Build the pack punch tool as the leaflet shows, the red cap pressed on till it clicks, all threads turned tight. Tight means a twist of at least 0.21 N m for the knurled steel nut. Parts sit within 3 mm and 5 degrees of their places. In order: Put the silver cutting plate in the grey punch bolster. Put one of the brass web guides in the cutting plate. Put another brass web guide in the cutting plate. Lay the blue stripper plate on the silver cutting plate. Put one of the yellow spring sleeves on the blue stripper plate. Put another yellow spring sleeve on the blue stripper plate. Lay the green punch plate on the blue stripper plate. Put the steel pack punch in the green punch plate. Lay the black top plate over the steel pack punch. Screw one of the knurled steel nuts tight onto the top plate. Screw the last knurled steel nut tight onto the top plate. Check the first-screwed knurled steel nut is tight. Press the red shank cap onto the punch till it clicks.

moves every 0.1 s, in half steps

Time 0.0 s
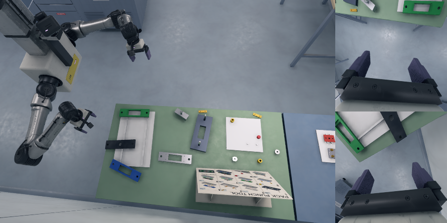C566 R363766359514599497460503409094e297748311 L441741449521593471404525512094e402737529

hold
R500498500 L500498500
R500492500e500492500 L500492500e500492500
R500482500e500480500 L500482500e500482500
R500474500e498472499 L500474500e500474500
R500468500e500466500 L500468500e500466500
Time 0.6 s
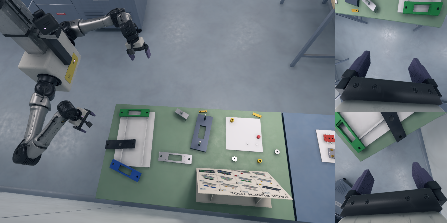C566 R363763359514599497460503409094e297745311 L441738449521593471404525512094e402733529

R500460500e502464501 L500460500e500460500
R500452500e506464500 L500452500e499456498
R500454500e506466500 L500454500e499458498
R500462500e502466501 L500462500e501464498
R500466500e500466500 L500464500e500464500
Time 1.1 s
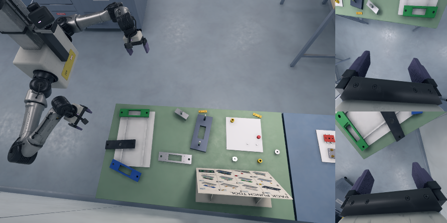C566 R363751359514599497460503409094e298735311 L441726449520593471404525512094e402722528

R500466500e500464500 L500466500e500464500
R500466500e500464500 L500466500e500466500
R500466500e500466500 L500466500e500466500
R500464500e502466501 L500464500e500466500
R500464500e500466500 L500464500e500464500
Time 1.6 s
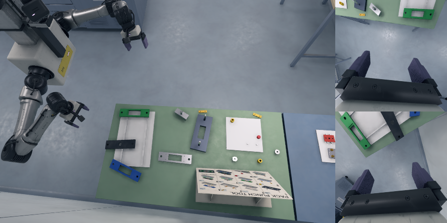C566 R363741359514599497460503409094e298726311 L441716449521593471404525512094e402712528

R500468500e498464499 L500468500e500466500
R500466500e500466500 L500468500e500466500
R500466500e500466500 L500468500e500468500
R500466500e500466500 L500464500e501466498
R500468500e498466499 L500466500e500466500
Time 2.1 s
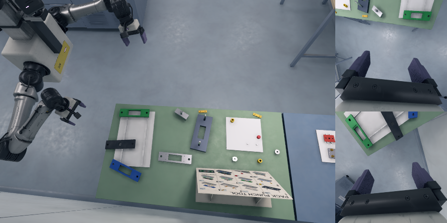C566 R363732359514599497460503409094e298716311 L441707449520593471404525512094e402703528

R500466500e500466500 L500466500e500466500
R500468500e500466500 L500468500e500466500
R500466500e500468500 L500466500e500466500
R500468500e500468500 L500468500e500468500
R500466500e500468500 L500466500e500468500
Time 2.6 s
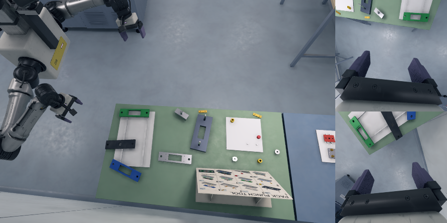C566 R363722359514599497460503409094e298707311 L441697449521593471404525512094e402694528

R500468500e500466500 L500468500e500468500
R500468500e500466500 L500468500e500468500
R500468500e500468500 L500468500e500468500
R500470500e500468500 L500470500e500468500
R500470500e500468500 L500470500e500468500
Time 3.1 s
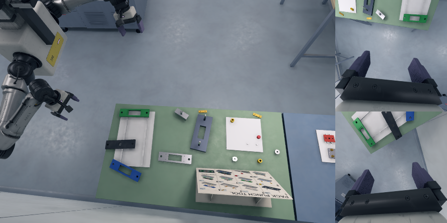C566 R363714359514599497460503409094e298698311 L441689449520593471404525512094e402685528

R500470500e500468500 L500470500e500470500
R500468500e500470500 L500468500e500468500
R500468500e500470500 L500468500e500470500
R500470500e500468500 L500468500e500470500
R500468500e500468500 L500470500e500468500
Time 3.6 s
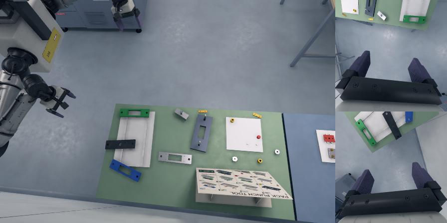C566 R363705359514599497460503409094e298689311 L441680449521593471404525512094e402676528

R500470500e500468500 L500470500e500468500
R500470500e500470500 L500468500e500470500
R500470500e500470500 L500470500e500470500
R500474500e496468501 L500476500e501474502
R500484500e492466500 L500484500e501478502
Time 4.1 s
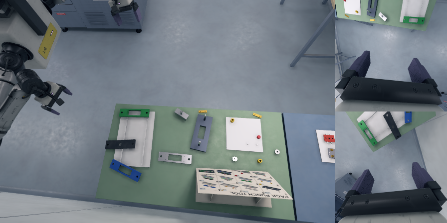C566 R363697359514599497460503409094e298681311 L441672449521593471404525512094e402668528

R500492500
R500498500
hold
L500496500
hold
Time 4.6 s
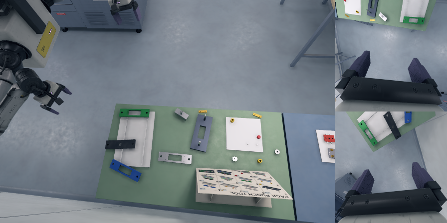C566 R363696359514599497460503409094e297678311 L441671449521593471404525512094e402667529

hold
B502500499
B505500497
B509500494
B513500491
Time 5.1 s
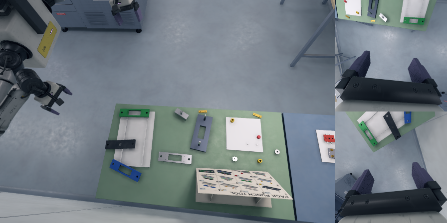C566 R364696358514599497459503409094e298678311 L443671448520593471404525513094e405667528

B518500488
B522500486
B526501483
B529502481
B534502479
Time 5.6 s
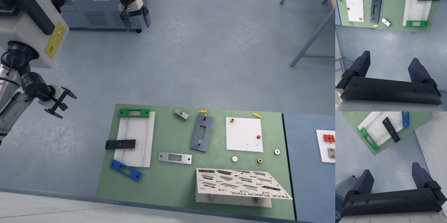C566 R370696353514599497453503412094e302678310 L454671438518593469405525519094e421667520

B538502476
B541503473
B545505472
B549506470
B552507468
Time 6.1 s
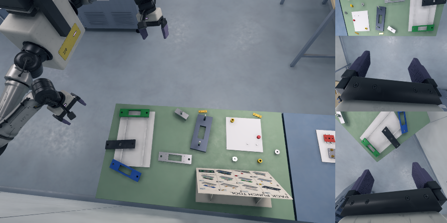C566 R382696344513599495445504417094e309678308 L475671420515593468407525528094e450667505

B554510466
B557512464
B561513463
B563516462
B564519460
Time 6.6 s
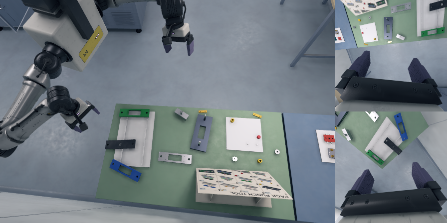C566 R399696335513599493434503425094e321678310 L501671397511593466412525541094e488667485

B565521459
B566523459
B567526458
B568529457
B567531457
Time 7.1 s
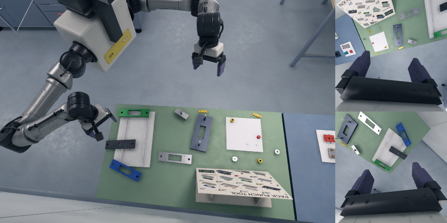C566 R418696327511599491422503437094e337678314 L528671372505593465420525555094e530667460

B566534457
B564536457
B563538458
B561539458
B559540458
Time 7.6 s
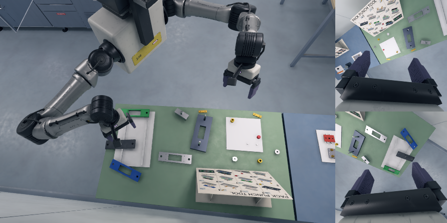C566 R438696322510599490413503451094e356678323 L554671349499593464430525567094e570667435

B556541459
B553542460
B550542461
B547542462
B543542464
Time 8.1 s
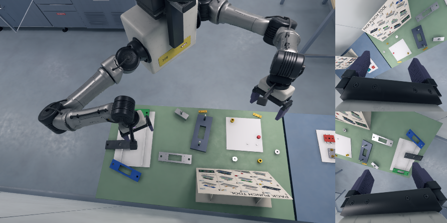C566 R455696320508599488407503465094e375678334 L574671329494593465441525577094e604667412

B540541465
B537539467
B533537469
B530535471
B527533473
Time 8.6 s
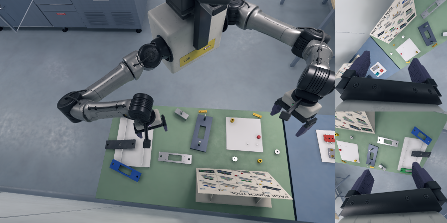C566 R469696322507599487403503476094e391678345 L588671315489593466451525584094e628667394

B524531475
B521529477
B518526479
B515522482
B513519485
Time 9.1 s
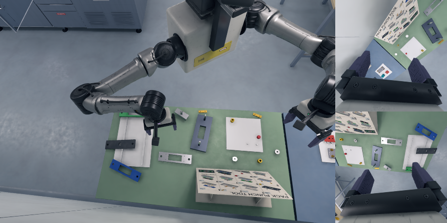C566 R478696324505599487401503485094e402678353 L596671307486593467459525588094e642667382

B510516487
B508513490
B506510493
B503506495
B501502498
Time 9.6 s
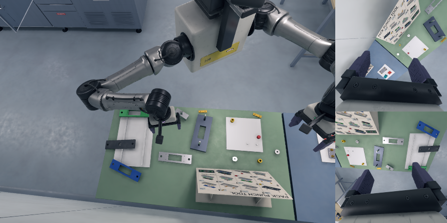C566 R481696325505599487401503488094e407678357 L599671304485593468462525589094e647667378

hold
hold
hold
R501514498500506500484
R501532498498514499500
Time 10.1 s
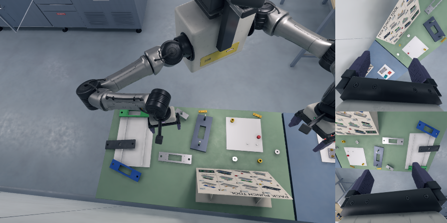C566 R481697325505599487401503490094e406678357 L599671304485593467462525589094e647667378

R501560496496528501500
R502586492493540502500
R503608490493550502500
R501622490493556502500
R503626490491558503500
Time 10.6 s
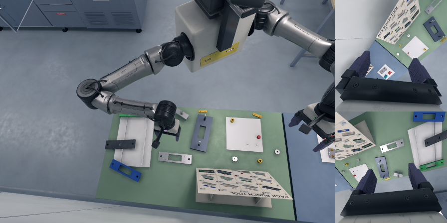C566 R481722322496598481404502530078e406681358 L599671304485593468462525589094e647667378

R502626492491558503500
R502628492493560504500
R500628492494560507500
R502628492493560508500
R502628492495558509500
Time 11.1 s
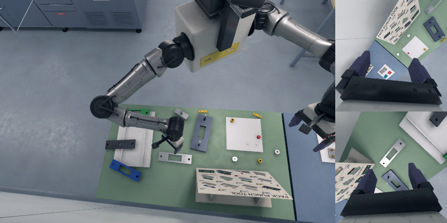C566 R482758320480596481435501576078e413701351 L599671304485593468462525589094e647667378

R502628492496558507500
R502628494498560508500
R502626494499560510500e550582494
R504624495499558510500e551578497
R504612495498552508500
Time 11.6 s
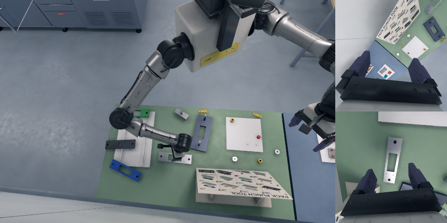C566 R482793318464593495486500599078e426724349 L599671304485593467462525589094e647667378

R503598497498544506500
R503566497499530504500
R502536499501518502500
R498516499
R500508500500502500500
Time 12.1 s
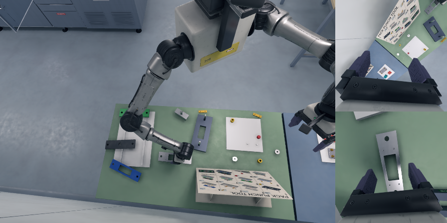C566 R483809318461592505512500599078e434735350 L599671304485593467462525589094e647667378

hold
hold
hold
hold
R498506499
R496516499
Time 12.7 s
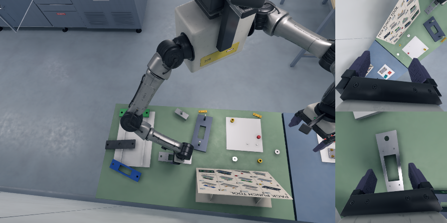C566 R482811318461592505512500599078e434735350 L599671304485593467462525589094e647667378

R494528498500502500500
R492538498
R494540500
R496536501
R496524501
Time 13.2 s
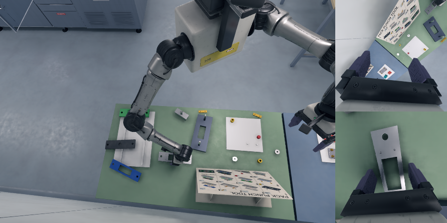C566 R481820318461592505513500599078e437739352 L599671304485593467462525589094e647667378

R496514501
hold
hold
hold
R501500498498500499469
hold
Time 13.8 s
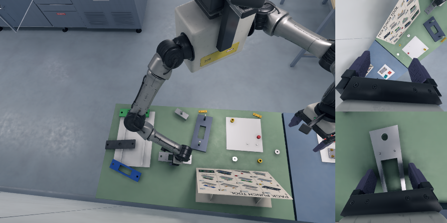C566 R481821318461592505513500599078e437739352 L599671304485593467462525589094e647667378

R500500500500500500500
hold
hold
hold
hold
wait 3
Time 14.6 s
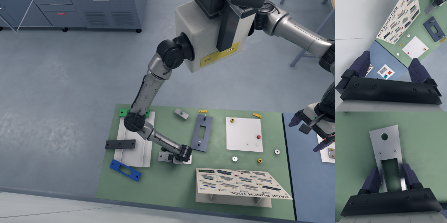C566 R480821318461592505513500599057e437739352 L599671304485593467462525589094e647667378

R500492500
R500482500
R504460501500496500500
R510438503500492500500
R517414512500486500500
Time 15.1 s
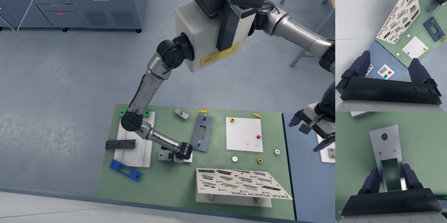C566 R482812319461592503509500600057e434736351 L599671304485593467462525589094e647667378

R525400520500478500500
R538400528500466500500
R550410536500456500500
R563430548500446500500
R573452555500438500500
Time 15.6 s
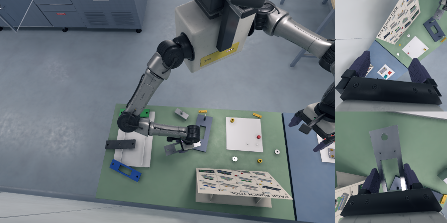C566 R495789329463592487468501595057e432730348 L599671304485593467462525589094e647667378

R582474562502430501500
R587488566502426501500
R588498568500426500500
R586504568501428498500
R578510559502436499500
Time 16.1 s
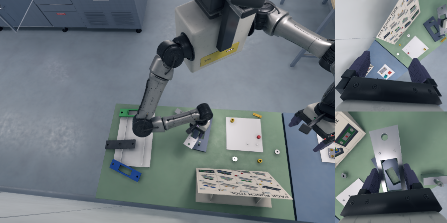C566 R516787346478592467418500557057e447739345 L599671304485593468462525589094e647667378

R566512551500446500500
R544512534500462500500
R525508520502478501500
R510504507500490500500
R505500504
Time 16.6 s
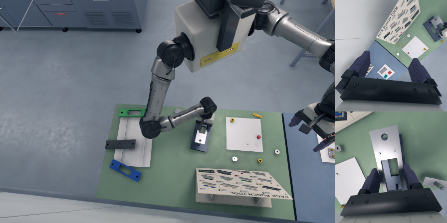C566 R527791354489592462404500528057e456744344 L599671304485593468462525589094e647667378

hold
R502496501502500499500
hold
R500496500500500500500
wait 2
R498498499
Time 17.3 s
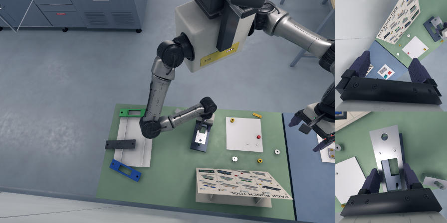C566 R528791354489592462404500528057e456744344 L599671304485593468462525589094e647667378

R498502501
R496506501499498502500
R496512501
R498516499
R500520500
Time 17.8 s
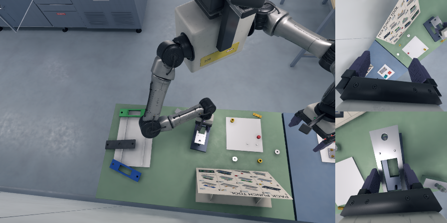C566 R527794354489592462404500527057e455744345 L599671304485593468462525589094e647667378

R500524500
R499530502
R500538500e505504504
R498548501
R498550499
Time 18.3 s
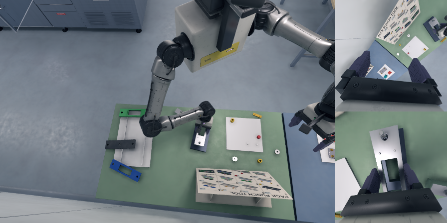C566 R527805354489592462404500527058e456746346 L599671304485593467462525589094e647667378

R498548499
R498540499
R498532499
R498518499
R498506499
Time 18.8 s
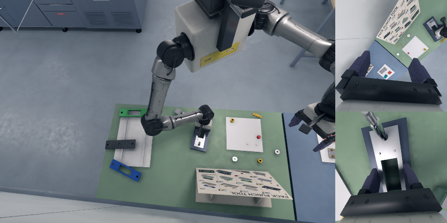C566 R527816354489592462404500527057e457749349 L599671304485593468462525589094e647667378

R498500499
hold
hold
R498500499499498502510
R498500499499498502508
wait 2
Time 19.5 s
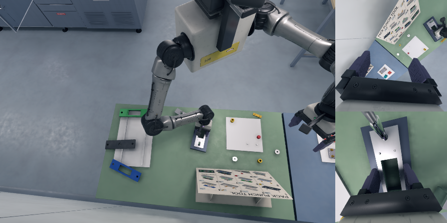C566 R527816354489592462404500527060e457749349 L599671304485593467462525589094e647667378

hold
hold
R500498500
R500490500
R500480500
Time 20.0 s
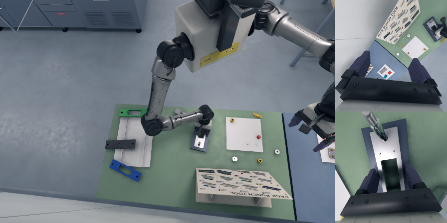C566 R527815354489592462404499526065e457749349 L599671304485593467462525589094e647667378

R501462504498494499500
R502444513496484499463
R501434523496466501500
R502430534493452502500
R503432545490438499500
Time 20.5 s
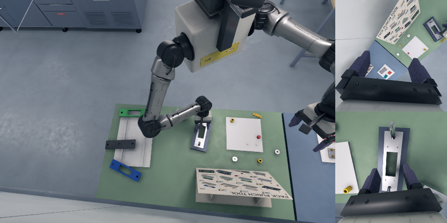C566 R527798360501590456400500497052e455744345 L599671304485593467462525589094e647667378

R505440552488430498500
R503454553488426498500
R506470556491426495500
R504488556492426493500e493476483
R505502558492426493500e494478484
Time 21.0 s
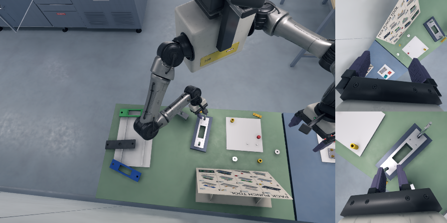C566 R528790376536584460426500433028e452738340 L599671304485593467462525589094e647667378

R505514558492426491500e493480488
R503522559495428490500e482484497
R502532557497432491500e466494515
R500544554497436491500e467500519
R499556546498446491500e477506520
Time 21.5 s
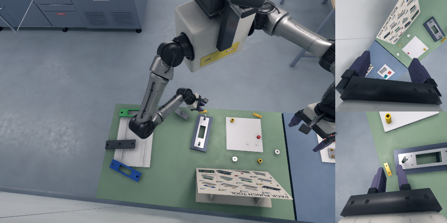C566 R529798391561579488482499402028e447736341 L599671304485593467462525589094e647667378

R500560534500458494500e489512516
R500548521501474496500
R501532511501486498500
R499516504
R499508502
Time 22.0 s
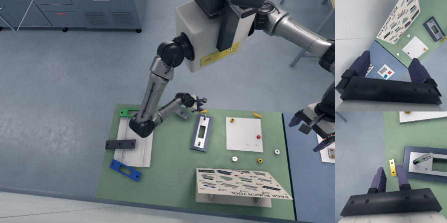C566 R529808396564577499500499400028e447738344 L599671304485593467462525589094e647667378

R500504500500500500500
hold
hold
hold
R500504500500500500495
R502510499
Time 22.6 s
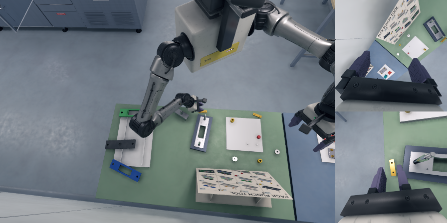C566 R529809395564577499500499400028e447739344 L599671304485593467462525589094e647667378

R507522498502500499500
R511530499
R510534501
R510536501
R509532498
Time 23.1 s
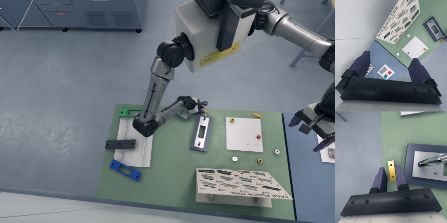C566 R532817395564576500500500400023e450742346 L599671304485593468462525589094e647667378

R507522498
R504514501
R501508502
hold
hold
R502504501500500500484
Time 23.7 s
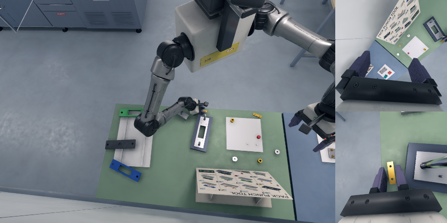C566 R533820395564577500500500400023e451744346 L599671304485593467462525589094e647667378

hold
hold
hold
R499502502502500501500
hold
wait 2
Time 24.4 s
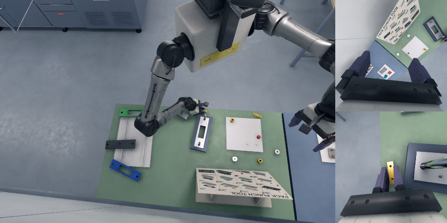C566 R533820395564577500500500400015e452744346 L599671304485593467462525589094e647667378

R499492502
R499480502
R499456496500502500500
R500432487
R499408475500506500500
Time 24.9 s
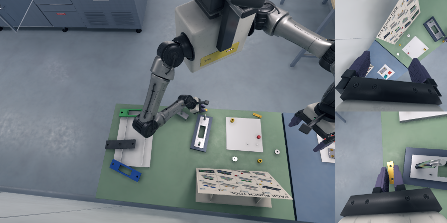C566 R533811394564577499499500400015e450740343 L599671304485593467462525589094e647667378

R500398465500512500500
R497406447500518500500
R496426430501522498500
R496466424501524498500e475454484
R499508429498522499500e488476492
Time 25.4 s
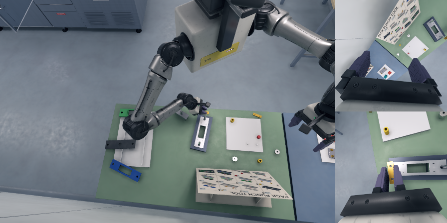C566 R532790379563577489481501402015e442726337 L599671304485593467462525589094e647667378

R500544450498516499500
R498564472500510500500
R499566489
R499558498
R499540502
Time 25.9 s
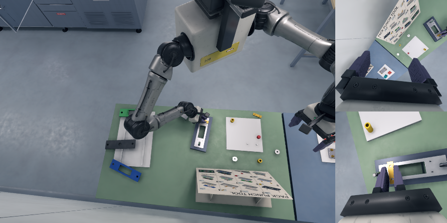C566 R532805371562577483473500404015e442730340 L599671304485593467462525589094e647667378

R500522500
R500510500
hold
R500502500
hold
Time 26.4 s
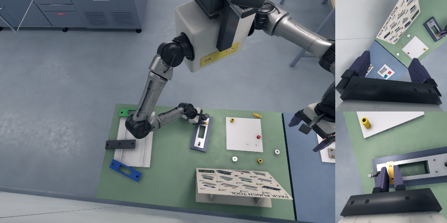C566 R532808371562577483473500404015e443732341 L599671304485593467462525589094e647667378

hold
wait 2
R500502500
R501506498
R502508499
R502508501
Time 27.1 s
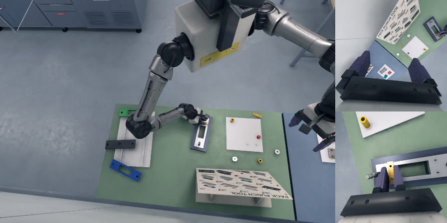C566 R532809371562577483473500404015e444733341 L599671304485593467462525589094e647667378

R500510500
R498510499
R500510500
R499508502
R500506500
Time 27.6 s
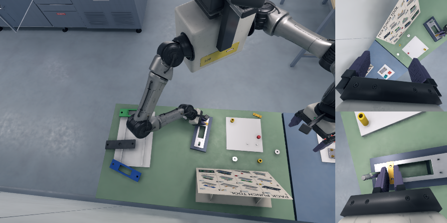C566 R532812371562577483473500404015e444734341 L599671304485593467462525589094e647667378

R500504500
hold
hold
R500500500500500500510
R500500500500500500506
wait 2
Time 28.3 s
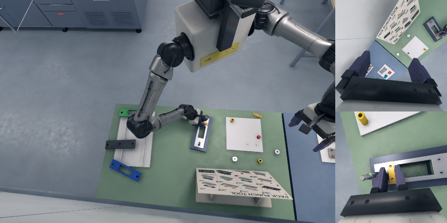C566 R532812371562577483473500404021e444734342 L599671304485593467462525589094e647667378

R500494500
R500486500
R498470499
R500450500
R502434501
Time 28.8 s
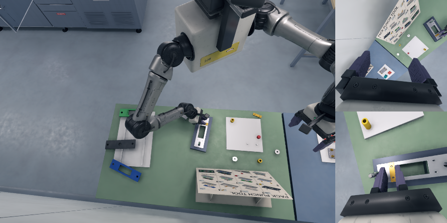C566 R532806371562577483473500404021e443731340 L599671304485593467462525589094e647667378

R508422500
R522428503499502498508
R546448508497504495500
R575474514498504493500e570536483
R599498519498506493500e599556490
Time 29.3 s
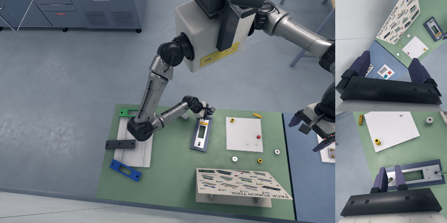C566 R542790373564575481471500404023e449731336 L599671304485593468462525589094e647667378

R613516519497508491500e611568504
R618524523497508489500
R619526521497508491500
R618528523497508491500
R618528523497508491500
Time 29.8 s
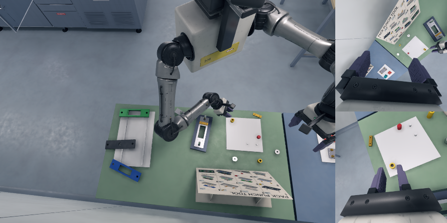C566 R574796378568568474464500407029e480748341 L599671304485593468462525589094e647667378

R618528523497508491500
R619528521495510490500
R617528521495508490500
R611526521497508491500
R599524517497508491500
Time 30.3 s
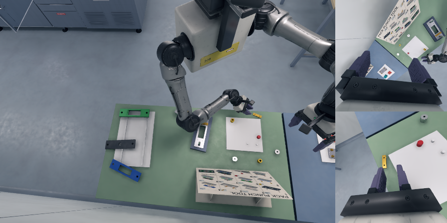C566 R607804384572560465456500410029e508758356 L599671304485593468462525589094e647667378

R575518514
R546512508499502498500
R522508503499502498500
R510504503
hold
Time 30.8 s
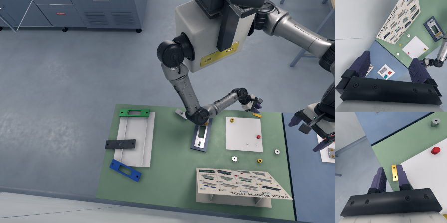C566 R619807387573557462454500411029e518759364 L599671304485593468462525589094e647667378

hold
hold
hold
R501506498500500500495
R503512497
R504522493
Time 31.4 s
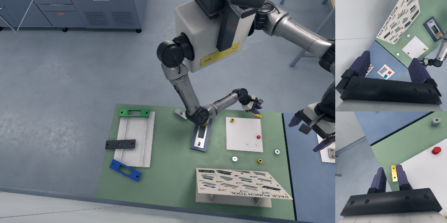C566 R620809386573557462454500411025e518759364 L599671304485593467462525589094e647667378

R507530492
R509536490
R511536493
R508532494
R505524497
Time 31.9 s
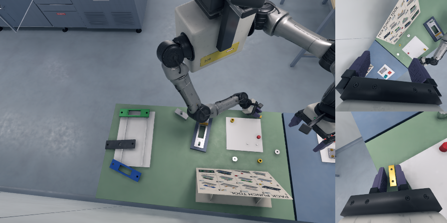C566 R622818384573557462454500411024e520760368 L599671304485593468462525589094e647667378

R503516497
R503508497
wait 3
R500500500500500500484
hold
hold
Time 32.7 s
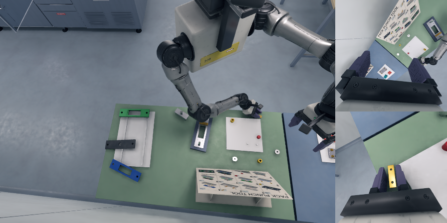C566 R622819383573557462454500411024e521760369 L599671304485593467462525589094e647667378

hold
hold
hold
hold
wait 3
R500492500
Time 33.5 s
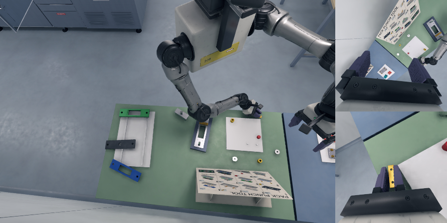C566 R622819384573557462454500411015e521760369 L599671304485593467462525589094e647667378

R496480499
R481466492
R463458485500498500500e466488452
R439460473500494500500
R417464463498494499500
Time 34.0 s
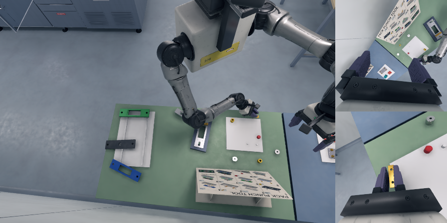C566 R612809379573557464456500410015e513758359 L599671304485593467462525589094e647667378

R398468457498494499500
R391472453500492500500
R390472450500492500500
R389474452500492500500
R389474454500492500500
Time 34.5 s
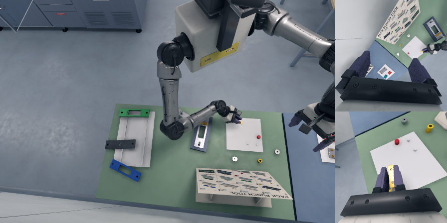C566 R582801366576558469462500407015e484750342 L599671304485593467462525589094e648667378

R387474451500494500500
R388474449500494500500
R389474452500492500500e385432480
R389472452501492498500e386426491
R389474452500494500500e386424503
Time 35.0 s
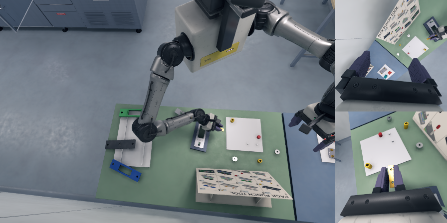C566 R551794353578557474469500405015e451732336 L599671304485593467462525589094e647667378

R390476454500494500500e391424515
R396478456500492500500
R412494461500494500500
R432514469500496500500
R461540484
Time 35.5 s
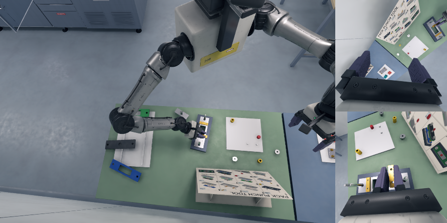C566 R527793343579558478474500404015e427716342 L599671304485593467462525589094e647667378

R481558492
R494562498
R498556499
R500538500
R500522500
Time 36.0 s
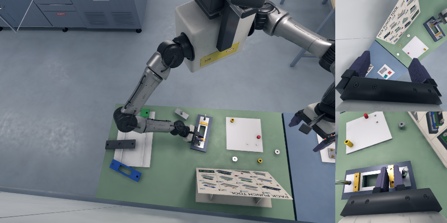C566 R526806343579557478474500404015e428725347 L599671304485593468462525589094e647667378

R499510498
R500504500
R500502500
hold
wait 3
R499502502
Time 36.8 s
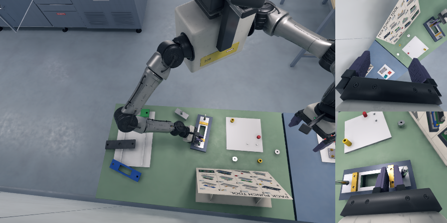C566 R525808342579558478474500404015e429726348 L599671304485593467462525589094e647667378

R499504502499500498500
R499508502
R500510500501500498500
R500510500
R500510500
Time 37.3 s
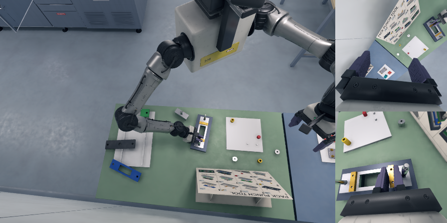C566 R525810343580556478474500404015e429728349 L599671304485593467462525589094e647667378

R500510500
R500510500
R500508500
hold
hold
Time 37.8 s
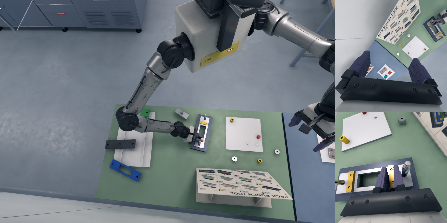C566 R525812343580556478474500404015e429729350 L599671304485593467462525589094e647667378

R500500500
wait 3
R500500500500500500510
R500500500500500500506
hold
hold
R499496496
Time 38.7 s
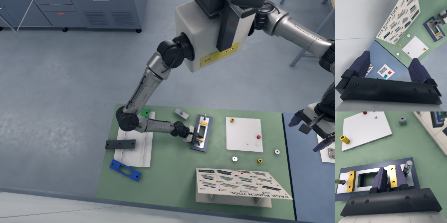C566 R526812343580556478474500404021e429729350 L599671304485593467462525589094e647667378

R499488498
R499474498
R501452498
R501432498
R496422499500502500500
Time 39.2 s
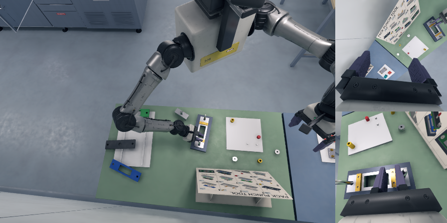C566 R525802342580556478473500404021e427722347 L599671304485593467462525589094e647667378

R489424497500508500540
R475438486499522502540
R455462476500536506540
R431488467502554509540
R412504459502568509540
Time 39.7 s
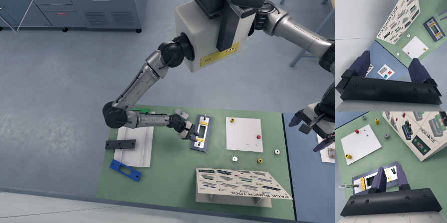C566 R515788337568560457448499415031e419711349 L599671304485593467462525589094e647667378

R404512457503574509535
R401516454503576511500e491496510
R399518455505578512500e497498503
R396518458507578511500e498498501
R395518460508578509500
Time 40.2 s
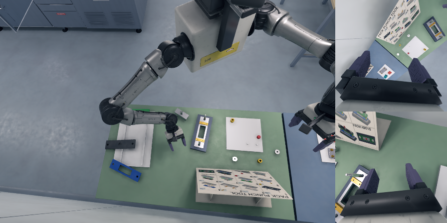C566 R487792326518567429405494470066e416710352 L599671304485593467462525589094e647667378

R397516461508578507500
R398516463511578505500
R398516465511580503500
R400518466512580502500
R403518469513578500500
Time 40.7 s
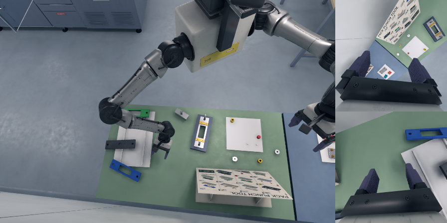C566 R459797316465574443410489541066e415708352 L599671304485593467462525589094e647667378

R403516469511578499500
R405514469511578497500
R406514472510576495500
R408516472511576493500
R410516473509578492500
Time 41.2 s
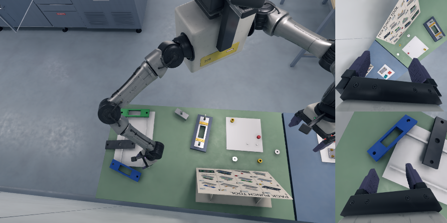C566 R433801308442580488460484590066e415706351 L599671304485593467462525589094e647667378

R412514472507578492500
R414514472507576490500e517510484
R421514472505572489500
R429512472503566490500
R443512481500552492500
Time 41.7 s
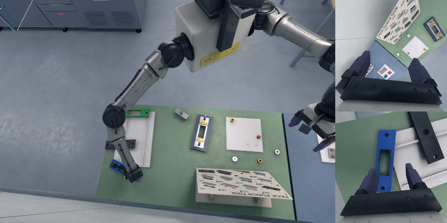C566 R410805300457585531526479594066e421712346 L599671304485593467462525589094e647667378

R462508488500534494500
R479504494501518498500
R491502495500508500500
R497500497
hold
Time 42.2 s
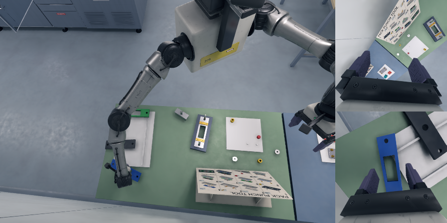C566 R404806298466586538542478588066e425716344 L599671304485593467462525589094e647667378

R498500499500500500500
hold
hold
R499504502502500501500
R497508503
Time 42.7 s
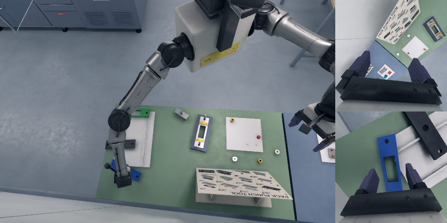C566 R404807298466586539542477588066e425716344 L599671304485593467462525589094e647667378

R496518505504502501500
R493528508
R493538508502500501500
R491540508502500501500
R496534507
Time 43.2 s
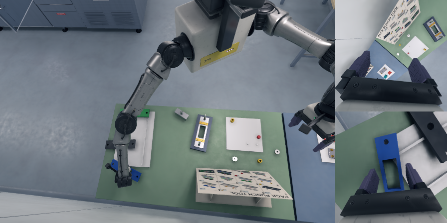C566 R402815300466584541543475587066e432724343 L599671304485593467462525589094e647667378

R496526505
R498516501
R500508500
hold
hold
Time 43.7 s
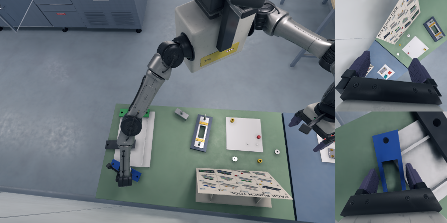C566 R402819301466584541543475587066e436728342 L599671304485593467462525589094e647667378

R500500500500500500481
hold
hold
hold
hold
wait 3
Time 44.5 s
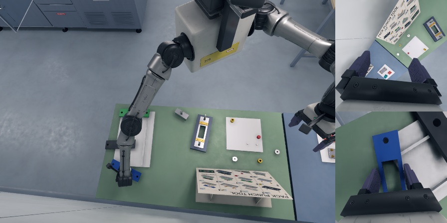C566 R402819301466584541543475587057e436728342 L599671304485593467462525589094e647667378

R500494500
R502484501
R509472505500496500500
R522464511498490499500
R542464519498480501500
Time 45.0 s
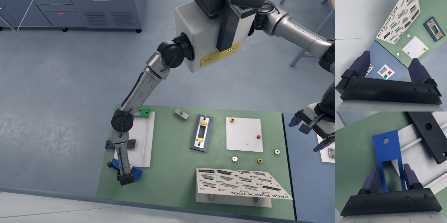C566 R405812303463585538538477589057e427720345 L599671304485593467462525589094e647667378

R563468527498474501500
R583474537496466501500
R597476544494460500500e472460510
R609478547494456498500
R611478546496454499500
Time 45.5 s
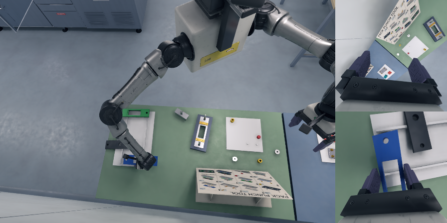C566 R431805314452586517503482598057e417708350 L599671304485593467462525589094e647667378

R611480548496454499500
R613480547494456498500
R613478547494456498500
R611478546495454496500
R611480546495454496500
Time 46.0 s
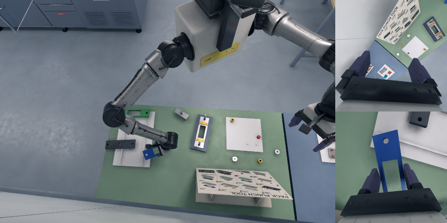C566 R462799327451587491461488591057e419711349 L599671304485593468462525589094e647667378

R613480547495456496500e538538478
R615478547495454496500
R614478545495454496500
R615480547497456495500
R615480547497456495500
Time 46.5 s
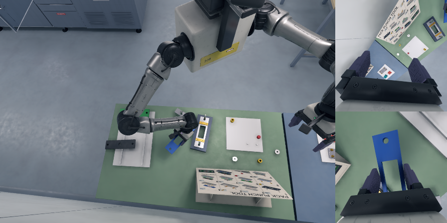C566 R494794340464588468425494566057e432724343 L599671304485593468462525589094e647667378

R615480547497454495500
R615484549498454493500e587548476
R607490547498458493500
R594496541499464496500
R568500531499474496500
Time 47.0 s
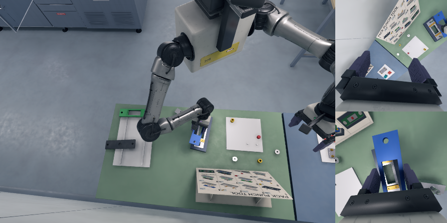C566 R522791352484588456405499533057e455737338 L599671304485593468462525589094e647667378

R543502517499484498500
R519502508501492498500
R510500503501496498500
hold
R502500501
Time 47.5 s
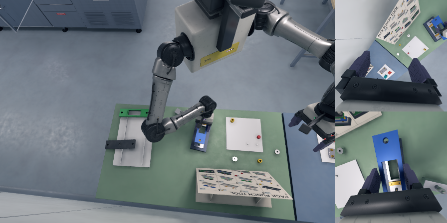C566 R527791354487588454404500527057e461739337 L599671304485593467462525589094e647667378

hold
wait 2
R498500499
R501504498
R501510498
R501516498
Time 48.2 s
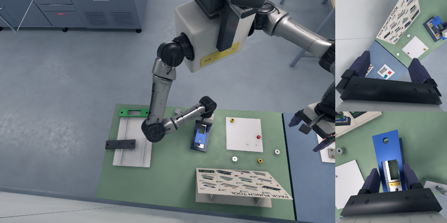C566 R527792354487588454404500527057e461740338 L599671304485593467462525589094e647667378

R501522498
R500524500
R499530502
R500538500
R500544500
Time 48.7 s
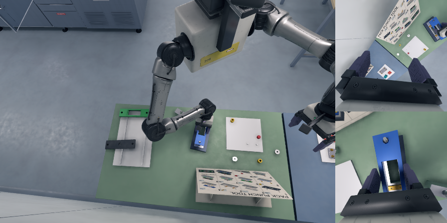C566 R527801353487588454404500527057e461742339 L599671304485593467462525589094e647667378

R498548501
R499544502
R499536502
R498522499
R498510499
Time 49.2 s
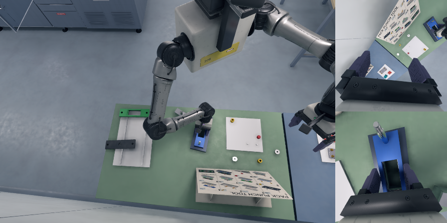C566 R527811353487588454404500527057e462745342 L599671304485593468462525589094e647667378

hold
hold
R500502500499500502510
R500502500499500502509
hold
hold
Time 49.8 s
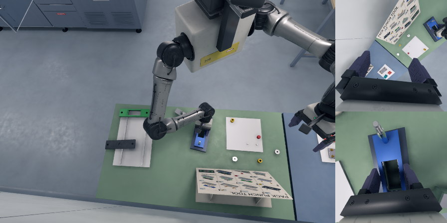C566 R527812353487588454404500527060e462745342 L599671304485593467462525589094e647667378

hold
R500500500
R500498500 L500502500500500500460
R500490500 L502512501499498502460
R499480498 L504530501499498504460
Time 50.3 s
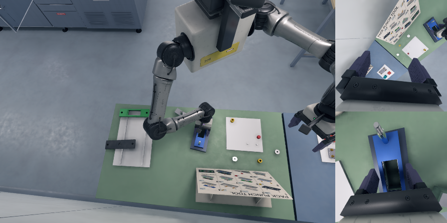C566 R527810353487588454404500527066e462745342 L599673304485593467461525589089e648668378

R491462489498496499500 L505558504499496510500
R482444478496492501500e476464476 L507584504498492514460
R467434459493488502500e459446469 L509604505497490518467
R455430441491484502500 L511618505496490520500
R442438428487480502500 L512624508496490520500
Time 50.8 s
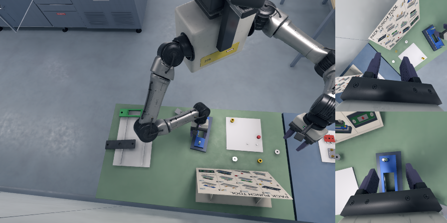C566 R518794342492585447401501516066e452733336 L601700305474589463450520584044e656687384

R436450420485478502500 L512622508494490519500e528590544
R432468413485476502500 L512622508494490519500e524584547
R428482407483474501500 L511622505494490519500e517582547
R426492407483474501500 L511622505494490519500e510582549
R426496407484474499500 L513622506494488519500e505582552
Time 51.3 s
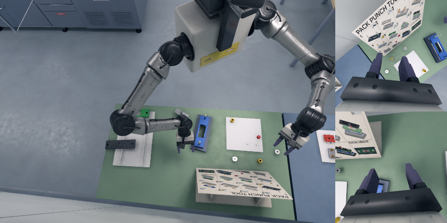C566 R499787318505575435400500492066e429712338 L605734307462581455439515578042e662711396

R428498405482474497500 L513622506492488519500e501578552
R426500407482472497500 L515622507492490519500e495574551
R425498409484472497500 L512620508492490519500e489570549
R427498409485474495500 L513620506492488519500e482568545
R435498418485476495500 L513622506492490519500e477564541
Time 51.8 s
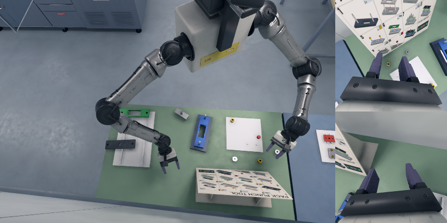C566 R479787292525564427406500467066e416699347 L608767309454570445429508570042e659731410

R445500431487480496500 L515620507490490518500e473560536
R463500451491486495500 L515622507490488518500e465558531
R477500472497492497500 L513618506490490518500
R488500484498496499500 L511608505491490516500
L511592503492490512500
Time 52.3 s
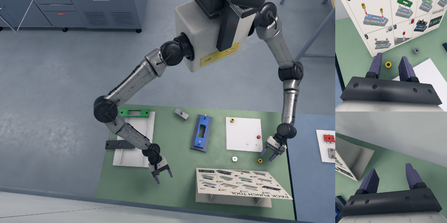C566 R471787282534559427409500458066e414698349 L612799310449556435422501562042e649747417

L508564502493494508500
L504534501
L502516499499498502500
L502506499
hold
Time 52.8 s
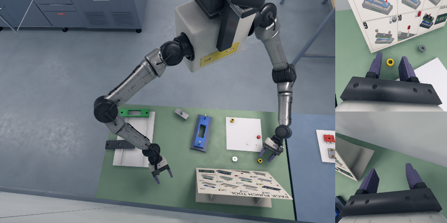C566 R471787282534559427409500458066e414698349 L613807311449553433420500560042e642752418

hold
L500500500
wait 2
L498502499498504499500
L496506499498508501500
L493514496499510502500
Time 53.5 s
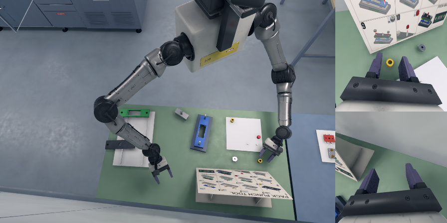C566 R471787282534559427409500458066e414698349 L612808310446552434423500563042e640753417

L492522493500512500500
L490532491500510500500
L488540490500506500500
L488538490
L492530491
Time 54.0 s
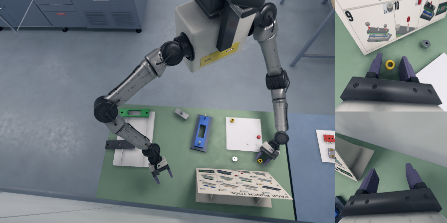C566 R471787282534559427409500458066e414698349 L609817308442552438427500568042e631754409

L495520494
L499510498
L499504498
L500502500
hold
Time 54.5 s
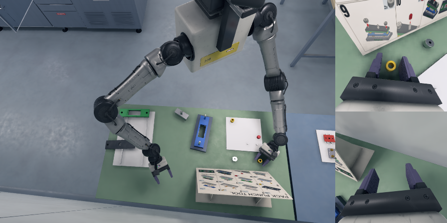C566 R471787282534559427409500458066e414698349 L609819307442552438427500568042e628754406

hold
L500500500
L500500500500500500469
hold
hold
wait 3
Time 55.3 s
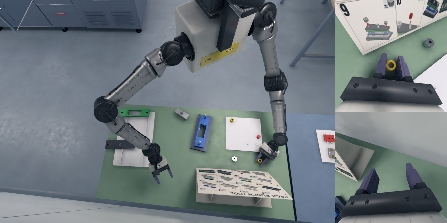C566 R471787282534559427409500458066e414698349 L609819307442552438427500568022e628754407

hold
hold
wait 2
L500490500
L496480501
L482468505500502500500
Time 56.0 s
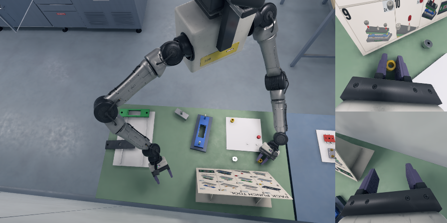C566 R471787282534559427409500458066e414698349 L609817307442552438427500568021e630754408

L461458511500504500500
L434456520498506501500e533502531
L410458527498508501500e525500526
L394462533499512502500
L387466535500512500500
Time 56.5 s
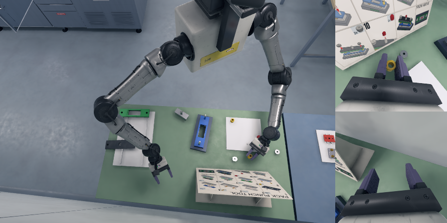C566 R471787282534559427409500458066e414698349 L589806313438552441432501573021e636754415

L385468534500512500500
L385466534499512502500
L383466534499512502500
L385468536502512501500
L387466535502512501500
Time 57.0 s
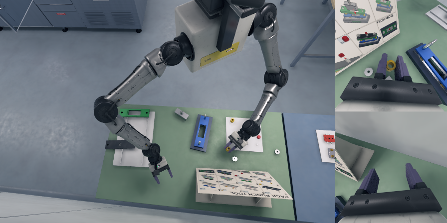C566 R471787282534559427409500458066e414698349 L557797323432552449440500580021e631757415

L387466535500510500500e452520494
L385470536500510500500
L388472533500512500500e423528506
L404482527500510500500e424526509
L424492523500508500500
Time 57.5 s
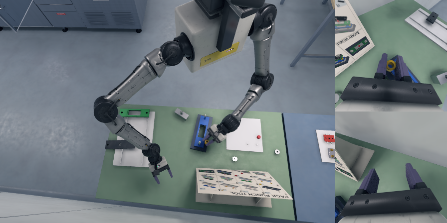C566 R471787282534559427409500458066e414698349 L527789332427552456449500586021e613764415

R502500501 L454500515
L477504508500502500500e472508508
L491504503e478508512
L496502501e484506510
Le492504506
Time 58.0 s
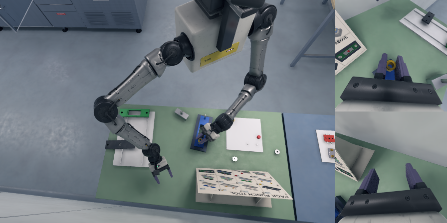C566 R471787283534559427409500458066e414698349 L520789335426552457451501587021e606766417

L500500500
hold
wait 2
L500502500
L500506500
L500510500
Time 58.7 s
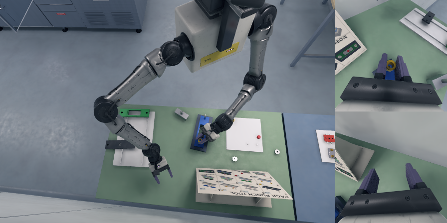C566 R471787283534559427409500458066e414698349 L520790335426552457450500587021e606766418

L500516500
L498520499
L498522499
L500528500
L502534501
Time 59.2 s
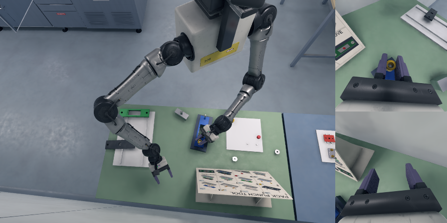C566 R471787283534559427409500458066e414698349 L519797334426552457450500587021e605766418

L502540501501500498500
L500544500
L500540500
L500530500
L500518500
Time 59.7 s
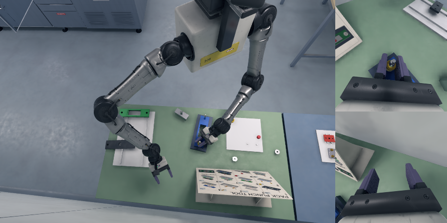C566 R471787283534559427409500458066e414698349 L520807334426553458450501587021e603766418

L500508500
L500504500
hold
hold
L500502500500500500510
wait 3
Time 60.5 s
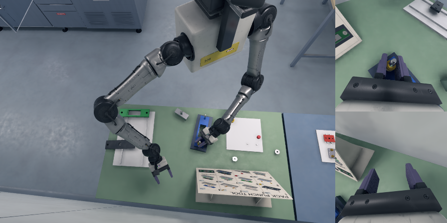C566 R471787283534559427409500458066e414698349 L520807334426552458450500587023e603766418

hold
hold
L500494500e508496494
L500486500e509496497
L501470498
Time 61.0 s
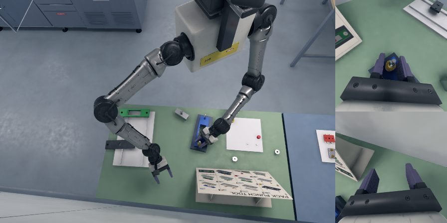C566 R471787282534559427409500458066e414698349 L520806334426552458450501587031e604766417

L499454502
L503440503
L511434505
L526444516501500498511
L547464533501498498500e548504529
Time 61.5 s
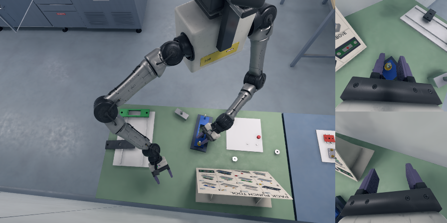C566 R471787282534559427409500458066e414698349 L522791336427553458450501587031e607767420

L565490547502498499500e563504546
L581512556503498497500e571502561
L590524563503496497500e577498571
L594530564503496497500e578492574
L594530564503498497500e576484573
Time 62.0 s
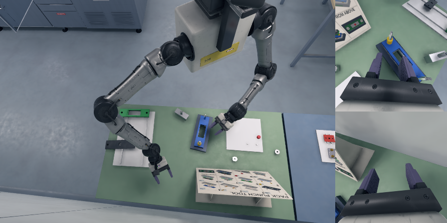C566 R471787283534559427409500458066e414698349 L545794352430556457447500585042e627766437

L592530563501498496500e575476571
L591530565501496496500e573470568
L591530565504496495500
L587528559
L578526553503498497500
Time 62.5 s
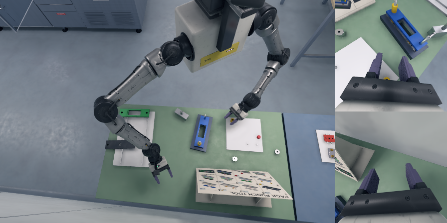C566 R471787283534559427409500458066e414698349 L570802369433560456445500584042e647758456

L561518541
L536512526502498499500
L517506512
L507504504
L504502501
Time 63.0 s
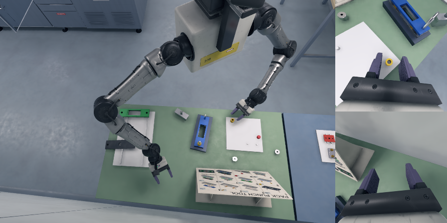C566 R471787283534559427409500458066e414698349 L580805376435561456444500583042e653753462

hold
L500500500
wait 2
L498504499
L496510499
L493522496
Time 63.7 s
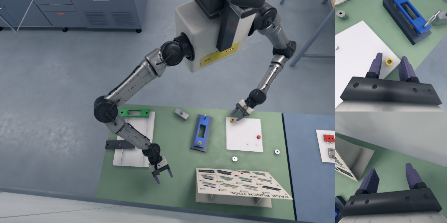C566 R471787283534559427409500458066e414698349 L579806376435562456444500583042e653753462

L490530493e489508486
L488534492e488510484
L490536493498500499500
L491532495
L493524496
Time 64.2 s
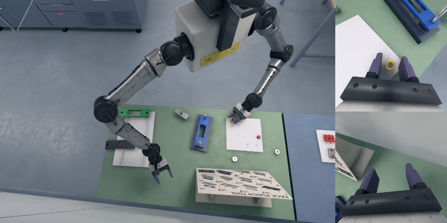C566 R471787283534559427409500458066e414698349 L576815374435561455444501583042e649756458

L495516496
L499510498
hold
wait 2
L499500502500500500469
hold
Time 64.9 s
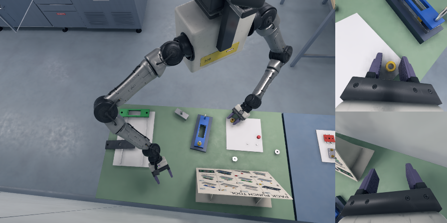C566 R471787283534559427409500458066e414698349 L576817373435561455444501583042e648757457

L500500500
hold
hold
hold
hold
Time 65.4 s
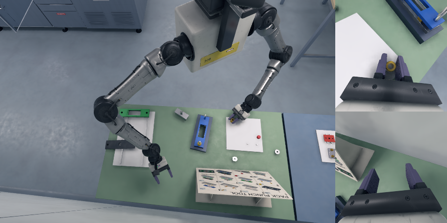C566 R471787283534559427409500458066e414698349 L576817373435561455444501583022e648757457

hold
hold
hold
L500490500
L498480501
L485466502500504500500
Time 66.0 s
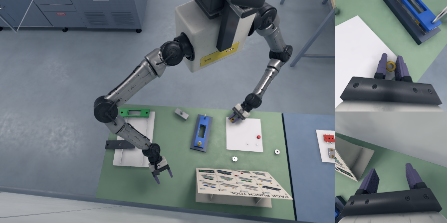C566 R471787283534559427409500458066e414698349 L575814374435561456444501583022e648757458

L466452502500508500500
L441442503500512500500
L420438507500516500500e477516480
L406438507500520500500e468522467
L400440507500522500500e458526460
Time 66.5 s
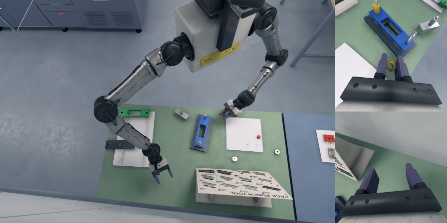C566 R471787283534559427409500458066e414698349 L556798375429562466457501590022e643760454

L397444509499522502500e451526454
L402450508499522502500e448524451
L414466508500520500500e451520454
L431484506500516500500e457514464
L457498504500510500500e471508479
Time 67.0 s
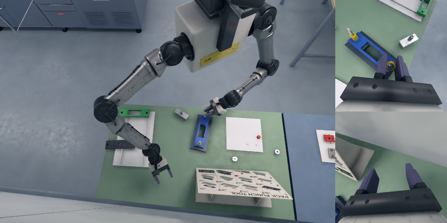C566 R471787283534559427409500458066e414698349 L532789377424561479474501596022e629766442

L478504504e486504490
L493504502500502500500e495502496
L498502499e498500499
hold
hold
hold
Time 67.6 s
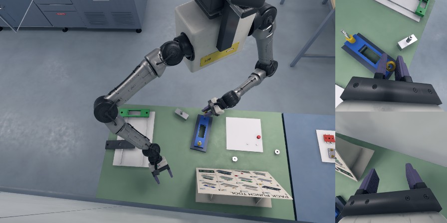C566 R471787283534559427409500458066e414698349 L531789377424561480475501597022e627767441

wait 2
L498502499
L498506499
L498510501502500501500
L498514501
L498520499
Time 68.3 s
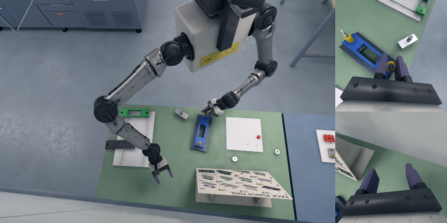C566 R471787283534559427409500458066e414698349 L530792377423561480475500597022e627767441

L500524500
L500530500
L502536501
L500540500
L496546499
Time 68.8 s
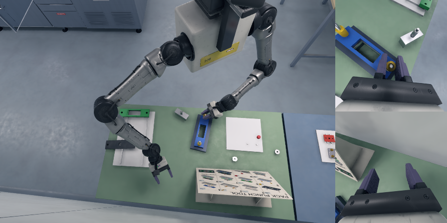C566 R471787283534559427409500458066e414698349 L530802377423561480475500597022e626768442

L498538499e499502496
L498530499
L498520499
L498510499
hold
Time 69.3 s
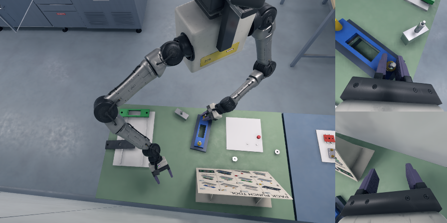C566 R471787283534559427409500458066e414698349 L530808377423561480475500597022e625768442

hold
L498502499500500500510
L498502499500500500509
hold
L500500500
L502498501
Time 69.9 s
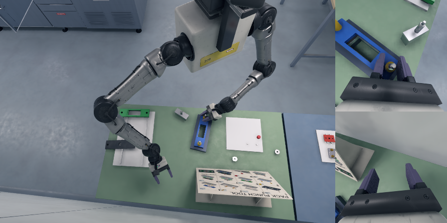C566 R471787283534559427409500458066e414698349 L530808377423561480475500597031e625768442

L502492501
L500482500
L500466500
L500450500
L500438500
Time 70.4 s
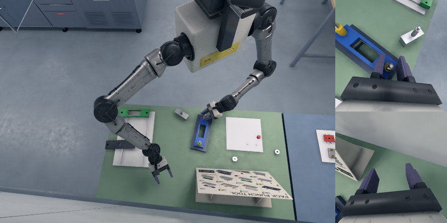C566 R471787283534559427409500458066e414698349 L530801378423561480475500597031e626768442

L501430498e507494490
L501422498e509494484
L500416500e505496483
L498418501e501496482
L498426499
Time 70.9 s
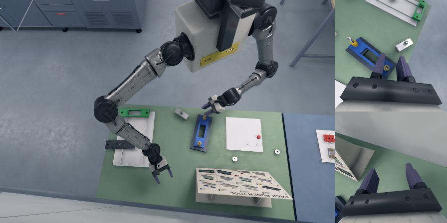C566 R471787283534559427409500458066e414698349 L530779378424561480475500597031e627767438

L501448498
L500470500e489506501
L500484500
L498496501
hold
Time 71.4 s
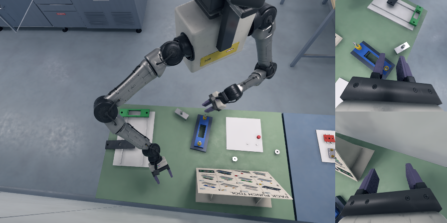C566 R471787283534559427409500458066e414698349 L530771377423561480475500597031e625767437

hold
hold
B501501494
B502503484
B503505473
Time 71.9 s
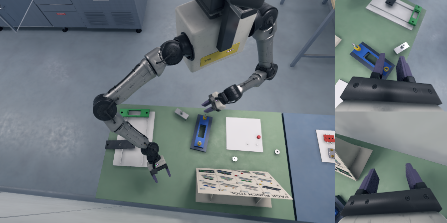C566 R467787285531559426408500461066e413698352 L529771378423561483478500598031e626767435

B504506462
B504508452
B504510444
B505512437
B506514431
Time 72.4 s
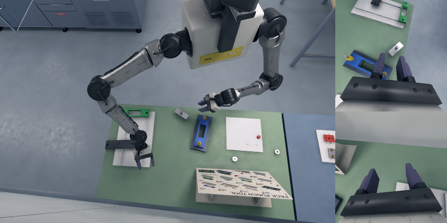C566 R443787302515559421402500481066e404698377 L523771380421561499499500600031e629767418

B505515426
B504515424
B504516423
B502516423
B501515426
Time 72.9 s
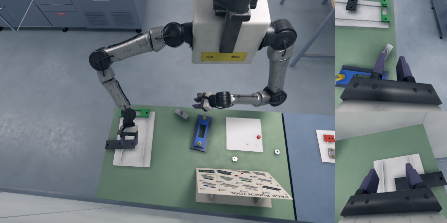C566 R417787336492559420401500510066e401698419 L516771388424561522528500596031e628767393

B501514430
B500513436
B499512443
B498510452
B498508461
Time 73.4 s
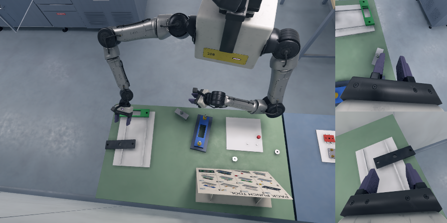C566 R404787368474559424405500532066e408698454 L512771396431561538548500587031e623767375

B499506471
B500503482
B500501493
hold
hold
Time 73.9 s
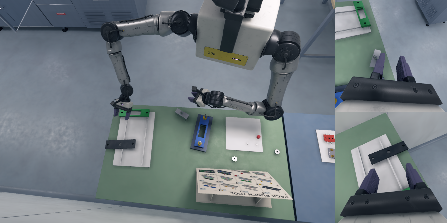C566 R402787375471559425407500536066e411698462 L512771398433561541552500585031e621767371

hold
hold
hold
R501502502500506500512 L509500490500498500500
R503508509502516499500 L520500477500494500500
R509516517505530497500 L537502455500488500500
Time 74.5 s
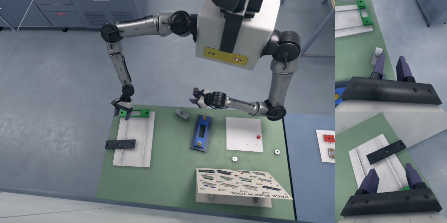C566 R403788376465560428410500544070e411698462 L515771394431561539550500587031e624766371

R513520525506544495500 L553504435500482500500
R520526531506556493500 L567504418500478500500
R521530535509562492500 L575504410502476501500e597462483
R522532538509566492500 L579504405499476502500e599452484
R522532538507566492500 L579504405499476502500e595450489
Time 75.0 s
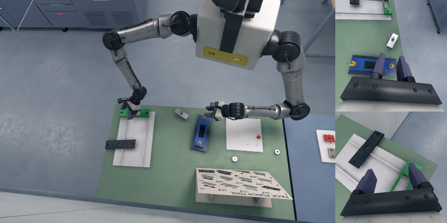C566 R408796385437568461447500585078e411705455 L534772370424561524530500595031e647758367

R523530540505566491500 L578504407499474502500e588446493
R523528540505566491500 L577504404500474500500
R523526536503560490500 L578504402500474500500
R520524529500550492500 L579504405500474500500
R513516521501536496500 L578504407499476502500
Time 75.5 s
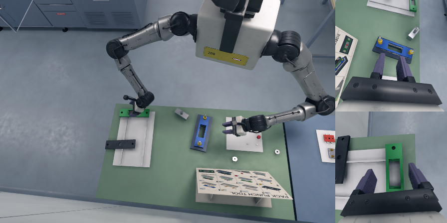C566 R414803395432574499498500600078e414713448 L556773344420560505506500600031e670742366

R507508511501522498500 L579504405499476502500
R505504504501510498500 L577504404500474500500
R501504502 L579504405500474500500
L579504405499474502500e533446493
L579504405499476502500
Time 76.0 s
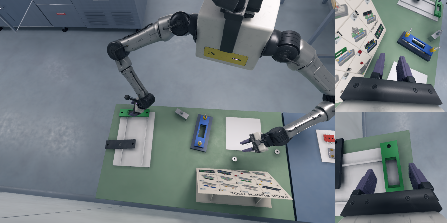C566 R415804396433574504505500600078e415715446 L578774317421559485481500598031e682726365

L572502413500478500500
L561502429500480500500
L542504450498486499500
L526502470498492499500
L510500486500496500500
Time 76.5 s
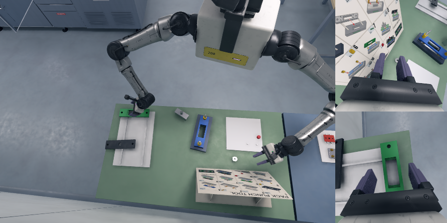C566 R415804396433574504505500600078e415715446 L591774302423559475469500595031e685721364

L504500495
hold
hold
R498504499500502500500
R498510499
R496520499
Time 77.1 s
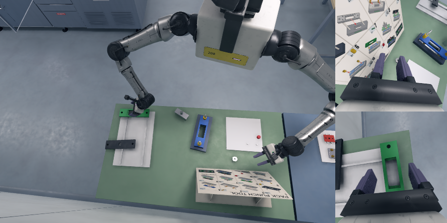C566 R415805396433574504506500600078e415716446 L591774302423559474468500595031e685721364

R492530498498500499500
R490536497e507514485
R490536499
R492530500
R495524503
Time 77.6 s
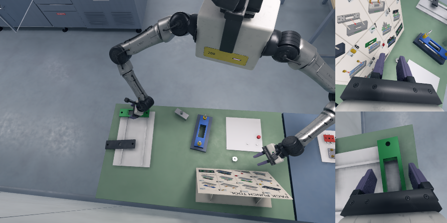C566 R412814396433574504506500600078e417720443 L591774302423559474468500595031e685721364

R498516501
R498508501
hold
hold
R501500498500500500469
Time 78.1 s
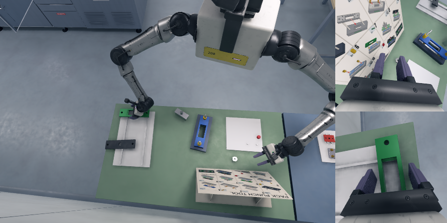C566 R412816396433574504506500600078e417721443 L591774302423559474468500595031e685721364

hold
hold
hold
hold
hold
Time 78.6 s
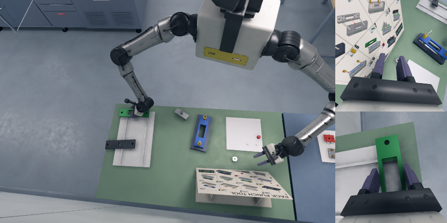C566 R412816396433574504506500600058e417721442 L591774302423559474468500595031e685721364

hold
hold
R500492500
R502484501
R509472497500496500500
R524462490500492500500
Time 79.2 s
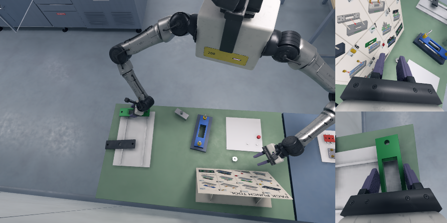C566 R413812395433574502504500600058e417719443 L591774302423559474468500595031e685721364

R550456480500484500500
R574458470500474500500
R595462462500468500500
R606466459499464502500e509514463
R613468457500462500500e514520454 L500500500
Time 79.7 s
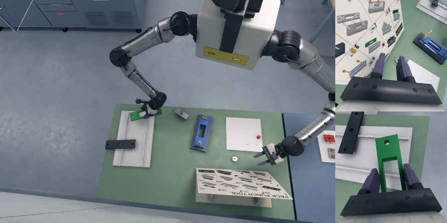C566 R437801386435574483476500597058e417719439 L591774302423559474468500595031e685721364

R613470457500462500500e519524451
R613470457500462500500e522526448
R613470457500460500500e526526441
R613470457500460500500e532526436
R615474457500462500500e539528432
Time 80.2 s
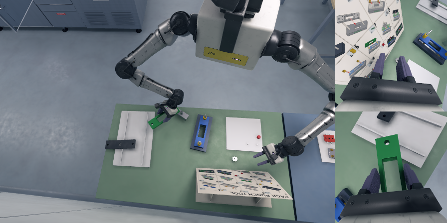C566 R469793374446574461442500581058e424727424 L591774302423559474468500595031e685721364

R618478456500462500500e545528428
R617480458500460500500e549526427
R617480458500460500500e554522426
R619482459501460498500e560518426
R619486459501460498500e564514427
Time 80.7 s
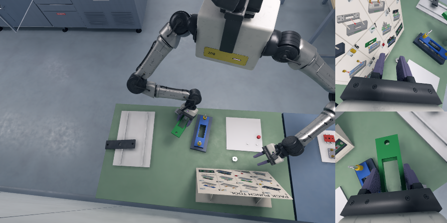C566 R502788362464575444416500554058e438733404 L591774302423559474468500595031e685721364

R617490460498462499500e567512430
R605498465498466499500e563508442
R586506470500470500500
R558508480500480500500
R533508489500488500500
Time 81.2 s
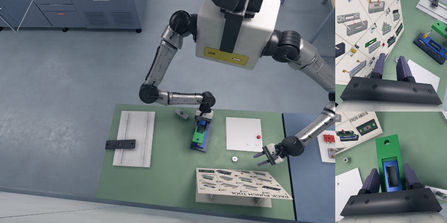C566 R525789354480574436404500530058e454736389 L591774302423559474468500595031e685721364

R516506496
R507502498501498498500
hold
hold
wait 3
R500500500
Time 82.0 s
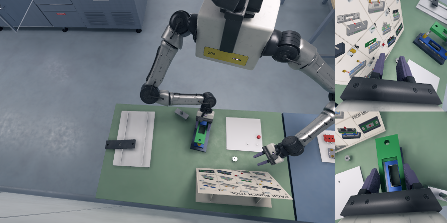C566 R526790354482574436404501528058e455736389 L591774302423559474468500595031e685721364

R501504502499500502500
R501510502501498502500
R501514502
R501518502
R501524502
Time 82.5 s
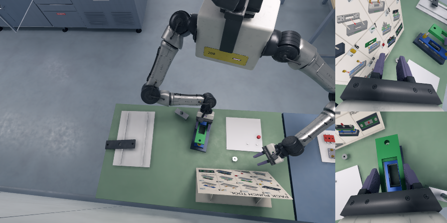C566 R527793354482575436404499527058e456737389 L591774302423559474468500595031e685721364

R500528500
R500528500
R500528500
R499528502
R499518502
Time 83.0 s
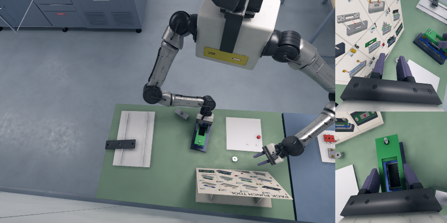C566 R527801354482574436404500527058e458740391 L591774302423559474468500595031e685721364

R499508502
R499502502
hold
hold
R499500502500498500510
R499500502500498500508
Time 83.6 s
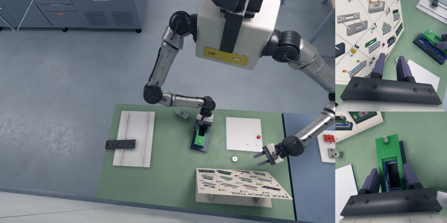C566 R527802354482574436404500527058e458741391 L591774302423559474468500595031e685721364

hold
hold
hold
hold
hold
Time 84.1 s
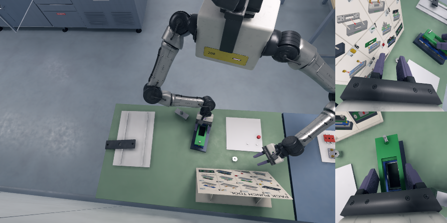C566 R527802354482574436404500526066e458741391 L591774302423559474468500595031e685721364

R500492500
R500482500
R497466503499498502500
R491454508499494502472
R480458517498482501500
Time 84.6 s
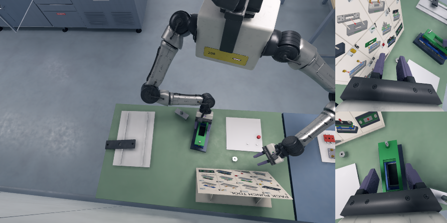C566 R526794356484574434403499522066e456738390 L591774302423559474468500595031e685721364

R470468531494466500500
R455484547492452500500
R445500559492440500500e401446560
R441508566492434498500e393454599
R439510569490432497500e393458633
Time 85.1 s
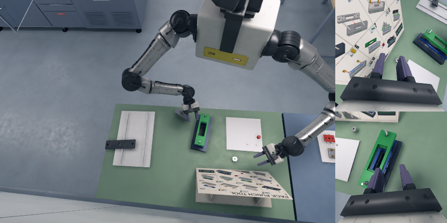C566 R512792370521569430404500471038e432725404 L591774302423559474468500595031e685721364

R439510571491432495500e408456646
R439510571491432495500e428448635
R444510567493438494500e451450608
R454512557495448494500
R467512540497464497500
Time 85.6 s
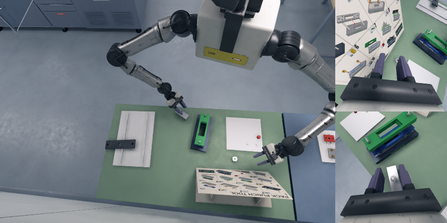C566 R498795388559563448434499425038e415713436 L591774302423559474468500595031e685721364

R479508523499478498500
R489504509
R494502505500496500500
hold
hold
hold
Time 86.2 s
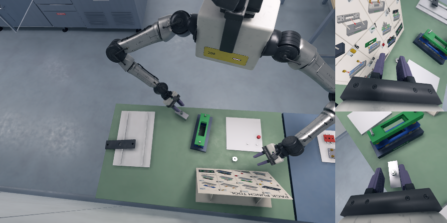C566 R495795390563562453440500420038e414712442 L591774302423559474468500595031e685721364

R502506499
R504512495
R506522493
R509530492500498500500
R511536491
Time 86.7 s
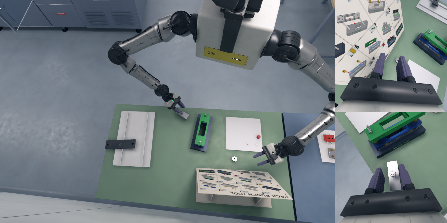C566 R497800389563562453441500419038e416717441 L591774302423559474468500595031e685721364

R511536491
R509532492
R506524493
R503516497
R502508499
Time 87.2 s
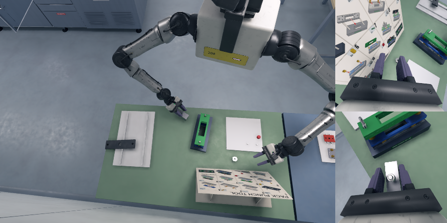C566 R499808387563562453441500419038e419724441 L591774302423559474468500595031e685721364

R502504501
hold
hold
hold
R498500499499500498471
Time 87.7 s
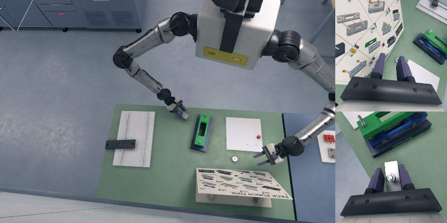C566 R499808387564562453441500419038e419724441 L591774302423559474468500595031e685721364

hold
R499500502
R501498498
hold
hold
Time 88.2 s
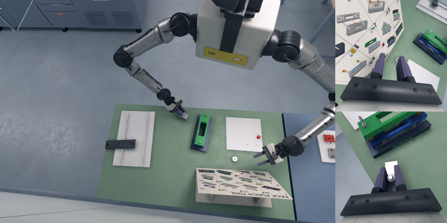C566 R499808387564561453441500419018e420725443 L591774302423559474468500595031e685721364

hold
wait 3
R500494500
R501484498
R504466493500506500500
R511446484498512499500
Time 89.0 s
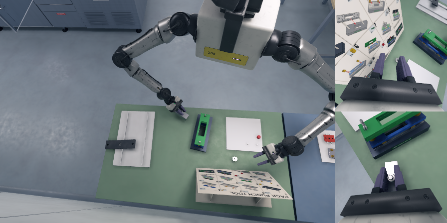C566 R500805387563561452439500421017e418722440 L591774302423559474468500595031e685721364

R523428473498526499500
R533420460499540498500
R543420446499552498500
R552424438499560498500
R557438436499564498500
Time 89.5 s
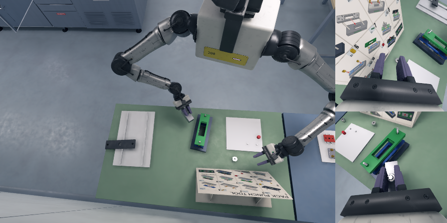C566 R509786375538561431413499451017e421721424 L591774302423559474468500595031e685721364

R559456436499566496500
R559474436499568496500e600592424
R556490438499568498500
R550502446499560498500
R541508460499548498500
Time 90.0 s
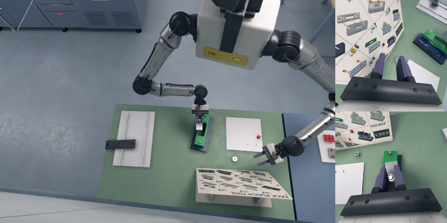C566 R524782358492561421401499510017e447743406 L591774302423559474468500595031e685721364

R524508476499532498500
R512506487498516499500
R504502495498506499500
R503498497
hold
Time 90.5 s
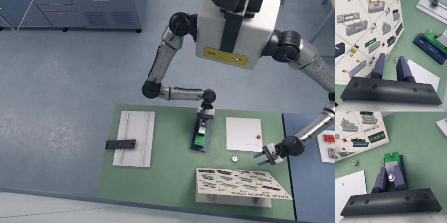C566 R527784355480561423403500525017e456749404 L591774302423559474468500595031e685721364

hold
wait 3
R501496498500502500500
R499498496502502501500
R499500498504500501500
R500502500
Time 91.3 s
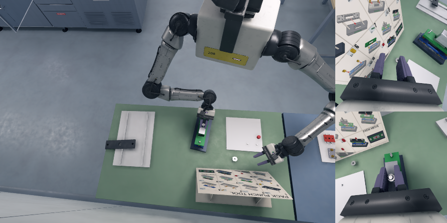C566 R527785354479562424403500526017e456749403 L591774302423559474468500595031e685721364

R500506500
R500506500
R500506500
R500506500
R502506501
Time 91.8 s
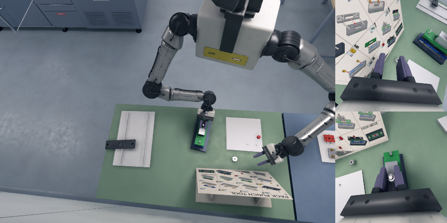C566 R527788354479562425403499526017e457750404 L591774302423559474468500595031e685721364

R499506502
R499506502
R500506500
R500506500
R500506500
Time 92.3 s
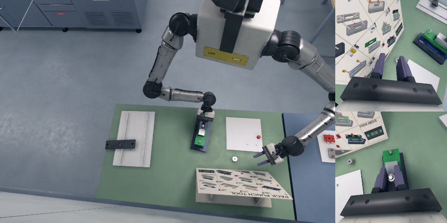C566 R527791354479562425403499526017e457751405 L591774302423559474468500595031e685721364

R499506502
R502504501
R500506500
R500506500
R499506502
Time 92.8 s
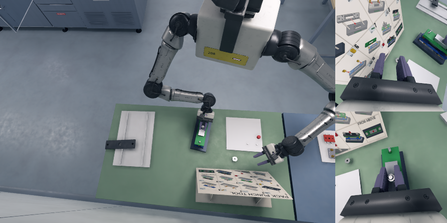C566 R527794354479562425403499526017e458751405 L591774302423559474468500595031e685721364

R502506501
R500506500
R500506500
R499506502
R500504500
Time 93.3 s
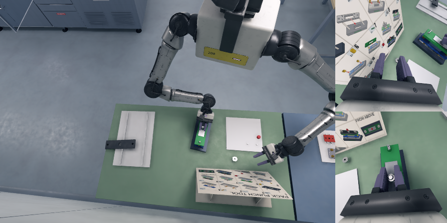C566 R527797354479562425403499526017e458752406 L591774302423559474468500595031e685721364

R500502500
hold
hold
R500496500500500500500
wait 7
R500500500500500500510
R500500500500500500508
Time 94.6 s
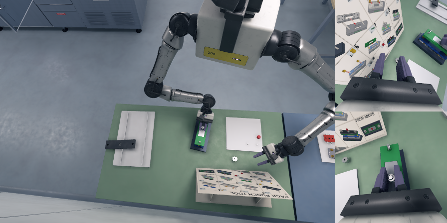C566 R527798354479562424403500526017e458752406 L591774302423559474468500595031e685721364

hold
hold
hold
hold
R500498500
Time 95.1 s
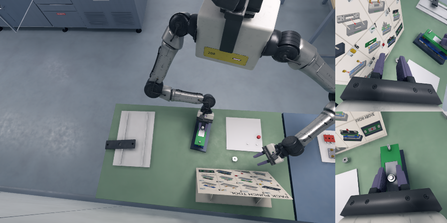C566 R527797354479562424403500526025e458752406 L591774302423559474468500595031e685721364

R500492500
R500480500502500501500
R498458501
R490444499500502500540
R470446495501508498540
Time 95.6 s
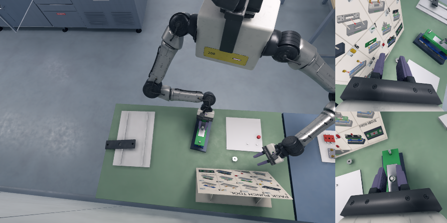C566 R526789354479562425404499526025e456750405 L591774302423559474468500595031e685721364

R445460494501516498540
R413484491502526501540
R389504487502532501540
R376514488502536499540
R372520489503538497535
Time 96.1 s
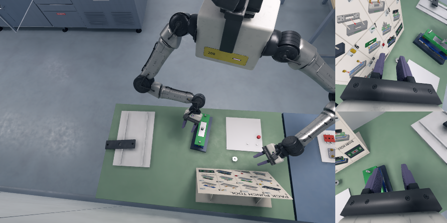C566 R501786351462564433413500549052e444745412 L591774302423559474468500595031e685721364

R370522488503538497500e450470535
R370522488503536497500
R371520486503536497500
R372522489503538497500
R374522489503538497500
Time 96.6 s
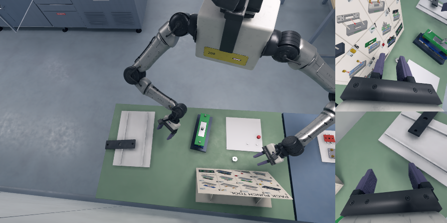C566 R465792348443567452436501577078e432737421 L591774302423559474468500595031e685721364

R374520489504536495500
R374520489502536494500
R372520489501536496500
R374522489501536496500
R374520489501536496500
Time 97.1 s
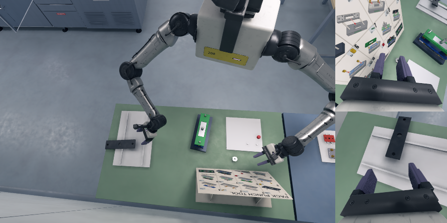C566 R430798345434571476467501594078e428733424 L591774302423559474468500595031e685721364

R376520490501538496500
R380520489502536494500
R393518489499532496500
R409516491499526498500
R441512495501518498500
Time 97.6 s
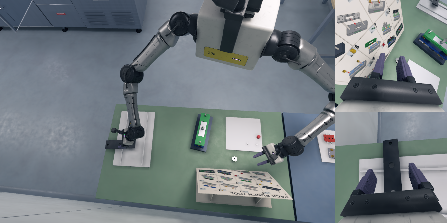C566 R398803342433574498499502600078e431733416 L591774302423559474468500595031e685721364

R470504497501510498500
R489502497
R494502498
hold
hold
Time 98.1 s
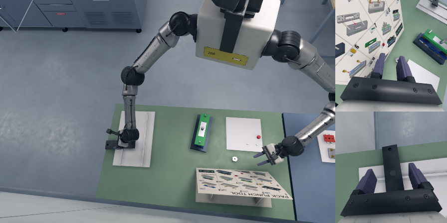C566 R394804342433575501503501600078e432733414 L591774302423559474468500595031e685721364

hold
R498506499
R496512499
R497522497502500501500
R495532496503500503500
R492538498
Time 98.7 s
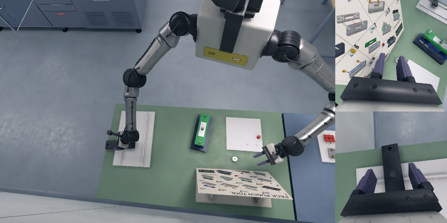C566 R393809341433574502503500600078e435735410 L591774302423559474468500595031e685721364

R492538500
R492532500
R494524500
R496516501
R498508501
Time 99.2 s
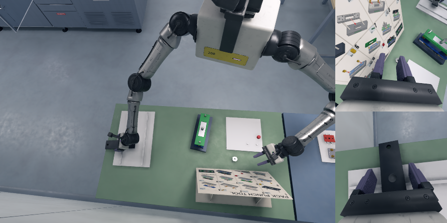C566 R390817341432574502503500600078e441738406 L591774302423559474468500595031e685721364

hold
hold
R500500500500500500469
hold
hold
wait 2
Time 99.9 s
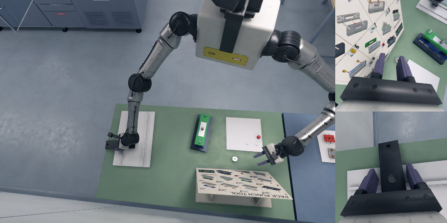C566 R390817341432574502503500600064e441738405 L591774302423559474468500595031e685721364

hold
hold
hold
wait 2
R500494500
R502484499
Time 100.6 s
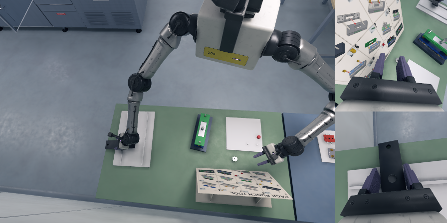C566 R391816341432574502503500600057e441738406 L591774302423559474468500595031e685721364

R511470499500496500500
R527462502499492502500e462480537
R556460508499484502500
R583462508501476502500
R605468511501470504500
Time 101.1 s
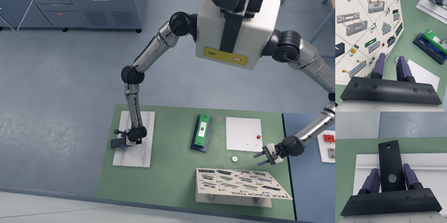C566 R406806342431572492488500599057e432734416 L591774302423559474468500595031e685721364

R619472509499466504500
R624472510499466504500
R622472510499466504500
R624474510499464502500
R626474511499464502500
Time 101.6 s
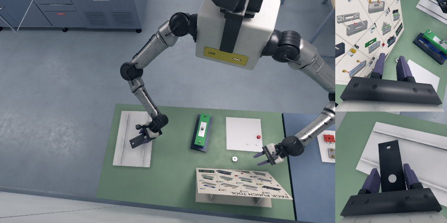C566 R440799346436570469456500590057e429734424 L591774302423559474468500595031e685721364

R626472511499464504500
R627472509499464504500
R629474510497464503500e519514479
R628474511497464503500
R626472511498464501500
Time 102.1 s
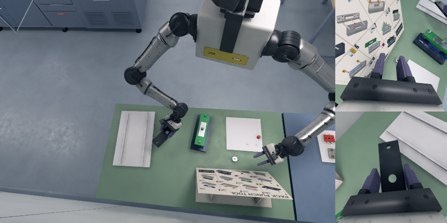C566 R475791349448567447428500570057e434739420 L591774302423559474468500595031e685721364

R627472509498464501500
R629472510498464501500
R628474511498466501500
R626478513498466501500
R624484512498466501500
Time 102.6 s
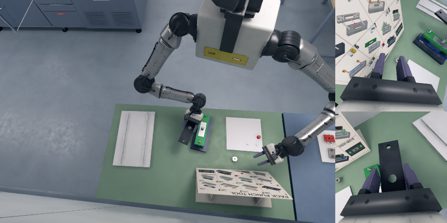C566 R510785352468565431409500542057e446746411 L591774302423559474468500595031e685721364

R607496511498470501500e551518461
R585504509498476501500
R553508505498484499500
R526508504500492500500
R510504501
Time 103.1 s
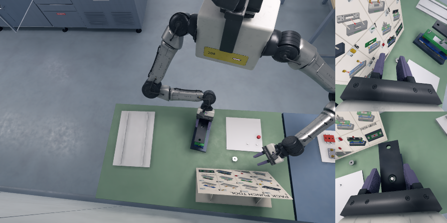C566 R527786354479564426404499527057e456749404 L591774302423559474468500595031e685721364

R504502499
hold
hold
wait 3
R500500500
R500506500498498499500
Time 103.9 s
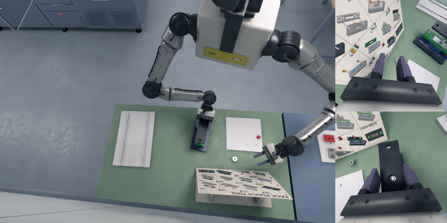C566 R527787354479564426404500527057e457750404 L591774302423559474468500595031e685721364

R499510502
R499510502
R500508500
R500510500
R500510500
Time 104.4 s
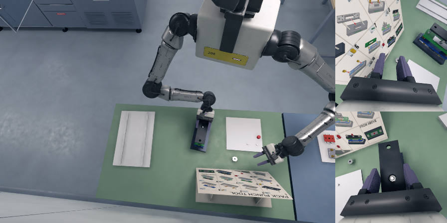C566 R527790354480564425403500526057e457750405 L591774302423559474468500595031e685721364

R502510501
R502510501
R500510500
R498510499
R500510500
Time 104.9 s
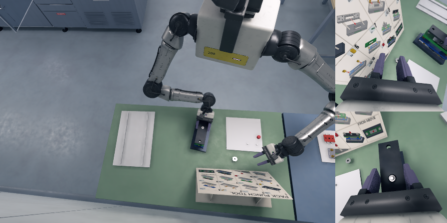C566 R527793354480564426403500526057e457751406 L591774302423559474468500595031e685721364

R500510500
R500508500
R500508500
R500510500
R500510500
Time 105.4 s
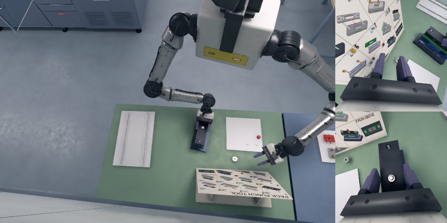C566 R527796354480564425403500526057e458752406 L591774302423559474468500595031e685721364

R500510500
R500510500
R499510502
R499506502
hold
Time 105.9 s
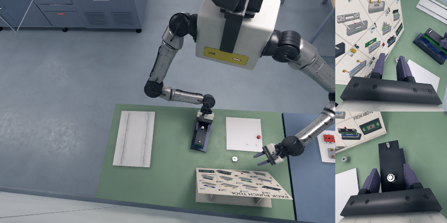C566 R527798354480564426404500526057e458753407 L591774302423559474468500595031e685721364

R500500500
hold
hold
R498500499500500500510
R498500499500500500509
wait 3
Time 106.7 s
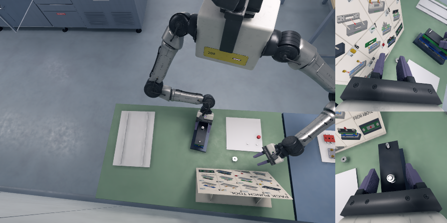C566 R527798354480564426404500526066e458752407 L591774302423559474468500595031e685721364

hold
R500496500 L506504502501500498519
R500486500 L513510506502504492500
R500470500 L529524515505510483500
R496454501 L549538523506516473500
R480446502 L566550530507522462500
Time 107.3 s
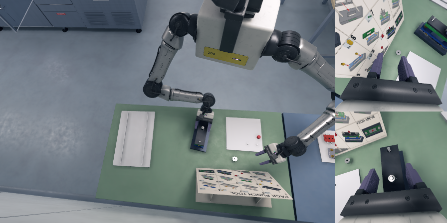C566 R526792354480564426404500526066e457751406 L597780305430569481475501597043e687717364

R458448502498502499500 L579560534509524457500
R428460503498502501500 L585564536508526452500
R405478505498502501500 L587564537507528450500
R388492506498504501500e413446547 L587564537502528451500
R383500508498506501500e416444556 L589564537499526449500
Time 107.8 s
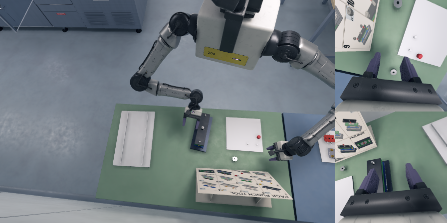C566 R505783355478562425404500528066e439740414 L620797315464593500500501600050e689713364

R381504508498504501500e422442564 L586558534498524451500
R381508508498504501500e430440567 L575550529498522458500
R379508505498504501500 L556538521497518468500
R381508508498504499500 L536524513498512480500
R381506508498504499500 L519514508497506489500
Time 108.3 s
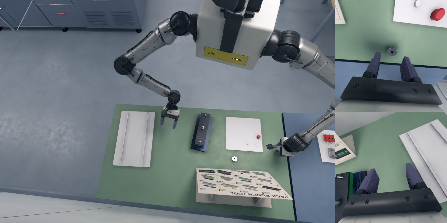C566 R472785357475560425405500532066e420724432 L638809322497600501519500598050e689713365

R381506508498504501500 L508506502
R387508508498504501500 L502502501
R400506507498504501500
R421504505498504501500 L500500500
R449502503
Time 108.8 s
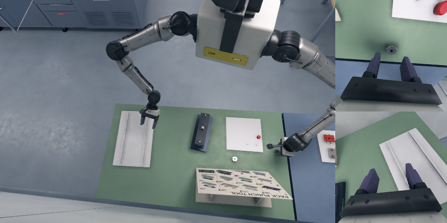C566 R443787359471558424407500536066e414713446 L639810322500600500520500598050e689714365

R475502501
hold
R498500501
hold
R500500500
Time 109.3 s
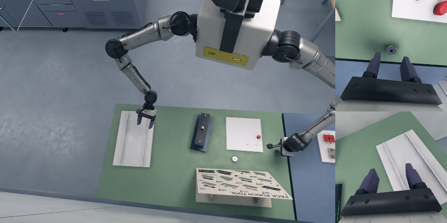C566 R440787360471558424407500536066e413712447 L639810322500600500520500598050e689714365

L500502500
L498508499
L498516501501498498500
L495526503501496498500
L496534501500496500500
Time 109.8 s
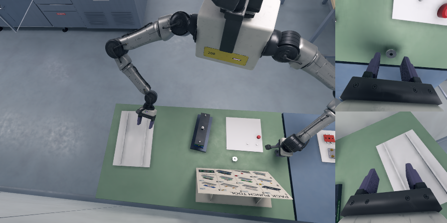C566 R440787359471558424407500536066e413712447 L639814323500600500518500598050e687717365

L498538501500496500500
L499534502
L498528501
L500520500
L501512498
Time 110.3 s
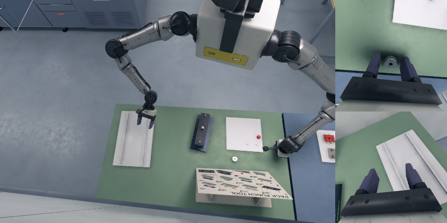C566 R440787359471558424407500536066e413712447 L638822323501600500517500599050e684724366

L501506498
hold
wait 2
L500500500500500500469
hold
hold
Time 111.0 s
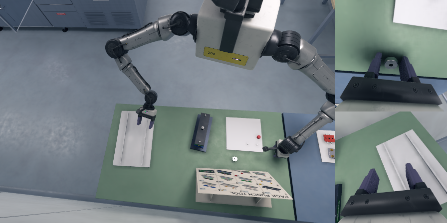C566 R440787359471558424407500536066e413712447 L638822323501600500517500599041e684724366

hold
hold
hold
hold
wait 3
L500490500
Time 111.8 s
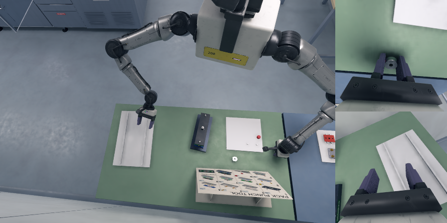C566 R440787359471558424407500536066e413712447 L638822323500600500517500599029e684724366

L496480501
L482468503
L463462504
L434462505500502500500
L409466510
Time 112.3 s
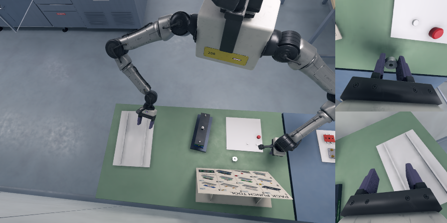C566 R440787359471558424407500536066e413712447 L627813324501600500518500598029e684723365

L393472514500504500500e462542480
Re497496495 L385474513e451550477
L381476512500502500500e440556476
L381476514500502500500
L383476513500504500500
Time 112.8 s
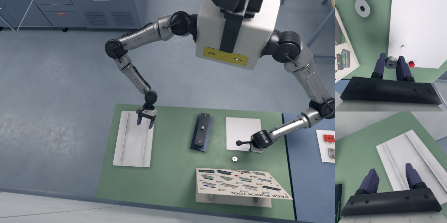C566 R440787359471558424407500536066e413711446 L599807327501600500520500598029e670737359

L383476513
L383478513500502500500
L383478513500504500500e406542472
L383476513e400534472
L383476513500502500500e394530477
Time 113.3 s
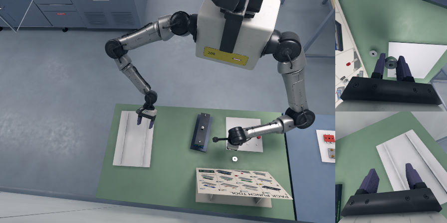C566 R440787359471558424407500536066e413711446 L563799331501600500523500597029e645750352

L381476514502504501500e391526480
L383476513e390520484
L383476513499502502500e389512486
L387478514499502502500
L402484512500504500500
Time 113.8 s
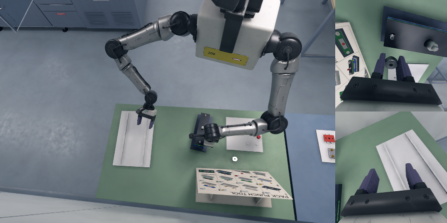C566 R440787359471558424407500536066e413711446 L531793335501600501526499597029e614755348

L424490510
L453498505
L477502501
L491502502
hold
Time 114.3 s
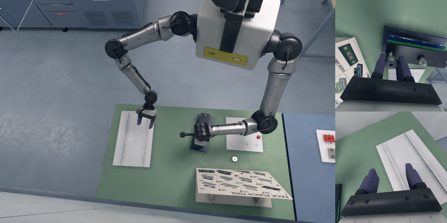C566 R440787359471558424407500536066e413711446 L522793336501600501527499596029e602754349

L500500500
hold
hold
L500500500
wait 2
L498502499
L498506499498500501500
L498510499
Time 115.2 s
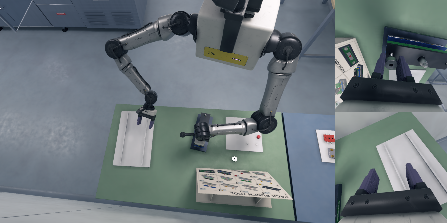C566 R440787359471558424407500536066e413711446 L522794336500600500527500596029e602755349

L500512500
L500510500
L500510500
L500510500
L500510500
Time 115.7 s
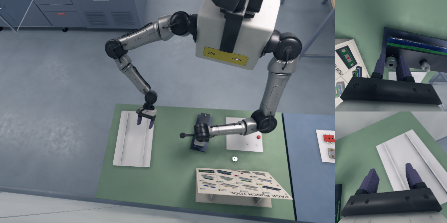C566 R440787359471558424407500536066e413711446 L522797336500600500527500596029e602755350

L500508500
hold
hold
L500502500500532500500e504486480
L500502500500564500500
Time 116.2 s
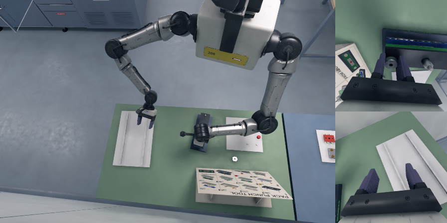C566 R440787359471558424407500536066e413711446 L522798336500600500542500591029e602754348

L500502500500588500500
L500502500500604500500
L500502500501612498500e503462457
L501502498499614498500
L501502498498614499500
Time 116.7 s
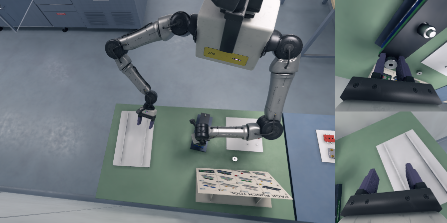C566 R440787359471558424407500536066e413711447 L522798336500600499599500514029e603746338

L499502498501612498500e495460467
L499502498499612498500
L499502498498614499500
L497502497498614499500
L496502499498612499500e487462473
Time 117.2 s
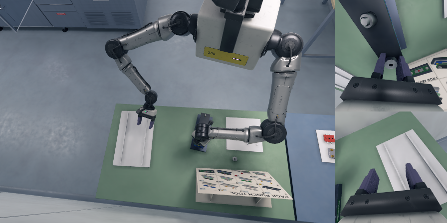C566 R440787359471558424407500536066e413711446 L522798336500600500559500420029e602736330

L496502499498612499500
L496502499498614499500
L496502499498614499500
L496502501498614499500
L496502501498614499500e480464482
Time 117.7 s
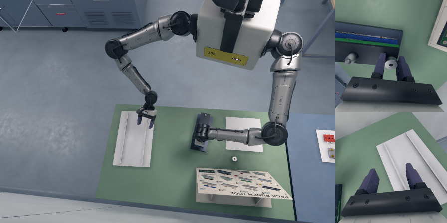C566 R440787359471558424407500536066e413711446 L522798336499600500468500405029e599727324

L496502501498612499500
L495502503498612499500
L495502503500614500500
L495502503500614500500
L497502503500614500500e476468491
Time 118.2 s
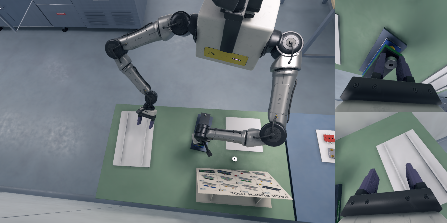C566 R440787359471558424407500536066e413711447 L522798336500600500400500493029e595718321

L497502503500614500500
L497502503500614500500
L497502503500612500500
L499502504500612500500
L499502504498612499500e478472496
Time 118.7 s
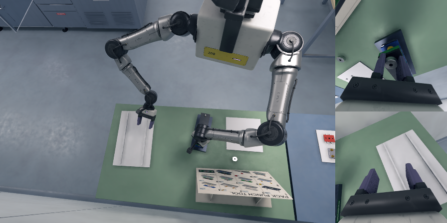C566 R440787359471558424407500536066e413711446 L522798336500600500447500585029e590710319

L499502504498610499500
L499502502499596498500
L499502502499576498500
L499502502500542500500
L499502502500514500500
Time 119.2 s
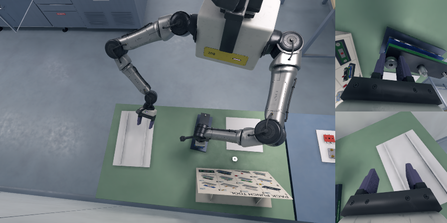C566 R440787359471558424407500536066e413711446 L522798336500600500511500599029e586705318

hold
hold
L500500500500500500500
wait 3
L500500500500500500510
L500500500500500500509
hold
hold
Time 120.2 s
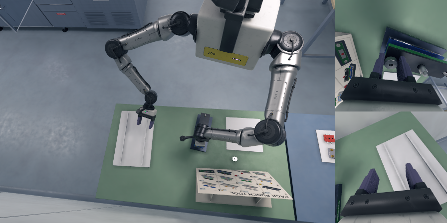C566 R440787359471558424407500536066e413711447 L522798336500600500512500599037e586705318

L500500500500498500500
L500500500500474500500
L500502500500442500500
L500502500499414502500
L500500500498396501500
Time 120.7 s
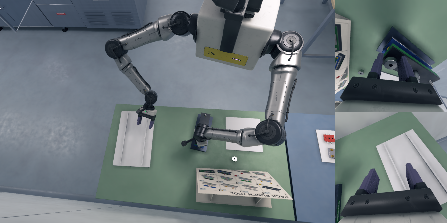C566 R440787359471558424407500536066e413711446 L522798336500600500472500596038e589708318

L500498500500388500500e513520504
L499500502500384500500
L500500500500384500500
L502502501499386502500
L501500498499386502500
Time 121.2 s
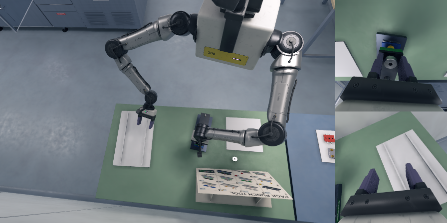C566 R440787359471558424407500536066e413711446 L522798336500600500402500520038e593716320

L500500500500384500500e514526508
L500502500500384500500
L500500500500386500500
L500500500500386500500
L500500500499386502500e513528512
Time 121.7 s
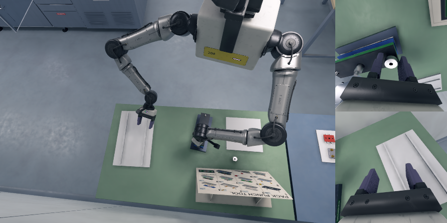C566 R440787359471558424407500536066e413711446 L522798336500600500438500422038e598724323

L500502500499384502500
L500500500500384500500
L500500500500386500500
L500500500500386500500e511532520
L500500500500384500500
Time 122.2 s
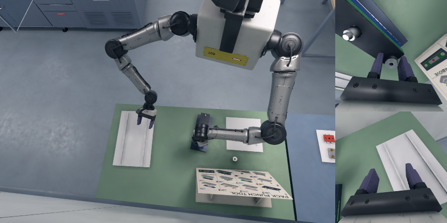C566 R440787359471558424407500536066e413711446 L522798336500600500541500409038e601733328

L500500500499386502500
L499502502499386502500e509534526
L500502500500386500500
L498500499500386500500
L500500500499384502500e505536531
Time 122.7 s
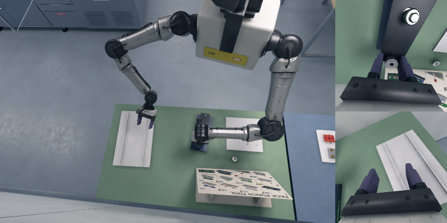C566 R440787359471558424407500536066e413711446 L522798336500600500600500495038e603743336

L502500501499386502500
L500500500500386500500
L499500502500386500500e497536539
L500500500498386499500
L501500498498398499500
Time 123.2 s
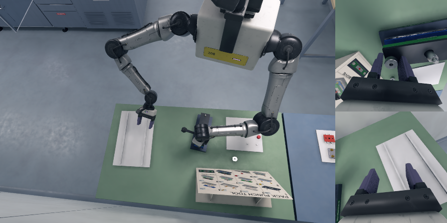C566 R440787359471558424407500536066e413711447 L522798336500600500550500587038e603753347

L500502500499418502484e494522534
L500502500499450502500
L500500500500482500500
hold
hold
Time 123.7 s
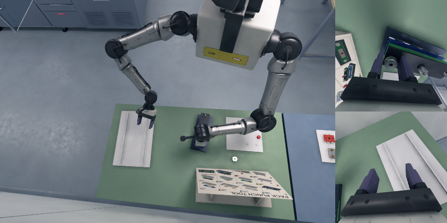C566 R440787359471558424407500536066e413711446 L522798336500600500511500599038e602756352

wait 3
L500500500
hold
L500500500500500500490
hold
hold
L500500500500532500500
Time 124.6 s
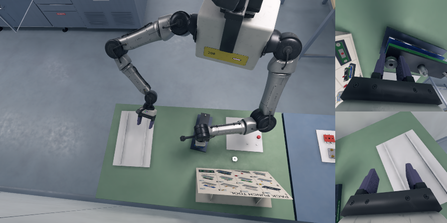C566 R440787359471558424407500536066e413711446 L522798336500600500511500599029e602756351

L500500500500566500500
L500500500500590500500e506472460
L500500500500606500500
L500500500500614500500
L498500499498614499500e500460458
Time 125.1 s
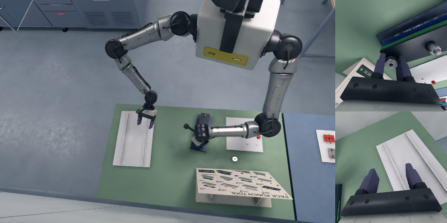C566 R440787359471558424407500536066e413711446 L522798336500600500583500555029e604749342

L498500499498614499500
L498500499500616500500
L498500499501614498500
L498500499499614498500e491460468
L498500499498616499500
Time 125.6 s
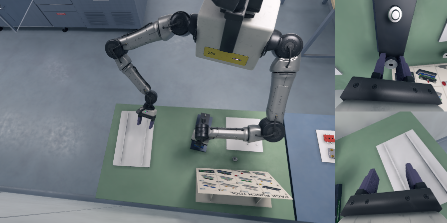C566 R440787359471558424407500536066e413711446 L522798336500600500587500451029e603739332

L498500499498616499500
L496500499498614499500
L496500499498614499500e485462475
L496500501498616499500
L496500501498616499500
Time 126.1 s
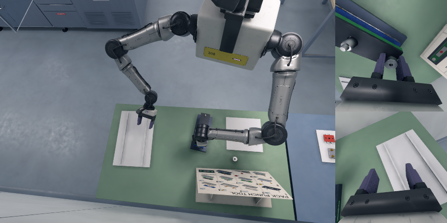C566 R440787359471558424407500536066e413711447 L522798336500600500496500400029e600729326

L496500501498614499500
L496500501498614499500
L498500501498616499500e480460484
L498500501500616500500
L498500501500616500500
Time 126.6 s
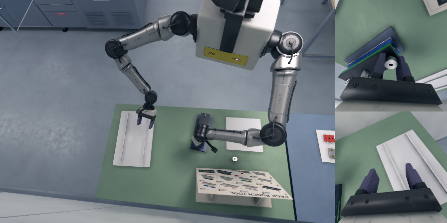C566 R440787359471558424407500536066e413711446 L522798336500600500409500458029e595719321

L497500503500616500500
L497500503500614500500
L497500503500614500500
L497500503500616500500e480466492
L498500501498616499500
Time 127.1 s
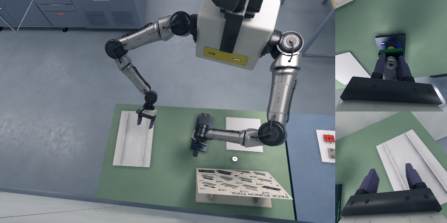C566 R440787359471558424407500536066e413711446 L522799336500600500421500562029e591712319

L499500502498614499500
L499500502498612499500
L499500502498598499500
L499500502498578499500
L499500502498544499500
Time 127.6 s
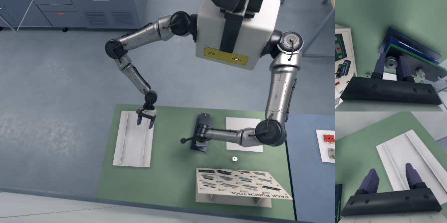C566 R440787359471558424407500536066e413711447 L522799336500600500505500600029e587706318

hold
L499500502498502499500
hold
L499500502498500499510
L499500502498500499509
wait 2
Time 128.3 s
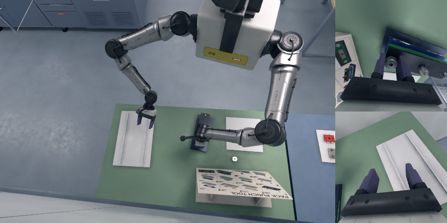C566 R440787359471558424407500536066e413711447 L522799336500600500512500599029e587706318

hold
hold
L501500498500494500500
L501500498500468500500
L501500498500436500500e506512502
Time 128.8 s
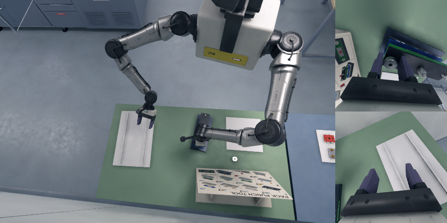C566 R440787359471558424407500536066e413711447 L522799336500600500501500600038e587706318

L500500500500410500500
L500500500499392502500
L500500500499386502500e515526505
L500500500500386500500
L498500499500386500500
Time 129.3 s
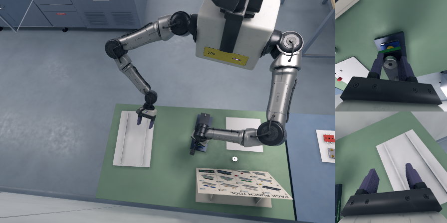C566 R440787359471558424407500536066e413711446 L522798336500600499417500556038e591712319

L500502500500386500500e517526507
L500500500499384502500
L500500500499384502500
L502502501500386500500e516530511
L500500500500386500500
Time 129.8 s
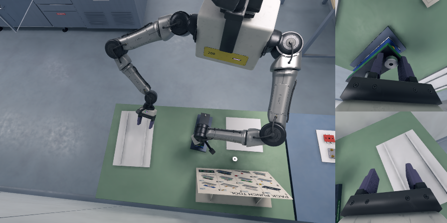C566 R440787359471558424407500536066e413711446 L522799336500600500412500452038e596721322

L498498499499386502500
L500500500499386502500e515530513
L502502501500384500500
L500500500500384500500
L500500500500386500500e511530518
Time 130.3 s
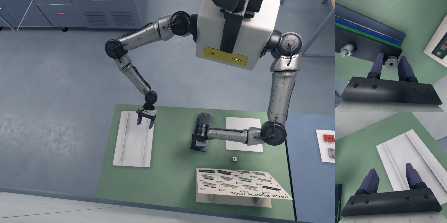C566 R440787359471558424407500536066e413711447 L522798336500600499503499400038e600730326

L500500500499386502500
L500500500499384502500
L499502502501386502500
L500502500500386500500e507532525
L500500500500386500500
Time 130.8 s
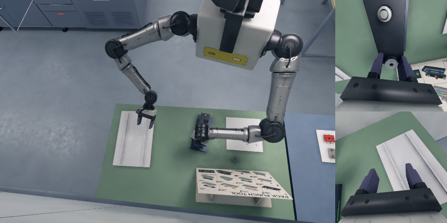C566 R440787359471558424407500536066e413711446 L522799336500600500590500457038e603739333

L498500499499384502500
L500502500499384502500e503536530
L500500500500386500500
L500498500500386500500
L499500502500386500500
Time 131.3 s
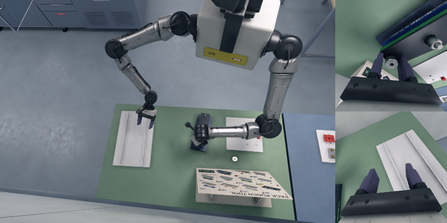C566 R440787359471558424407500536066e413711447 L522798336500600500579500561038e603749342

L500502500500388500500e497532539
L501502498498402499500
L500500500498424499484
L499500502499456502500
hold
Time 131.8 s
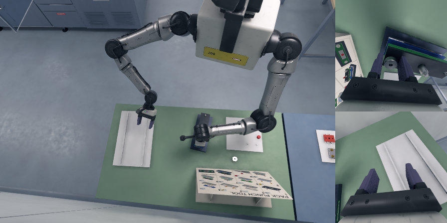C566 R440787360471558424407500536066e413711447 L522799336500600500512500599034e602756351

hold
hold
hold
hold
L500500500500500500490
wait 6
L500500500498532499500
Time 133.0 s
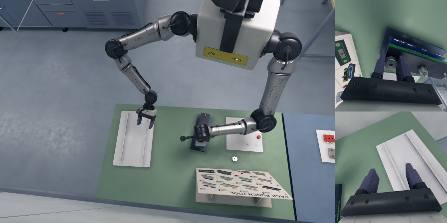C566 R440787359471558424407500536066e413711447 L522799336500600500514500599029e602757351

L500500500498566499500e505476468
L500500500498592499500
L500500500498608499500
L500500500499614498500e501462456
L498500499501614498500
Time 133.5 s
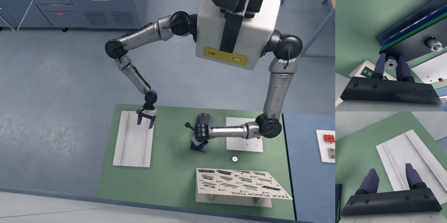C566 R440787359471558424407500536066e413711446 L522799336500600500589500546029e603748341

L498500499501614498500
L498500499500614500500
L498500499500614500500e494460465
L498500499498614499500
L498500499498616499500
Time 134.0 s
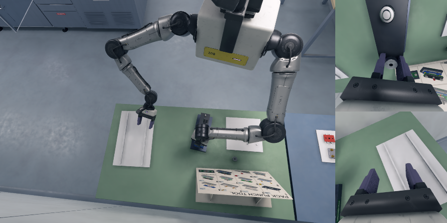C566 R440787359471558424407500536066e413711446 L522799336499600500582500442029e603738332

L498500499499616498500
L496500499499616498500e485460475
L496500499498614499500
L496500501498614499500
L496500501498616499500
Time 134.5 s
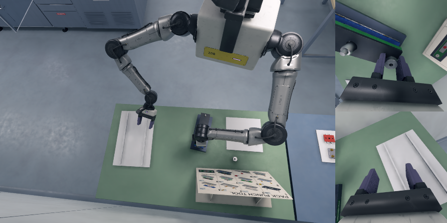C566 R440787359471558424407500536066e413711446 L522799336500600500486500401029e600729326

L496500501498616499500e482464482
L496500501498616499500
L498500501500614500500
L498500501500614500500
L497500503500616500500e479466487
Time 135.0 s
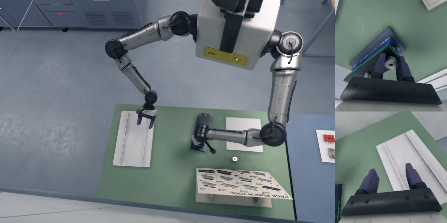C566 R440787359471558424407500536066e413711446 L522799336500600500405500468029e596720322

L497500503500616500500
L497500503500614500500
L497500503500614500500
L497500503498616499500
L498500501498616499500e476470495
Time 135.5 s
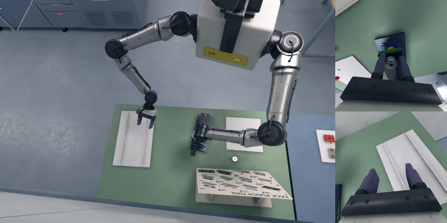C566 R440787359471558424407500536066e413711447 L522799336500600500429500570029e591712319

L499500502500614500500
L499500502499612498500
L499500502499598498500
L499500502500578500500
L499500502500544500500
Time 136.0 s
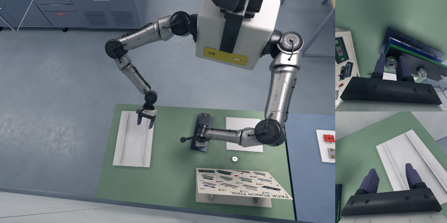C566 R440787359471558424407500536066e413711446 L522799336500600500509500600029e587706318

hold
L499500502500502500500
hold
L499500502500500500510
L499500502500500500509
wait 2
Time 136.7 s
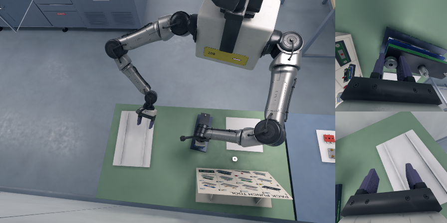C566 R440787359471558424407500536066e413711446 L522799336500600500512500599036e586706318

hold
hold
L501500498500494500500
L501500498500468500500
L500500500500440500500e504506501
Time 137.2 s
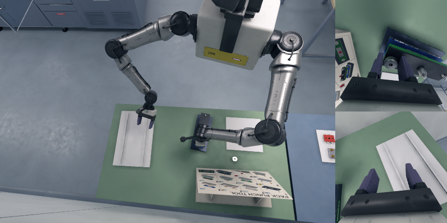C566 R440787359471558424407500536066e413711446 L522799336500600500501500600038e587706318

L500500500500414500500
L498500499500396500500
L500500500500390500500
L500500500499390502500
L500500500499390502500e513522504
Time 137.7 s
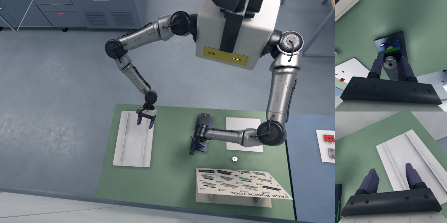C566 R440787359471558424407500536066e413711446 L522799336500600500420500559038e591712319

L502502501500390500500
L500500500500390500500
L500500500500390500500
L500500500500390500500
L500500500500390500500e514526510
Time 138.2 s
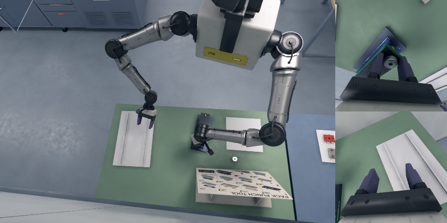C566 R440787359471558424407500536066e413711446 L522799336500600500409500459038e595720322

L500500500500390500500
L500500500500390500500
L500502500499388502500
L500502500499388502500e512530514
L500500500500390500500
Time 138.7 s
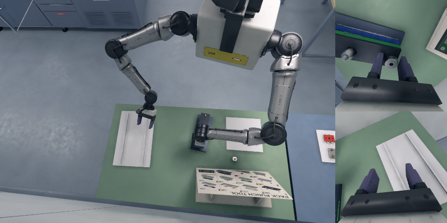C566 R440787359471558424407500536066e413711446 L522799336500600500491500400038e599728325

L500500500500390500500
L500500500500390500500
L500500500500390500500e508530521
L500500500499390502500
L500500500499390502500
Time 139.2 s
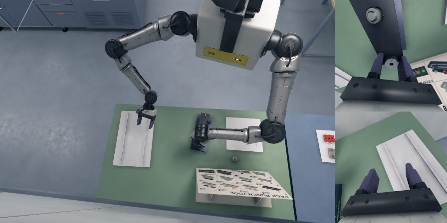C566 R440787359471558424407500536066e413711446 L522799336500600500582500443038e602737331

L499502502500390500500e507534525
L498500499500390500500
L500500500500390500500
L502502501500392500500
L500500500499406502500e502526528
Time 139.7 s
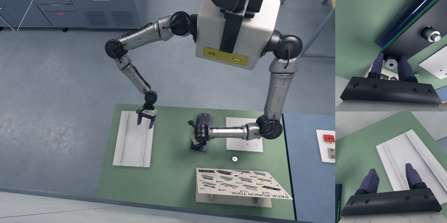C566 R440787359471558424407500536066e413711447 L522799336500600500590500543038e603747340

L500500500498426501480
L500500500498458499500
hold
hold
hold
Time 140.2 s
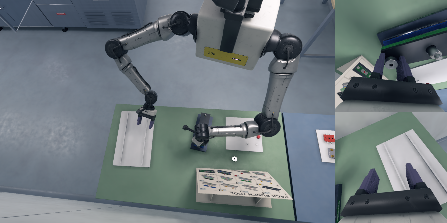C566 R440787359471558424407500536066e413711446 L522799336500600499570500571030e603750343

hold
hold
hold
L500500500500530500500
L500500500500562500500
L498500499500586500500e499470468
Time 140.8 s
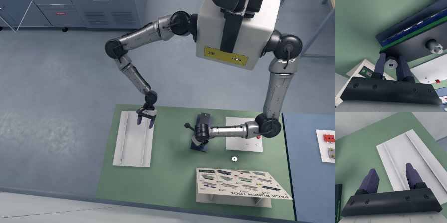C566 R440787359471558424407500536066e413711446 L522799336500600499585500553029e603748341

L498500499500602500500
L498500499501610498500
L498500499501610498500
L498500499501610498500e491462468
L498500499501610498500
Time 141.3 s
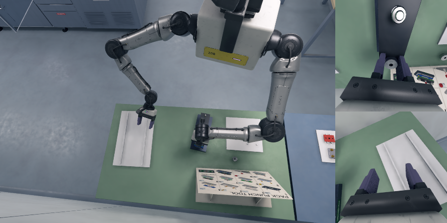C566 R440787359471558424407500536066e413711446 L522799336500600500590500456029e603739332

L498500499499610498500
L496500499498610499500
L496500499498610499500e484462476
L496500499498610499500
L496500501498610499500
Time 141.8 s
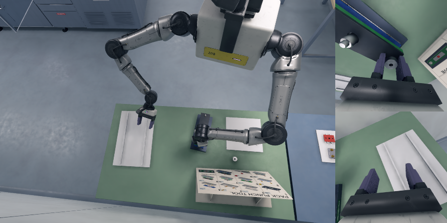C566 R440787359471558424407500536066e413711447 L522799336500600500508500400029e600729326

L496500501498610499500
L496500501498610499500
L496500501498610499500e479464485
L496500501498612499500
L497500503498612499500
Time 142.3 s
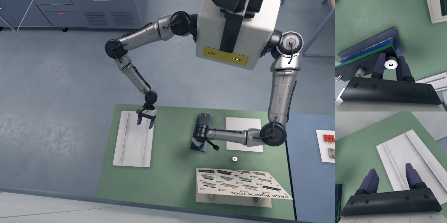C566 R440787359471558424407500536066e413711446 L522799336500600500417500444029e596721322

L497500503500610500500
L497500503500610500500
L497500503500610500500e480468490
L497500503500610500500
L497500503500610500500
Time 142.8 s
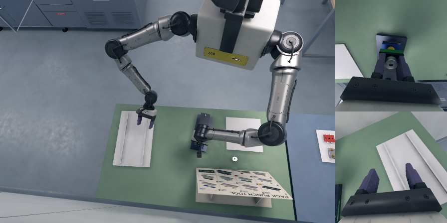C566 R440787359471558424407500536066e413711447 L522799336500600500410500543029e591713319

L499500504501610498500
L499500502501610498500
L499500502498606499500e478474497
L499500502498592499500
L499500502498574499500
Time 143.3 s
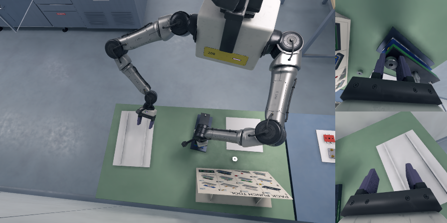C566 R440787359471558424407500536066e413711446 L522799336499600500487500599029e587706318

L499500502498544499500
hold
hold
hold
L499500502498500499510
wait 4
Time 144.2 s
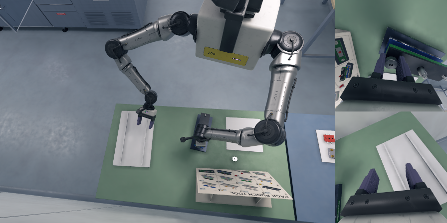C566 R440787359471558424407500536066e413711446 L522799336500600500506500600029e586705318

hold
hold
hold
L501494498500500500500
L501486498
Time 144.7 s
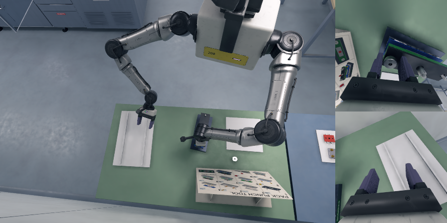C566 R440787359471558424407500536066e413711446 L522798336500600500506500600039e586705318

L503476497
L512464493500496500500
L533464487500492500511
L555476477500490500500
L574498468500486500500
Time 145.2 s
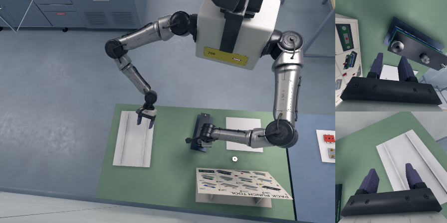C566 R440787359471558424407500536066e413711446 L531791332499600499500501600039e594699315

L589520462500482500500e576498490
L596536458500482500500e579504495
L596544458500482500500
L598546459501480498500
L598546459501480498500
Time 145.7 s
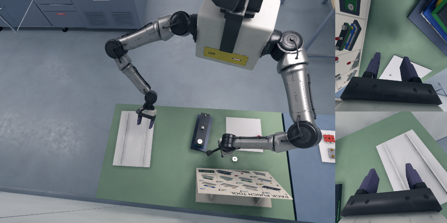C566 R440787359471558424407500536066e413711446 L557801321500600500482501598050e616701314

L591542461500482500500
L581538466500486500500
L562530473500488500500
L539518482500492500500
L519508491500496500500
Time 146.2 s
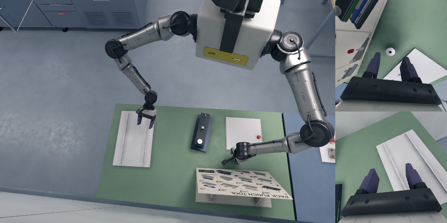C566 R440787359471558424407500536066e413711446 L574809313500600500471500596050e631704317

L507504496
L502502499
hold
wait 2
L500506500
L498516499500498500500
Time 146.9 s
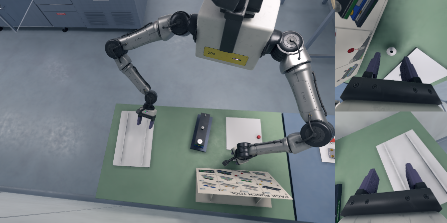C566 R440787359471558424407500536066e413711446 L575810313500600500470500596050e631705317

L498530499
L496540499
L498544501
L498538501
L500526500
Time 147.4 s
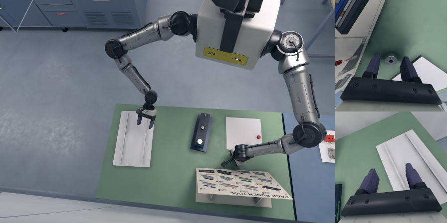C566 R440787359471558424407500536066e413711446 L574820313500600500469500595050e627712318

L500514500
hold
L500500500
hold
hold
L500500500500498500469
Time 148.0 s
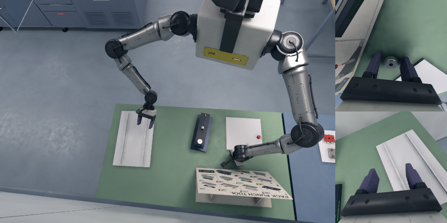C566 R440787359471558424407500536066e413711446 L574822313500600500469500595050e627713319

hold
hold
hold
hold
hold
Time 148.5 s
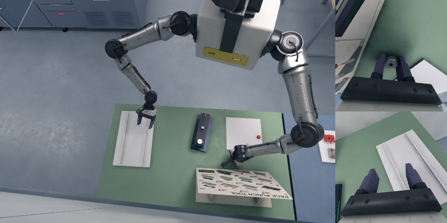C566 R440787359471558424407500536066e413711446 L574822313500600500469500595029e627713319

hold
hold
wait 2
L500490500
L499480502500498500500
L493468508500488500500e506478493
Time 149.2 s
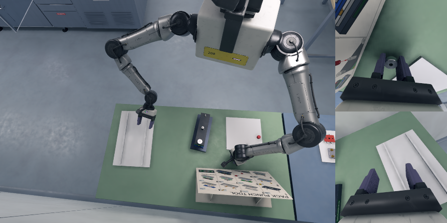C566 R440787359471558424407500536066e413711446 L574819313500600500467500594029e627712318

L485460521500476500500
L476460537500460500500
L470464550500444500500
L463468560500432500500
L460470565500428500500
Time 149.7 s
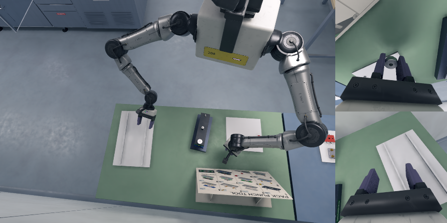C566 R440787359471558424407500536066e413711446 L566809326500600499426501568029e629710318

L457472566500426500500
L458474565500426500500
L458474565501426502500
L459472567501426502500
L459472567500426500500e474534511
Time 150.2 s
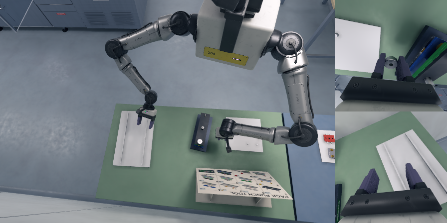C566 R440787359471558424407500536066e413711446 L555801344500600500400500503029e626719321

L458472565500424500500e467536513
L458472565500424500500
L459474567502426501500
L459474567502426501500
L460474565500426500500
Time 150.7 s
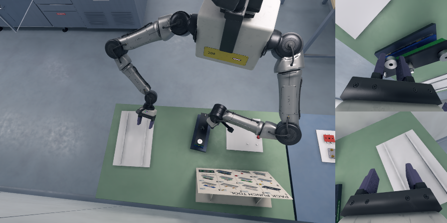C566 R440787359471558424407500536066e413711446 L543794362500600500422500437029e617731327

L460478565500426500500
L460484565500428500500
L464494556500438500500
L473504542499450502500
L484510525499468502500
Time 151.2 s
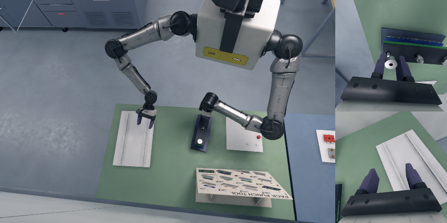C566 R440787359471558424407500536066e413711446 L534792377500600500469500405029e606745337

L492510514500486500500
L496506505500494500500
hold
L500500500
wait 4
L502502501
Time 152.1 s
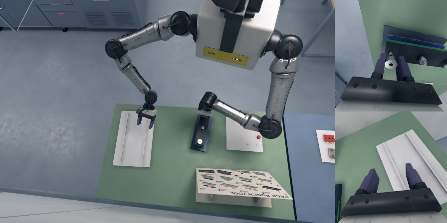C566 R440787359471558424407500536066e413711446 L533793378500600500473500404029e605747340

L504504501501500498500
L504506501
L502508501
L502510501
L500510500
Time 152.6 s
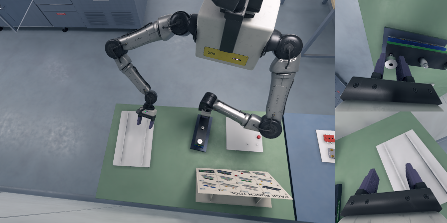C566 R440787359471558424407500536066e413711446 L534795379501600500473500404029e606747340

L500510500
L500508500
L500508500
L500510500
L500508500
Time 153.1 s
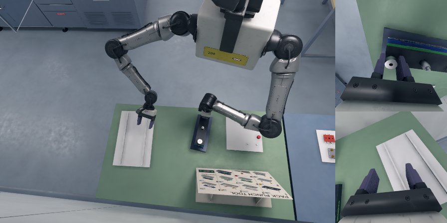C566 R440787359471558424407500536066e413711446 L534798378501600500473500404029e606748341

hold
hold
L500502500500530500500e491484483
L500502500500562500500
L500502500500584500500
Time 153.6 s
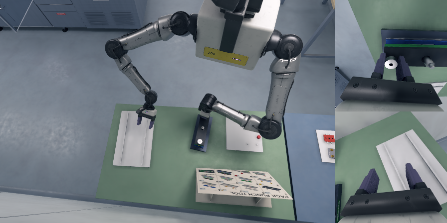C566 R440787359471558424407500536066e413711446 L534798378500600500452500412029e604745338

L499502502500600500500
L499502502500608500500
L499502502500608500500
L499502502500606500500
L499502502500606500500
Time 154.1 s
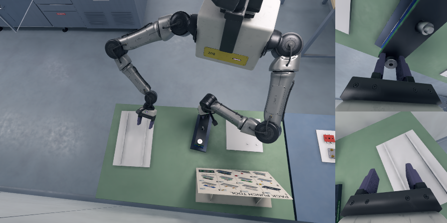C566 R440787359471558424407500536066e413711446 L534798378500600500400500492029e596732328

L499502502500608500500
L499502502501608498500
L499502502501608498500
L501502502500608500500
L501502502500608500500
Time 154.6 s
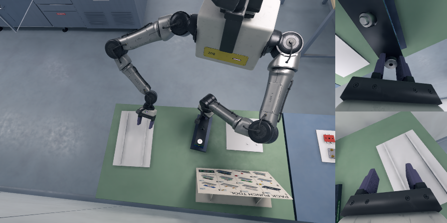C566 R440787359471558424407500536066e413711446 L534798378500600500434500575029e584718323

L501502502500606500500
L501502502500606500500e465464500
L501502502500608500500e468470503
L501502502500608500500
L501502502500604500500
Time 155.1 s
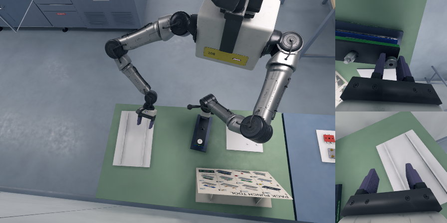C566 R440787359471558424407500536066e413711447 L534798378500600500540500592029e572705323

L501502502500590500500
L501502502500572500500
L502502501500542500500
hold
hold
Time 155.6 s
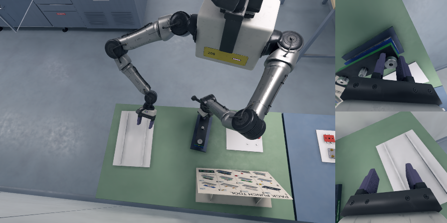C566 R440787359471558424407500536066e413711447 L534798378500600500581500558029e564697326

L502500501500500500500
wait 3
L502500501500498500510
L502500501500498500509
hold
hold
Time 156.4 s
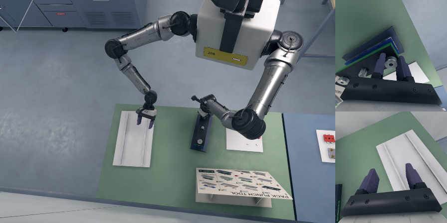C566 R440787359471558424407500536066e413711447 L534798378500600500582500557030e564697326

L500500500
hold
L498500499500498500500
L500500500500474500500
L499502502500442500500
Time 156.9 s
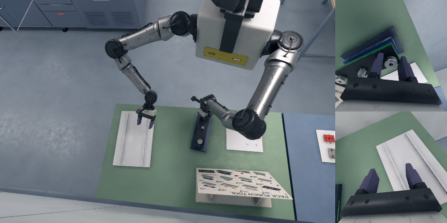C566 R440787359471558424407500536066e413711447 L534798378500600500577500564038e565698325

L500502500500416500500
L500500500500398500500
L500500500500390500500
L500502500500388500500
L501502498500386500500
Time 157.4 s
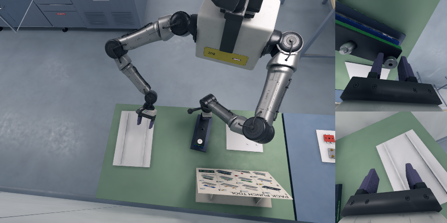C566 R440787359471558424407500536066e413711447 L534798379500600501492499600038e579712323

L500500500500386500500
L500500500498388499500
L500500500498388499500
L500502500500388500500
L500502500500388500500
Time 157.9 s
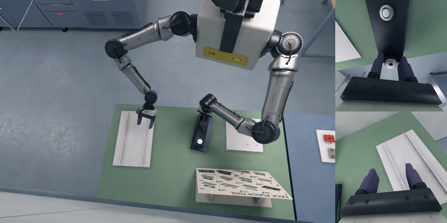C566 R440787359471558424407500536066e413711447 L534798378500600500408500540038e592727326

L500500500500388500500
L500500500499386502500
L502500501500388500500
L502502501500388500500
L500502500498388499500
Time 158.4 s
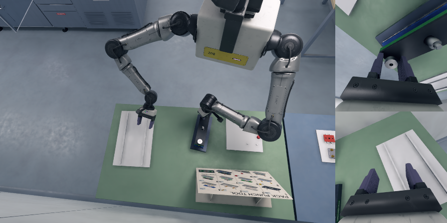C566 R440787359471558424407500536066e413711447 L534798378500600501421500438038e603742335

L500500500498388499500
L498500499500388500500
L499500502500388500500
L499500502500388500500
L500500500499386502500
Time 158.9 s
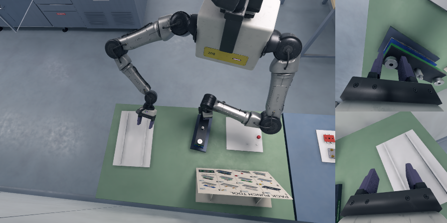C566 R440787359471558424407500536066e413711447 L534798379500600501517501402038e610756350

L500502500498386499500e517540562
L500502500498388499500
L498500499498388499500
L501500502500388500500
L501500502499388502500e504532576
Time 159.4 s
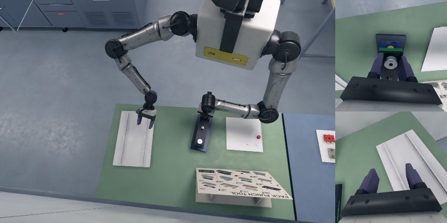C566 R440787359471558424407500536066e413711446 L534798378500600501595500470038e614767369

L500500500498390501500
L501500498498402499500
L499500502500420500484
L500500500500450500500
Le498502508
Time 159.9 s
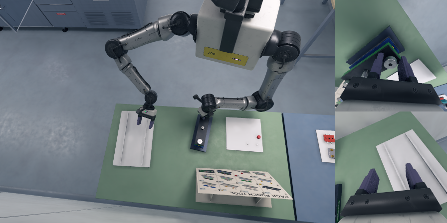C566 R440787360471558424407500536066e413711447 L534798379500600501587499549038e613772387

hold
hold
hold
hold
hold
L501500502500532500490
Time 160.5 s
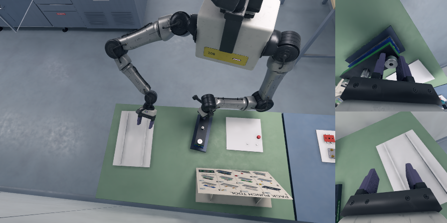C566 R440787359471558424407500536066e413711447 L534798378500600500588500547029e613772387

L499500502500566500500
L499500502500590500500e505480426
L501500502500606500500
L501500502500612500500
L501500502500614500500
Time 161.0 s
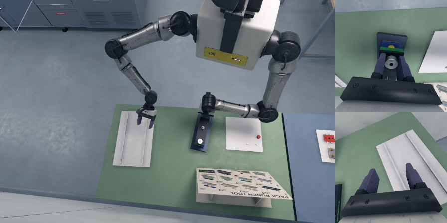C566 R440787359471558424407500536066e413711447 L534798378500600500590500457029e614767368

L501500502500614500500e492460422
L501500502501614498500
L501500502501614498500
L504500501500612500500
L504500501500612500500
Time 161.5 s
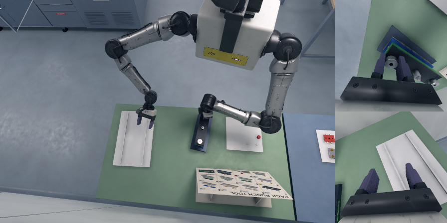C566 R440787359471558424407500536066e413711447 L533798378499600500505500400029e610756349

L504500501501614498500
L502500501499614498500e469448443
L502500501498612499500
L502500499500612500500
L502500499498614499500
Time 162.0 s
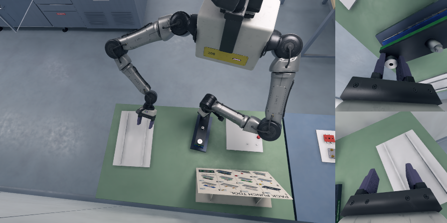C566 R440787359471558424407500536066e413711447 L534798379500600501414500449029e603742335

L502500499498614499500
L501500498498612499500
L501500498498612499500
L501500498500614500500
L500500500500614500500
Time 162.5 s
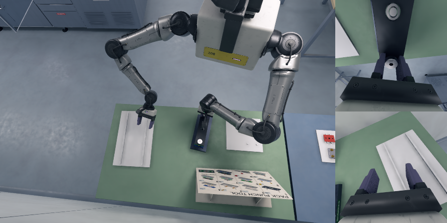C566 R440787359471558424407500536066e413711447 L534798379500600501414500552029e592728326

L500500500498614499500
L498500499499612502500
L498500499500612500500
L498500499500614500500
L498500501499614502500
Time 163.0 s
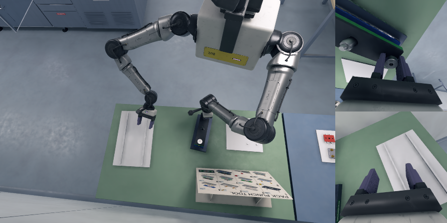C566 R440787359471558424407500536066e413711447 L534799378500600500505500600029e579712323

L498500501499612502500
L498500501500610500500
L499500504500596500500
L499500504500576500500
L499500504500544500500
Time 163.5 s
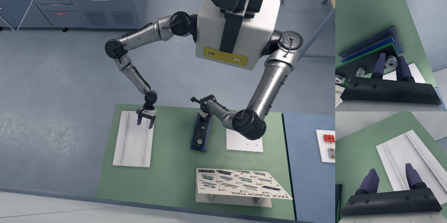C566 R440787359471558424407500536066e413711447 L534799378501600500580500560029e564698326

hold
hold
L499500504500500500510
L499500504500500500509
hold
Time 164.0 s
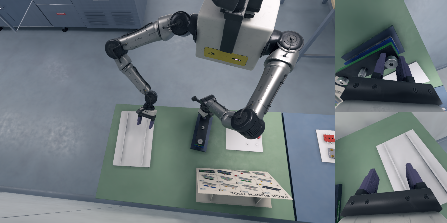C566 R440787359471558424407500536066e413711447 L534799378501600500582500558030e563697326

hold
hold
hold
L500500500500494500500
L500500500500468500500
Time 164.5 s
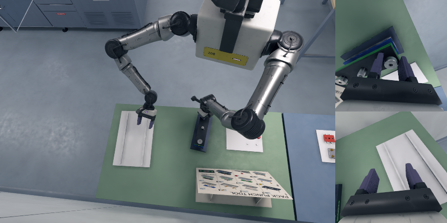C566 R440787359471558424407500536066e413711447 L534799378501600500578500562038e563697326

L500500500500436500500
L500500500500410500500
L500500500499394502500
L500500500499388502500
L500502500500386500500
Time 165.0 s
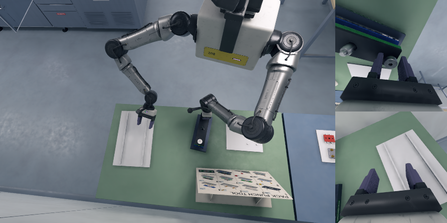C566 R440787359471558424407500536066e413711447 L534798379500600500497500600038e576709323

L500502500500384500500
L500500500500384500500
L500500500500386500500
L501500498500386500500
L500502500500386500500
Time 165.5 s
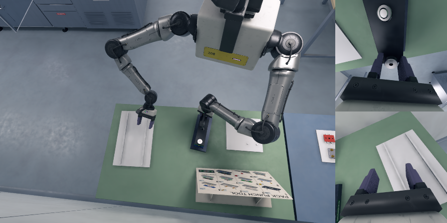C566 R440787359471558424407500536066e413711447 L534798378500600501410500543038e590725325

L500502500498386499500
L500500500498386499500
L500500500500384500500
L500500500499386502500
L500502500500386500500
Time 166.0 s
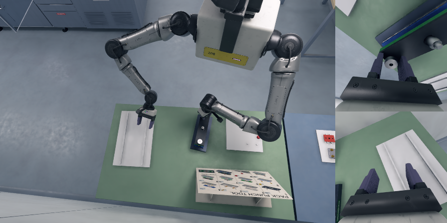C566 R440787359471558424407500536066e413711447 L534798378500600500421500439038e602740334

L500500500500386500500
L500500500498386499500
L499500502498386499500
L499502502500386500500
L500502500499384502500
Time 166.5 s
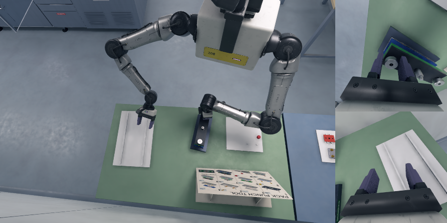C566 R440787359471558424407500536066e413711447 L534798379500600501507501400038e610755348

L501500498498384499500
L500500500500386500500
L499500502499386502500e511536566
L501500502498386499500
L500500500498386499500
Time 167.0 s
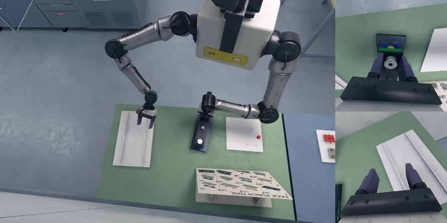C566 R440787359471558424407500536066e413711447 L534798378500600500596500472038e614766367

L500502500500386500500
L500500500500390500500e497526580
L500500500498404499500
L498500499498424501484
L500500500498456501500
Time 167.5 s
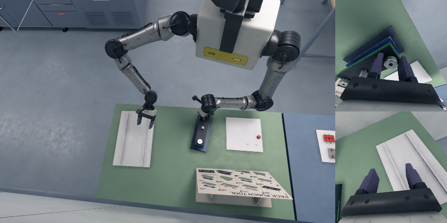C566 R440787359471558424407500536066e413711447 L534799379500600500583500556038e613772388

L500500500500486500500
hold
hold
hold
hold
L501500502500500500490
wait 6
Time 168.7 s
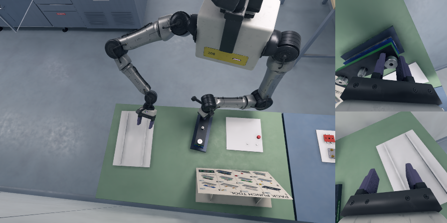C566 R440787359471558424407500536066e413711447 L534799378500600500581500559029e612773390

L501500502500532500500
L499500502500568500500e508488440
L499500502500594500500
L499500502500608500500
L501500502500614500500
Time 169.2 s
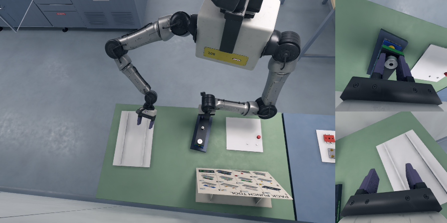C566 R440787359471558424407500536066e413711447 L534799378500600500599500486029e614769375

L501500502500614500500e498464416
L501500502500614500500
L501500502500614500500
L501500502500616500500
L502500501500616500500
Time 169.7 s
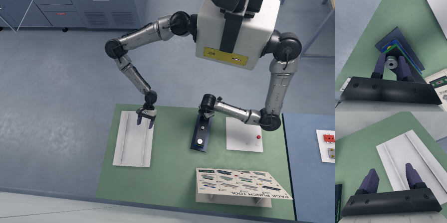C566 R440787359471558424407500536066e413711447 L534799378500600500533500405029e612759354

L502500501500614500500e478452435
L502500501500614500500
L502500501500614500500
L502500501498614499500
L502500501498616499500
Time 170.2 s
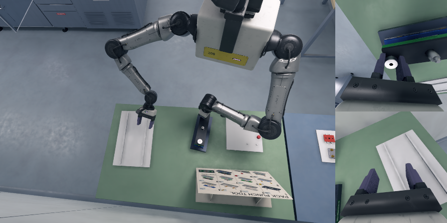C566 R440787359471558424407500536066e413711447 L534799379500600500431500428029e605746338

L502500501498616499500
L502500499498614499500
L501500498500614500500
L500500500500616500500
L500500500500616500500
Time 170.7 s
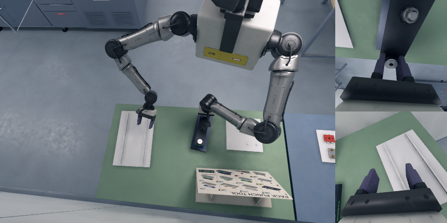C566 R440787359471558424407500536066e413711447 L534799379500600501404500529029e595731328

L500500500498614499500
L500500500500614500500
L500500500500616500500
L498500499499616502500e443436489
L498500501500614500500
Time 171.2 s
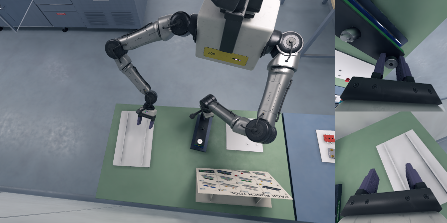C566 R440787359471558424407500536066e413711447 L534799378500600500482500598029e581715323

L498500501500614500500
L498500501500616500500
L499500502499612502500
L499500502500598500500
L499500504500578500500
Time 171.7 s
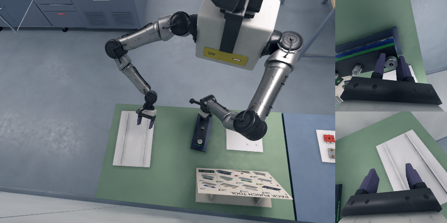C566 R440787359471558424407500536066e413711447 L534799378500600500573500568029e566699325

L499500504500544500500
hold
L499500504500502500500
hold
L499500504500500500510
L499500504500500500509
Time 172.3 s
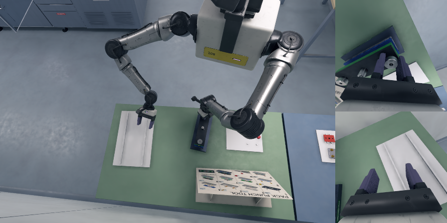C566 R440787359471558424407500536066e413711447 L534799378500600500582500558029e562696326

hold
L499500504500498500500
hold
hold
L500500500500494500500
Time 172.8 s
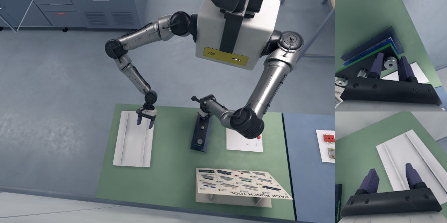C566 R440787359471558424407500536066e413711447 L534799379500600500581500558038e562696327

L500500500500468500500e526522489
L500500500500436500500
L500500500500410500500
L500500500500392500500e562562487
L500500500499386502500e581584493
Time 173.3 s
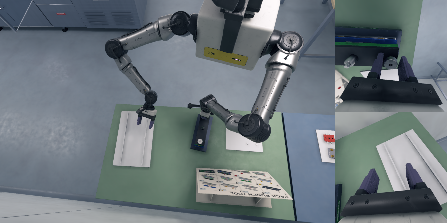C566 R440787359471558424407500536066e413711447 L534799379501600500539499592038e574707323

L502502499498384499500
L501502498500384500500
L498500499499386502500
L500500500500386500500
L500500500500384500500
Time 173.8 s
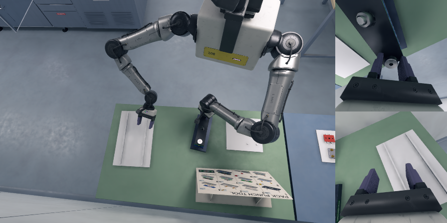C566 R440787359471558424407500536066e413711447 L534799378500600501427500569038e590726326

L500502500498384499500
L499502502500386500500
L500500500500384500500
L500500500500384500500
L500502500500388500500
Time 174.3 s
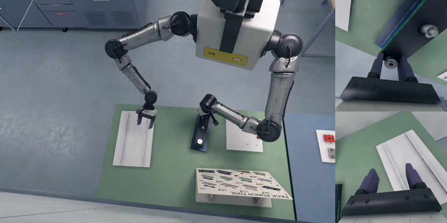C566 R440787359471558424407500536066e413711447 L534799378500600501406500466038e602741334

L500502500498388499500e528544538
L500500500498388499500
L500500500500386500500
L502500501500384500500
L500500500498384499500e521542554
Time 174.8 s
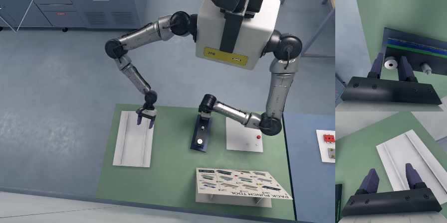C566 R440787359471558424407500536066e413711447 L534799378500600501487501401038e610754347

L500500500498386499500
L500500500499386502500
L499502502499384502500
L499502502498384499500
L500500500498386499500e503536572
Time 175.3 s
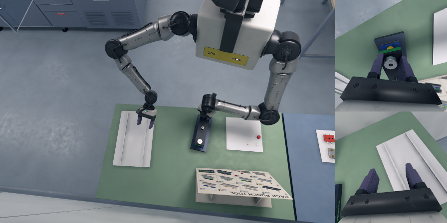C566 R440787359471558424407500536066e413711446 L534799378500600500583500444038e614765366

L500500500500386500500
L500500500500384500500
L499500502498386499500e493522586
L500500500498400499500
L500500500498420499484
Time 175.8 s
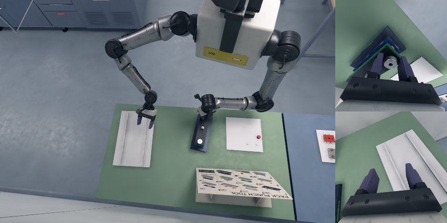C566 R440787359471558424407500536066e413711447 L534799378500600501589499545038e613772388

L499500502500454500500
L500500500499484502500
hold
hold
hold
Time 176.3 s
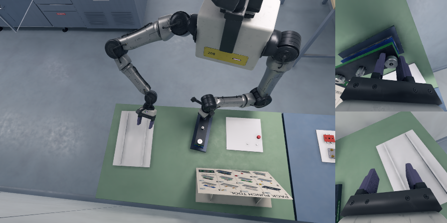C566 R440787359471558424407500536066e413711447 L534799378500600500578500563029e612773393

hold
hold
L499500504501534498500e503496468
L499500504500568500490
L499500504500592500500
L499500504501608498500e507478414
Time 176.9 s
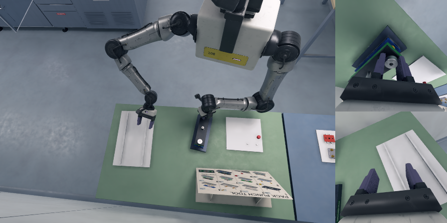C566 R440787359471558424407500536066e413711447 L534799378500600500597500525029e613771383

L501500504501616498500
L501500504502616499500
L501500504501616498500
L503500505501616498500e491460420
L503500503501616498500
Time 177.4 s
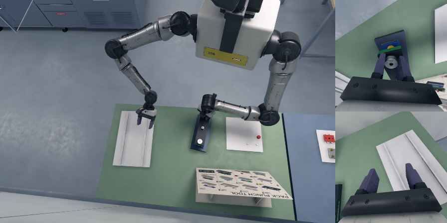C566 R440787359471558424407500536066e413711447 L533799378499600500566500425029e613763360

L503500503501616498500
L503500503501614498500
L504500501499614498500
L504500501499616498500
L504500499499616498500
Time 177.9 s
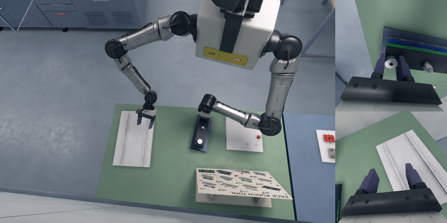C566 R440787359471558424407500536066e413711446 L533799379500600500463500407029e608751343

L504500499498616499500e469446445
L504500499498616499500
L502500499498614499500
L503500497498614499500
L501500496498614499500
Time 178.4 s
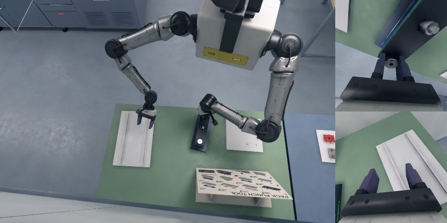C566 R440787359471558424407500536066e413711447 L534799379500600501400500491029e598736331

L501500498498616499500
L501500498498616499500
L499500498500616500500
L499500498500614500500
L498500499500614500500
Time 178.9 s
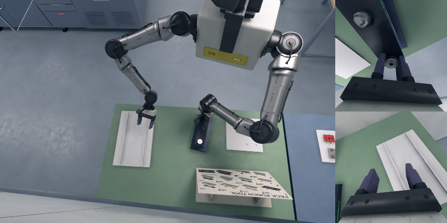C566 R440787359471558424407500536066e413711447 L534799379500600501446500584029e586721324

L496500499499616502500
L496500501499616502500
L496500501500614500500
L497500503500612500500
L497500503499598502500
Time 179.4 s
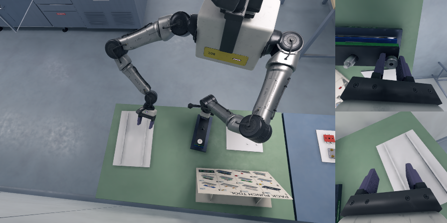C566 R440787359471558424407500536066e413711447 L534799378501600500550500587028e571705324

L497500503500578500500
L497500503500546500500
hold
hold
L498500506502500501510
L498500506502500501509
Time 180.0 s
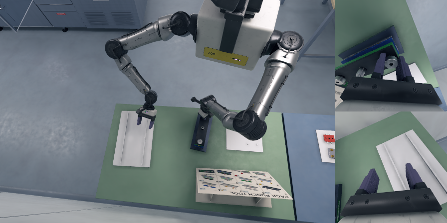C566 R440787359471558424407500536066e413711447 L534799378501600500578500562028e565699325

hold
hold
hold
hold
L498500499500494500500
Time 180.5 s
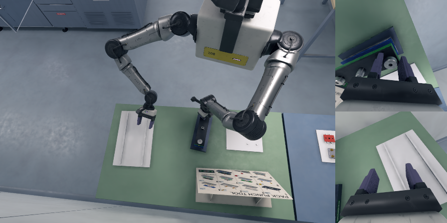C566 R440787359471558424407500536066e413711447 L534799379500600501578499562037e565699325

L498500499500468500500
L500500500500438500500
L502500501500412500500
L500500500498394499500e559560491
L500500500498388499500
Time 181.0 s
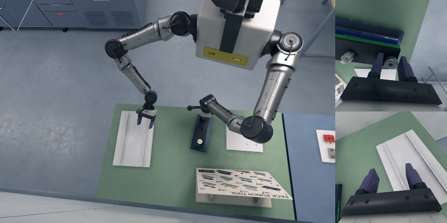C566 R440787359471558424407500536066e413711447 L534799379501600500515500599037e575709323

L500500500499388502500
L500500500499388502500
L500502500500388500500
L500502500500388500500
L500500500500388500500
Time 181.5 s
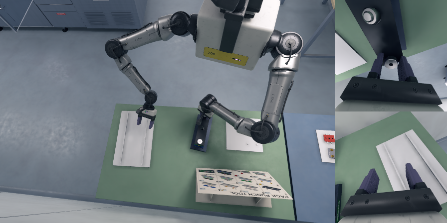C566 R440787359471558424407500536066e413711447 L534799379500600500427500568037e589725325

L500500500500388500500
L500500500500388500500
L500502500498386499500
L500502500498386499500
L500500500500388500500
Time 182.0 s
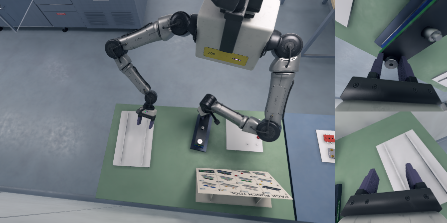C566 R440787359471558424407500536066e413711447 L534799378500600500410501457037e601740333

L500500500500388500500
L500500500500388500500
L500502500499388502500
L500500500498388501500
L500500500498388499500e520542552
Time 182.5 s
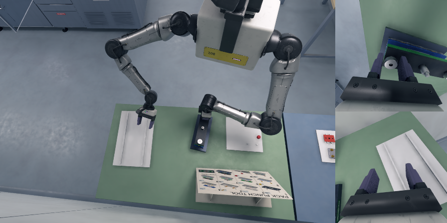C566 R440787359471558424407500536066e413711447 L534799378500600500495500400037e609754346

L499500502500388500500
L500500500500388500500
L499502502500388500500
L500502500498388499500e511536568
L500500500498388499500
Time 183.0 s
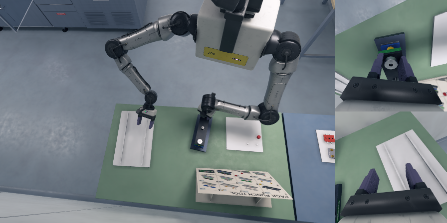C566 R440787359471558424407500536066e413711447 L534799378500600500585500448037e613765364

L500500500500390500500
L499500502499404502500
L500500500498424499480e499518552
L500500500498458499500
hold
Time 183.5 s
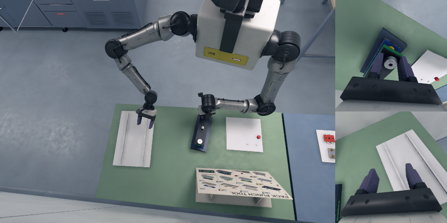C566 R440787359471558424407500536066e413711447 L534799379500600500599500513037e614771380

L500500500500498500500
hold
hold
L502500499500502500500
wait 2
L502500499500532500500
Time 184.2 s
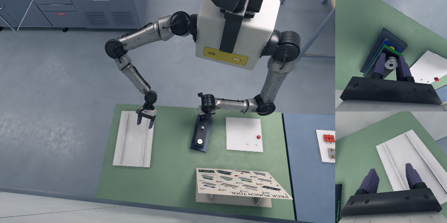C566 R440787359471558424407500536066e413711447 L534799379500600500599500513029e614771380

L502500499500568500500
L500500500500594500500
L500500500500610500500e498466418
L500500500500616500500
L500500500500616500500
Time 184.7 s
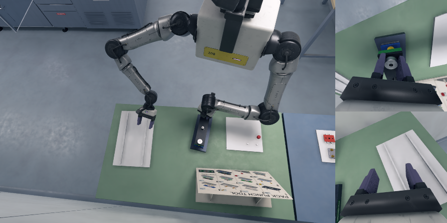C566 R440787359471558424407500536066e413711446 L534799379500600500574500433029e613764362

L500500500500616500500
L500500500500618500500
L500500500500618500500
L500500500501616498500e473450436
L500500500501616498500
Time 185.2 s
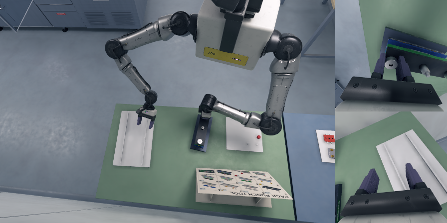C566 R440787359471558424407500536066e413711446 L534799378500600500472500404029e608752344

L500500500500616500500
L499500502500616500500
L499500502500616500500
L499500502500616500500
L499500502500616500500
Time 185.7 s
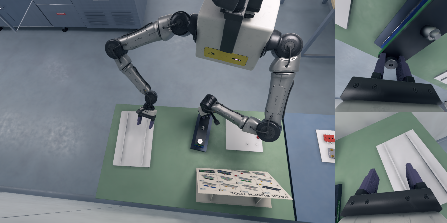C566 R440787359471558424407500536066e413711447 L534799378500600500402500482029e599738332

L499500502500616500500
L499500502500616500500
L499500502500616500500
L501500502500616500500
L501500502500616500500
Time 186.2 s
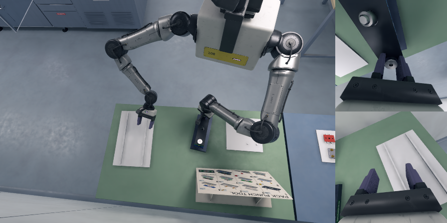C566 R440787359471558424407500536066e413711447 L534799378500600501440500580029e587722325

L501500502500614500500
L501500502500600500500
L501500502500580500500
L501500502500546500500
hold
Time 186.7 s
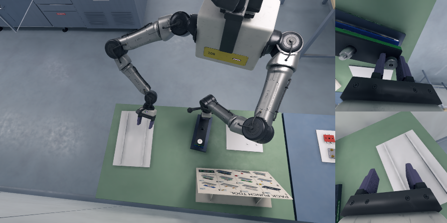C566 R440787359471558424407500536066e413711447 L534800378500600500515500599029e577711323

hold
L502500501500514500500
L502500501500524500500
L502500501500528500500
L502500501500526500500
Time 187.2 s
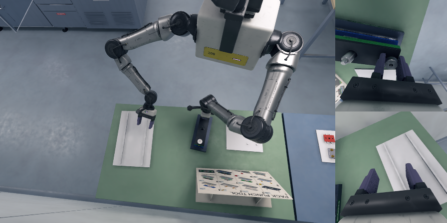C566 R440787359471558424407500536066e413711447 L534800378500600500529500596029e575708323

L502500501500518500500
hold
hold
L502500501500500500510
hold
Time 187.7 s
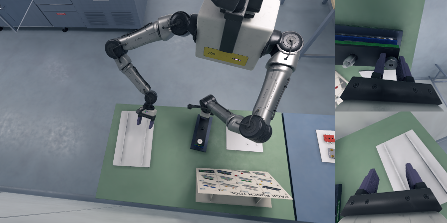C566 R440787359471558424407500536066e413711447 L534800378500600500536500593029e573707323

hold
hold
R502500499500500500478 L498496499
R514500496504500499500 L498488499
R530502492509498497500 L501480498
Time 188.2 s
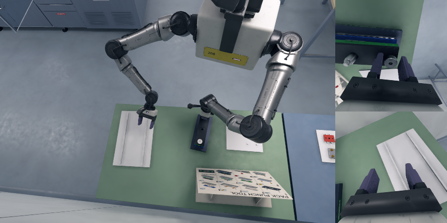C566 R442787359471560426407500536061e413712446 L534798378500600500536500593039e573707323

R558504482517498493500 L507466490501498504500
R583506475526498491500 L517456478502494509500
R606506467533496489500 L535458454504486514500
R619506465538496486500 L549464435508482521500
R626506463538496484500e540518382 L563472417508478528500
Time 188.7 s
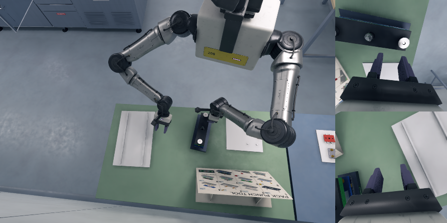C566 R469788351481581445405500533044e418717427 L543787367486599504526500597039e591698315

R626506465539496487500 L571480409507476533500
R623506466539496487500 L573484405506474535500
R623506466539496487500 L575484404506474535500
R622504468539496489500 L574482401502474534500
R622502468539496489500 L574480401500474535500
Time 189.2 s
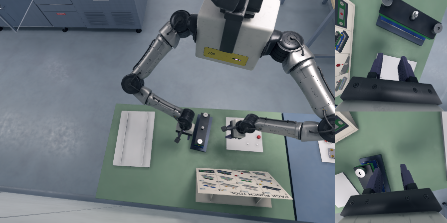C566 R503790342493597478404500529044e436722395 L563782340454589500501500600039e641692317

R611502471537496488500 L574482401500474535500
R593502476530496490500 L574482401498474535500
R562500483521498494500 L574480399494474534500
R536500492512498495500 L576480402494476534500
R516500496 L566482411493478531500
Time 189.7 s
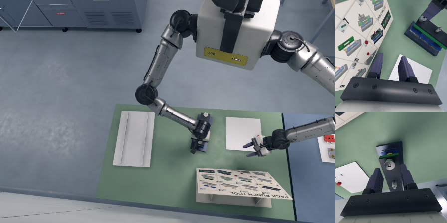C566 R522790337500600499403500526044e454724380 L583777313429569484477500597039e672690335

R505502497502500501500 L559484424492480527500
L541488446494486519500
R500500500 L525492466497490511500
L509496484
hold
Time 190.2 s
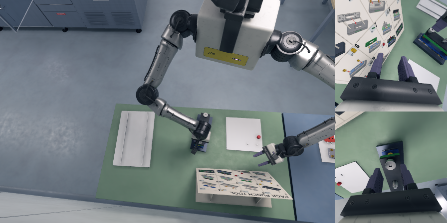C566 R522790337500600500404500526044e455725379 L591774302423559474468500595039e681693344

hold
L500500500
hold
hold
R501504498
R501510498
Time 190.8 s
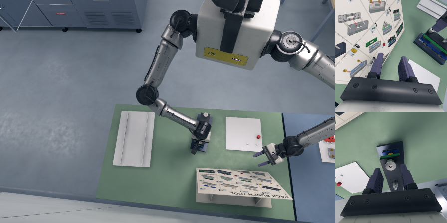C566 R522791336500600499404500526044e455725379 L591774302424559474468500595039e681693344

R502520499
R501528498
R501530498
R499528498
R500522500
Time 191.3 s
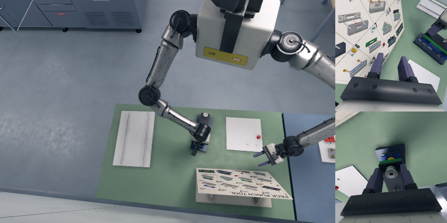C566 R522798336500600500404500526044e457728380 L591774302424559474468500595039e681693344

R500514500
R500506500
hold
R500500500500500500474
hold
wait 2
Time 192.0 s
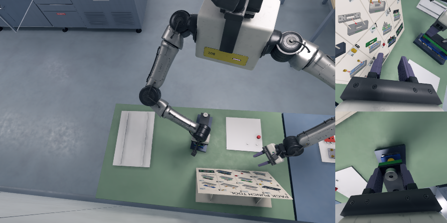C566 R522799336500600500404500526040e458729380 L591774302424559474468500595039e681693344

hold
hold
hold
hold
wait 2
R500500500501528498500
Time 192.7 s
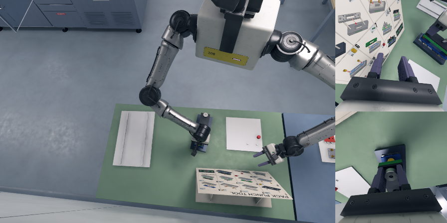C566 R522799336500600500404500528028e458729380 L591774302424559474468500595039e681693344

R500500500501560498500
R500500500500586500500
R500500500500602500500
R501500498500608500500
R500500500500608500500
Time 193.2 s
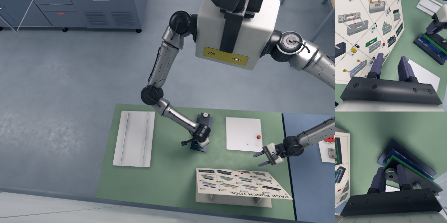C566 R522799336500600500459500591029e459736385 L591774302424559474468500595039e681693344

R502500501500606500500e509528519
R502500501500608500500
R502502499498608499500
R501502498500606500500
R500502500500608500500
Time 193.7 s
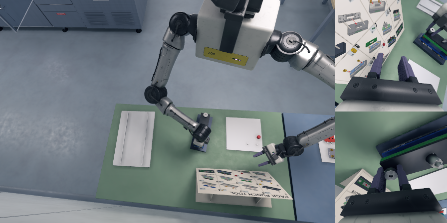C566 R522799336500600500555500584029e463744391 L591774302424559474468500595039e681693344

R500500500500606500500
R500500500501606498500
R500502500500608500500
R500502500500608500500
R500502500500604500500e530528524
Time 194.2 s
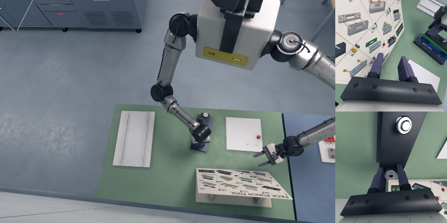C566 R522799336500600500600500500029e470754399 L591774302424559474468500595039e681693344

R502502501500592500500
R502502501500572500500
R502502501500544500500
hold
hold
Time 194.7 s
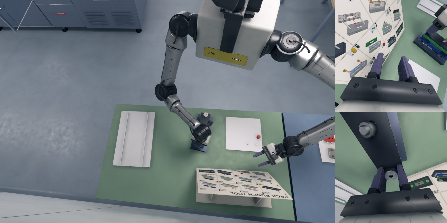C566 R522799336500600500591500457029e475758402 L591774302424559474468500595039e681693344

R502502501500500500510
hold
hold
hold
R500498500 L499502502500500500503
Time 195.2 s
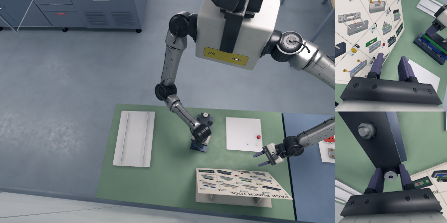C566 R522800336500600500590500457039e475758403 L591774302424559474468500595039e681693344

R500490500 L503506509500496500500
R500482500 L509512517500492500500
R498480501500502500500 L512514522500490500500
R496480501 L511514520500488500503
R496482501501502498500 L511514520500488500500
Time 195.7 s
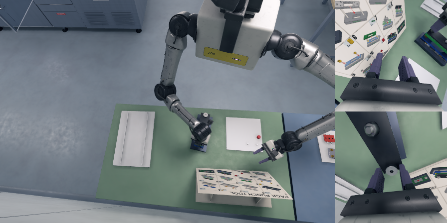C566 R522795336500600500590500457039e474758402 L594778307426559468460500592042e685700351

R498482501501502498500 L513514521500490500500
R498482501502502501500 L513514521501490498500
R496482501502504501500 L513514521501488498500
R491484503503510497500 L515516525500486500500
R483488507505514497500 L518520530500486500500
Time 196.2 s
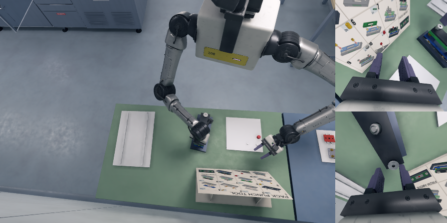C566 R520790337502600502587499451039e473757402 L598782313431560460450500587042e690708362

R481488509505514497500 L518522530500484500500
R483488507506514495500 L517522528500484500500e513522541
R481488509506516495500e486498506 L517522534500484500500e510518536
R464492514511528493500e465492512 L526530545500478500500e510524551
R446498521514544488500e444486521 L534542560502470499500e511530566
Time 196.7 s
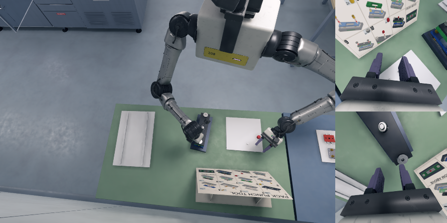C566 R512787340509599508575499434039e469757405 L604789324440561448435500576042e693714374

R433502528516554482500e428482532 L537548572502464501500e509536582
R427500528517562478500e429486548 L543552578500460500500e505542600
R422500529516566475500e447500564 L545550578501462498500e499542606
R424502529512564474500 L541546571501466498500e495536601
R425502527508564473500 L533536556501472498500
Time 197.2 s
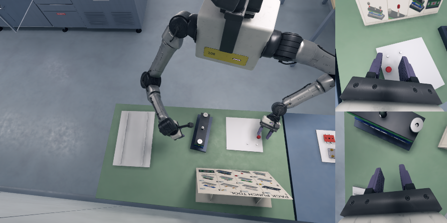C566 R492787348536593508524499403039e453755419 L615802344461562432413500550042e694724400

R424502525504566472500 L519524535500482500500
R422502523500566471500 L510512516500492500500
R420502522498564472500 L504506507
R421500520494564473500 L501502502500498500500
R418500521491566474500
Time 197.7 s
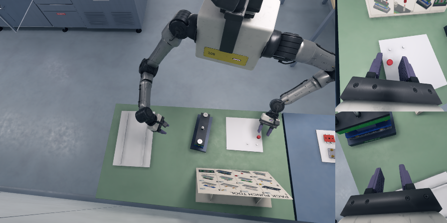C566 R470787354556579476462499408039e449758444 L617805348465561429410500544042e693727408

R418500521487566475500
R417500519484564476500
R420500518483560480500
R426500515482556484500
R444502512484544489500
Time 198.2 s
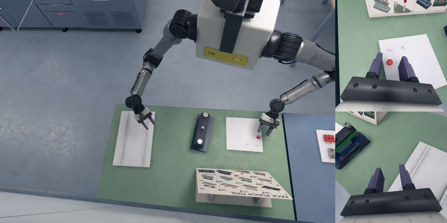C566 R448787359544562435417500444039e455760465 L617805348465562429410500544042e693727408

R464502508492528493500
R480500502495516496500
hold
R500502500
hold
R500500500
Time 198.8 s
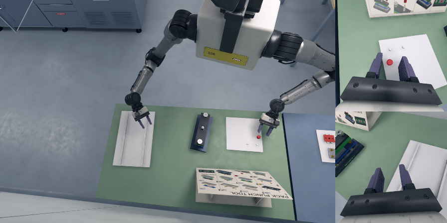C566 R444787360539558429412500452039e459762468 L617805347465562429410500544042e693727408

L500504500
L498508499
L495516496
L494526492
L493534489
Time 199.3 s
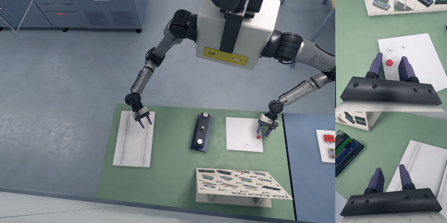C566 R444787360539558429412500452039e459761468 L617808347465562429410500544042e691730409

L493536489
L492534491
L496528493
L498520493
L499512496
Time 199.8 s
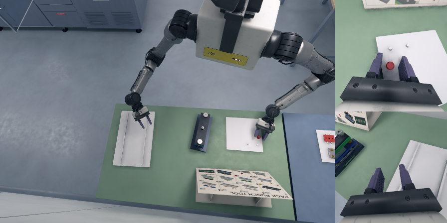C566 R444787360539558429412500452039e459761468 L615817344465561429410500544042e686737410

hold
L500502500
hold
hold
hold
L500500500501500498468
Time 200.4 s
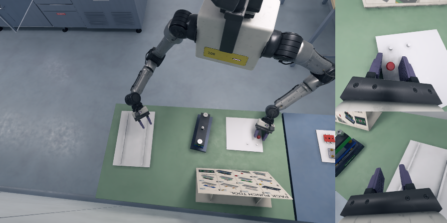C566 R444787360539558429412500452039e459761468 L615817344466562429410500544042e685738410

hold
hold
hold
hold
hold
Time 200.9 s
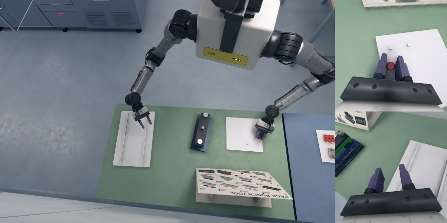C566 R444787360539558429412500452039e459761468 L615817344466562429410500544020e685737409

hold
hold
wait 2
L500490500
L496480501
L481468501
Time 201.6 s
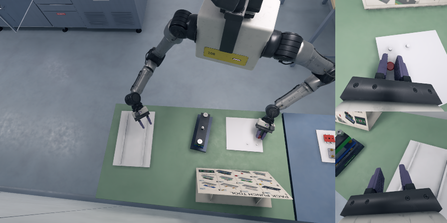C566 R444787360539558429412500452039e459761468 L614815344466562429410500544019e686736408

L461458503
L436454506500502500500
L413454511
L394458512500502500500
L388462512500504500500
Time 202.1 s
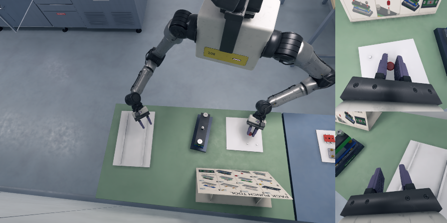C566 R444787360539558429412500452039e459762468 L595803346465562430411501545019e682742403

L386462512
L386462512500502500500
L383464513500504500500
L385464513e403566502
L386462512e396560504
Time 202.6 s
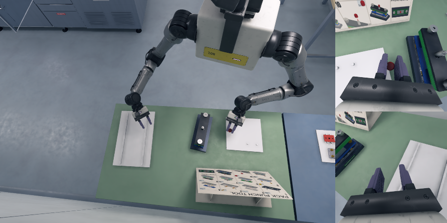C566 R444787360539558429412500452039e459761468 L563793350463562431412501548019e659761402

L386464512500502500500e389554500
L386468512500504500500e388546498
L390472513e390536498
L405484511499502502500e404524498
L424498509499502502500e427516499
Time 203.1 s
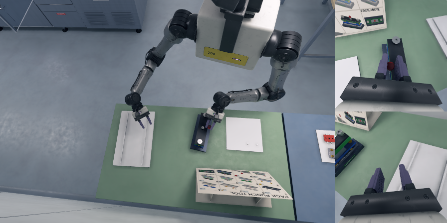C566 R444787360539558429412500452039e459761468 L533785353462562431413501549019e629772402

L455506505e454508501
L476508503500502500500
hold
L498502499
hold
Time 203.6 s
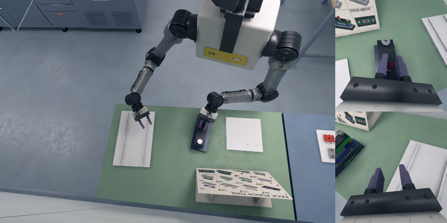C566 R444787360539558429412500452039e459761468 L526787354461562432414501550019e623773402

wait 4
L499502502
L501502504502500501500
L501504504
L499508502
L499510502
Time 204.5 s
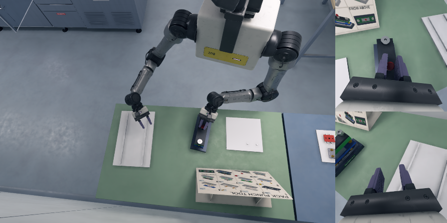C566 R444787360539558429412500452039e459761468 L526788354461562432414500550019e623773402

L500510500
L500510500
L500510500
L500510500
L501512498
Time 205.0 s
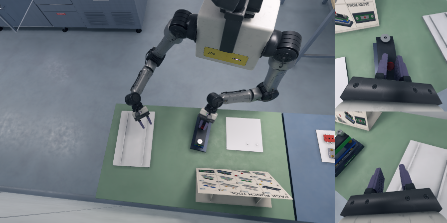C566 R444787360539558429412500452039e459761468 L526790355461562432414500550019e623773403

L500510500
L500512500
L500514500
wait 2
L500508500
L500502500
L500498500
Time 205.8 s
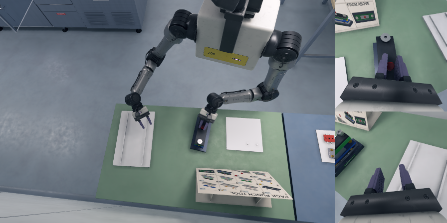C566 R444787360539558429412500452039e459761468 L526791355460562432414500550019e624773403

L500496500500500500500
hold
L500494500
hold
hold
L500500500
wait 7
L500500500500500500510
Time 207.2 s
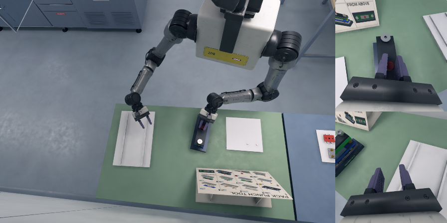C566 R444787360539558429412500452039e459761468 L526791355460562432414500550019e624773403

L500500500500500500509
hold
hold
L500498500
L500488500
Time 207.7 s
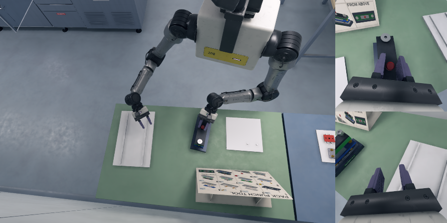C566 R444787360539558429412500452039e459761468 L526791355460562432414500550028e624773403

L501474504500500500540
L507460517500500500540
L517450534500500500540
L528448559501500498540
L536450576501500498540
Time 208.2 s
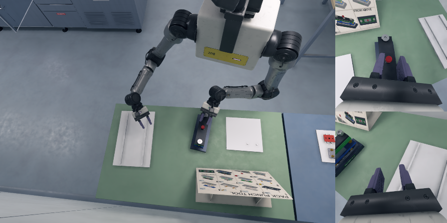C566 R444787360539558429412500452039e459761468 L530779362461562432414500550036e626773407

L538456581500500500540
L536466574500498500540
L526478554500498500540
L514488531
L505494512
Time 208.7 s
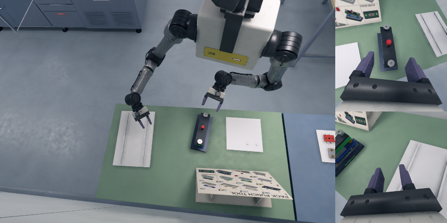C566 R444787360539558429412500452039e459761468 L538771379461562432413500550081e632771418

hold
hold
hold
hold
hold
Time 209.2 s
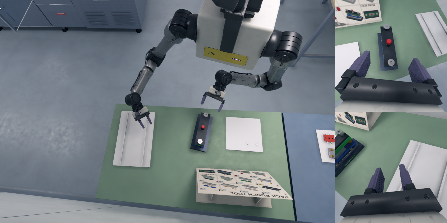C566 R444787360539558429412500452039e459761468 L538771379461562432413500550094e632771419

hold
hold
hold
hold
hold
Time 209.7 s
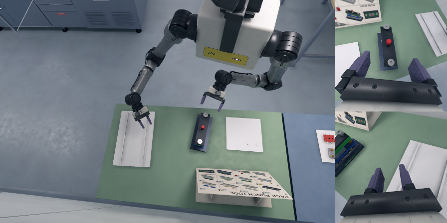C566 R444787360539558429412500452039e459761468 L538771379461562432413500550094e632771419

done
